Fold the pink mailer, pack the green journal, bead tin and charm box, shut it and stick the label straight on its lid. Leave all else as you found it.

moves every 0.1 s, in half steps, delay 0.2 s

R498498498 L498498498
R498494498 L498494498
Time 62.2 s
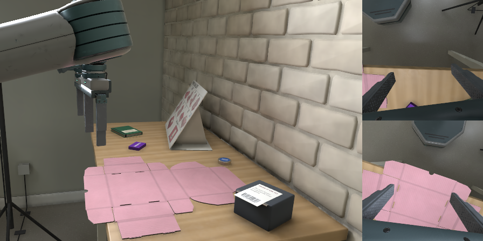C514 R440572470500600500452500588128e462497388 L401584573500600500452500588128e321530597

R498486498e502492502 L498486498e506490499
R498474498e502478502 L500472498e506476499
R498460498e502464502 L501458496e506460499
R499448496e500452500 L499446496e506450499
R499436496e498446500 L499434496e506446499
R499438496e500448500 L498438498e506448499
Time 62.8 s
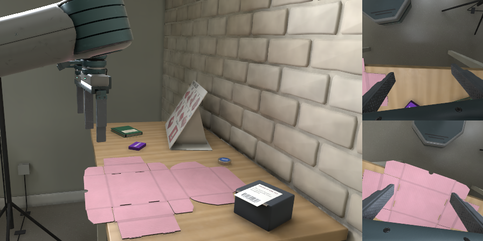C514 R440568470500600500452500588128e462494388 L401580573500600500452500588128e321527597

R498440498e500450502 L498440498e506448499
R498448498e502454502 L498448498e506452499
R500448498e502452502 L498448498e506450499
R498446498e502450502 L498446498e506448499
R498444498e502448502 L498444498e506446499
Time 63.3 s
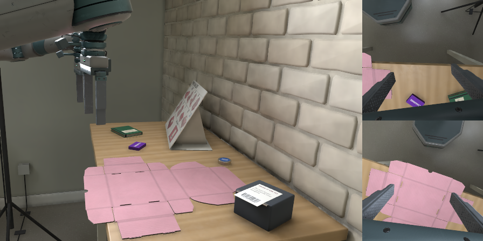C514 R440557470500600500452500588128e462482388 L401569573500600500452500588128e321515597

R498444498e502448502 L499442496e506446499
R498442498e500446502 L499440496e506444499
R499448496e502452502 L499446496e506450499
R499446496e502450502 L500446498e506448499
R499442496e502448502 L498442498e506446499
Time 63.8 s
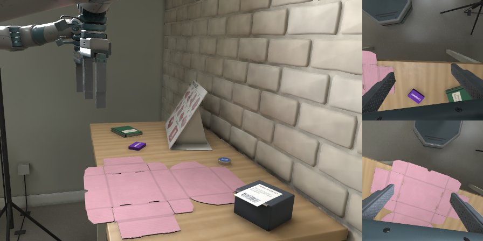C514 R440544470500600500452500588128e462471388 L401557573500600500452500588128e321504597

R498442498e502446502 L500440498e506444499
R498442498e500446502 L498440498e506444499
R498448498e500452502 L498448498e506450499
R498452498e500456502 L498452498e506454499
R499458496e502462502 L499458496e504460499
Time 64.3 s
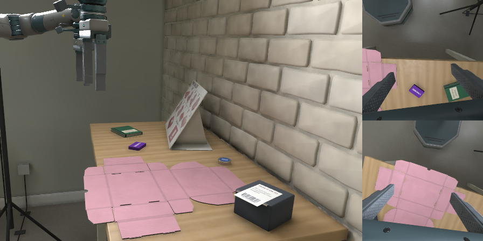C514 R440533470500600500452500588128e462459388 L401545573500600500452500588128e321492597

R499470496e504468503 L499468496e504464499
hold
hold
hold
R500496498
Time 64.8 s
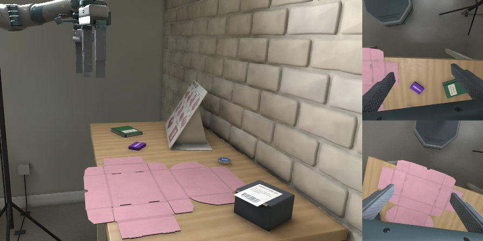C514 R440525470500600500452500588128e462451388 L401538573500600500452500588128e321484597

hold
hold
hold
B503502494
B509508480
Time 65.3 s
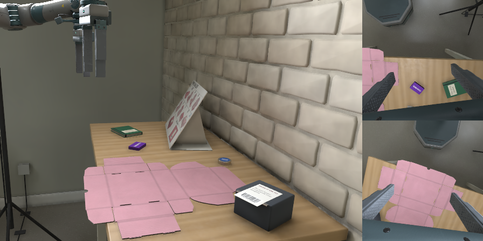C514 R440525470500600500452500588128e462451388 L401538573500600500452500588128e320484597

B516513466
B518515464
B513510475
hold
hold
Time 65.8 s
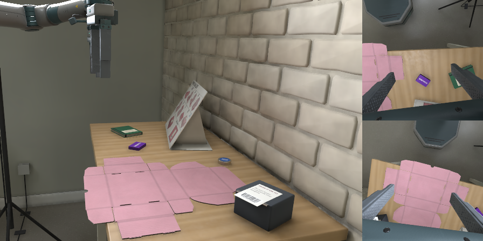C514 R447525466500600500460500592128e461451383 L417538572500600500460500592128e337484603

hold
hold
hold
hold
hold
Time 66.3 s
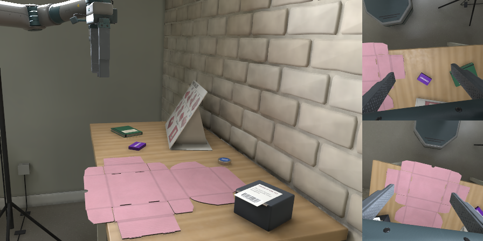C514 R445524464500600500461500592128e461450381 L417537571500600500461500592128e340483604

L500498500
hold
hold
hold
hold
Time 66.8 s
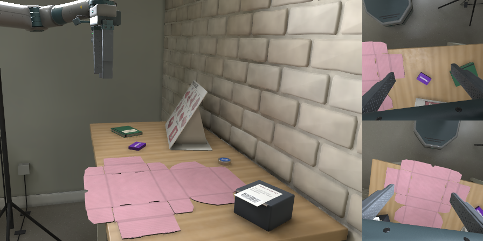C514 R447525466500600500461500592128e461451382 L418538572500600500461500592128e340484604

hold
R479512505515520520462 L508506457478480499460
R458520512528542541500 L515512413456456498460
R447520516538560556500 L527506371433432500460
R452510521541568563500 L536494354420418506460
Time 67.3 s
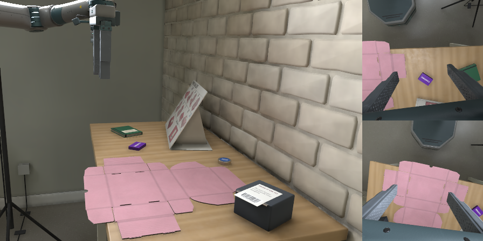C514 R445526466495600504466495594099e461452381 L418538569500600494456506590096e340484604

R464496525541572565500e491582396 L545478361417416512460
R475484531539574566500 L546466379421418517460
R491468535538582572500 L551454400424422523469e496530497
R509458536539588579500 L555444413425424527500
R528452530537588578500 L561438426425426531500
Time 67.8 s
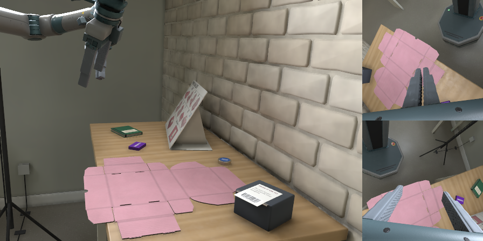C514 R437527472464583542524465591090e461468361 L427536542512584447416537539000e338493603

R545454523534582574500 L566434437426428536500
R558456517528576569500 L566438453430436534500
R567462512527572567500 L561444469437444533500
R576466507525572566500 L567446482436444537500
R583474500525570566500e469528451 L574442489429442544500
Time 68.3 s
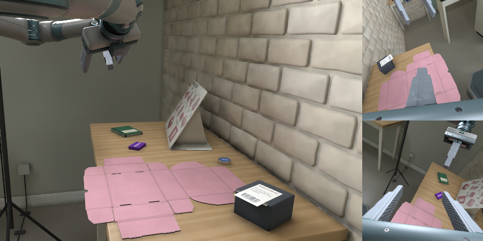C514 R445518478466548581585479548090e454483340 L440524528530553421405518476000e337498603

R590482493523568566500 L583442496422438549500
R597492488522568568500 L590446507419438553500
R606506481523572574500 L592456518417440556500
R611522476523576578500 L593466526417444556500
R607538471521574576500 L585478529423450553500
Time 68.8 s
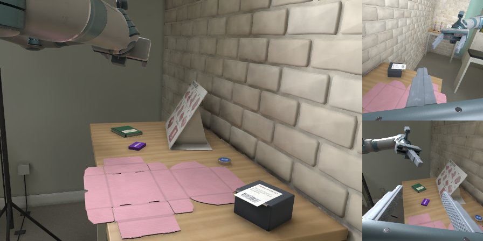C514 R463514477495523597598521500090e447488330 L457513527553524418426465442000e338503602

R595550470520570572500 L575490529430456548500
R584570468518568573500 L574504533428458550500e521504493
R574592466517570577500 L578516536421456555500e530502490
R560616466514572581500 L584530537416454560500
R541636470512572581500 L582544536414454562500
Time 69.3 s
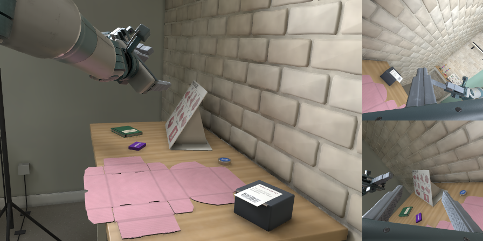C514 R484524471535517592561571464090e446489328 L475510533573507432469414459000e342506600

R512652473508570580500 L570552531421458557500
R485662478503568577500e532560573 L557560523430462552500
R452668483499566575500e532566584 L550572515429462554500
R423670487493564572500e532572600 L547588507423460559500
R395668487488562567500e526582609 L545610498417456567500
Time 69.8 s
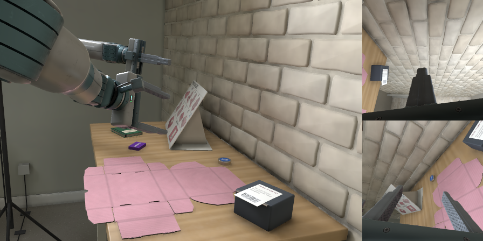C514 R490554466561540569490590457090e450499337 L491520540588508453515402512000e349506598

R372660487484558564500e518588612 L538620487417456569500
R361640484480550556500e510586609 L525618479426460564500
R355620483479544549500e501582605 L512612471435464557500
R340602476474540543500e494584610 L498618455437462559500
R330588473470538540500 L489632440434458567500
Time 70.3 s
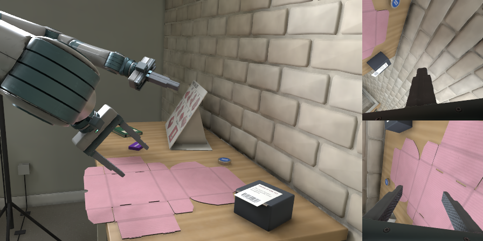C514 R467588463557573538435568466090e455516358 L499543538591528470541441569000e360506593

R370560477476528529500 L475646422431456573500
R429530486 L461648407432454577500
R479508493493506505500 L443648391436454579500e569520441
R494500497 L429638380442454580500
L422620383452460576500
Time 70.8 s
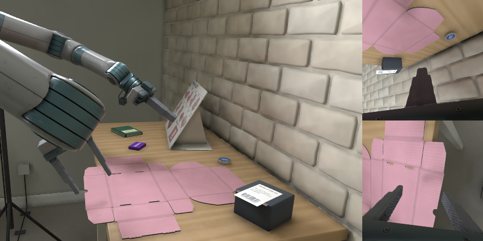C514 R441602459545588515416547473090e452531376 L496572525578558476529501596000e372509585

L417600389459464571500
L404588383465464572500
L393582377467464574500e548532436
L413560404477474557500
L449530448487486532500
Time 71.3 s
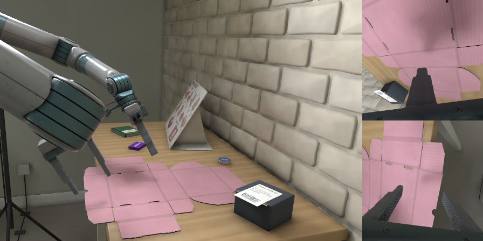C514 R441602459545588514416547473090e452532377 L479596501547583470488539591000e383515573

hold
L494500497
L498498500
hold
hold
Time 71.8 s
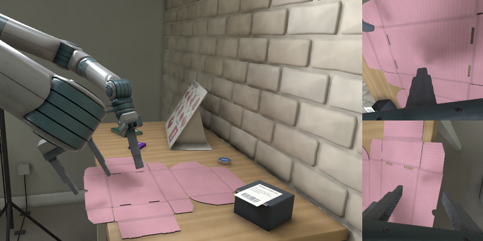C514 R441602459544588514416547473090e452532377 L471602491532589467472542586000e387518567

hold
L496496497
hold
L496496499
hold
hold
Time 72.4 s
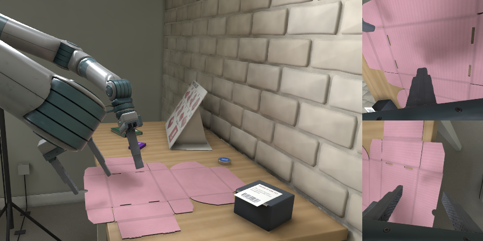C514 R441602459544588514416547473090e452532377 L470602491532589467472542586000e387518567

hold
R502528498 L498534498
R508554497 L501566496
R514566498 L499578496
R518556503 L500558498
R512536502 L498540500
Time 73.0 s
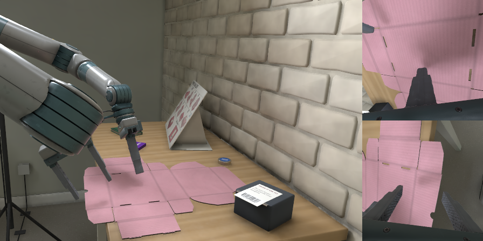C514 R442607459545588514416547473090e451533376 L471608491532589467472542586000e387521566

R504516503 L496530499
L496522499
Le503504492
hold
hold
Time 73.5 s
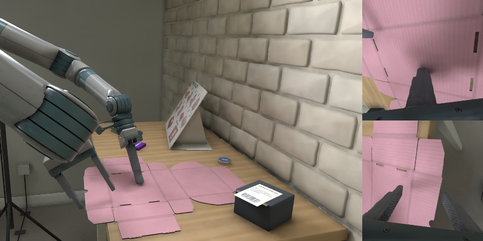C514 R444613459545588514416547473090e450536376 L471615491533588467473543586000e386527563

hold
hold
hold
R508502503 L496520499
R515504506 L496526499
R519500507 L496528499
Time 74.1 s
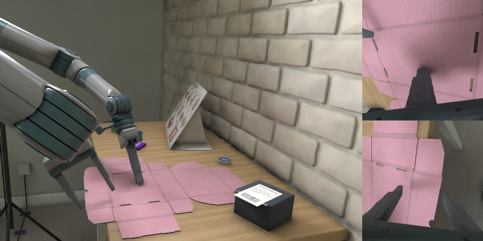C514 R444614460545588514416547473090e450536376 L471615491533588466472543586000e386526563

R517494507e510486503
R514482504e512482502
R510472501e512480502
R514462504e514476500
R518456505
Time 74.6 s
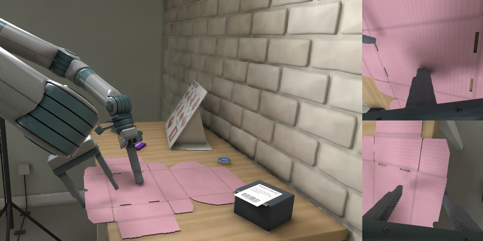C514 R446613461544589514416546473091e451534376 L471615491533588466473543586000e386526562

R525452508500500502500
R531452509499500506500
R535460511495500518500
R537472511492500527479
R541486512489500537500
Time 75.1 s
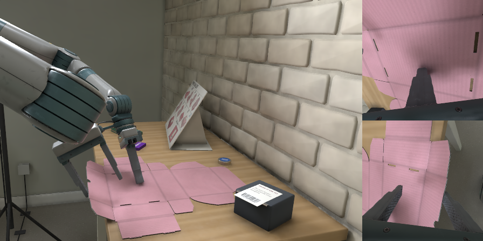C514 R449604461541590513414543472091e454529376 L471615491533588466473543586000e386526562

R546494515486500540468
R554502518488500539500
R558506521491500531489
R562514521495500519500
R562524519498500512500
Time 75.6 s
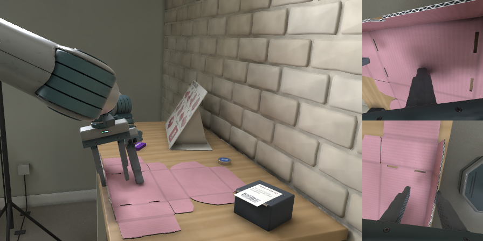C514 R457602464515599504406516469046e458520378 L471615491533588466472543586000e386526562

R552526516
R539524512
R523516507
R510506501500500498500
R483488493498500502500
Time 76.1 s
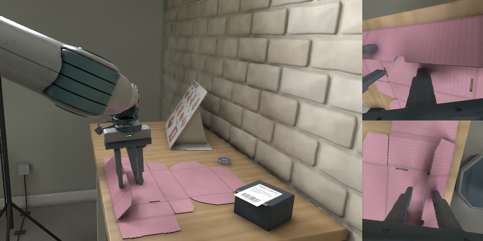C514 R467607467507600503405507469046e458519383 L471615491533588466472543586000e386526562

R454474483497500508500e504488488
R427472475496500512500e505484482
R415476471496500512500e501492480
R421478472
R436470479
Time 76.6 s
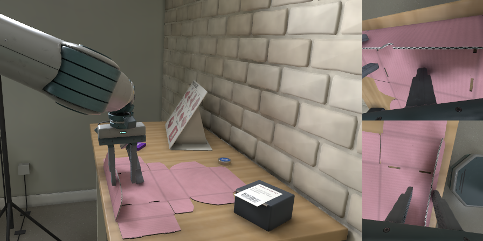C514 R460603465503600501405503469045e459518382 L471615491533588466472543586000e386526562

R468436483500506502500
R502408488500516502540
R553416486499540504540
R594450479501564504537
R625484472501584506500
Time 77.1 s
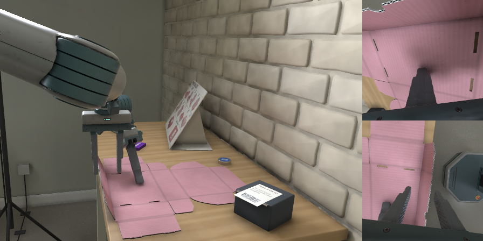C514 R451592461500600501403501474068e460514377 L471615491533588466472543586000e386526562

R638502470503592505500e498494473
R642516470501594504500
R639528474502592502500
R630550485502592502500
R614568493502592502500
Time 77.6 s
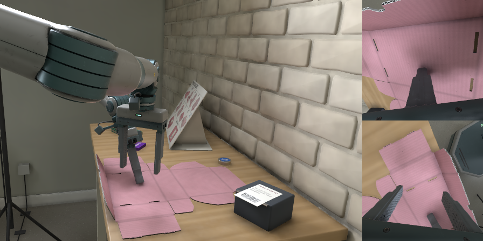C514 R477589456497600502406497534090e460511372 L471615491533588466472543586000e386526563

R585568498502594502500
R560560503502592502500e493534533
R549572511502580500500e490538541
R550592515502566500500e488544557
R538586514502542500500
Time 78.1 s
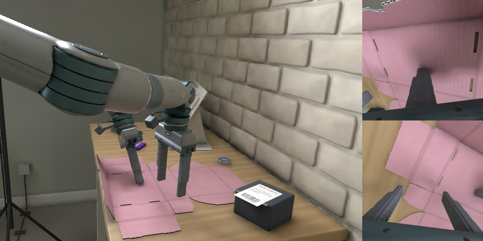C514 R497601454497600505448494585090e459517377 L471615491532588466472543586000e386526563

R523562507
R508534503
R502520500
hold
hold
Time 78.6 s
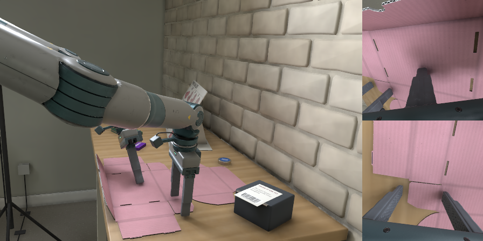C514 R503615456498600507470493595090e457524385 L471615491533588466472543586000e386526563

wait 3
R500502500
R500502502
R502502502
hold
R502502502500500500500
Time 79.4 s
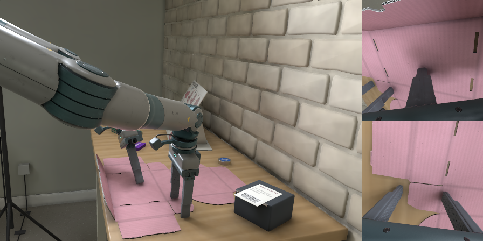C514 R503616456498600507469493595090e456525386 L471615491533588466472543586000e386526563

hold
hold
R498500512
R495500521
R492498527
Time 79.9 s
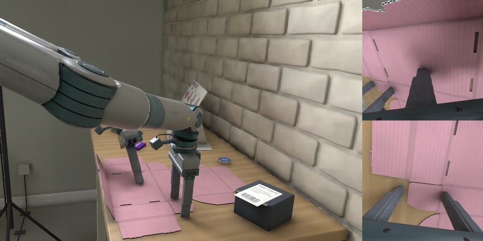C514 R503616456498600506469494595090e456525386 L471615491533588466472543586000e386526563

R493500523
R496500514
R497498510
R497492510502498500500
R497486510
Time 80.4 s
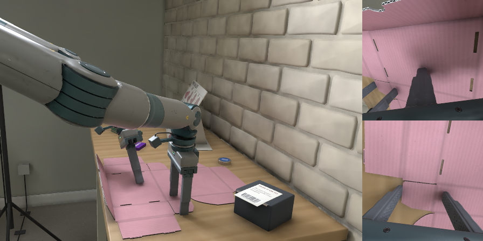C514 R502616460498600506469494595091e456525389 L471615491532588466472543586000e386526563

R496476512
R496468514
R493460519
R493458523
R492458529
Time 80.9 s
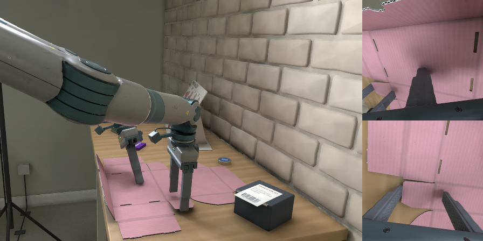C514 R502612460498600505469494595091e457524389 L471615491532588466472543586000e386526563

R489462531
R492474527
R493490517
R499506504
R503516492
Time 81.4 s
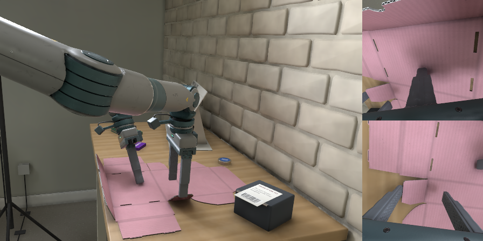C514 R501604464499600505469495595091e458520390 L471615491533588466472543586000e386526563

R504524486
R507526483
R507524479
R507520477504500501500
R507526477508500503500
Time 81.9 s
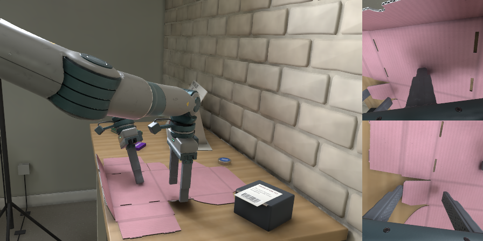C514 R502608461498600506469494595090e458522388 L471615491533588466472543586000e386526563

R506534485516500504500e491516476
R502528498521500507500
R496512512523500507500
R493492519525500508500
R493480519525500508500
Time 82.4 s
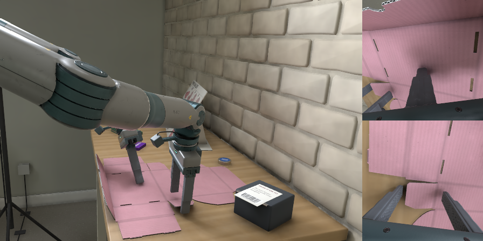C514 R503613458495599515469485594090e456524384 L471615491533588466472543586000e386526563

R493470517523500507500
R493462519521500507500
R492460527
R489462531504500503500
R489470533492500499500
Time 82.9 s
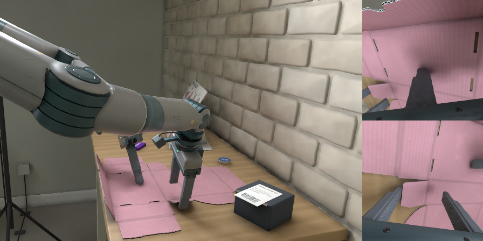C514 R502608462490595531470468590090e455526378 L471615491533588466472543586000e386526563

R489480531482500495480
R489492531477500493500
R489498535475500490472
R488504541475500490500
R485508546475500492490
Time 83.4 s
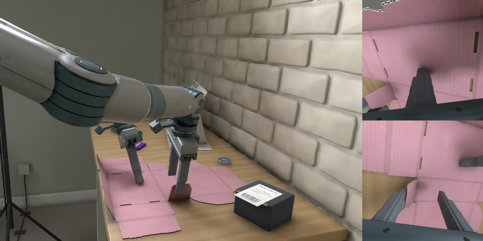C514 R499603468493597523470476592057e457523383 L471615491533588466472543586000e386526563

R484516552481500495500
R482524552488500496500
R485534546494500497500e491510563
R489540537e488514551
R492538527e488514541
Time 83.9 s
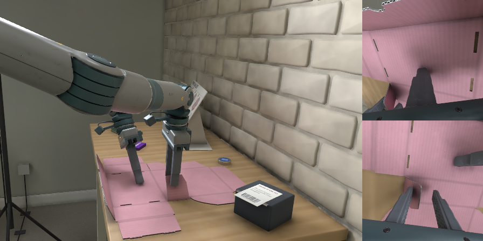C514 R496606478497600509469491595045e457522399 L471615491533588466472543586000e386526562

R495532518
R497520510
R498508502
R501486492498500500500
R507466481496500499500
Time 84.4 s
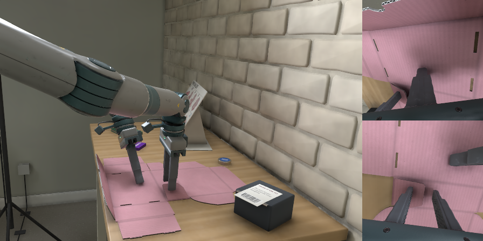C514 R495612483498600508469492595045e455524406 L471615491533588466472543586000e386526563

R514456460494500499500
R523458441492500499500
R541476427487500506500
R554492423484500514500
R545502444486500514500
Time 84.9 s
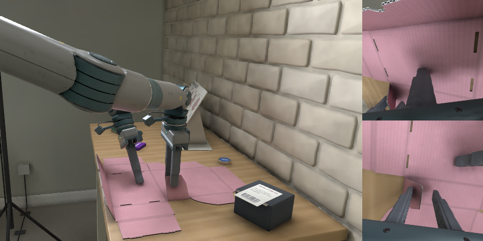C514 R497606476499600504469496595045e457521402 L471615491533588466473543586000e386526563

R525502469
hold
R501500496500500500477
hold
R500502500500500500500
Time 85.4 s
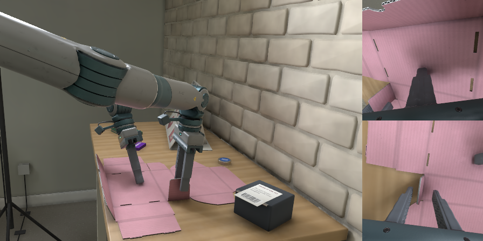C514 R504606468492600497469500595045e458519404 L471615491533588466472543586000e386526563

hold
hold
hold
hold
R500500498500500500495
hold
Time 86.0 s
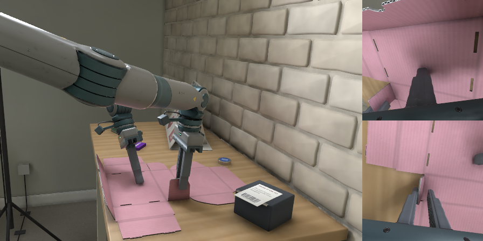C514 R504606468492600497469500595022e458519405 L471615491533588466472543586000e386526563

R500500498500500500495
hold
R500500500500500500497
hold
R500500500500500500497
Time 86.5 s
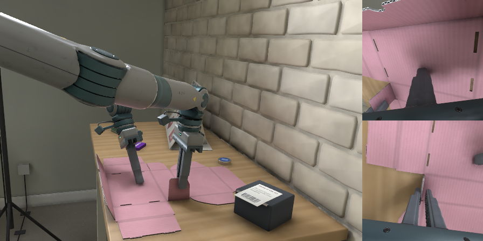C514 R504606468492600497469500595012e458519404 L471615491533588466472543586000e386526563

hold
R500500498500500500497
hold
R500498498500500498500
R498496498501498492505
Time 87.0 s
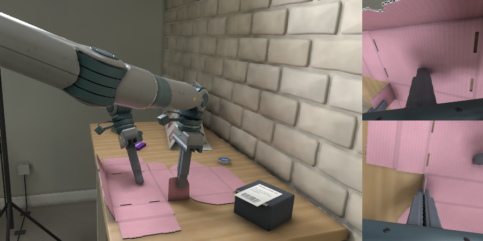C514 R504606468492600497469500595002e458519404 L471615491533588466472543586000e386526563

R493492495504498486500e506494456
R485486492507498481500
R477484489509500477500
R470482487510500473500
R462484484511498469500
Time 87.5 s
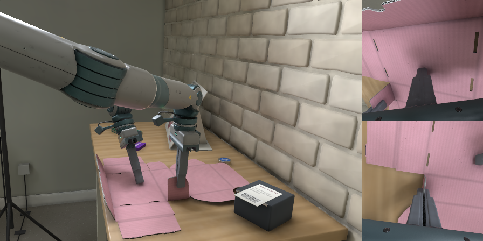C514 R503605467499600500469500595002e459519398 L471615491533588466472543586000e386526563

R456486485511498467500
R452490485511498467500
R449496486511498467505
R449504488511496467500
R451512489511496467500
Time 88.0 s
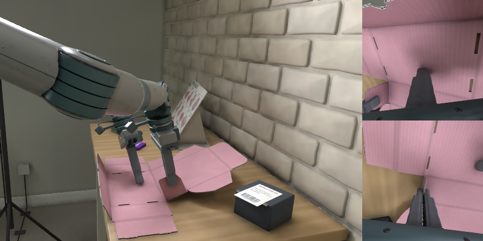C514 R497602464525597507470501595003e458520379 L471615490532588466472543586000e386526563

R451520489511496467500e478536460
R453528489511496469500
R455536489511496469500
R459540490511496469500
R467544493508498475500
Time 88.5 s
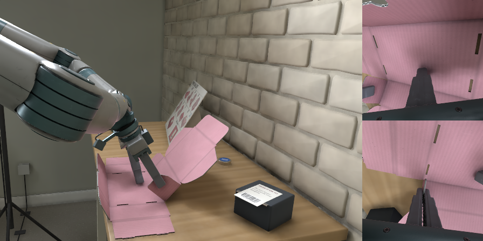C514 R489603462550585516470500595003e453526369 L471615490533588466473543586000e386526563

R476544497
R486544500501496496500
R492542501
R496542501
R497542504e495510507
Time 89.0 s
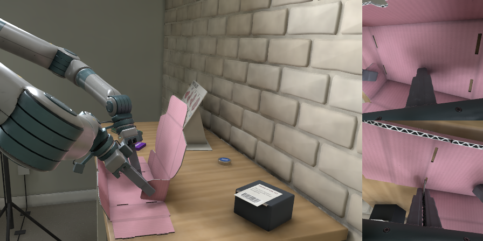C514 R482608460564574521470500595003e447536365 L471615490533588466473543586000e387526562

R499542504e495510509
R499542504500498502500e495510507
R499536504
R499530504
hold
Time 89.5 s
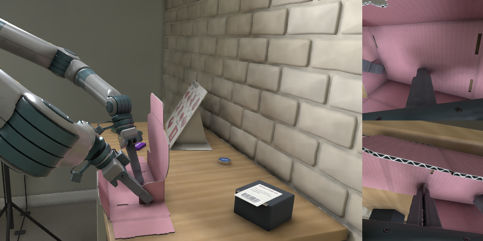C514 R481614460565573521469500595003e446538366 L471615490533588466473543586000e387526562

hold
R498528502499498504490 L496494501
R498528500 L493460503504498501500
L476424515511498496500
R496530497 L461396531520498489500e484436556
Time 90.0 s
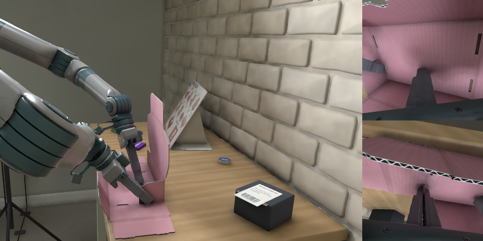C514 R481614460565573521469500595002e446538366 L471615490533588466473543586000e387526562

L460396565529498484500e474430565
R496530497 L470410595531498482500e468432566
L481424616533496483500e460440565
L488430626533496483500e457446560
L489432628533496483500e455446556
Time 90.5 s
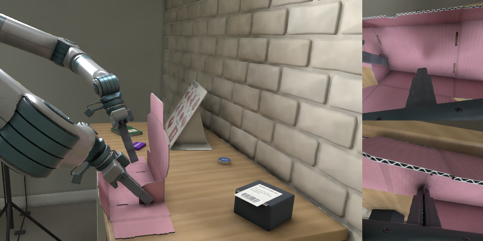C514 R481614460565573521469500595002e446538365 L465597499540589480474532591000e383515573

L494440626533498483500
L516478613533498483500
L543520593531498482500
L565568566529496484500
L579594542526496486500e538560449
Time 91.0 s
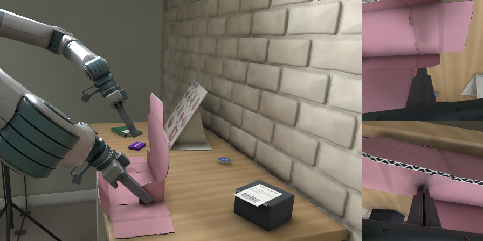C514 R481614460565573521469500595002e446538365 L463584525552585501475514596000e373505585

L585610529e548568434
L580608520e546560434
L547578507504500501500
L507542491
L471514476499500506500
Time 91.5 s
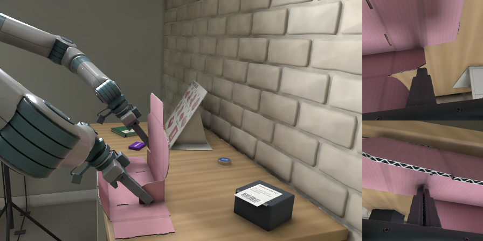C514 R481614460565573521469500595002e446538365 L477600535559579515474501597000e379516576

L445510462497500508500
L430510443497500508500e491510505
L424508424e492518499
L438506400492500501500e500526486
L460504385484500498500e506534475
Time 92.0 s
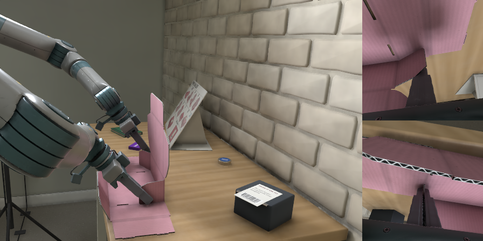C514 R481614460565573521469500595002e446538365 L474607532556581515474500596000e379519574

L492500388477500495500e513532470
L517502399475500494500
L535500424475500494500
L542500446479500495500
L539498467486502496500
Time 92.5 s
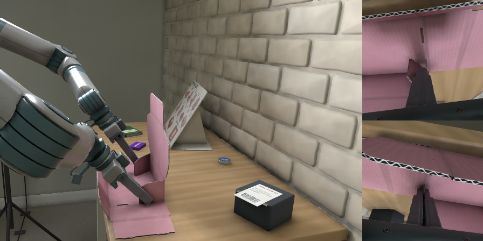C514 R481614460565573521469500595002e446539365 L467608511558581507474511596000e380525570

L531498480
hold
L504500499
L480500513504500501500
L457500530512500502500e485490522
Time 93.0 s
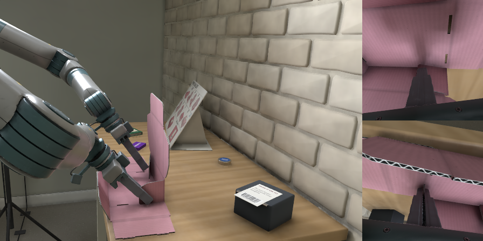C514 R481614460565573521469500595002e446539365 L474607503560580499475520595000e383527566

L441496556519500505500e479480533
L438488576523500507500e476472541
L429470583517500511500e465456558
L416452577508500515500e456444568
L399436552500500524500e460430567
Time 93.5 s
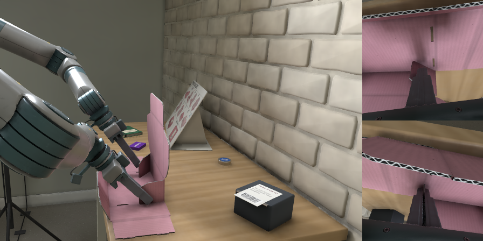C514 R481614460565573521469500595002e445538365 L466607510558581506474512596000e379525571

L387430526497500536500e474422555
L380432503494502542500e486422540
L376438490493502546500e491428531
L371454481493502547500e495444521
L370476475493502547500e498464512
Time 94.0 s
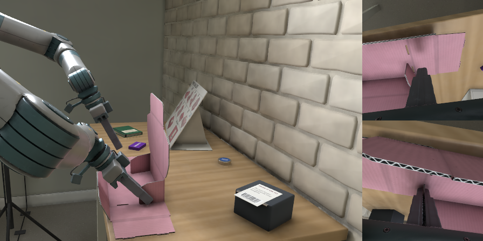C514 R481614460565573521469500595002e446539365 L446594520543590507474505596000e372511584

L388520475493502547500
L416564480493502546500
L457604488494500538500
L490618497496500528500
L506590499498500516500
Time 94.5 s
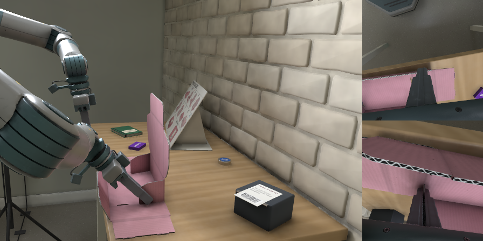C514 R481614460565573521469500595002e446539365 L422593517513599502474501597000e371505586

L506548501
hold
hold
hold
hold
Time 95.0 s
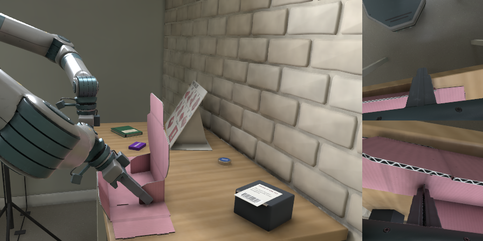C514 R481614460565573521469500595002e446539365 L420609516500600500474500597000e374514581

hold
hold
L504502501
hold
hold
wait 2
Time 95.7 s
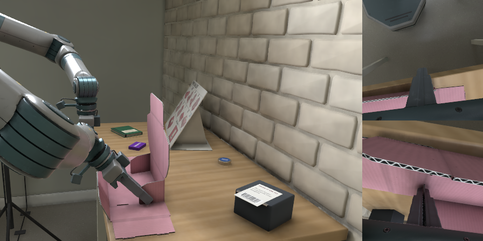C514 R481614460565573521469500595002e446539365 L421609516500600500474500597000e374514581

L547500511e522490487
R495530495 L594502518498498500500e541488472
L626500508
R495532493 L625500486
L604500455494500499500
L581498429490500497500
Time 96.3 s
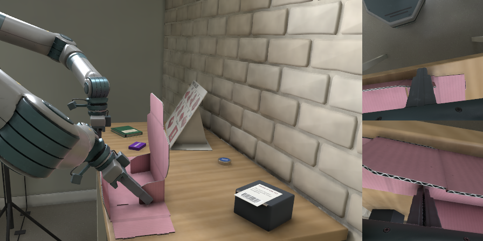C514 R481614460565573521469500595002e446539365 L432609519500600500473500596000e379513578

L551498415485500494500
L524498408481500493500e516520472
L500500417479500493500e499520490
L484500429481500493500e492516501
L479500450486500496500e489514504
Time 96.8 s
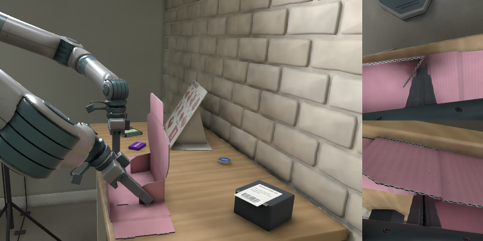C514 R481614460565573522469500595002e445539365 L448609506502600492473508596000e388516567

L478500469
L486500484
L494500497500500500500
L513500522506500501500
L529500549512500504500
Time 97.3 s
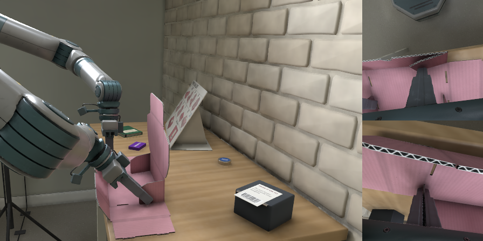C514 R481614460565573522469500595002e445539365 L444609495504598483474517595000e387518567

L535496578516500504500
L528492599516500504500
L515488619512500504500
L507490632e467474548
L504500638504500501500e460478551
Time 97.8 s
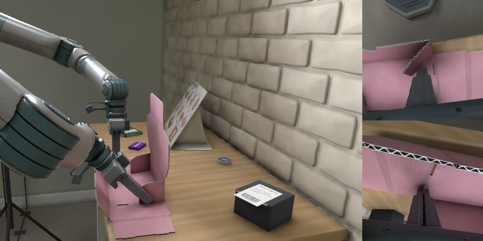C514 R481614460565573522469500595002e445539365 L449608506503599490473510596000e388515567

L503516634504500501540
L502528609504500501540
L502534579502500500540
L502534543502500500540
L501532518502500500540
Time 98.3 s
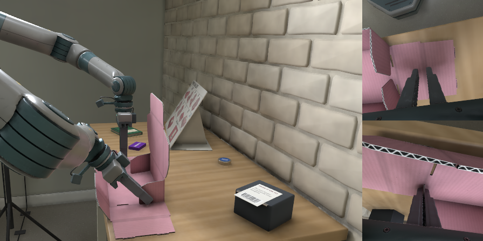C514 R481614460565573522469500595002e445539365 L450610533501600494473506596033e380512576

L501524504502500500540
L502516500502500500533
L500508498
L500504498
hold
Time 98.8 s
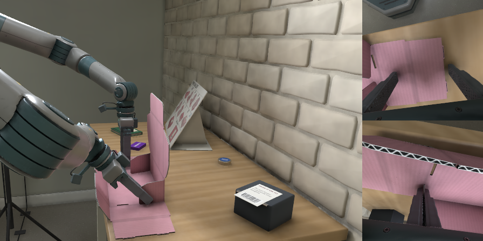C514 R481614460565573522469500595002e446539365 L450616539501600495473505596115e379515576

hold
R493532495 L501502492498500500500
R493534495 L504504484
L508504475
R493536495 L509504467
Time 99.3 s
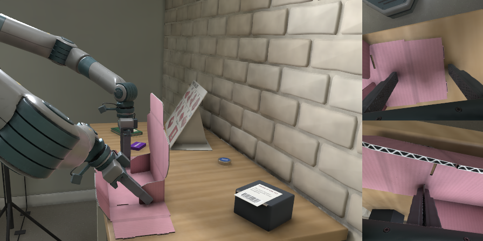C514 R481614460565573522469500595002e446539365 L450616538501600496473504596116e380515576

L509502469
hold
L505494481
L505486481
L505472481
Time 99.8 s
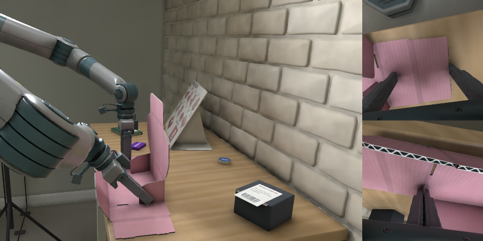C514 R481614460565573521469500595002e445539365 L451616536501600497473503596118e381516574

L505460477e505478505
L508452471
L509448463
L512452457
L513458453
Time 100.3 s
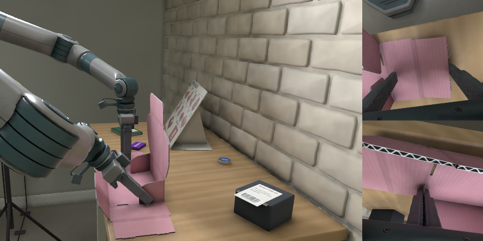C514 R481614460565573521469500595002e445539365 L451610535501600497473503596118e382512575

L512472457
L509484469
L501494492486502496500
L496500514479502493500
L491518537471502492500
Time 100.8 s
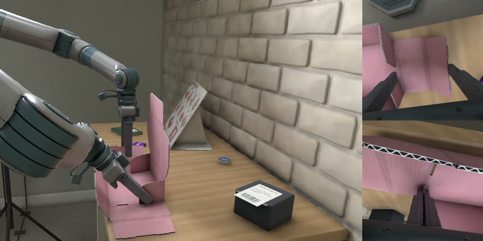C514 R481614460565573521469500595002e445539365 L453602530501600498473502596117e384508574

L486536551469500491500
L487552547471500492500
L491558531473500492500
L496542512479500493500
L502522498482500495500
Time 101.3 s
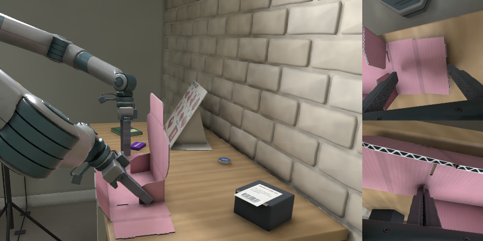C514 R481614460565573521469500595002e445539365 L451608538506598479474522594115e374513582

L507502483486500496500e494510499
L510494473484500496500e494508499
L508484471479500493500e489508504
L507470477473500492500
L504458484471500492500
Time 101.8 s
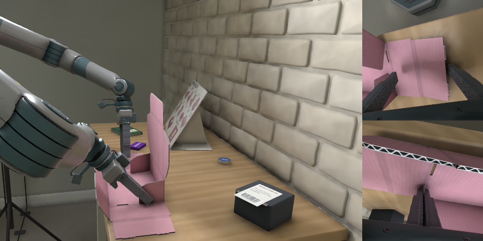C514 R481614460565573521469500595002e445539365 L451611537509594467475534591115e369518583

L505450482471500492500
L505458479477500495500
L508470473484500496500
L511488463490500499500
L512504457492500499500
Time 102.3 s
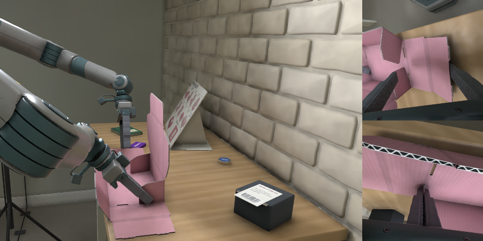C514 R481614460565573521469500595002e445539365 L452603533514586451477551583115e364519586

L513512453494500499500
L513512453494500497500
L512500459498500500500
L509486465502500500500
L510470471506500501500
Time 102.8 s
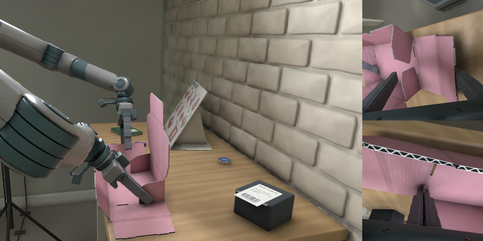C514 R481614460565573521469500595002e445539365 L454603525515583447478555580115e366522583

L509460469508500501500e526466500
L509456469510500503500e531462496
L511456467510500503500
L508468475
L504484486504500501500
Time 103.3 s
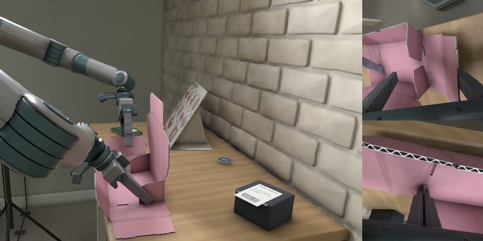C514 R481614460565573522469500595002e445539365 L455597519514586451477551583116e370518583

L503494494
hold
hold
L475498488509540481500
R493536493 L448496480518580462500
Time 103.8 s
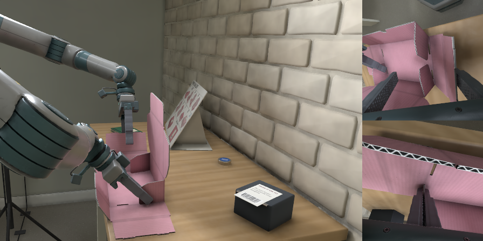C514 R481614460565573522469499595002e445538365 L456594517513587453477548584115e372515582

L424498479523612451500e472490524
R493538491 L415502485526618449500e470488526
L418510492530612448500e463488529
L426520495537598443500e455490532
L448528494539568441500e455496528
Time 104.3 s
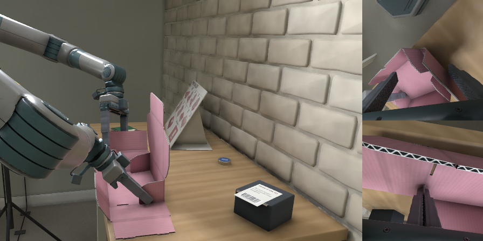C514 R481614460565573522469499595002e445539364 L444594514511590459542533584116e368513585

L469530491537540441500
L488528488533518442500
L504524484526504447500
L519518483518494458500
L535506485510494475500
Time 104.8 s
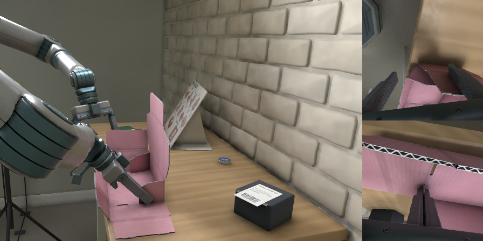C514 R481614460565573522469499595002e445539364 L435599514536590477576486563116e359515591

L550498487503498492500
L570494488501504506500
L579492487500506514500
L567490486503506519500
R491538493 L543488484506506517500e571462470
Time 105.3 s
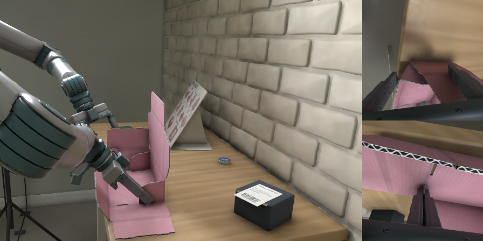C514 R481614459565573522469499595002e445539364 L443600512547586483573473563115e358522588

L522492485506506511500
hold
hold
hold
L507498497
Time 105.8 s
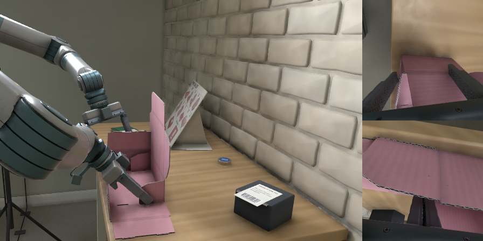C514 R482614459565573522469498595002e445539364 L450599509538591484578478559115e371515583

L511496492506504501500
R493538491 L518494485514510504500
L524494477521512509500
L522496471524512514500
L520500462523510520500
L517504456521510523496
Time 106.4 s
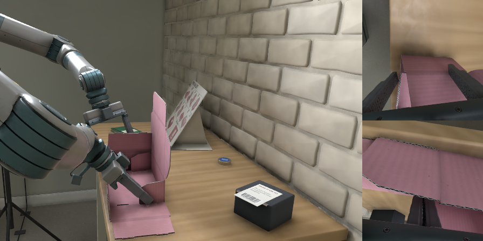C514 R482614459565573522470498595002e445539364 L451599509536593489580476555115e376514580

L514510449516512529500
L510518447509514532492
L508522445499518534500
L508520443489522537493
L502518444479530545500
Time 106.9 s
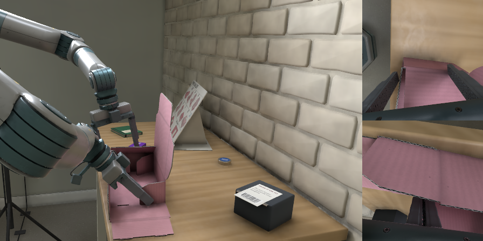C514 R482614458566573519471501596003e445539364 L452599508519598507583480552111e391509567

R488538510 L496516445471534556500
L494512445469532562500
L493510440467528560500
R507506497500500500500 L509504495500500500500
L507508495503500492500
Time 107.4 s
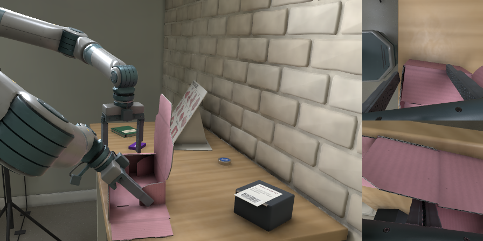C514 R482614457567572518472502596003e445539364 L453596508493600505588504548106e398506558

hold
hold
R503506496
R500506498498500500500
hold
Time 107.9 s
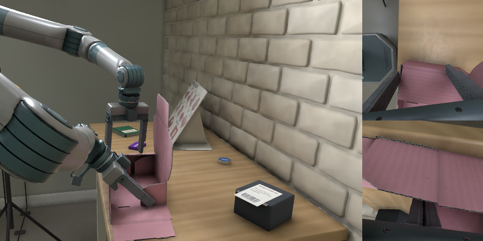C514 R483614456567572518473501596002e445539363 L455596507492599508587503549105e400505557

hold
hold
hold
hold
hold
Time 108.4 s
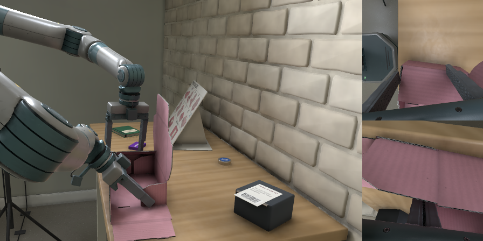C514 R483614456567572518473501596002e445539363 L455595507491599507588504548105e399505557

hold
R497510504 L486500498477506491510
R496514501 L480494497461514476500
R492520503 L485498494465518463500
R490522503 L492502485484516459500
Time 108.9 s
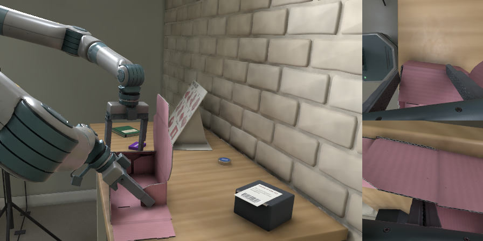C514 R483614456567572518473501596002e445539363 L454595507493600504588505547115e398505559

R490524501 L503506476502514462500
L509510469512512471500
L511514467514510486500
L511518467512508502496
L510526471508506513500
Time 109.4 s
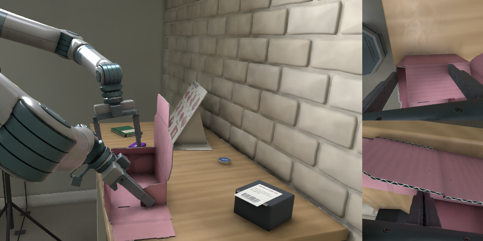C514 R483614456567572518473501596002e444539363 L453596505519598494592485536115e387509571

L510530473503504521500
L507528477502502516500
hold
hold
hold
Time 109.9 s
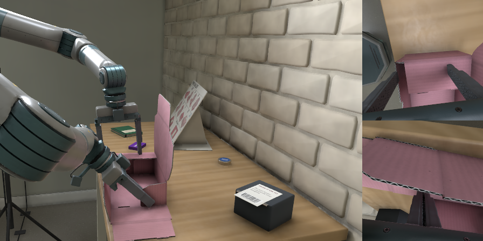C514 R483614456567572518473501596002e445539363 L454597502509600501595491531111e394508563

hold
hold
hold
hold
R492526499 L493500495493502509500
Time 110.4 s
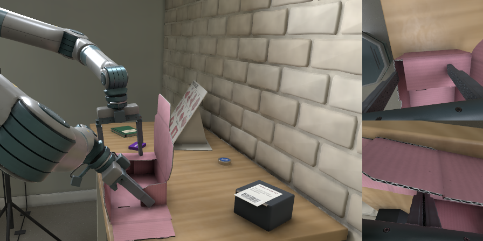C514 R483614456567572518473501596002e444539363 L455597501510600502594490531111e396508561

R492530497 L488484498492502515500
R490532497 L484480498491502517500
R491536495 L480482499494502511503
L474492498497500504500
L468502495501500496509
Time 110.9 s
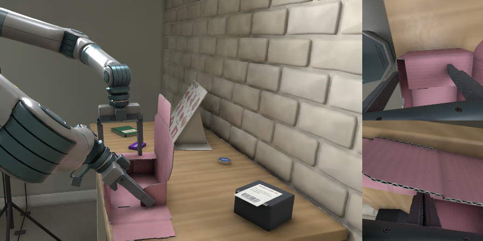C514 R483614456567572518473501596002e444540363 L454596500504600499595496531111e396507562

L474512496505500482500
L484520496506500471500
L496520497507500467500
L506518501506500471500
L518512503503500482500e496506501
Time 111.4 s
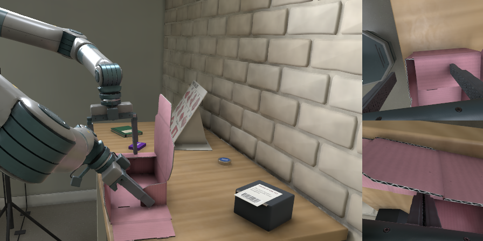C514 R483614456567571519473501596002e444540363 L449596499511599500595490530123e393508565

L527508506501500492488
L535504509500500500500
L531502509499500504500
L523500507
hold
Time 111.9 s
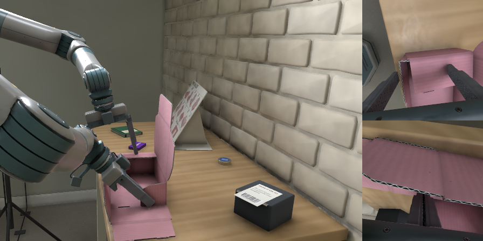C514 R483614456568571519473501596002e444539363 L452598500524597502592476530110e391509566

L506500501500500502500
L504500501
hold
hold
hold
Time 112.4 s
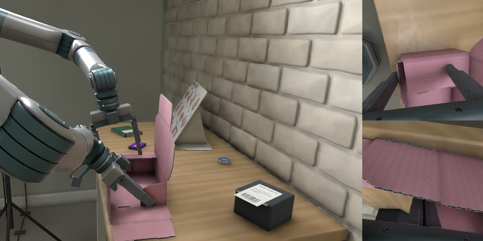C514 R483614456568571519473501596002e444540363 L454598501523597502593478530111e392509565

hold
L502502498500500502500
L502506498501498508500
L503508496500498512497
L503512494499498518500
L499514492497500520497
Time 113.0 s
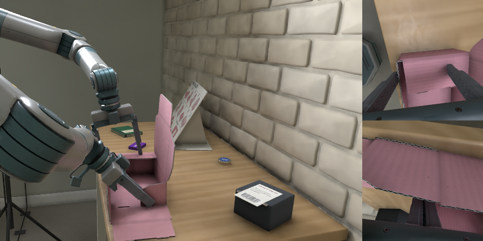C514 R483614456568571519473501596002e444539363 L455598501521598503593479531111e393509565

L499518492495500521500
L497520490493500521500
L497522492493502521500
L497520492493502519500
hold
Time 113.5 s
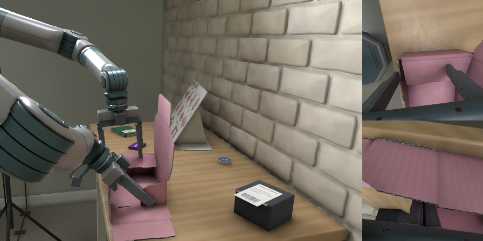C514 R483614456568571519473501596002e444539363 L455600500509600502594491532106e396509560

hold
hold
hold
R493536495 L492504497495500521500
L489498494490500539500
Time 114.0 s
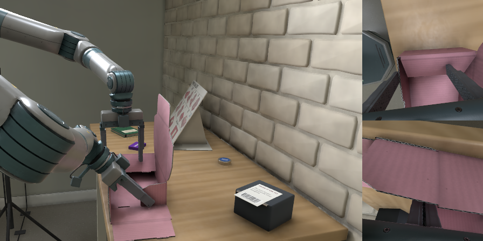C514 R483614456568571519473501596002e444540363 L455601499503600500595497531106e397510558

L487490492488500553497
L489484492486500553510
R495538493 L493486493490500541506
L504488499492498525500
L516494504496500512500
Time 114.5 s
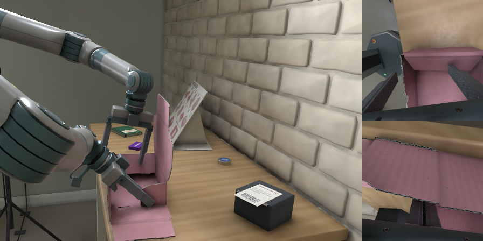C514 R483614456568571519473501596002e444540363 L454599498477597494592524530116e402510550

L529498510497502504495
L533504511500506500500
L529512506501506496472
L530524504505508477500e499496510
L530534504508510459494
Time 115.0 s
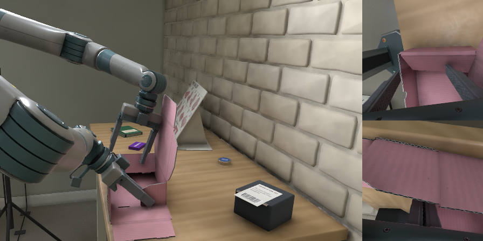C514 R483614456568571519473501596002e444540363 L458597499470595492591531528090e406511542

L530538502512512445500
L523538495510510445500
L515526492508508461500
L507516493503504478500
hold
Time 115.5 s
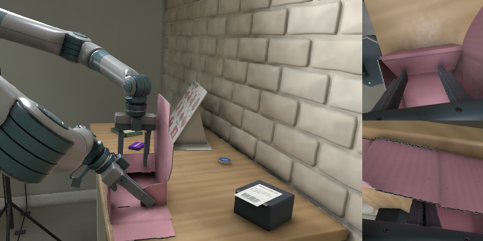C514 R483614456568571519473501596002e444540363 L463603499496600499597504523070e402510549

hold
hold
hold
L503520505501500496500
R493536491 L505538507501502494500
L506548511505502495500
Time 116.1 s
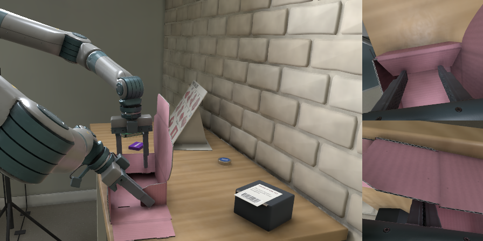C514 R483614456568571519473501596002e444540363 L464605498505600501598495521070e401511551

R494536489 L504546517508502497500
L500532524
L496518530
L493506531e491496517
L494498529e493488519
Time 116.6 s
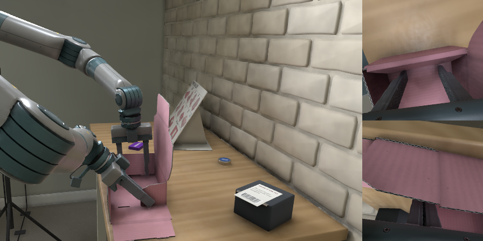C514 R483614456568571519472500596002e444540363 L465613501508600504598491520070e400515550

L494494527e493488519
L494492525
L494490525
L495488521
hold
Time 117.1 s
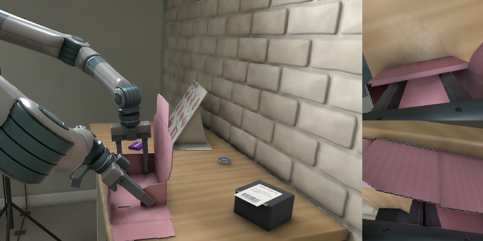C514 R483614456568571519472500596002e444540363 L464613506508600504597491520070e398513554

L497494518
hold
hold
L502490516505502491500
L508482515511504477511
L512468514518506460500
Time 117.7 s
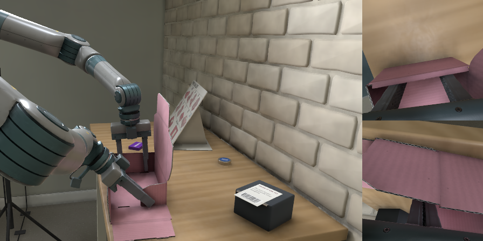C514 R483614456568571520472499596002e444540362 L464612507508600504597491522070e398513556

L510460512519506450516
L507454509517506450500
L501458508515502456500
L501464510511496469500
L498476512505488481500
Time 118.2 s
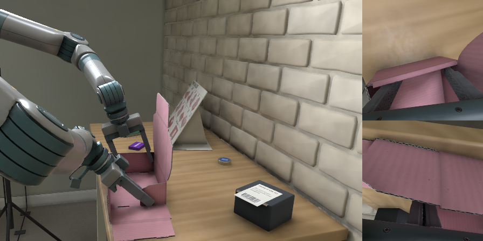C514 R483614456568570521472499596002e444540362 L466607508531594512593467519095e395511561

L498488516499482490500
L498498516495480493500
L498516516
L498532512
L498548512e497522492
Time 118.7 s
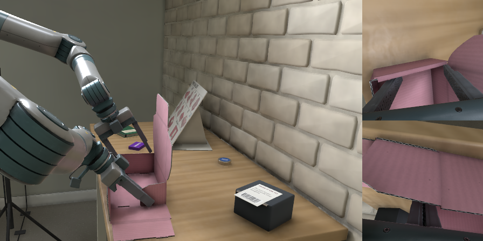C514 R483614456568570520472500596002e444540363 L466601509547586518582449526094e391513564

L499554510
L499552510
hold
L497546510
hold
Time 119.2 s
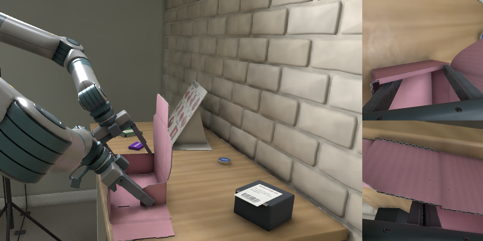C514 R483614456568570520472500596002e444540363 L466604509552583519578445528097e390517564

hold
hold
hold
L497526510
L497512510
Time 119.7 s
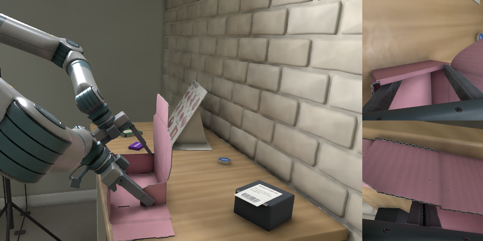C514 R483614456568570520472500596002e444540363 L466604509554582520577442527097e390518563

L496508512497504520500
L496510512501506518500
L496518514504508515500
L494530511
L494548511
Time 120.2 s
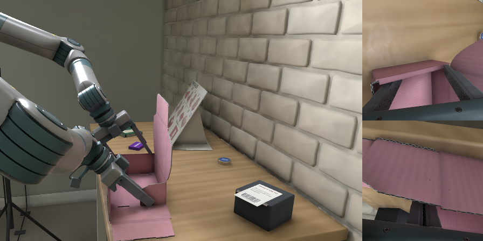C514 R483614457568570520472500596002e444540363 L466604509551584518579445527096e390516564

L494566511
L494570511
hold
hold
L492564513501504522507
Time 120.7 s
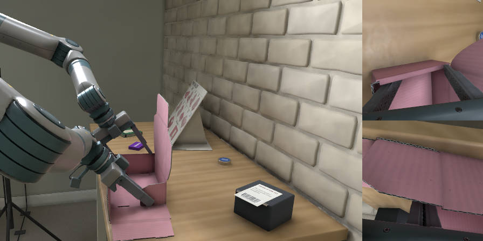C514 R483614456568570520472500596002e444540364 L466604509554582519578443527098e390518564

hold
hold
hold
hold
hold
R496540487 L492540511498506524500
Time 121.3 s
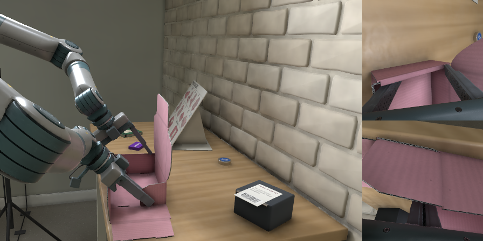C514 R483614456568570520472500596002e444540364 L466605509555581520577441526098e390519563

R498542488 L493518509e512474500
R498544488 L493502505495500521500
R498546488 L493490503493494519500
L494488499494490513500
R498548488 L496492497493486505500
L498504498
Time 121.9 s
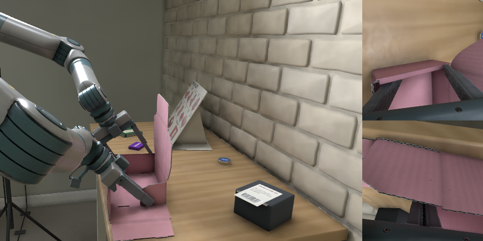C514 R483614456568570520472500596002e444540363 L466604509551584518580446528097e390516564

L500518498
L502530498
L502536500
L502538502501504504500
L501538504503510508500
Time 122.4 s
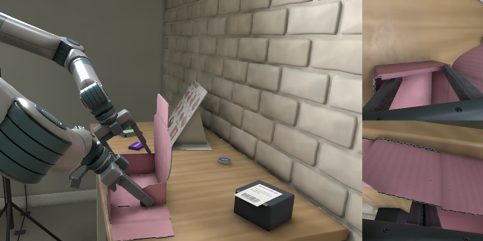C514 R483614456569570519472500596002e444540363 L465603509549585519578448534096e390517564

L501538506504514513500
L501538508506514515500
L501540510508516515500
L501540510508518515500
L500544512508520515500
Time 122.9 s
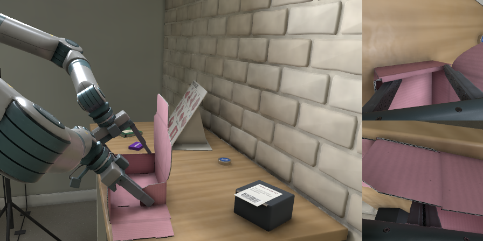C514 R483614456569570519472500596002e444540364 L465604509552583519578445530098e390518563

L500546514508518515500
L500546516508516515507
hold
hold
hold
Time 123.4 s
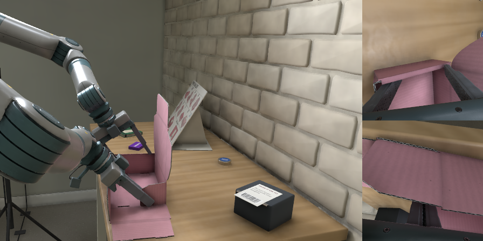C514 R483614456569570520472500596002e444540364 L465604509552584519580445525098e390517564

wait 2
L500530514504508513500
L500516512504506513500e508484499
L503506510502504512500
L506496511504504513490
L507496509
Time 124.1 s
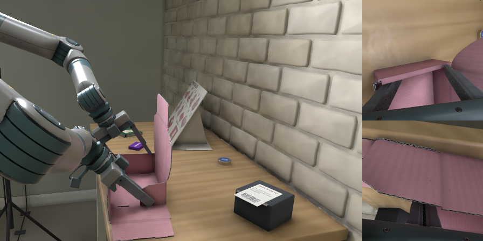C514 R483614456569570520472500596002e444540364 L465604509552584518580445525098e390517564

L503504510504504511492
L501518510
L499536510
L499548510
L498556512505504507500
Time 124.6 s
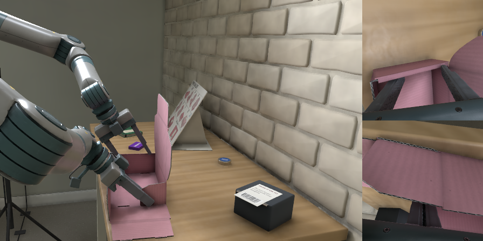C514 R483614457569570519473500596002e444540364 L467603509549585518582448524084e391514564

L498562512
L498566512
L498568512
L496568512
L496568512499506518507
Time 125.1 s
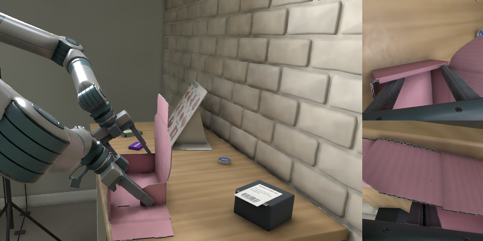C514 R483614457569570519473500596002e444540364 L467603509553582520579443524086e391516563

L496566512
hold
hold
hold
hold
hold
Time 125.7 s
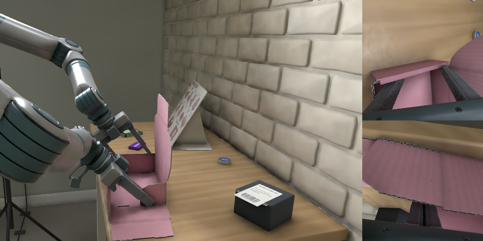C514 R483614457569570519473500596002e444540364 L467604509556580521577441523087e391518563

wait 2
R497520495495498507528e504494501 L496558512
R494498499e510486501 L494552511498508524500
R495492503e510486503 L494540513
R494486513497498504500e507490507 L493534509
R480462501e507486495
R457436490e507480483
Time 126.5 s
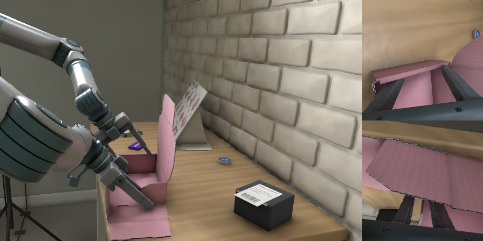C514 R482614455567572519472501596030e445539364 L467604509555581521578441520086e391517563

R444412484e509476479
R443404486498496502500e513468482 L493536505496502516500
R457418492487478508500e523446479
R468438495474454514540e534420475
R478454499463434521540
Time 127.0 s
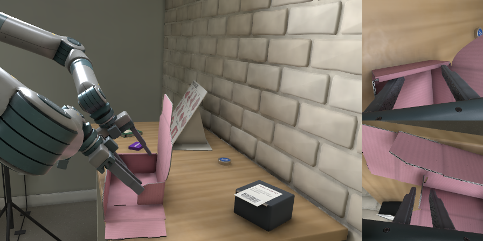C514 R474600454566572519471502596030e447535361 L467604510553582520580444519085e391516563

R482464499458424524540
R479468503455422528540
R479472505455420528540
R476488509453420528517
R478506511455420528500e533428549
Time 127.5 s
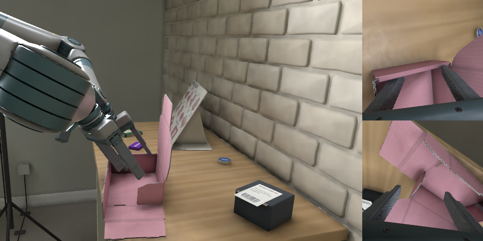C514 R468589453546585524433516573111e454516356 L467604510553582520581444519085e391516564

R484526512455420528500e531446567
R491534509456422526500e527460577
R495536505462432523500e521474574
R497534504469446518500
R500538502482468510500 L493536505
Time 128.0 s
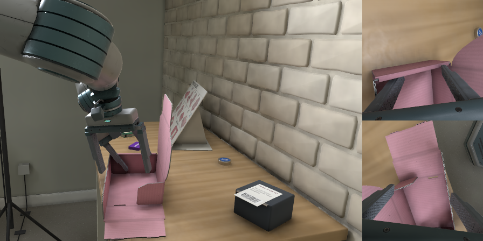C514 R464591455517598512403515518128e461502366 L467604510553582520581444519085e391516564

R500542502492484503500
R500544500
R504536501
R504524501500500498500
hold
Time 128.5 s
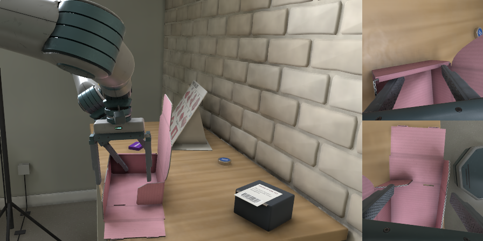C514 R464599455508600501401508492128e462502375 L467604510553582520580444519085e391516564

hold
hold
hold
R498476502 L497520506492502515500
R492446499499504504460 L499506508490502513500
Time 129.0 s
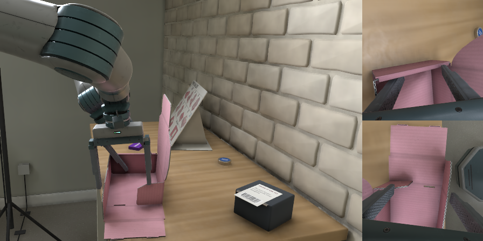C514 R464601455510599502401510492127e462504375 L467604510553582520581444519085e391516564

R480426487501520504460 L501498510488498512500e496480514
R466430473501540504460 L501492510489492506500e497486510
R451446460501564504460 L495494507492492503500e497492506
R444466457501580504460 L495500503494490501500
R441480459501588504460e492510471 L492512501
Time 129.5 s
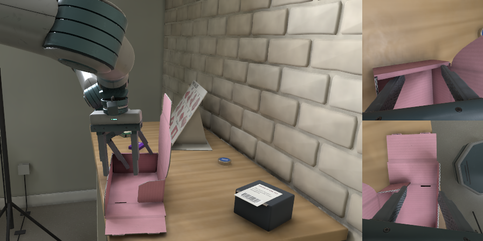C514 R461590453508600501400508506057e463499371 L468603512549586516583448523083e390513566

R441494461503592507469e490518472 L492526499
R443502463503592507500 L490536501
R442508465503592507500 L488542500498500502500
R450520468501592506500 L488542500
R458534472503592507500 L488540500495500507507
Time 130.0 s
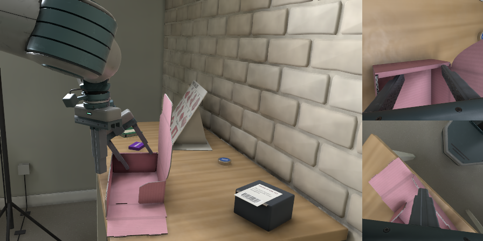C514 R449587444505600499423504564000e461501364 L467603512551584517580446526086e389514566

R475552480503590507500 L486538500494500513500
R490568488503580505500e480550483
R504590499501556504500
R514602502
R512580504
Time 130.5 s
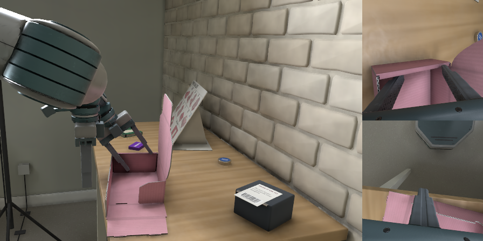C514 R442596439500600500476500597000e457510358 L468604512554582518578443526087e388517566

hold
R502512502500500498500
hold
hold
hold
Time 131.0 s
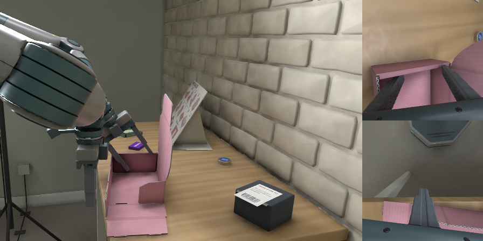C514 R444608439499600500484500599000e454517359 L468604512554582518578443526087e389517566

hold
hold
R501498504
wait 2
R540502518
R578502534
R603502556e518488553
R597500571e520492570
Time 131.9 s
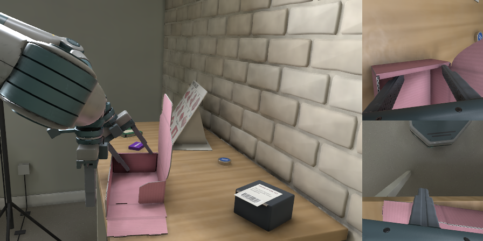C514 R445608440500600500484500599000e455517359 L468604512554582518578443526087e389517566

R572498589506500501500e518498573
R542498599512500502500e510508568
R509498600518500501500e504514553
R484498595522500501500
R465500576522500501500
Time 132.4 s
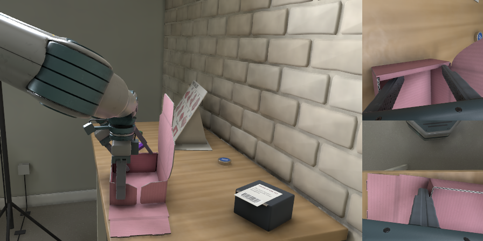C514 R463609454498600502484498599000e458517372 L468604511554582518578443526087e389517566

R457500556520500503500
R458500536514500502500
R467500521
R480500511
R492500503
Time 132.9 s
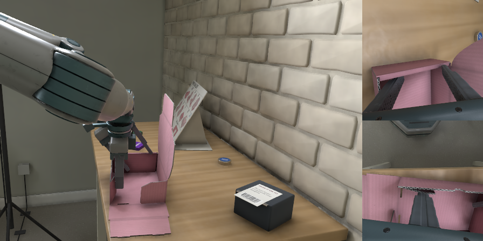C514 R457609469497599516484484597000e457521377 L468604511554582518578443526087e389517566

R520500487494500499500
R547500469488500498500
R565496443484500498500e510470487
R566492421484500498500
R560488398488500498500
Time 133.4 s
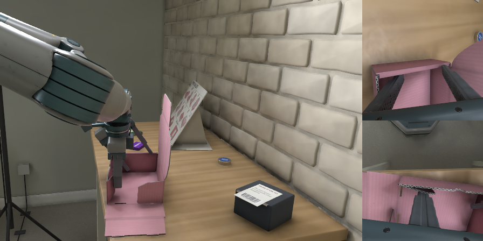C514 R458608468498599514484485598000e457521377 L468604512554582517578443526087e389517566

R550490382492500499500
R547500373
R544516377496500499540e481482410 L488538500
R539530401496500499540
R531536430496500499540
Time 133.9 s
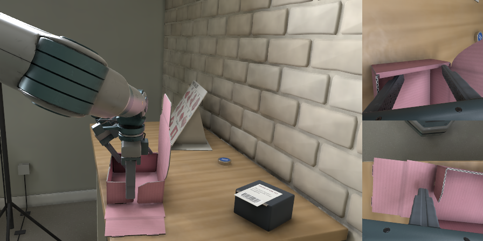C514 R470607447499600507484493598000e457515363 L468604512554582517578443526087e388517566

R517534464498500500540
R508530485498500500540
R503524496500500500534
R500516502
R500510502
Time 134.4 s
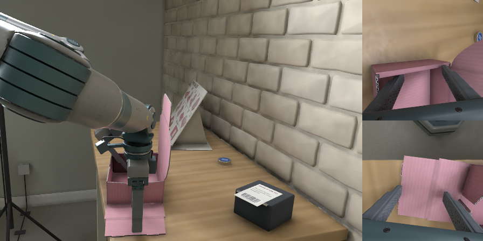C514 R475613433499600505484495599098e454514354 L468604512554582518578443526086e389517566

hold
hold
hold
R505482519498502500500 L486538500
R511468538
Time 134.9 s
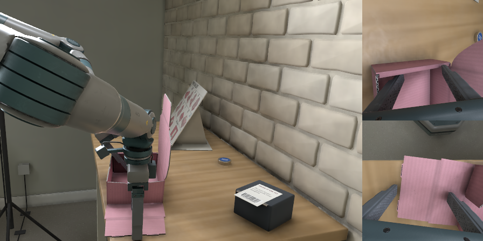C514 R475616433499600506484494599114e453516354 L468604512554582518578443526086e389517566

R511464564 L484540500
R505476576500502502500
R499490575
R497496560e512504554
hold
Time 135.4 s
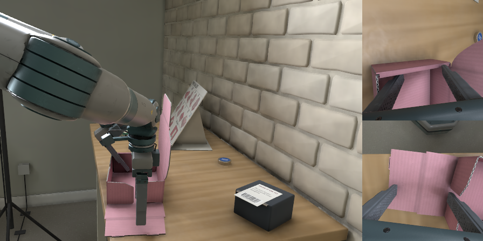C514 R477611442499600505485495599114e456515361 L468604512555582518578443526087e389517566

R497500508
R497500465
R494504430
R492512414
R489520424
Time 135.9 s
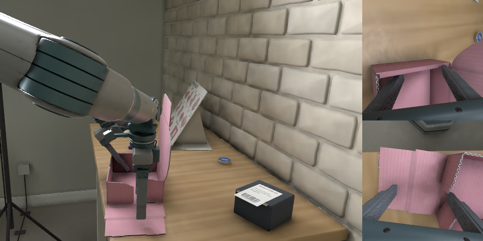C514 R476611445499600505485495599114e457515366 L468604512555582518578443526087e389517566

R491526450
R495526479
R498520502
R498512516
R496506526
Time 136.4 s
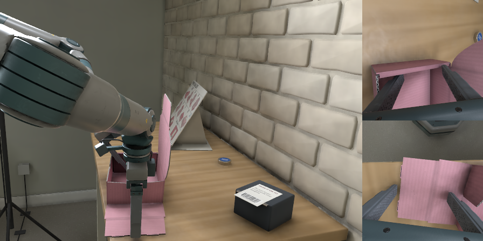C514 R475615433499600505485494599114e453516354 L468604512555582518578443526087e388517566

R496502530e510500528
R496502526
R495500523
R495492523
R495484521
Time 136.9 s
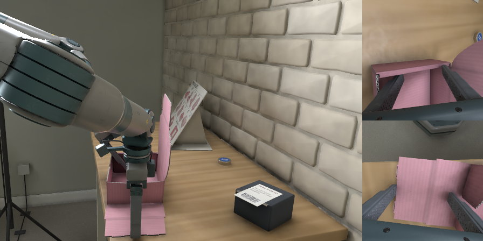C514 R474616435499600503486497599117e454516358 L468604512555582518578442526087e389517566

R497470524506498499507
R498458526
R497450534
R496446540
R495450546
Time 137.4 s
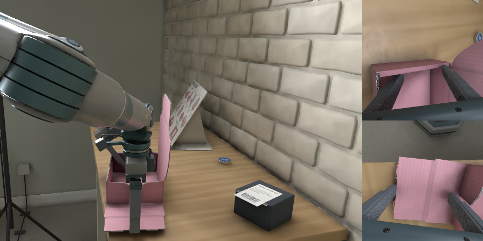C514 R474612435499600502486497599117e455515358 L468604512554582519578443526087e388517566

R495458548
R496472542
R498484530
R500490502512500504500
R503494476518500505490
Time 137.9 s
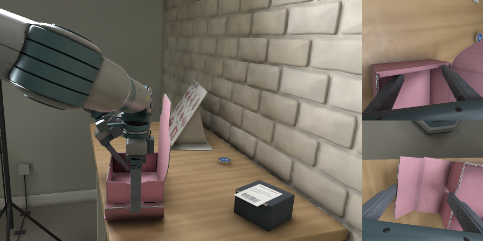C514 R473603442500600503485497599115e457511361 L468604512555582518578442526087e388517566

R507512454526500504500
R508532445530500504504
R507552453528500504500
R505558468526500504500e466522444
R501544490520500503500
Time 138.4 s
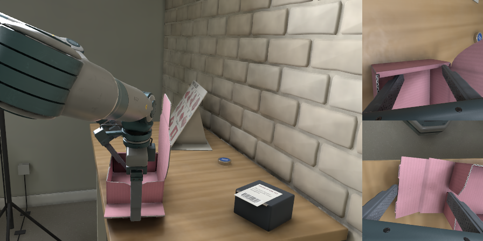C514 R474605435497598518485482597115e453512349 L468604512555582518578443526087e388517566

R501522504516500502500
R497502518516500502500
R496490528516500502500
R496480528522500503500
R497470520526500504500
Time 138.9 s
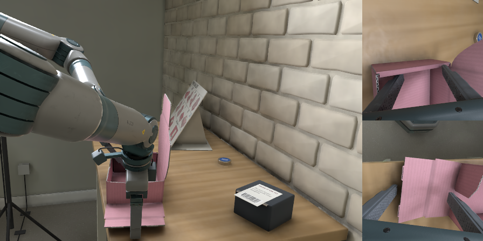C514 R475611433495595531486469594115e448515341 L468604512555582518578443526087e388517566

R501458510530500504500
R498452512530500504500
R497458518522500503500
R496468528514500502500
R494488538508500501500
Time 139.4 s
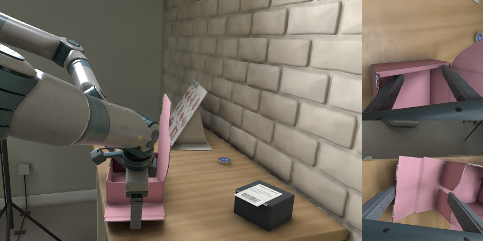C514 R474604437492587548487451586115e444515335 L468604512555582518578443526087e388517566

R493504546506500501500
R493512549506500501500
R493512549506500501500
R494500542
R493486533498500500500e515494522
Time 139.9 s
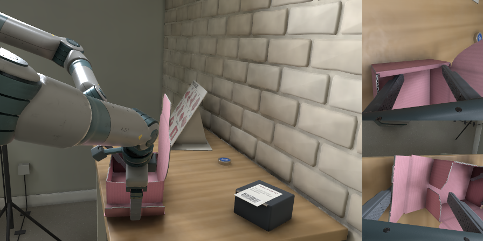C514 R473603445492584554488446583115e444516336 L468604512555582518578442526087e388517566

R495470532494500499500
R495460532490500499500
R495454536490500499500
R495456536490500499500
R496470528
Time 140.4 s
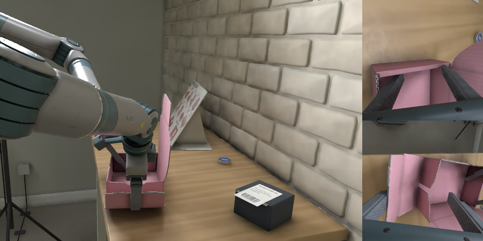C514 R472598451492586551488448585115e447516341 L468604512554582518578443526087e388517566

R498484516496500499500
hold
hold
hold
R470496500499460478500 L484540500493506517500
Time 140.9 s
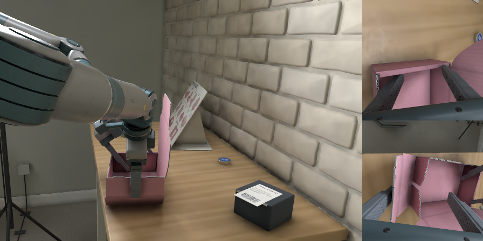C514 R471594455493588547487452587115e450513345 L468604512555582518578442526087e388517566

R442496497500422458500e501490494 L482540501493512517500
R419496490500392445500e503480492 L482542501493516517500
R419500486498384445500 L481542503493516517500
R435506490492388444500 L481542503493516517500
R459510502490394444500 L482542501493514517500
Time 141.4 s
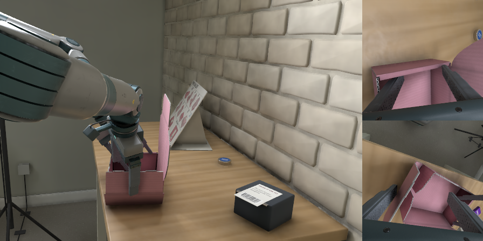C514 R462593454493589544443460572115e450511344 L467604512555582515579442522087e387516567

R486508514486406458500
R509502524479416475500 L484542500
R520494531476434486500
R519492535475450492500
R511490536475466494500e536472600
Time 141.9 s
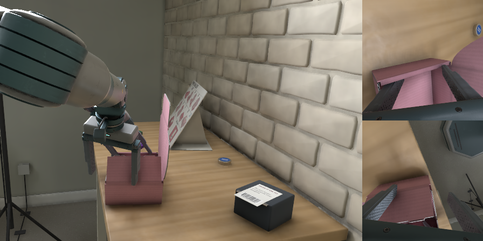C514 R457594454495595531402490515115e454508350 L467604513557582512580442517087e386515570

R503494537472478498500
R500496540472484500500
R498502542471486504500
R496510540473490508500
R497516536477494517500
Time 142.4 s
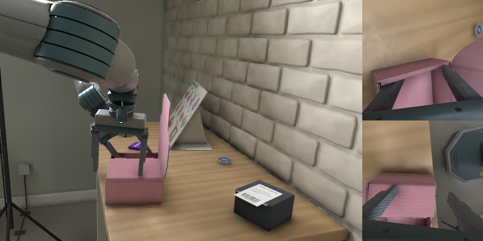C514 R458593461492599511400493495115e461503370 L467604513557582512580442517087e386515570

R500522530482498524500
R508526525489498531500
R531528523494500527500
R553530522499500518461
R562534519503498492500
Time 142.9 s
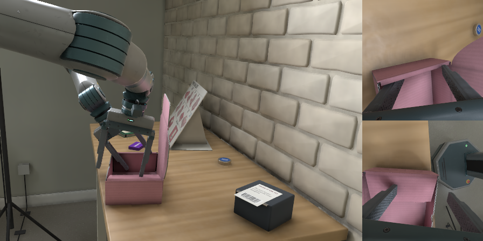C514 R459596467479598496403478493114e463504389 L467604513557582511580442517087e386515570

R550538515507494465470
R532540515510490447500e503492494
R522536515510488443500
R512526514508492459500
hold
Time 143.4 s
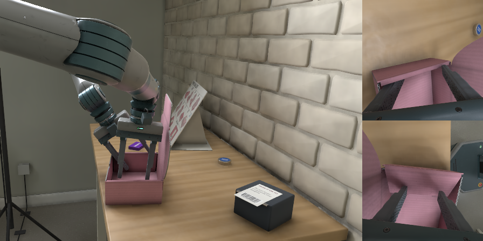C514 R468603471493600498401493489070e462507393 L467604513557582511580442517087e385515570

hold
hold
hold
R502520500501500496500 L484542500
R504538501499500494500 L484544502
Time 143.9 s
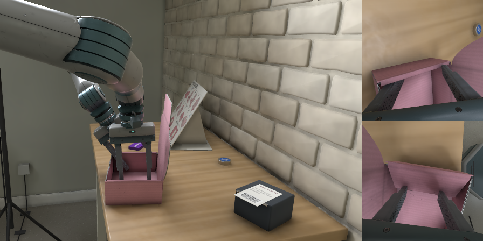C514 R469605472507600501401507486070e463506393 L467604513557582511580442517087e386515570

R505548497497500493500
R507546491493500495500
R509532479
R506518473
R505506468
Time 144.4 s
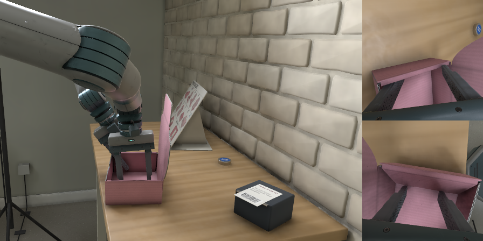C514 R470612471510599499401510486070e462510395 L467604513557582511580442517087e385515570

R504500470 L484544502
R506494473
R507494469
R507494465
R508496463
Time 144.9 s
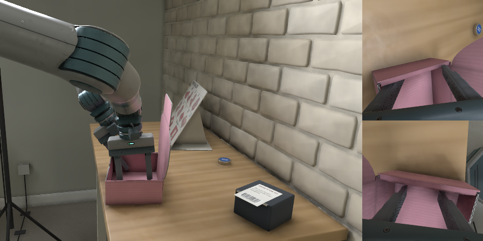C514 R471612467511599499401510487070e462510391 L467604513557582510580442517087e385516570

hold
hold
hold
hold
R506512473
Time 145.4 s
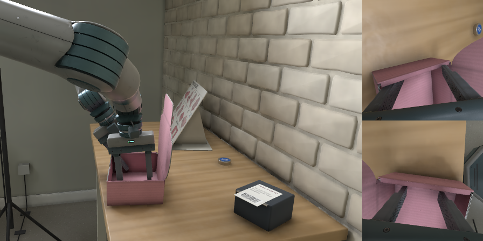C514 R471610466510599501401510488070e462509387 L467604512557582510580442518087e385516570

hold
R508512473
R512512473492494499500 L483548506
R514508472 L483550506
R515506466e503490496 L483552506
R511504463490494497500
hold
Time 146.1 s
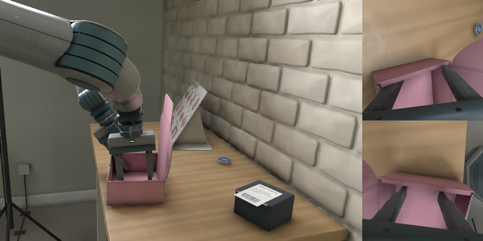C514 R471609466510600502401510487070e462509386 L467604512557582510580442518087e385516570

hold
R509516467
hold
R509516467
hold
R509520469
R509522469 L483554506
R509520465
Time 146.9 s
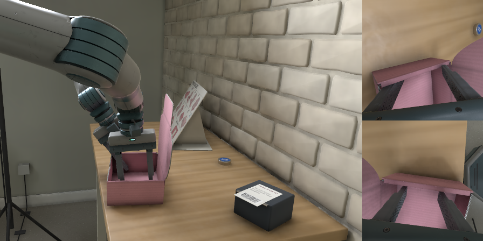C514 R472608465510599503401510487070e462507385 L467604512557582510580442518087e385516570

R508514459
R508512457
hold
hold
L484554510
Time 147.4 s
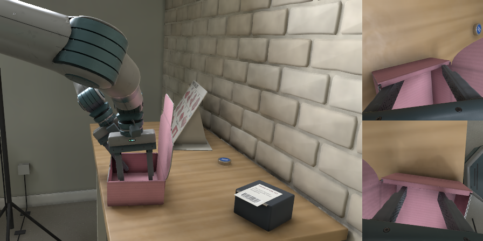C514 R472608465510599503401510487070e462507385 L467604512557581510579442519087e386516569

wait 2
R514514474488496486500
R517510480488496472510
R521498483488494456500
R520482485490492444523
R516472484492494442500
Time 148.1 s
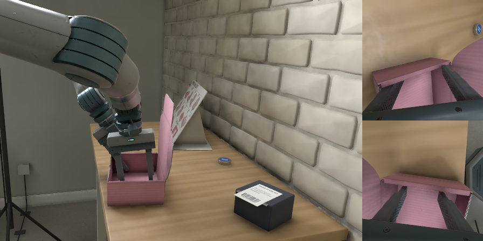C514 R472608465515599502402515487071e462507385 L467604512557581510579442519087e386517569

R511470481493496448500
R509474481495504463500
R509484479497510477500e501500510
R509490477502516488500
R507502477505518495500
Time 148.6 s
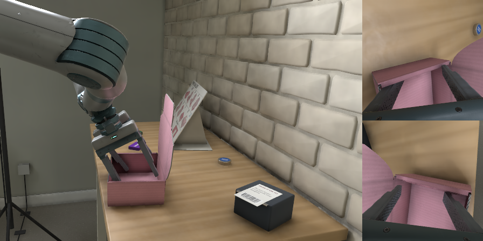C514 R474603465546589502412546487095e462508389 L467604512557581511579442519087e386517569

R505522479502514498500
R505538481
R507552483
R507556483
R507546479490498499500
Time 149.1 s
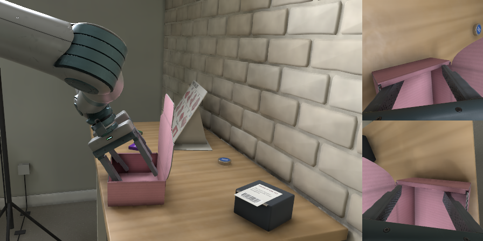C514 R474602463552586502414552500094e461511388 L467604512557581511579442519087e385517569

hold
hold
hold
R504520474
hold
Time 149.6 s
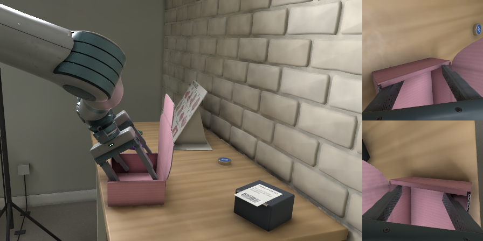C514 R475607464551586502414551500093e461513388 L467604512558581511579442519087e386517569

hold
hold
R506508473490496497500 L482554512
R508500471488492500497
R506496471485488504500
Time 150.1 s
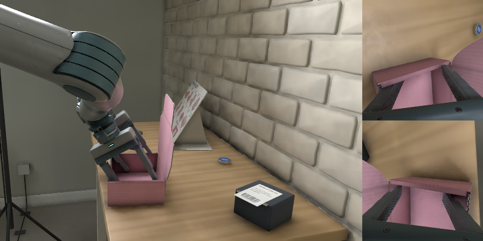C514 R475607464551586502414551499093e461514388 L467604512558581511579442519087e386517569

R508494473483484506493 L482552513
R508498475481484503500
R508502475482484501500e505480507
R507504477484488500500e505482507
R507502479488492500500
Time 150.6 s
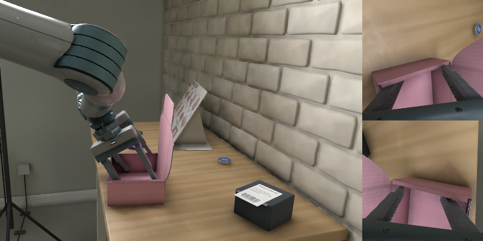C514 R475606462548588502413548489083e462510387 L467604512558581510579441519087e385517570

hold
hold
hold
R504502484488500496500 L480552511
R503496492489502494505 L480554509
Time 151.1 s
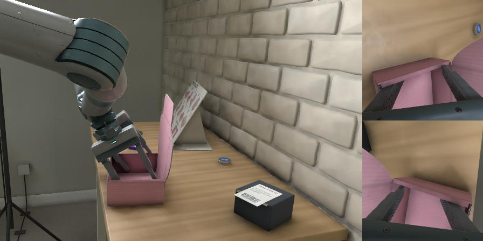C514 R475605462547588502413547483083e462508387 L467604512558581510579441518087e385517570

R506488499491500491500
R506480501493500491509 L481554507
R506474499497504492500
R505476493501510496500
R506482487506516499500 L481554503499504522500
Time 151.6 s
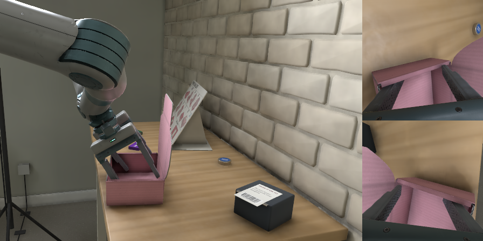C514 R475603463551586500415551483095e462508389 L467604512558581511579441518087e385517570

R505490481510522499500
R505502481
R503508482502510500500
R502522486
R502534488
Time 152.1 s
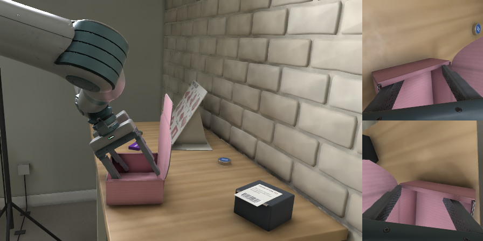C514 R476601461552585501415552497095e462509387 L467604512558581511579441518088e385517570

R503548490e494520511
R504558488
R504548488
hold
hold
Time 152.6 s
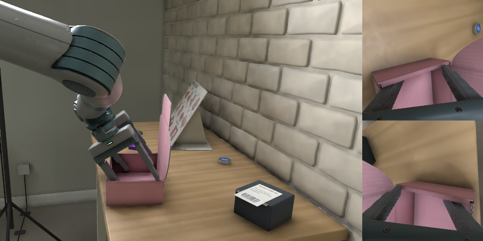C514 R476604461554584501416554498097e461511387 L467604512558581511579441517088e385517569

hold
R504540488
hold
hold
R497514492500508514500 L489524508497488522510
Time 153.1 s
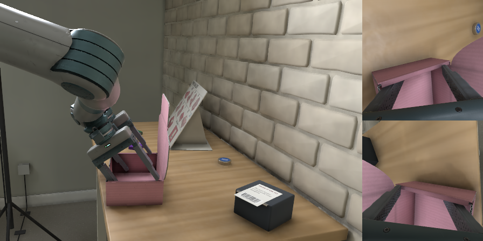C514 R476605461557582500418557498098e461513389 L467604512558581511579441517088e386517569

R493490495504514515500 L494496511495476521508
R490468499506514517500 L501472508493476521500e526462490
R490444501507510519500 L501448504491482521500
R488408500513506524500 L496410499483492522500
R482388487518504529500e513420427 L485388508477496521500
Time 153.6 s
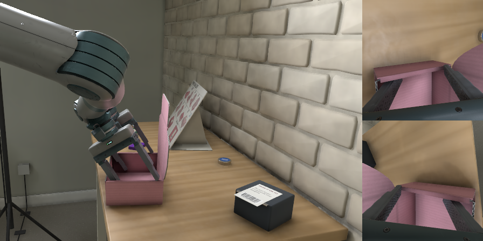C514 R476603461553585499415553503095e461512388 L467603513550586514581448526096e387515568

R468408443514502530500 L466410550479498517500
R454446398508502527500 L452450594
R445478365500502524500 L443486627e406474587
R449488353499502522487 L440500635498500502533e401478582
R477488351497502522500 L452502608500500500500
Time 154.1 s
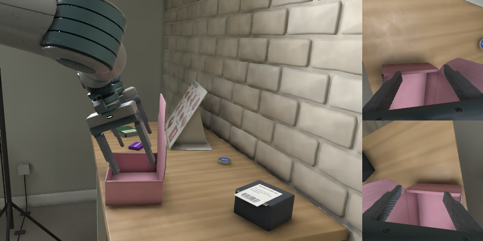C514 R470586451536593505407536509095e462499371 L462586522539592505586462534096e383501578

R517488357497502524500 L465502570
R572490383497502524500 L489500519
R615492418497502524500 L504500484
R646492453497502522500e505472505 L512500475
R659492475497502522500 L508502485
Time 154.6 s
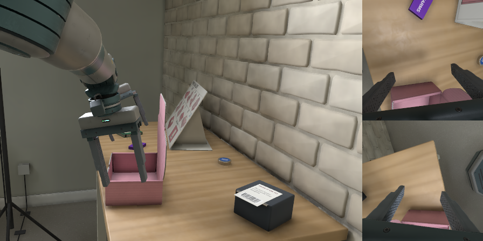C514 R472584422520598503403520510082e453492341 L455586539539592504586462534128e368498590

R660492487497502520500
R653490490497502520500
R649490492496502516500
R645490491497502510500
R608494494497500506500
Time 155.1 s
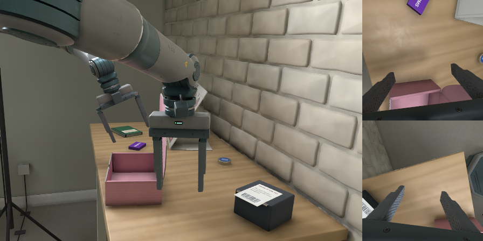C514 R505582417504600501401503511082e456489346 L457587536539592504586462534128e370498588

R561498495e518508559
R520500499e506502529
Re504502515
hold
hold
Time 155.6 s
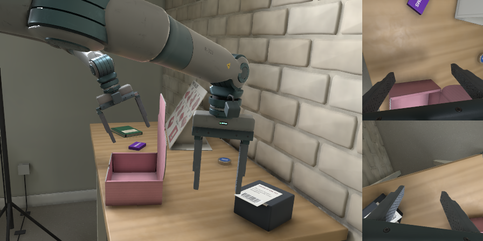C514 R523581416499600500401499512082e461491361 L457587536539592504586462534128e370498588

hold
hold
hold
L494498501
R494498499
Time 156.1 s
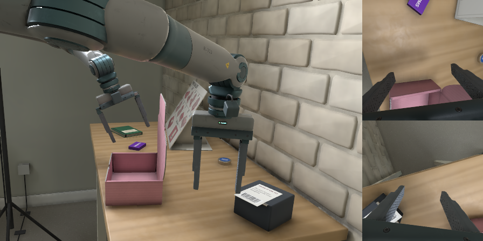C514 R523582416500600500401500512082e461491361 L456587536539592504586462534128e370499588

hold
hold
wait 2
B502501503
B509503511
R498498502 B518506521
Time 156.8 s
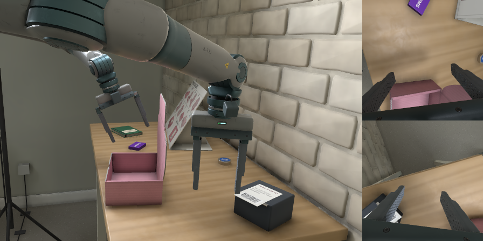C514 R523582416500600499401500512082e461491361 L456587536539592504586462534128e370498589

B526510530
B534513538
B540515546
B544516551
B546518554
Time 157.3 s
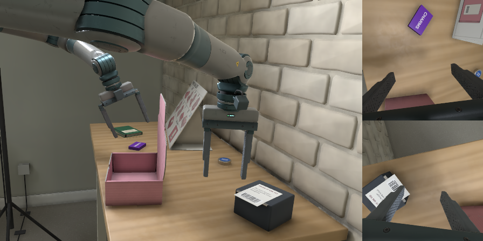C514 R530582435500600500400500505082e475491381 L455586551539592508583462540128e365499600

B548519556
B547518556
B545517553
B540516548
B535514541
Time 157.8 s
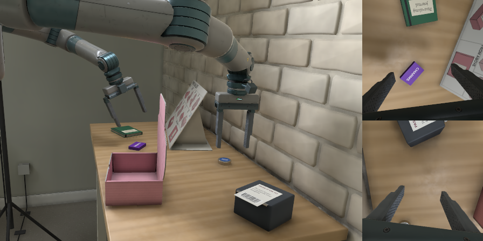C514 R545582501500600500401500483082e501491431 L447587599536592515573462557128e350498625

B528510533
B520507523
B511504513
hold
hold
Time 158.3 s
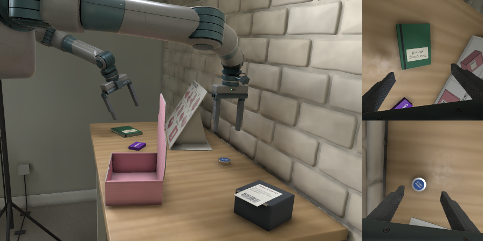C514 R547582546500600499405500470082e513491469 L436587629534592520565462566128e336498641

hold
hold
hold
L497502504
hold
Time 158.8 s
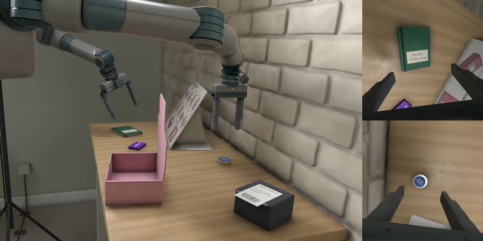C514 R547581547500600500405500469082e513491472 L436586629534592520564462567128e336498641

hold
hold
hold
hold
hold
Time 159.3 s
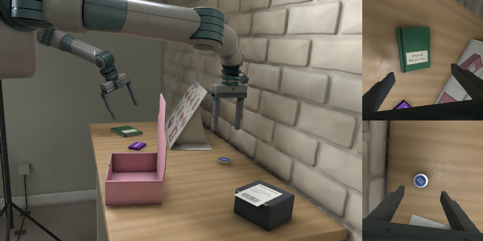C514 R547582547500600499405500469082e513491472 L436587629534592520564462567128e336499641

L496516514488506525500e538512491
L492532525477514549500e577508483
L492554537469518558500
L493570546470516550500
L492586541479510533500
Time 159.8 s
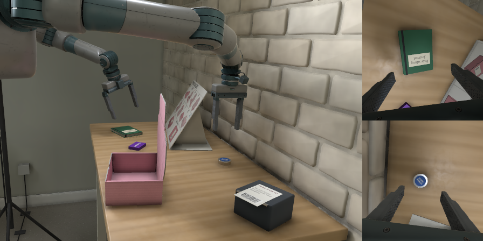C514 R546582547500600499405500469082e513491472 L435589632523596515570473566128e340499640

L492594527489504517500
L492588511497500506500
L493576503
L494558501
L496544501
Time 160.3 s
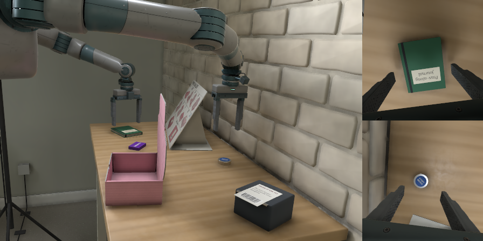C514 R547582547500600499405500469082e514491472 L435605639500600499578501563128e354508634

L498528500
L498512500500500498473
hold
hold
hold
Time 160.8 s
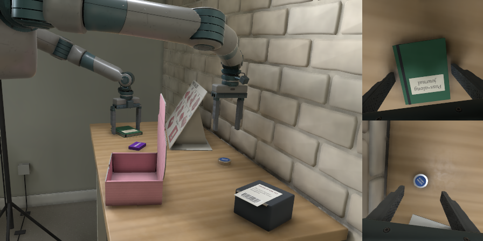C514 R547582547500600499405500469082e513491472 L434616639500600500577500563128e356514632

hold
hold
hold
hold
L498500500500500500495
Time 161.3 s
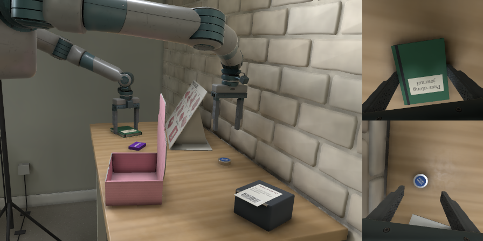C514 R547582547500600499405500469082e513491472 L434616639500600500577500563106e355514632

hold
L498498500
L498488500
L498474500e508482503
L498446500
L498420498
L498396498
R496496497 L496386497
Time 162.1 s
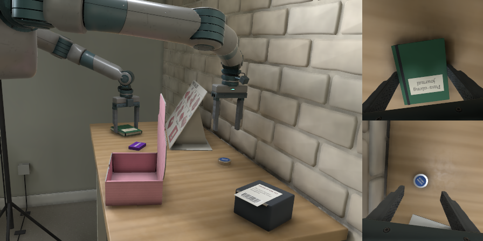C514 R547582547500600499405500469082e513491472 L434613639500600500577500563106e355511633

L496406499
L496444499
hold
hold
hold
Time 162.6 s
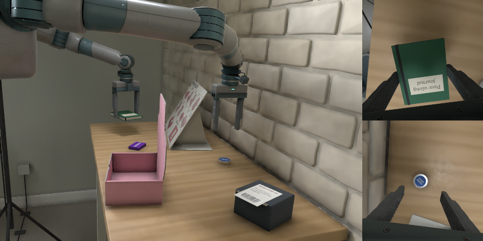C514 R547582547500600500405500469082e514491472 L434594639501600500577500563106e352501637

hold
hold
L498496498
L499496496
hold
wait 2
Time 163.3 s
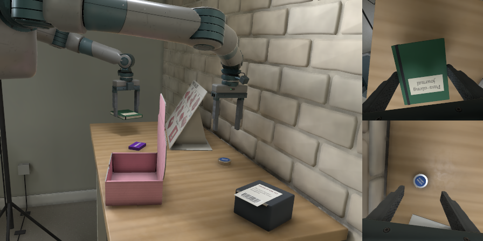C514 R547582547500600499405500469082e513491472 L434593639500600500577500563106e352501637

R499566504 L490482442e500488502
R501630506 L483466382502500498500e499480504
R501660506 L476454335502502498500e501472504
R503638505502500498500 L474450322502502498500
R502602502 L474450318
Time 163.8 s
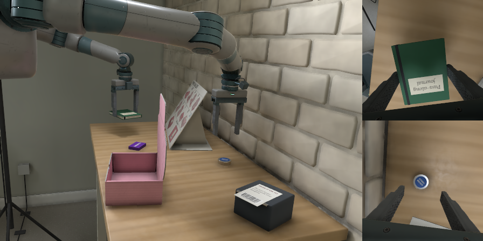C514 R547590548500600499405499469082e513496474 L433591631501600500577499564106e351499638

R500576498 L475452327500502500500
R498552500 L480464376
R498536498 L488480433
R498520500 L493492477
R498508502500500500467
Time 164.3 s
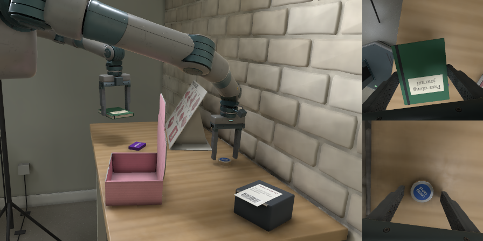C514 R548613548500600500405500469082e508509481 L429582596502600502578497562106e356495637

L496498499
hold
hold
hold
R496496497500500498496
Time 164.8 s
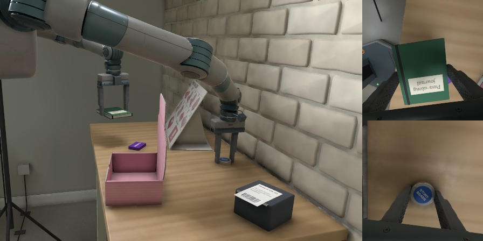C514 R548616549500600500405500469053e507511483 L428581594502600502578498562106e357495636

R496494497
R496482499
R496464499
R496436499
R496412497e518450490
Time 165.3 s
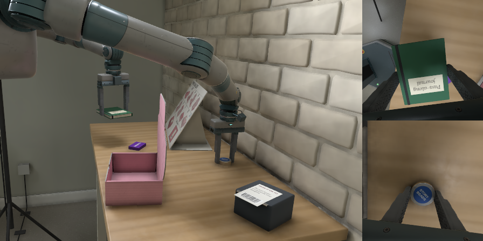C514 R548616549500600500405500469052e508511482 L428581593502600502578498562106e357495636

R498394500
R496390499
R496418497
R496454499
hold
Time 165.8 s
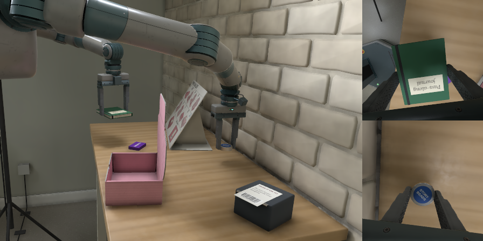C514 R548599549501600500405501469052e511500476 L428581593502600502578498562106e357495636

hold
hold
hold
hold
R496496497
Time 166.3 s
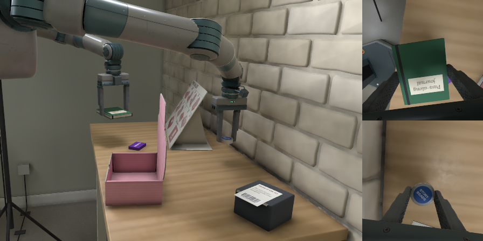C514 R548594549500600500405500469052e512498475 L429581593502600502578498562106e357495636

R497494495
hold
R496494497
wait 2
R496450499
R496412499
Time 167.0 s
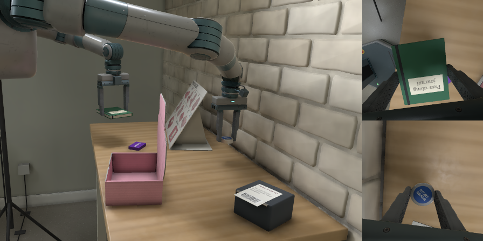C514 R548593548500600500405500469052e512497475 L429581593502600502578498562106e357495636

R496412499e507456497
R494448497
hold
hold
hold
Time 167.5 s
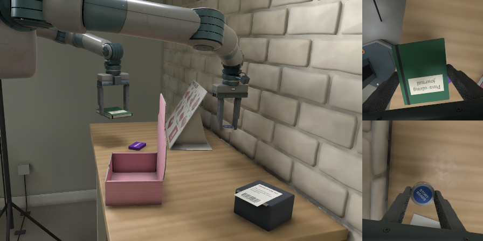C514 R548581548501600500405501469052e513491472 L428581593502600502578498562106e357495636

hold
hold
B499500499
B495499492
B486498480
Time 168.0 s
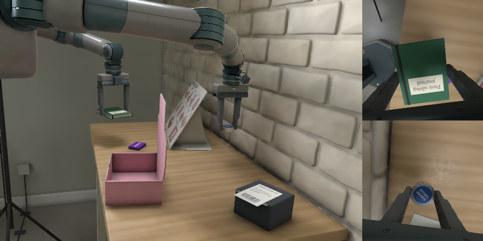C514 R548581548500600500405500469052e513491472 L429581593502600502578498562106e357495636

B476497465
B466496452
B458495440
B452495432
B449495427
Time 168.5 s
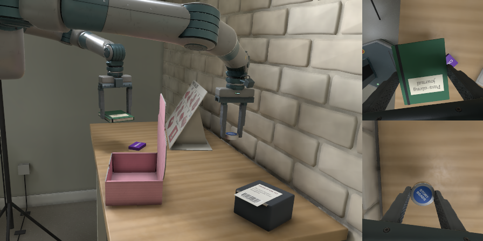C514 R547581517500600500402500480052e506490449 L434582575502600501585498553106e365495628

B447496424
B448496425
B451496429
B457496437
B464496446
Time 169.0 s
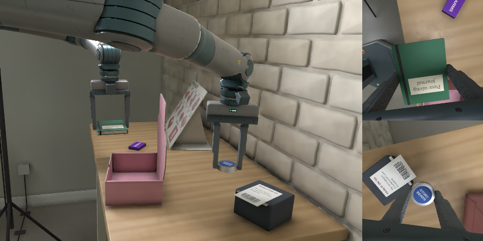C514 R531581442500600500400500507052e475491390 L437581529502600501596498529106e385495599

B472496458
B482497473
B492499488
hold
L501500506498500500500
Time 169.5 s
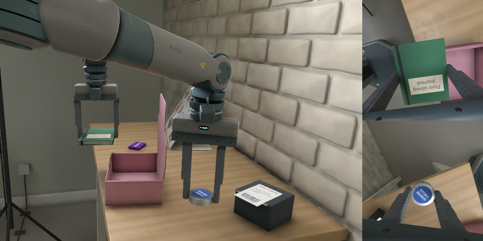C514 R513581402501600501403501523052e446491357 L434581502502600501599497513106e394495577

L498498502
hold
hold
hold
hold
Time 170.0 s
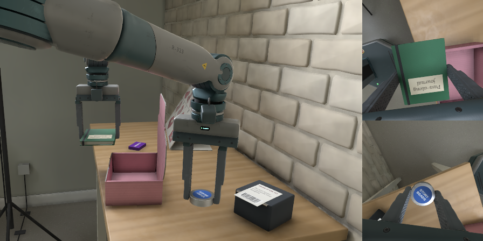C514 R513581403500600500403500523052e445491356 L435582503502600500599498513106e395495577

hold
R497498504 L537510481
L575520458
L606528437
L617532430
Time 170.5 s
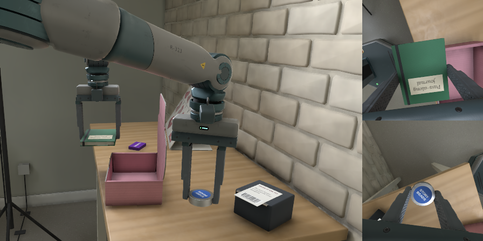C514 R513581403500600500403500523052e445491356 L437582502502600500599498513106e395496576

L620532429
L613534436
L587542456
L556552480e520534436
L527568496e506542458
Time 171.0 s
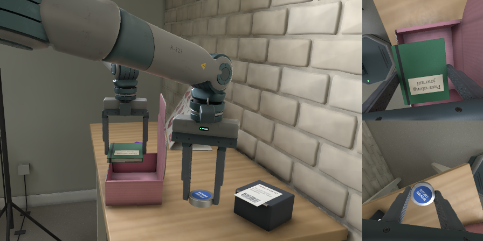C514 R513581403500600500403500523052e445491355 L461590488501600500599499513106e407501555

L510578503e498546471
L500586502e496554469
L498586502e494554471
L496570499e494546473
L498550500e495534479
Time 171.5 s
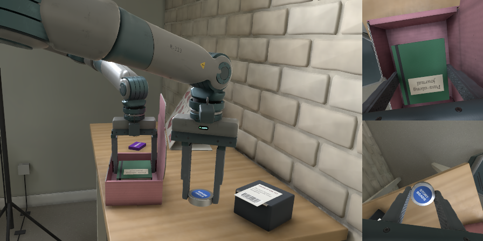C514 R513581403500600500403500523052e445491355 L467606486502600500599498513106e409510545

L498528502
R496496501 L496516501
hold
L496502501500500500510
L496500501500500500508
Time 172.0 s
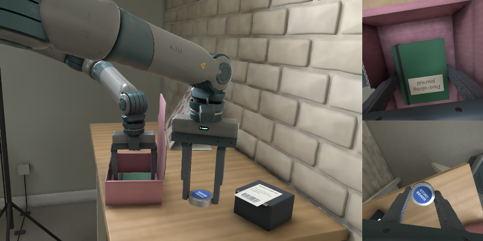C514 R513581403500600500403500523052e445491355 L467615486502600500599498513106e408516542

hold
hold
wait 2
R451502533500520500500 L498472502
R404506565500542500500 L498446502
R366510589500558500500 L496416501
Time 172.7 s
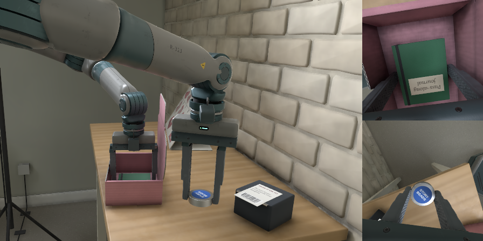C514 R513581403500600500403500523052e445491355 L467615486502600500599498513114e408517542

R354508596500562500500e499500496 L492402501
R356510602502564502500e504504511 L492390501
R362512611502564502500e513508532 L489392506e506436525
R375516623502564502500e522518558 L470410542500508500500e489442559
R391516636502564502500e528524583 L445434587500514500500e465450600
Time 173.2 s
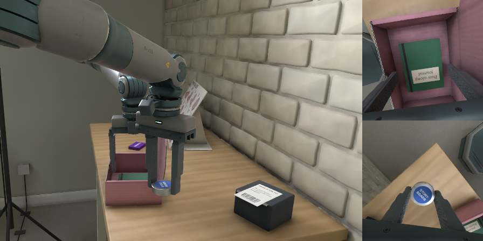C514 R490583419501600500417501556052e443490352 L466600486503600500599497513114e409508547

R413516649500564502500e534528612 L419468626500520502500
R434514658500564502500e532530626 L407496650500522502464
R456510645500564500500e526528625 L410516661499524504500
R473510627502564500500e518528614 L419526666499524504500
R485512627502554500500e512528623 L441528669501524504500
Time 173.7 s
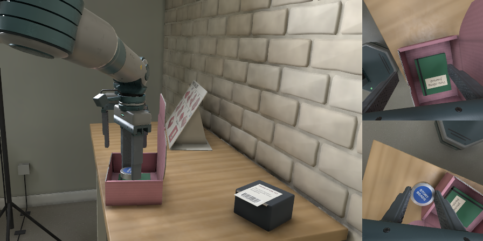C514 R469587447500600499451501587052e449494369 L455587503503600500600497504097e401498567

R490512634502542500500e506528634 L464528673502524502500
R492508606502526500500 L492526675502524502500
R495504560 L514526678500524502500
R497500520 L533524677500524502500
L543522674502524500500
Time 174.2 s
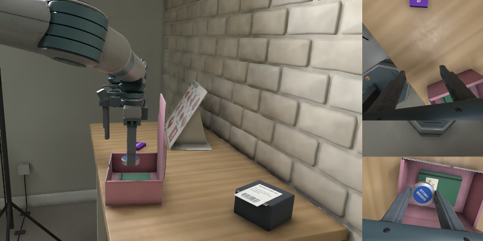C514 R465590475499600499485501599052e451499394 L445593539501600500599499486078e381498590

L550520671502520500500e496514499
L547520663502516498500e507516491
L533512616
L517506561502506498500
hold
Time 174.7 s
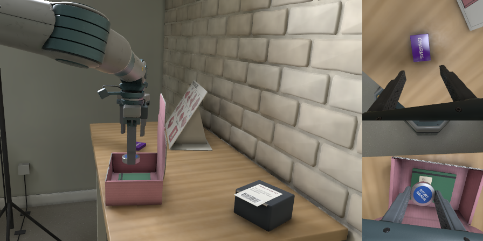C514 R465590477500600500487500599052e451500396 L453599576499600499596500471078e376500595

hold
hold
hold
hold
hold
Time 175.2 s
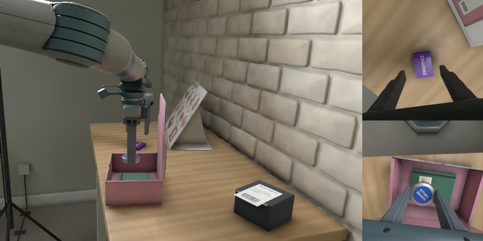C514 R465590478499600500487500599052e451500396 L456600584500600500595500468078e376501594

R501500496 L501496496
R501500494 L501496494
hold
hold
hold
hold
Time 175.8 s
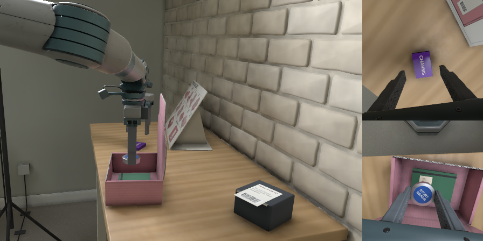C514 R466590477499600500487500599052e451500396 L456600584500600500595500468078e376501594

R508518499
R516542500
R516566500498498498500
R508578499
R502574498500500498500
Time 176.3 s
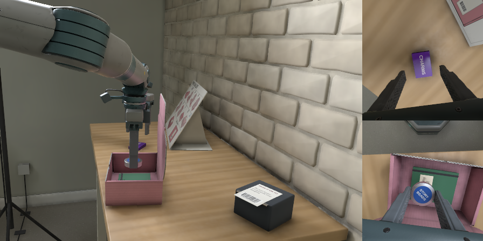C514 R467594477499600500487500599052e451502397 L456600583500600500595500468078e376501594

R498562498e490536515
R498546498
R498536498
R498524498
R498514498
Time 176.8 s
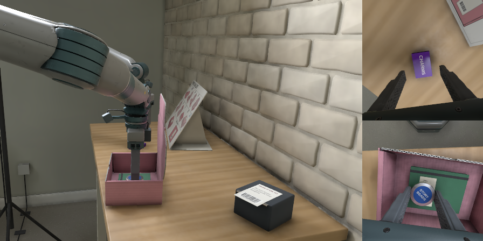C514 R468608477500600500487500599052e449510400 L456600583500600500595500468078e376501594

hold
R498502498500500500519
hold
hold
hold
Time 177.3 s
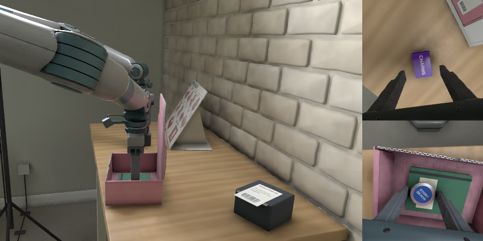C514 R468611478500600500487500599072e448512401 L456600584500600500595500468078e376501594

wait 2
R498474498
R496448497
R496424497
R495416495
R495410495e512450488
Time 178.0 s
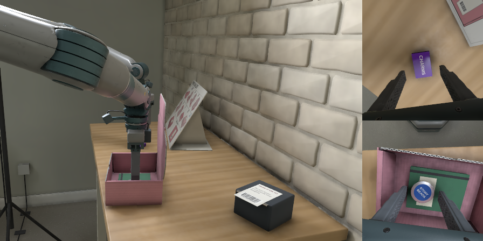C514 R468607478500600500487500599071e449511400 L456600584500600500595500468078e376501594

R495406495502494500500e512444486
R495386495510468499500e512434461
R497364490520436499500e510428435
R502350470529414496500
R506354446533404493478
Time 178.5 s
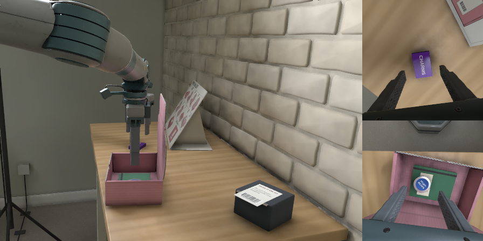C514 R467587477500600503478497597071e451499395 L456600584500600500595500468078e376501594

R513382409534402489500
R521414382535404485500
R537448372533408481500e451502339
R551470376531414478500e449512365
R567484405530418474500e459520407
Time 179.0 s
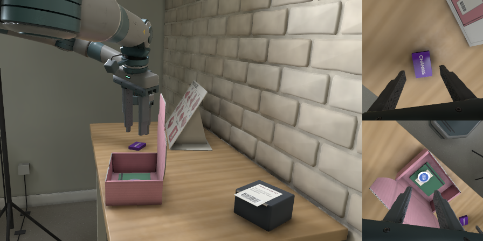C514 R470561462498597526421482559049e449488367 L456600583500600500595500468078e376501594

R579490441531420470500
R584496476531424470500e488548486
R583496502526438474500e503554521
R565498512519456479500
R539498512510476487500
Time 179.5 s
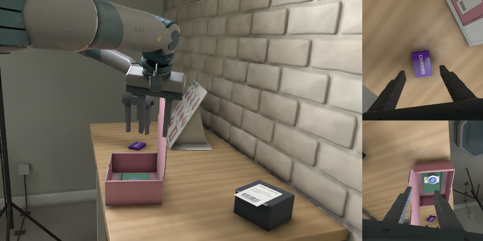C514 R486558447494589545400493502049e440493346 L456600583500600500595500468078e377501594

R514498504505488493500
hold
R496498499500500498500
R498498500
hold
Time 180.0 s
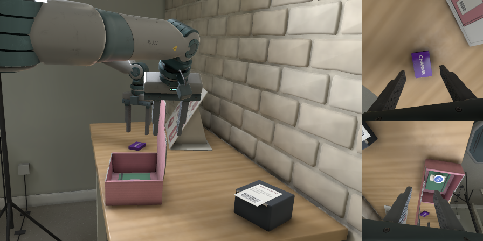C514 R492558448493586550401500486049e441498350 L456600583500600500595500468078e376501594

hold
hold
R496498499
hold
hold
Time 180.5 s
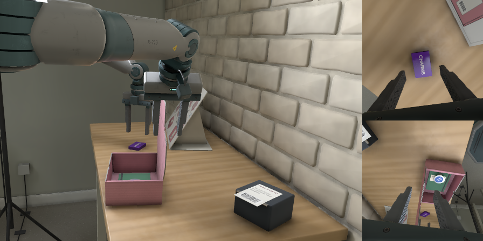C514 R493559449493586550401500487049e441498350 L456600583500600500595500468078e377501594

hold
L497532504500498500500
L497564506
L495580505
R498498502 L497570504
L498552500
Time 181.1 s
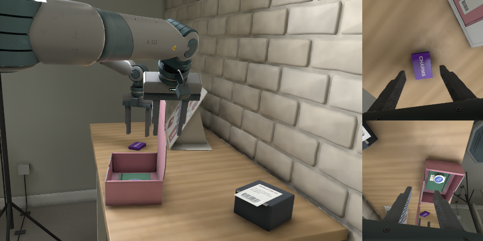C514 R492559448494586550401500487049e441498350 L456604584500600500595500469078e377504592

L496538499
hold
L498508500
hold
hold
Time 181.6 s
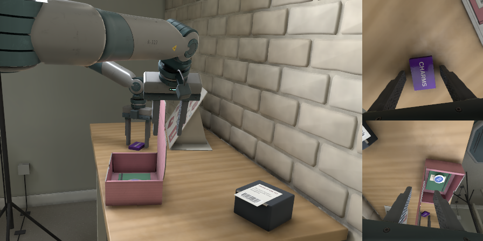C514 R492559449494586550401500487049e441498350 L456615584500600500595500469078e379511589

hold
L496498499500500500468
hold
hold
hold
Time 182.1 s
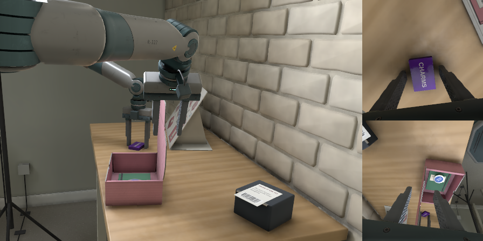C514 R492559449494586550401500487049e441498350 L456616584500600500595500469058e379511589

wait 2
L498490498
L498476498
L498452500e503470508
L498426500
L498402500
L496388499
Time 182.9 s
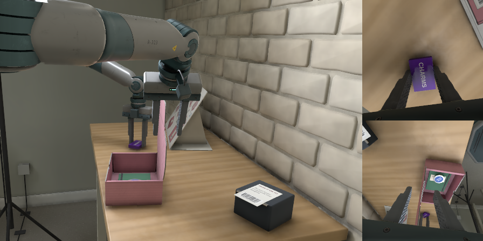C514 R492559449494586550401500487049e441498350 L456613584500600500595500469049e378509590

L496402497
L496436499
hold
hold
R498498500
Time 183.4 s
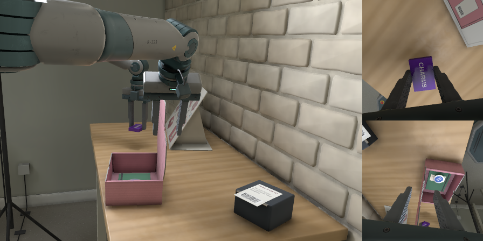C514 R492558449494586550401500487049e441498350 L456594584500600500595500469049e375498595

hold
hold
hold
L496498499
L496498501
hold
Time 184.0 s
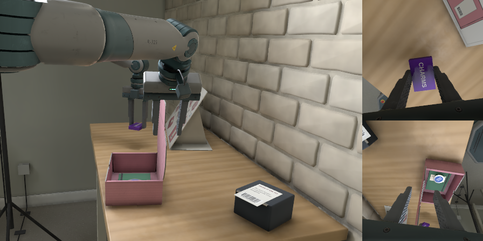C514 R492558449494586550401500487049e441498350 L456593584500600500595500469049e375498595

hold
hold
L488494456500470500500e507494495
L480490414500438500500e511492494
L480488376500414500500e516492488
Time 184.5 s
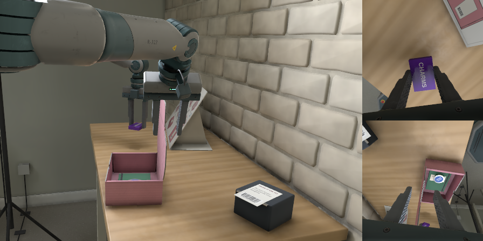C514 R492558449494586550401500487049e441498350 L456593584500600500595500470049e375498595

L486488360500404500500e530500476
L496490352500398500500e546504462
L506492349500394500500e560508448
L514494348500392500500e566512439
L518494347498392500500e571514430
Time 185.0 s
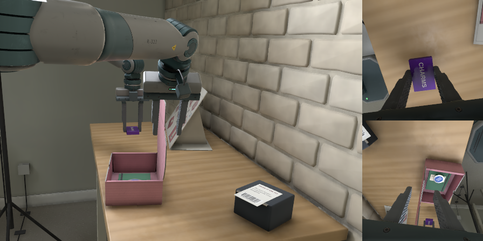C514 R492558449494586550401500487049e441498350 L453592559500600501595499531049e378496593

L520494347498392500500
L520494347498392500500
L522494348498392500500
L522496348498394500500e569520401
L522494348498404500500
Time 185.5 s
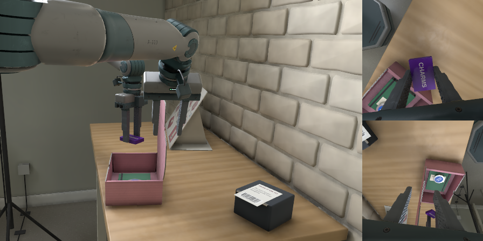C514 R492559449494586550401500487049e441498350 L458591527500600500545500589049e392499579

L523494346500422500500
L516496375500448500500
L509496425
hold
hold
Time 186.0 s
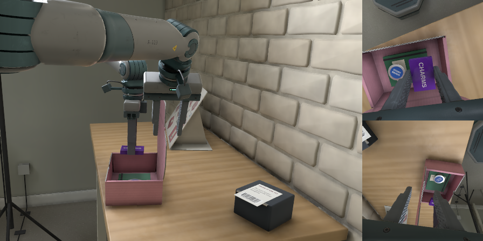C514 R492559448494586550401500487049e441498350 L463590496499600501489499599049e405503558

hold
hold
L498498500500498500500
hold
L502512500
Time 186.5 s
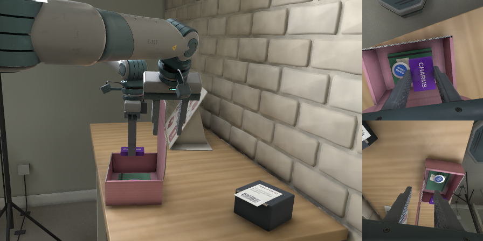C514 R492558449494586550401500486049e441498350 L463590495500600500487500599049e406503556

L510532503
L514558504
L510576503500500498500e502542470
L504578503
L498566502
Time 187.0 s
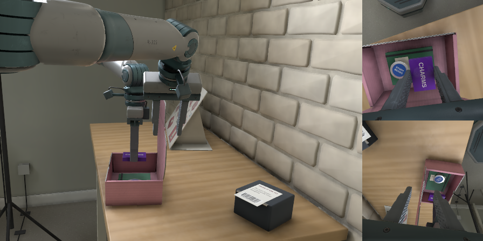C514 R492558448494586550401500487049e441498350 L465596495499600500486500599049e407506553

L496552501
L496540501
L496530501
L498518502
L498508502
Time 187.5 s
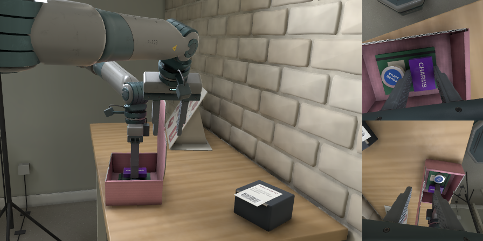C514 R492559448494586550401500487049e441498350 L465609495500600500486500599049e406513550

L498502502500500500519
hold
hold
hold
hold
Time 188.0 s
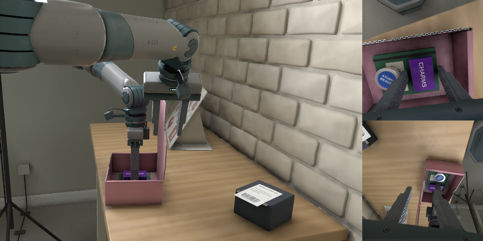C514 R492559449494586550401500487049e441498350 L466611495500600500486500599068e406515549

hold
hold
L497500504
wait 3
L496492501
L496472501
L498448502
L496428501
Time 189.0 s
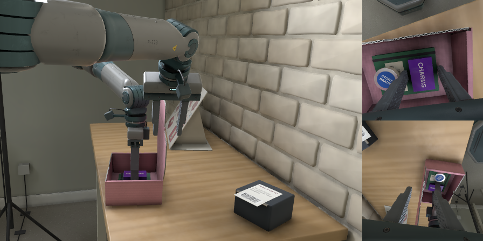C514 R492559449494586550401500487049e441498350 L465611495500600500486500599068e406515549

L494416501e508452517
L492410499e508446517
L492406501500506500500e508444515
L494386501501532494500e505432523
L496362501504564486500e502414531
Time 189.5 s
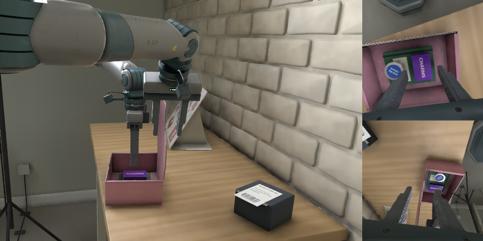C514 R492559449494586550401500487049e441498350 L465596495500600500486500599068e407507553

L498344502509586483500e499398532
L498336500511596481460
L507338497515598482460
L521340493517598482460
L547352485519598483467
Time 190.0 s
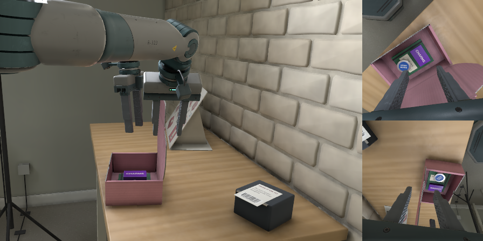C514 R492559449493586550401500487049e441498350 L465567495511599502535494593048e406489560

L566370477521596483500e513422466
L560406478525596483500e511436467
L547440485529592482500
L555462482527578484500
L572470478520560487500
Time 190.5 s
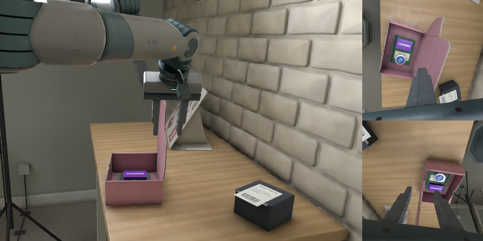C514 R492559448494586550401500487049e441498350 L475540491526597504585476547000e407470558

L563478481511536494500
L538486489
hold
hold
L495496503500500498500
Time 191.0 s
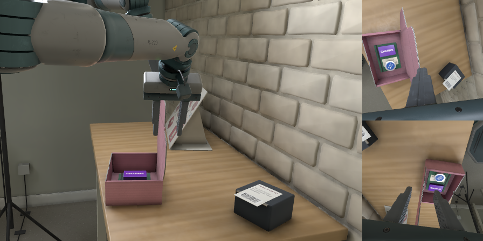C514 R493559448493586550401500487049e441498350 L487535487533594504593467513000e410467551

hold
R495514509
R492544525
R490572543
R490586553
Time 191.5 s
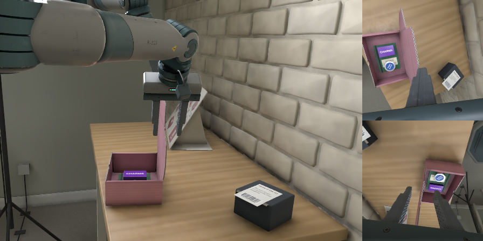C514 R492560449494586550401500487049e441498350 L487535488534594504593466512000e410467551

R490590557e512544554
R490590557500500500500
R488590555 L508500503
R488590555 L532502505
R489574545 L546516507
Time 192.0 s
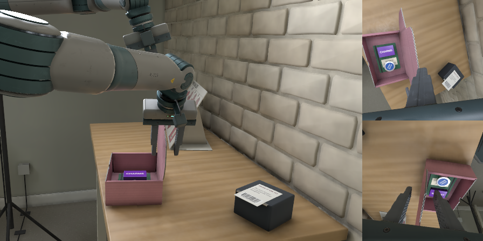C514 R491578460493586550401500486049e443507358 L487535488534594504593466513000e410467551

R494546527 L546534507
R496518512500502500460 L531552507
R495502503500500500460 L516562504
R496498501500500500467 L496558501e505534495
R496496501 L478542499
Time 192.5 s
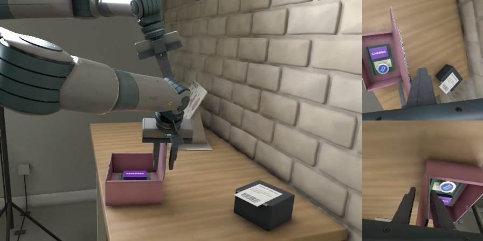C514 R490590466493586550401499487017e443514366 L496541489533594504593466513000e412471546

L458520496
L436506493
L423504491
L414514491
L417532490
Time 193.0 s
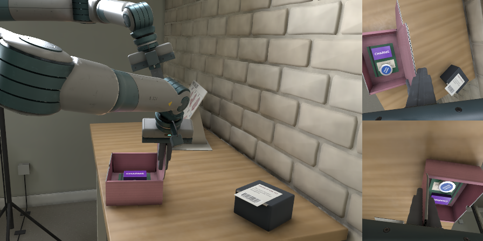C514 R490590466493586550401500486002e443515366 L489548488534594505593466513000e411475549

L426556491e493526519
L446580496
L472592500
L495590505
L515580508
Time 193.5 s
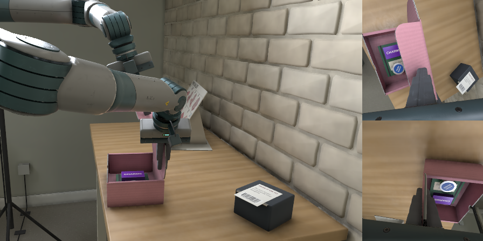C514 R489590467495586550401502485004e443515366 L476557486535593504593464513000e409477555

L527560508
L533546509
L529526506
L518512505
L496498501
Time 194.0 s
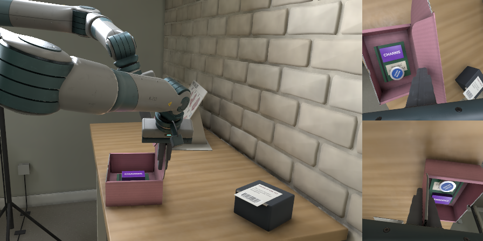C514 R489590467492586550401499486003e443515367 L480570487534594504593466512000e410486553

L470486500
L452464497e493478517
L444440496e493458521
L447422518493500503500
L453412560485502508500
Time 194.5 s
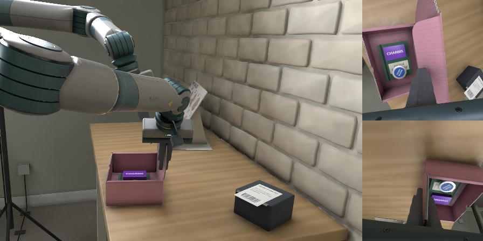C514 R490590466492586550401499486003e443515366 L477567486534594504593466512000e410486553

L470420607474504514540
L493444641463506519540
R497496504498500498521 L515472658454508522538
L533490662452508521500
L538500655452506521500
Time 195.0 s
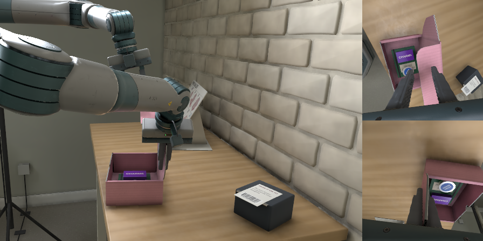C514 R490590466493586550401499486002e443515366 L471553502526596489596476515050e400479572

R496500497 L540510643457506520500e476554523
R497496493 L535524618459506518500e499564494
R499484480 L529562561468506513500e524582463
R501470464 L520604501476504509500
R505458452 L514634449487502504500
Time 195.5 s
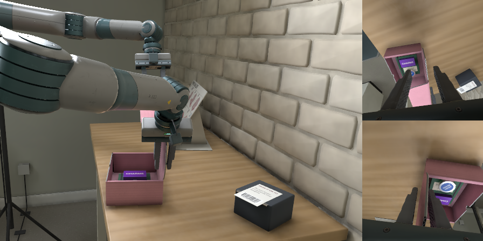C514 R490590466493587549401500487023e443514366 L479555533510590457599496515050e389490584

R504456446 L508632430496500501474
R504454446 L504590444
R505458450e496476471 L500546470
R501470466
hold
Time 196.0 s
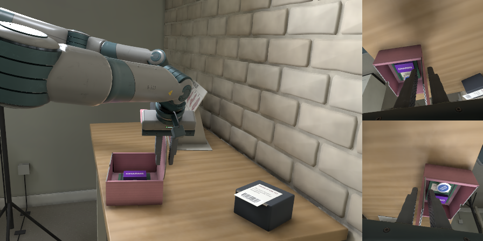C514 R491582457494587550401500487023e442510358 L482578525506586450599501514024e393507575

hold
hold
hold
hold
hold
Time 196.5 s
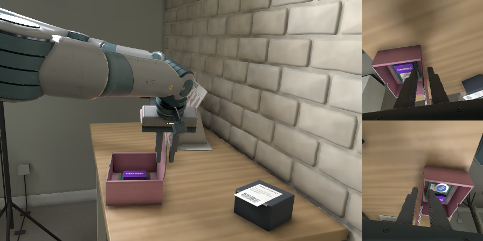C514 R491579453493587549401500486023e441508355 L482579525507586450599500514024e394509574

hold
R498496502500500500495 L496496501500500500495
hold
R498498502500500500495 L498498502500500500495
L498498500500500500495
R496498499500500500496
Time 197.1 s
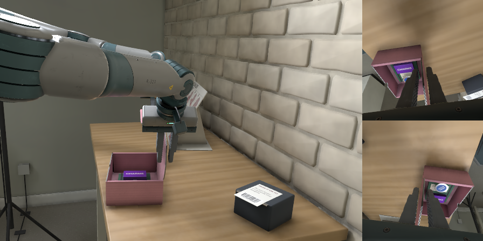C514 R491579453493587549401500487018e441508355 L482579524507587450599500514019e394508574

L496498499500500500495
R498498500500500500497 L496498499500500500495
R498498500 L496498499500500500497
R498498500500500500497 L496498499500500500497
hold
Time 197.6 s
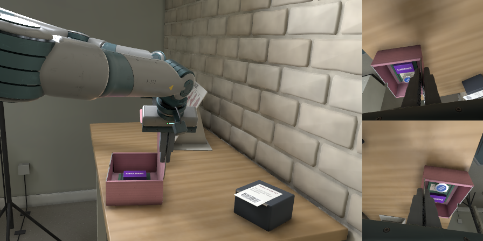C514 R491579453493587549401500486002e441508355 L482579524506587450599500514008e394508574

R496498499500504500500 L496498499500496500497
R492498501500522498504 L490498499500480498500e482496524
R486498500500540498500 L482498495500458498500
R480498501500560498500 L477498493500440498504
R473498502500570500500 L473498490500428500500
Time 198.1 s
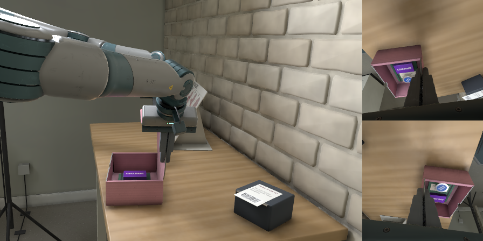C514 R491579453495587550401500490002e441508354 L482579524508587451599500517002e393508575

R473498506500576500500e479526475 L473498488500424500500
R473498508502576500500e477558493 L476500484500424500500
R474500512502576498500e474586510 L478500483498426500500e470516522
R476500513502574498500e474602528 L479500481498426498500e475548504
R477500517503578496500e470622550 L479502477497424495500e473592488
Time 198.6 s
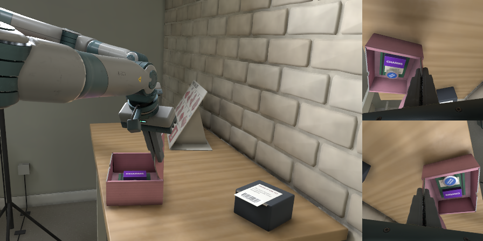C514 R487579454519586546407501537002e436510346 L477579523532586461579499561003e381506588

R477502521505582493500e465640574 L480502473497418492500e477622464
R474504523508588489500e466634594 L480504471496414487500e480644441
R472506524513592482500 L480508469493408479500e487646423
R468512526516592474500 L478512469490408470500
R465518521520576460500 L476520474490424456500
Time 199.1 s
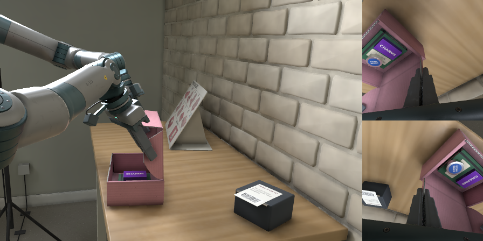C514 R483579456543585531438503578002e430535356 L474579519550585482539497592003e376523586

R462526513522552449500 L471526480494446445500
R463532505517526440500e428578510 L468532487499472437500
R464536499514510435500e427564487 L465536493504488434500
R468538497510504435500e432554484 L468538495508496434500
R472540496509502439500 L472540498509500437500
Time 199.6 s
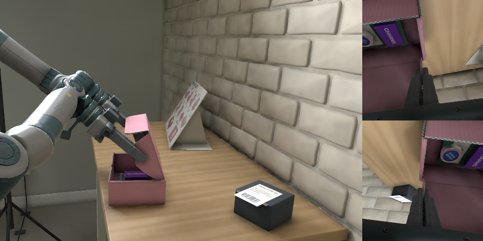C514 R476583460577563509490498599002e419556371 L469583513577563513483501598003e367549573

R478538497506500444500 L478538497508500443500e419562472
R484532498505500454500 L482534497507500453500
R488520498502500470500 L488522498505500468500
L492512499502500484522
R496502499
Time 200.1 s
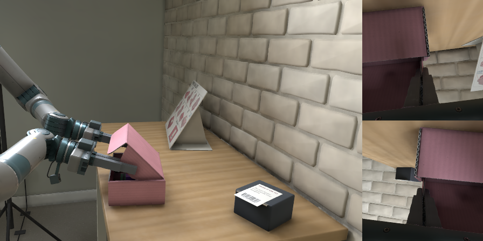C514 R471591460596524511490496599002e406566368 L464591512596524516483504598003e348564568

hold
R498498500500500498500
L490496499
L449490492
L404480490502502502500e446504524
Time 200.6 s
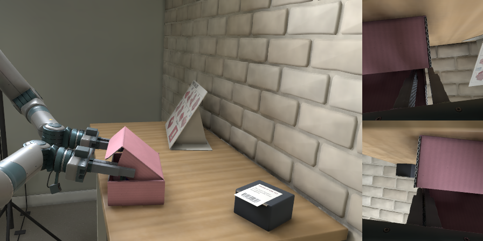C514 R470592460598518511489496599002e404567369 L463593512597517516483504599025e345566567

L387472514506512511500e435472569
R498498500 L402464546513522520500e447426615
L443456568521536533500
L478448569528546543500
L501438559530550545500
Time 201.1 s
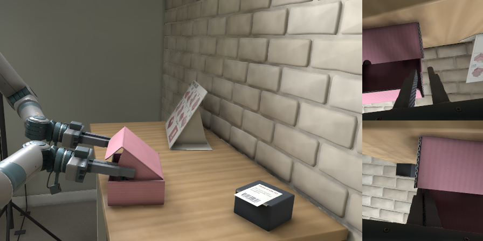C514 R470593460598518511489496599002e404567369 L447589514597522511488500599025e336563576

L513432536528548545500
L517428519526546542500e554348573
L522426503524544540500e560370547
L525428492524544540500e571380529
L527428482524544540500e589376513
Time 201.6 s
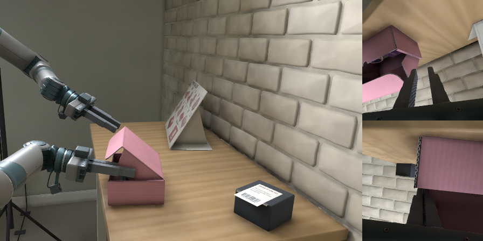C514 R470593460598518511489496599002e404567369 L446577525586550488523482596025e341531601

L528430472526546542540e606370497
L528440449529552549540
L529448425533558553527
L527464401536562560500
L523478386537566562500
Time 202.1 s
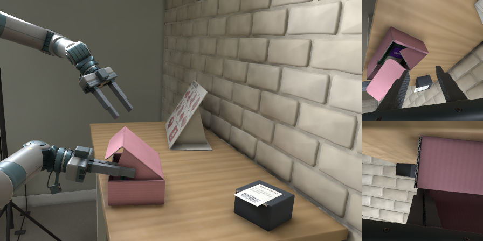C514 R470593460598518511489496599002e404567369 L453563521561575476558478578065e359505604

L517498381539568564500
L511518384539568562500
L503536410536562556500
L494548443531554549500
L492540475521536533500
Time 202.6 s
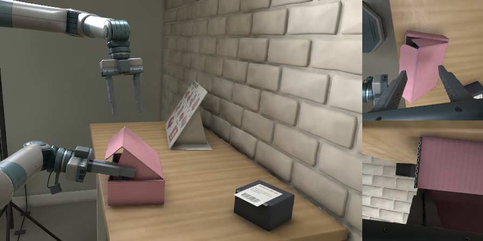C514 R470593460598518511489496599002e404567369 L458561500512598483593496538072e396486576

L493524493512520518500
hold
hold
hold
hold
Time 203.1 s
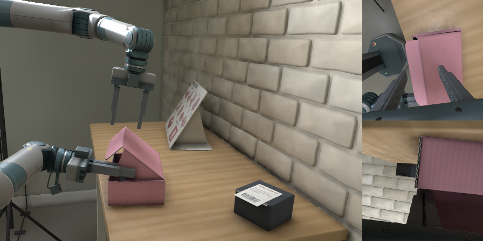C514 R470593460598517511489496599002e404567369 L458568492485599498598515513072e409488554

R498498502500500500490 L496524501
L494546501500500500491
L492558503500500498500
R498498502502500500522 L494552501501500494494
L494536501500500488500
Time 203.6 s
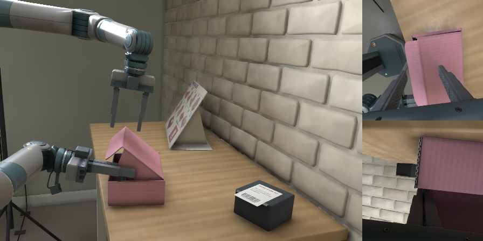C514 R470593460598517511490497599002e404567369 L458571492485599498598515513065e409490554

R490496501 L494522499502500484500e492506515
R448488494 L494510499502500486500e494496513
R403478486e468518487 L494506499501500490500
R387468459e461512462 L494510501502500484500
R402458427e465496434 L494516501504500472496
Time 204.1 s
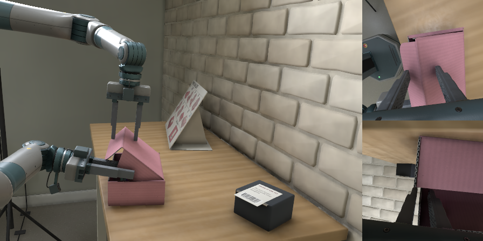C514 R469592460598518511490496599024e403568369 L457579493493600499599507513059e408493557

R441450394e478472400 L492524501506500460500
R471446379e489452385 L494528501507500453493
R492462406 L494530499505500452500
R498478447 L494526499505502454495
L492526499504502460500
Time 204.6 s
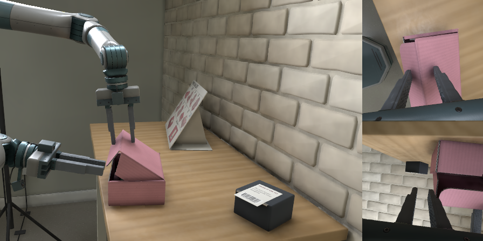C514 R451584445598518511489496599024e397566353 L456582493514599502598486513049e405493562

L492524499503500466497
L492526501504500472500
L490526499503500476500
L492522499503500478500
L490520499502500484500
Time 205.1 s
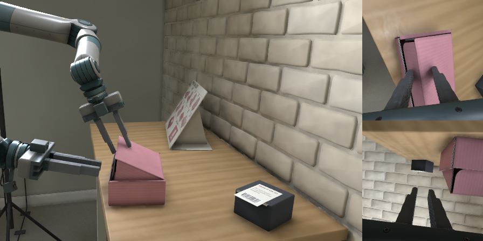C514 R451582438598518511489496599024e396563347 L455588492542591505590458512042e402499565

L484516500499500504500
L476512498497500524520
L470508498495500532500
L468508495496500530529
L470514496497500522500
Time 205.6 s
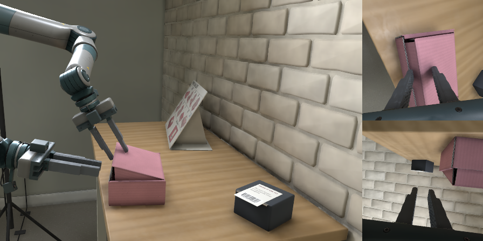C514 R451582438598518511490496599024e396563347 L453592492546588506588453512053e401504565

L476520497498500514504
L482526497499500510500e501510496
L486532498e501512494
L490532499
L492530499
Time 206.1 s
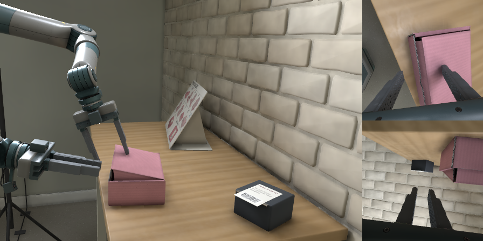C514 R451582438598518511490496599024e396563347 L448595491533594504594467513087e402503565

L496528501500500502500
L498524502
L498518502
hold
hold
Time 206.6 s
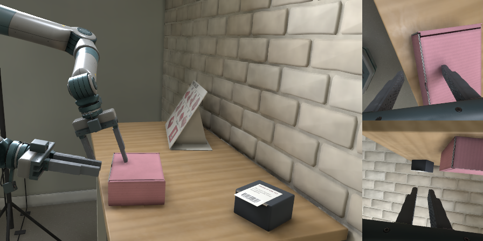C514 R451582438598518511490496599024e396563347 L447602491531595504594469513086e401506563

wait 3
R500498502
hold
hold
R553502496466482497500 L498482502
R608506492434464494500e579406447 L498454502
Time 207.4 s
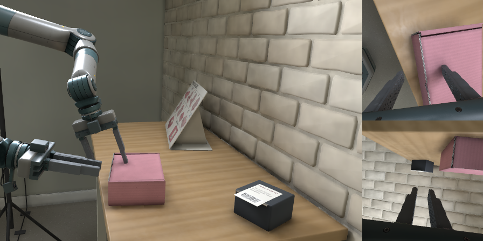C514 R451582438598518511490496599024e396563347 L447602491532595504594468513087e401507563

R654508484409450489500e601368430 L500414500
R665510480403444486508e595356433 L499390506498496502500
R663510479404442480500e579364445 L499402550493480507500
R663508479405442474500e569374460 L497430603488460512500
R662508483408440466500e560392478 L499456643484446516500
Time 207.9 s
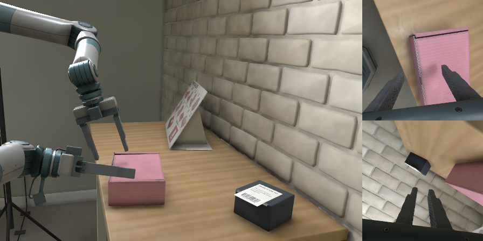C514 R476584436594521528465544583024e410546338 L448589492531595504594469514086e402500565

R662506485411440461500e553412496 L501468658482440515460
R652508486422444456500e545440511 L502470650484442516460
R640508482430450453500e539468526 L500472635488446514460
R634510481440456455500e544482545 L501472628490448515460
R640514480449464460500e562476574 L501472634492444515461
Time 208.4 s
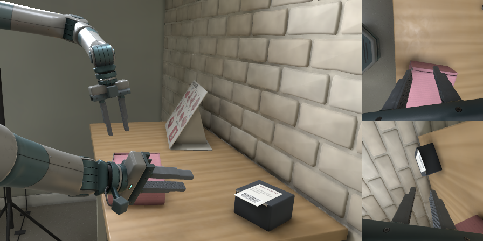C514 R510585433583522552462590522032e422524333 L448580520519598502584483551042e389492584

R632512485460472470500e572468589 L501472644491440517500
R588506491 L500470654493438517500
R543498498487492492500 L501470658493442517500
L499468658496452514500e461484529
L498470637499464510500e473484520
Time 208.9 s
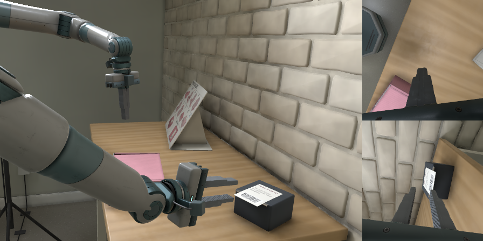C514 R535588430575520563483598488032e433519346 L449575546508600501561494579000e377489595

L497480589
hold
hold
L500498502500500500500
hold
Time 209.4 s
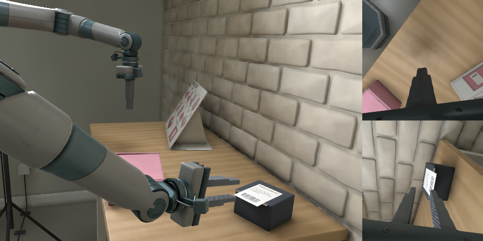C514 R536587430574521563484598486032e434518347 L449570571500600500540500592000e370486600

hold
hold
hold
hold
R496496499 L498498498
hold
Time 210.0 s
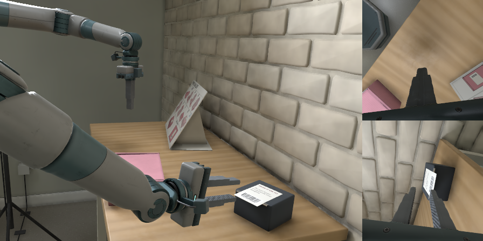C514 R536588430574521563484598486032e434518347 L449570571500600500540500592000e370486600

L498498498
hold
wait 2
R509520509
R522542517
R534558529
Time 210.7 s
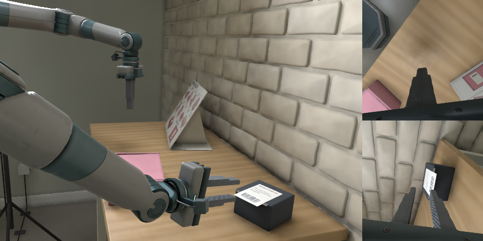C514 R536587430574521563484598486032e434518346 L450570570500600500540500592000e371486600

R543554535
R546538541
R548518542
R534504531500502500500
hold
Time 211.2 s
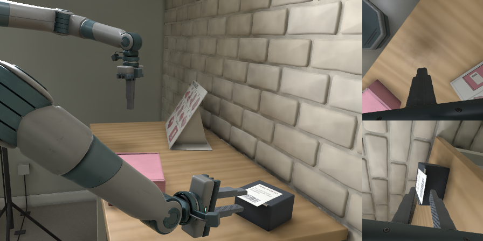C514 R543597435574521564484598486032e437525362 L450570570500600500540500592000e371486600

hold
hold
hold
R496498499500500500468
hold
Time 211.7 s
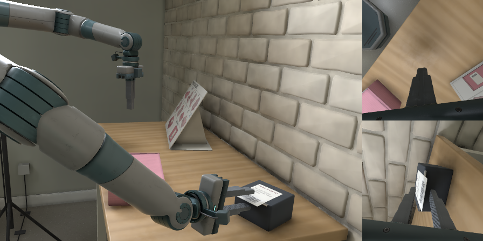C514 R548598439575521563484598486032e439527369 L450570570500600500540500592000e370486600

hold
hold
hold
hold
R496504499
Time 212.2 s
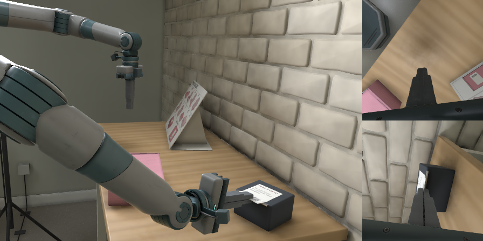C514 R548597439575520563485598487000e439527370 L449570571500600500540500592000e371486600

R496496499
R496480499
R496454499
R494424499
R494404499
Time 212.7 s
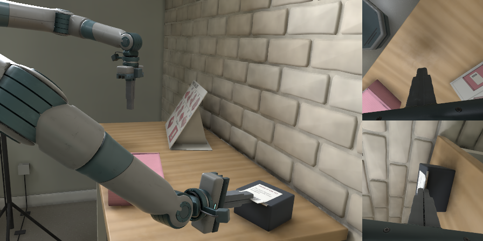C514 R548596439575520563485598487000e439527369 L450571571500600500540500592000e371486600

R494396499e507438451
R494422499
hold
R496486501
hold
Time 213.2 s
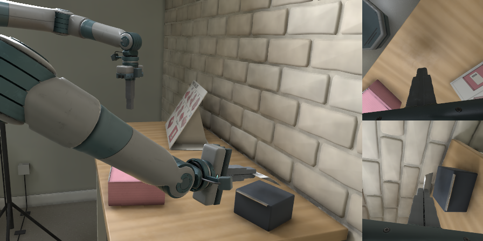C514 R548579439575521563484598486000e440516357 L449570570500600500540500592000e370486600

hold
hold
R464488525
R432482549
R402474573502502500500e489498476
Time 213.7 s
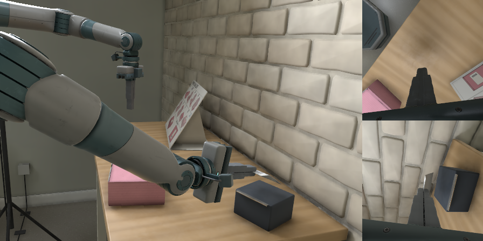C514 R548578439575521563484598486000e440515356 L450570570500600500540500592000e371486600

R382470586e503478490
R366466600500502500500e515466508
R357468604498502500500e519470521
R353468606498504500500e521482535
R353468606e521494548
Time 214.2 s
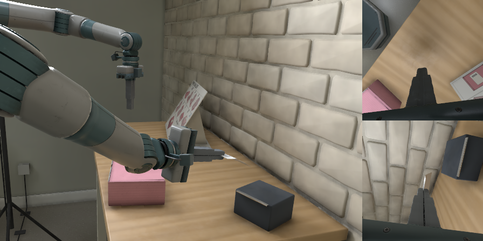C514 R527573456575520562484598488000e439512352 L450570570500600500540500592000e370486600

R353468608e523502562
R355466608500502500500e523510574
R355466608e521520588
R355466608500504500500e519530602
R355466606e516534613
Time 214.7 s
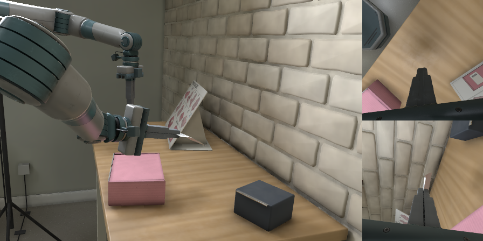C514 R496566478577521561484598487000e443510362 L450570571500600500540500592000e371486600

R353466606e510540627
R353466606500502500500e502544638
R353466606e492546648
R364468597502502500500e485544645
R405478567
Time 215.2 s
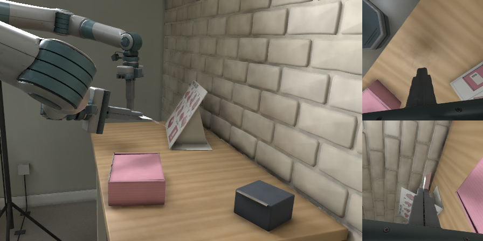C514 R466560501578521559483598487000e446517385 L450570571500600500540500592000e371486600

R451488533
hold
hold
hold
hold
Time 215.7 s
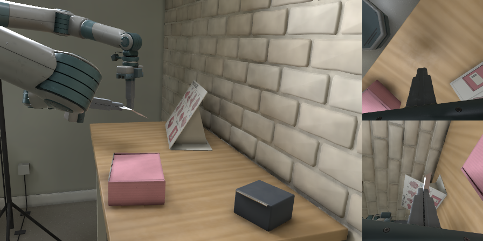C514 R451556512578521558483598488000e444523404 L450570571500600500540500592000e371486600

hold
B500500499
B499502491
B497507477
B494511461
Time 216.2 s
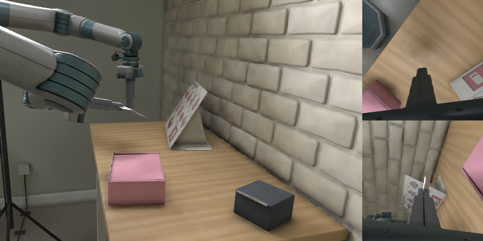C514 R451556512578521558483598488000e444523404 L450570571500600500540500592000e371486600

B493515448
B492518438
B491521431
B490521426
B490521426
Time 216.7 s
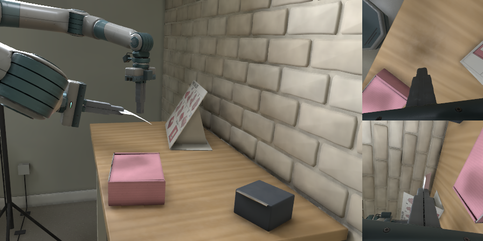C514 R455556493587521544481598491000e432523390 L464570551500600499556500583000e388486595

B491520429
B492519436
B493516446
B494512459
B496507473
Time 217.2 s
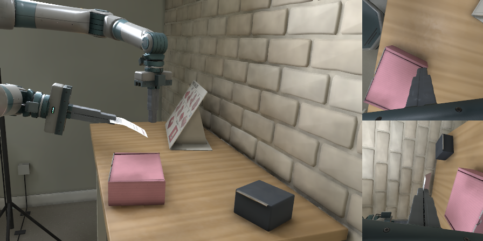C514 R455556464596521521480598496000e406523371 L478570518500600500575500567000e416486579

B499503488
hold
L498498498
hold
hold
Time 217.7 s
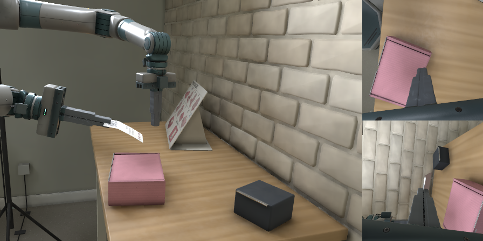C514 R454556457597521514479598497000e396523366 L480570509500600500579500561000e425486573

hold
R502530529 L497496495
R512564558 L497496493
R516592583500502500500e502564593 L497496492
R519598592e499564603
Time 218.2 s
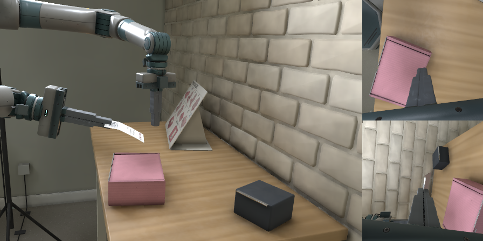C514 R454559459597521514479598497000e396523366 L480570509500600499579500562000e425486573

R517598593e494560606
R513596587e487558599 L497500492
R505582561e485548575 L498512459
R500568530500500500500e483538546 L499528421502502500500
R497554508e485528522 L498546391
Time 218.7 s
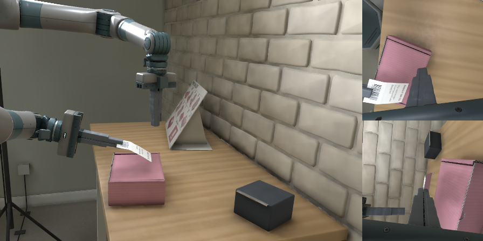C514 R459579478597520513480598497000e396537387 L480570508500600499579500562000e425486572

R498548498e486522512 L497562380
R498542498e488518510 L493574396
R498534500 L494580420
R496526501 L493580454
R496518501 L493574479
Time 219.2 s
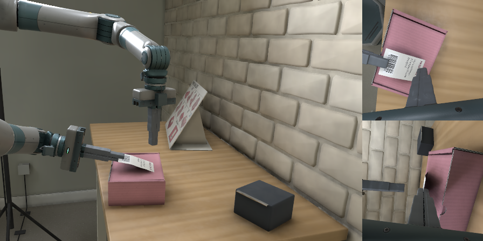C514 R459591480597520513480598498000e392543394 L480582488499600501579500561000e432492556

R496510499 L493560493
L494546497
L497534495
L496526497
L498514498
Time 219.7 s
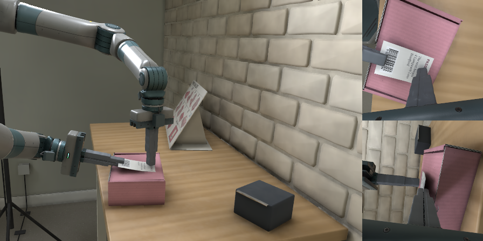C514 R459594481597521513480598497000e391545395 L479596484500600500579500561000e432501549

hold
hold
R496494499500500500510
R496492499
hold
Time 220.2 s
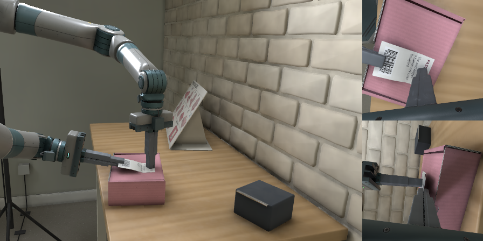C514 R459594481597521513480598497000e391545395 L479598483500600500579500561000e432502549

R492494499
R477490495
R457486492
R439484489e494506485
R431482488 L498506500
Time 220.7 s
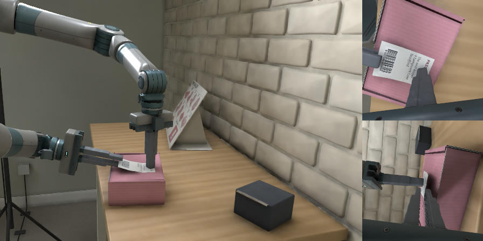C514 R457593481597521513480598497010e391545394 L479598483500600500579500561000e432503548

R431482488 L498492500
R431476488 L494480499
R431456490e498502488 L470476496e498482512
R431430490e506490489 L447480492e497482520
R430412492e511482492 L447494492
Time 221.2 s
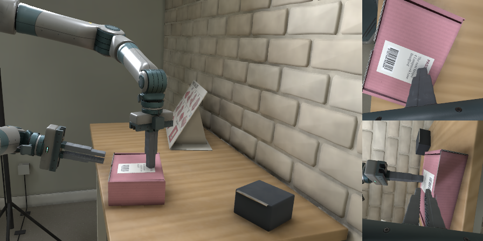C514 R443589479597521513479598497010e389547391 L479597483500600500579500561000e432502549

R435410490e501494490 L466510495
R455434491e497502492 L488518498
R477464493 L496524497
L498518498
L498506500
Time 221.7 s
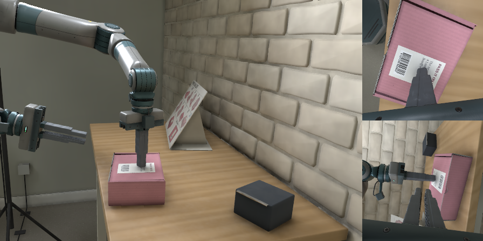C514 R431574477597521513479598497010e390546389 L472597483500600500579500561000e432501552

L498492500
L492480499500500500500
L468476495
L445480492
L447496492
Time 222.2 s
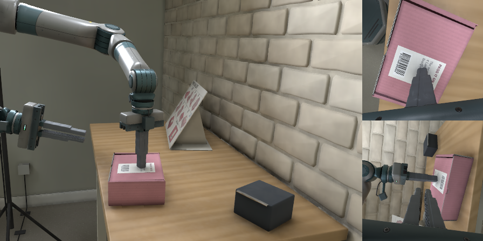C514 R431573477597521513479598497010e389546388 L472597483500600500579500561000e431501552

L466510495
L486520496
L496524497
L498518498
L498506500
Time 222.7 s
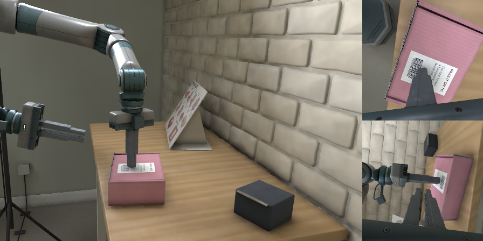C514 R430573477597521513480598497010e389546389 L465597482500600500579500561000e431501554

L498492500
L494480499
L470476496e501484506
L447480492e498486512
L447496492
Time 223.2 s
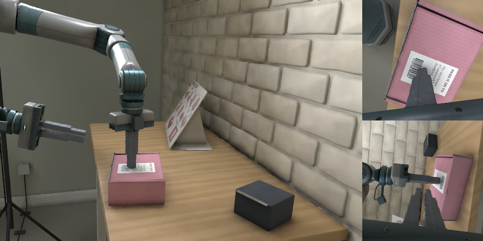C514 R431573477597521513479598497010e389547388 L465597482500600500579500561000e431502554

R494498499 L466510495
L486520496
L496524497
L498518498
hold
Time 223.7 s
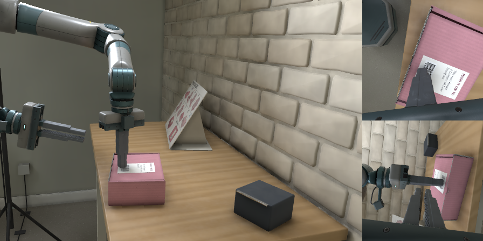C514 R430573477597521513480598497010e389546388 L458598481500600500579500561000e430501556

hold
hold
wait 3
R501498496
hold
R501500496
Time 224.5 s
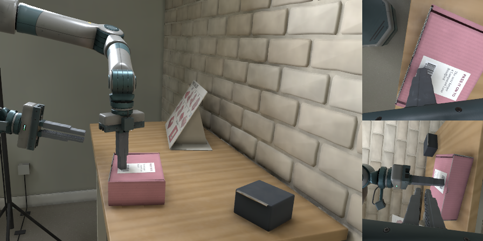C514 R430573477597521513480598497010e389546388 L458598481500600500579500561000e430502556

hold
hold
R460490484500500500540e466536481 L498484498
R422482468500500500540e429572463 L498456498
R401472443500500500540e398592436 L498418498
R412464424500500498540e387582417 L496386497500500500540
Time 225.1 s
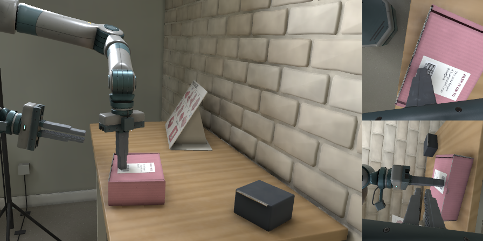C514 R430573476597521513480598497021e388547388 L458598481500600500579500561000e430502556

R459460407500502498540e396554396 L494374499500500500540
R504464406500502498539e431514393 L496370499500500500540
R513476437 L498372500500500500540
R502490474 L500380500502500500540
R515492478 L500414500502500500540
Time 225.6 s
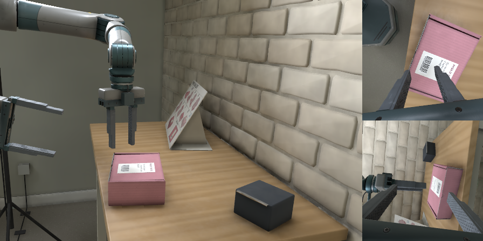C514 R417567462597522513479598497128e368562371 L457577480501600500579500561058e431490559

R542486460500500498500 L498454502500500500530
R547486454e514458445 L496484501
R529490470
hold
hold
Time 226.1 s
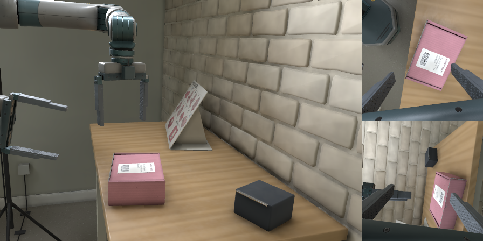C514 R423564454597521513480598497128e367558362 L458561481501600500579500561128e430482561

hold
hold
hold
hold
R496500499
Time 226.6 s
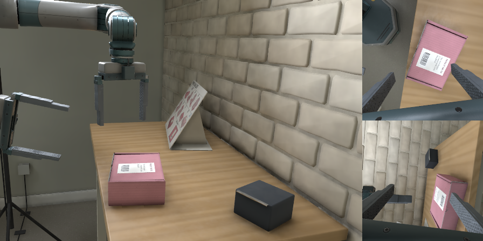C514 R424564453597521513480598497128e368556360 L458561481501600500579500561128e430482561

hold
hold
hold
hold
hold
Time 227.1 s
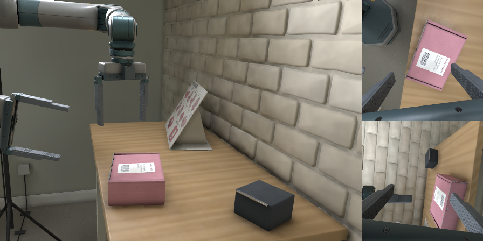C514 R424564453597521513480598497128e368556360 L458561481500600500579500561128e430482561

hold
R498498500
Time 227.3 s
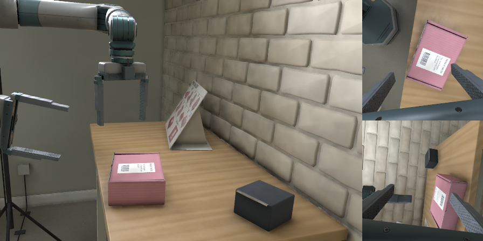C514 R424564453597521513480598497128e368556360 L458561481501600500579500561128e430482561

done
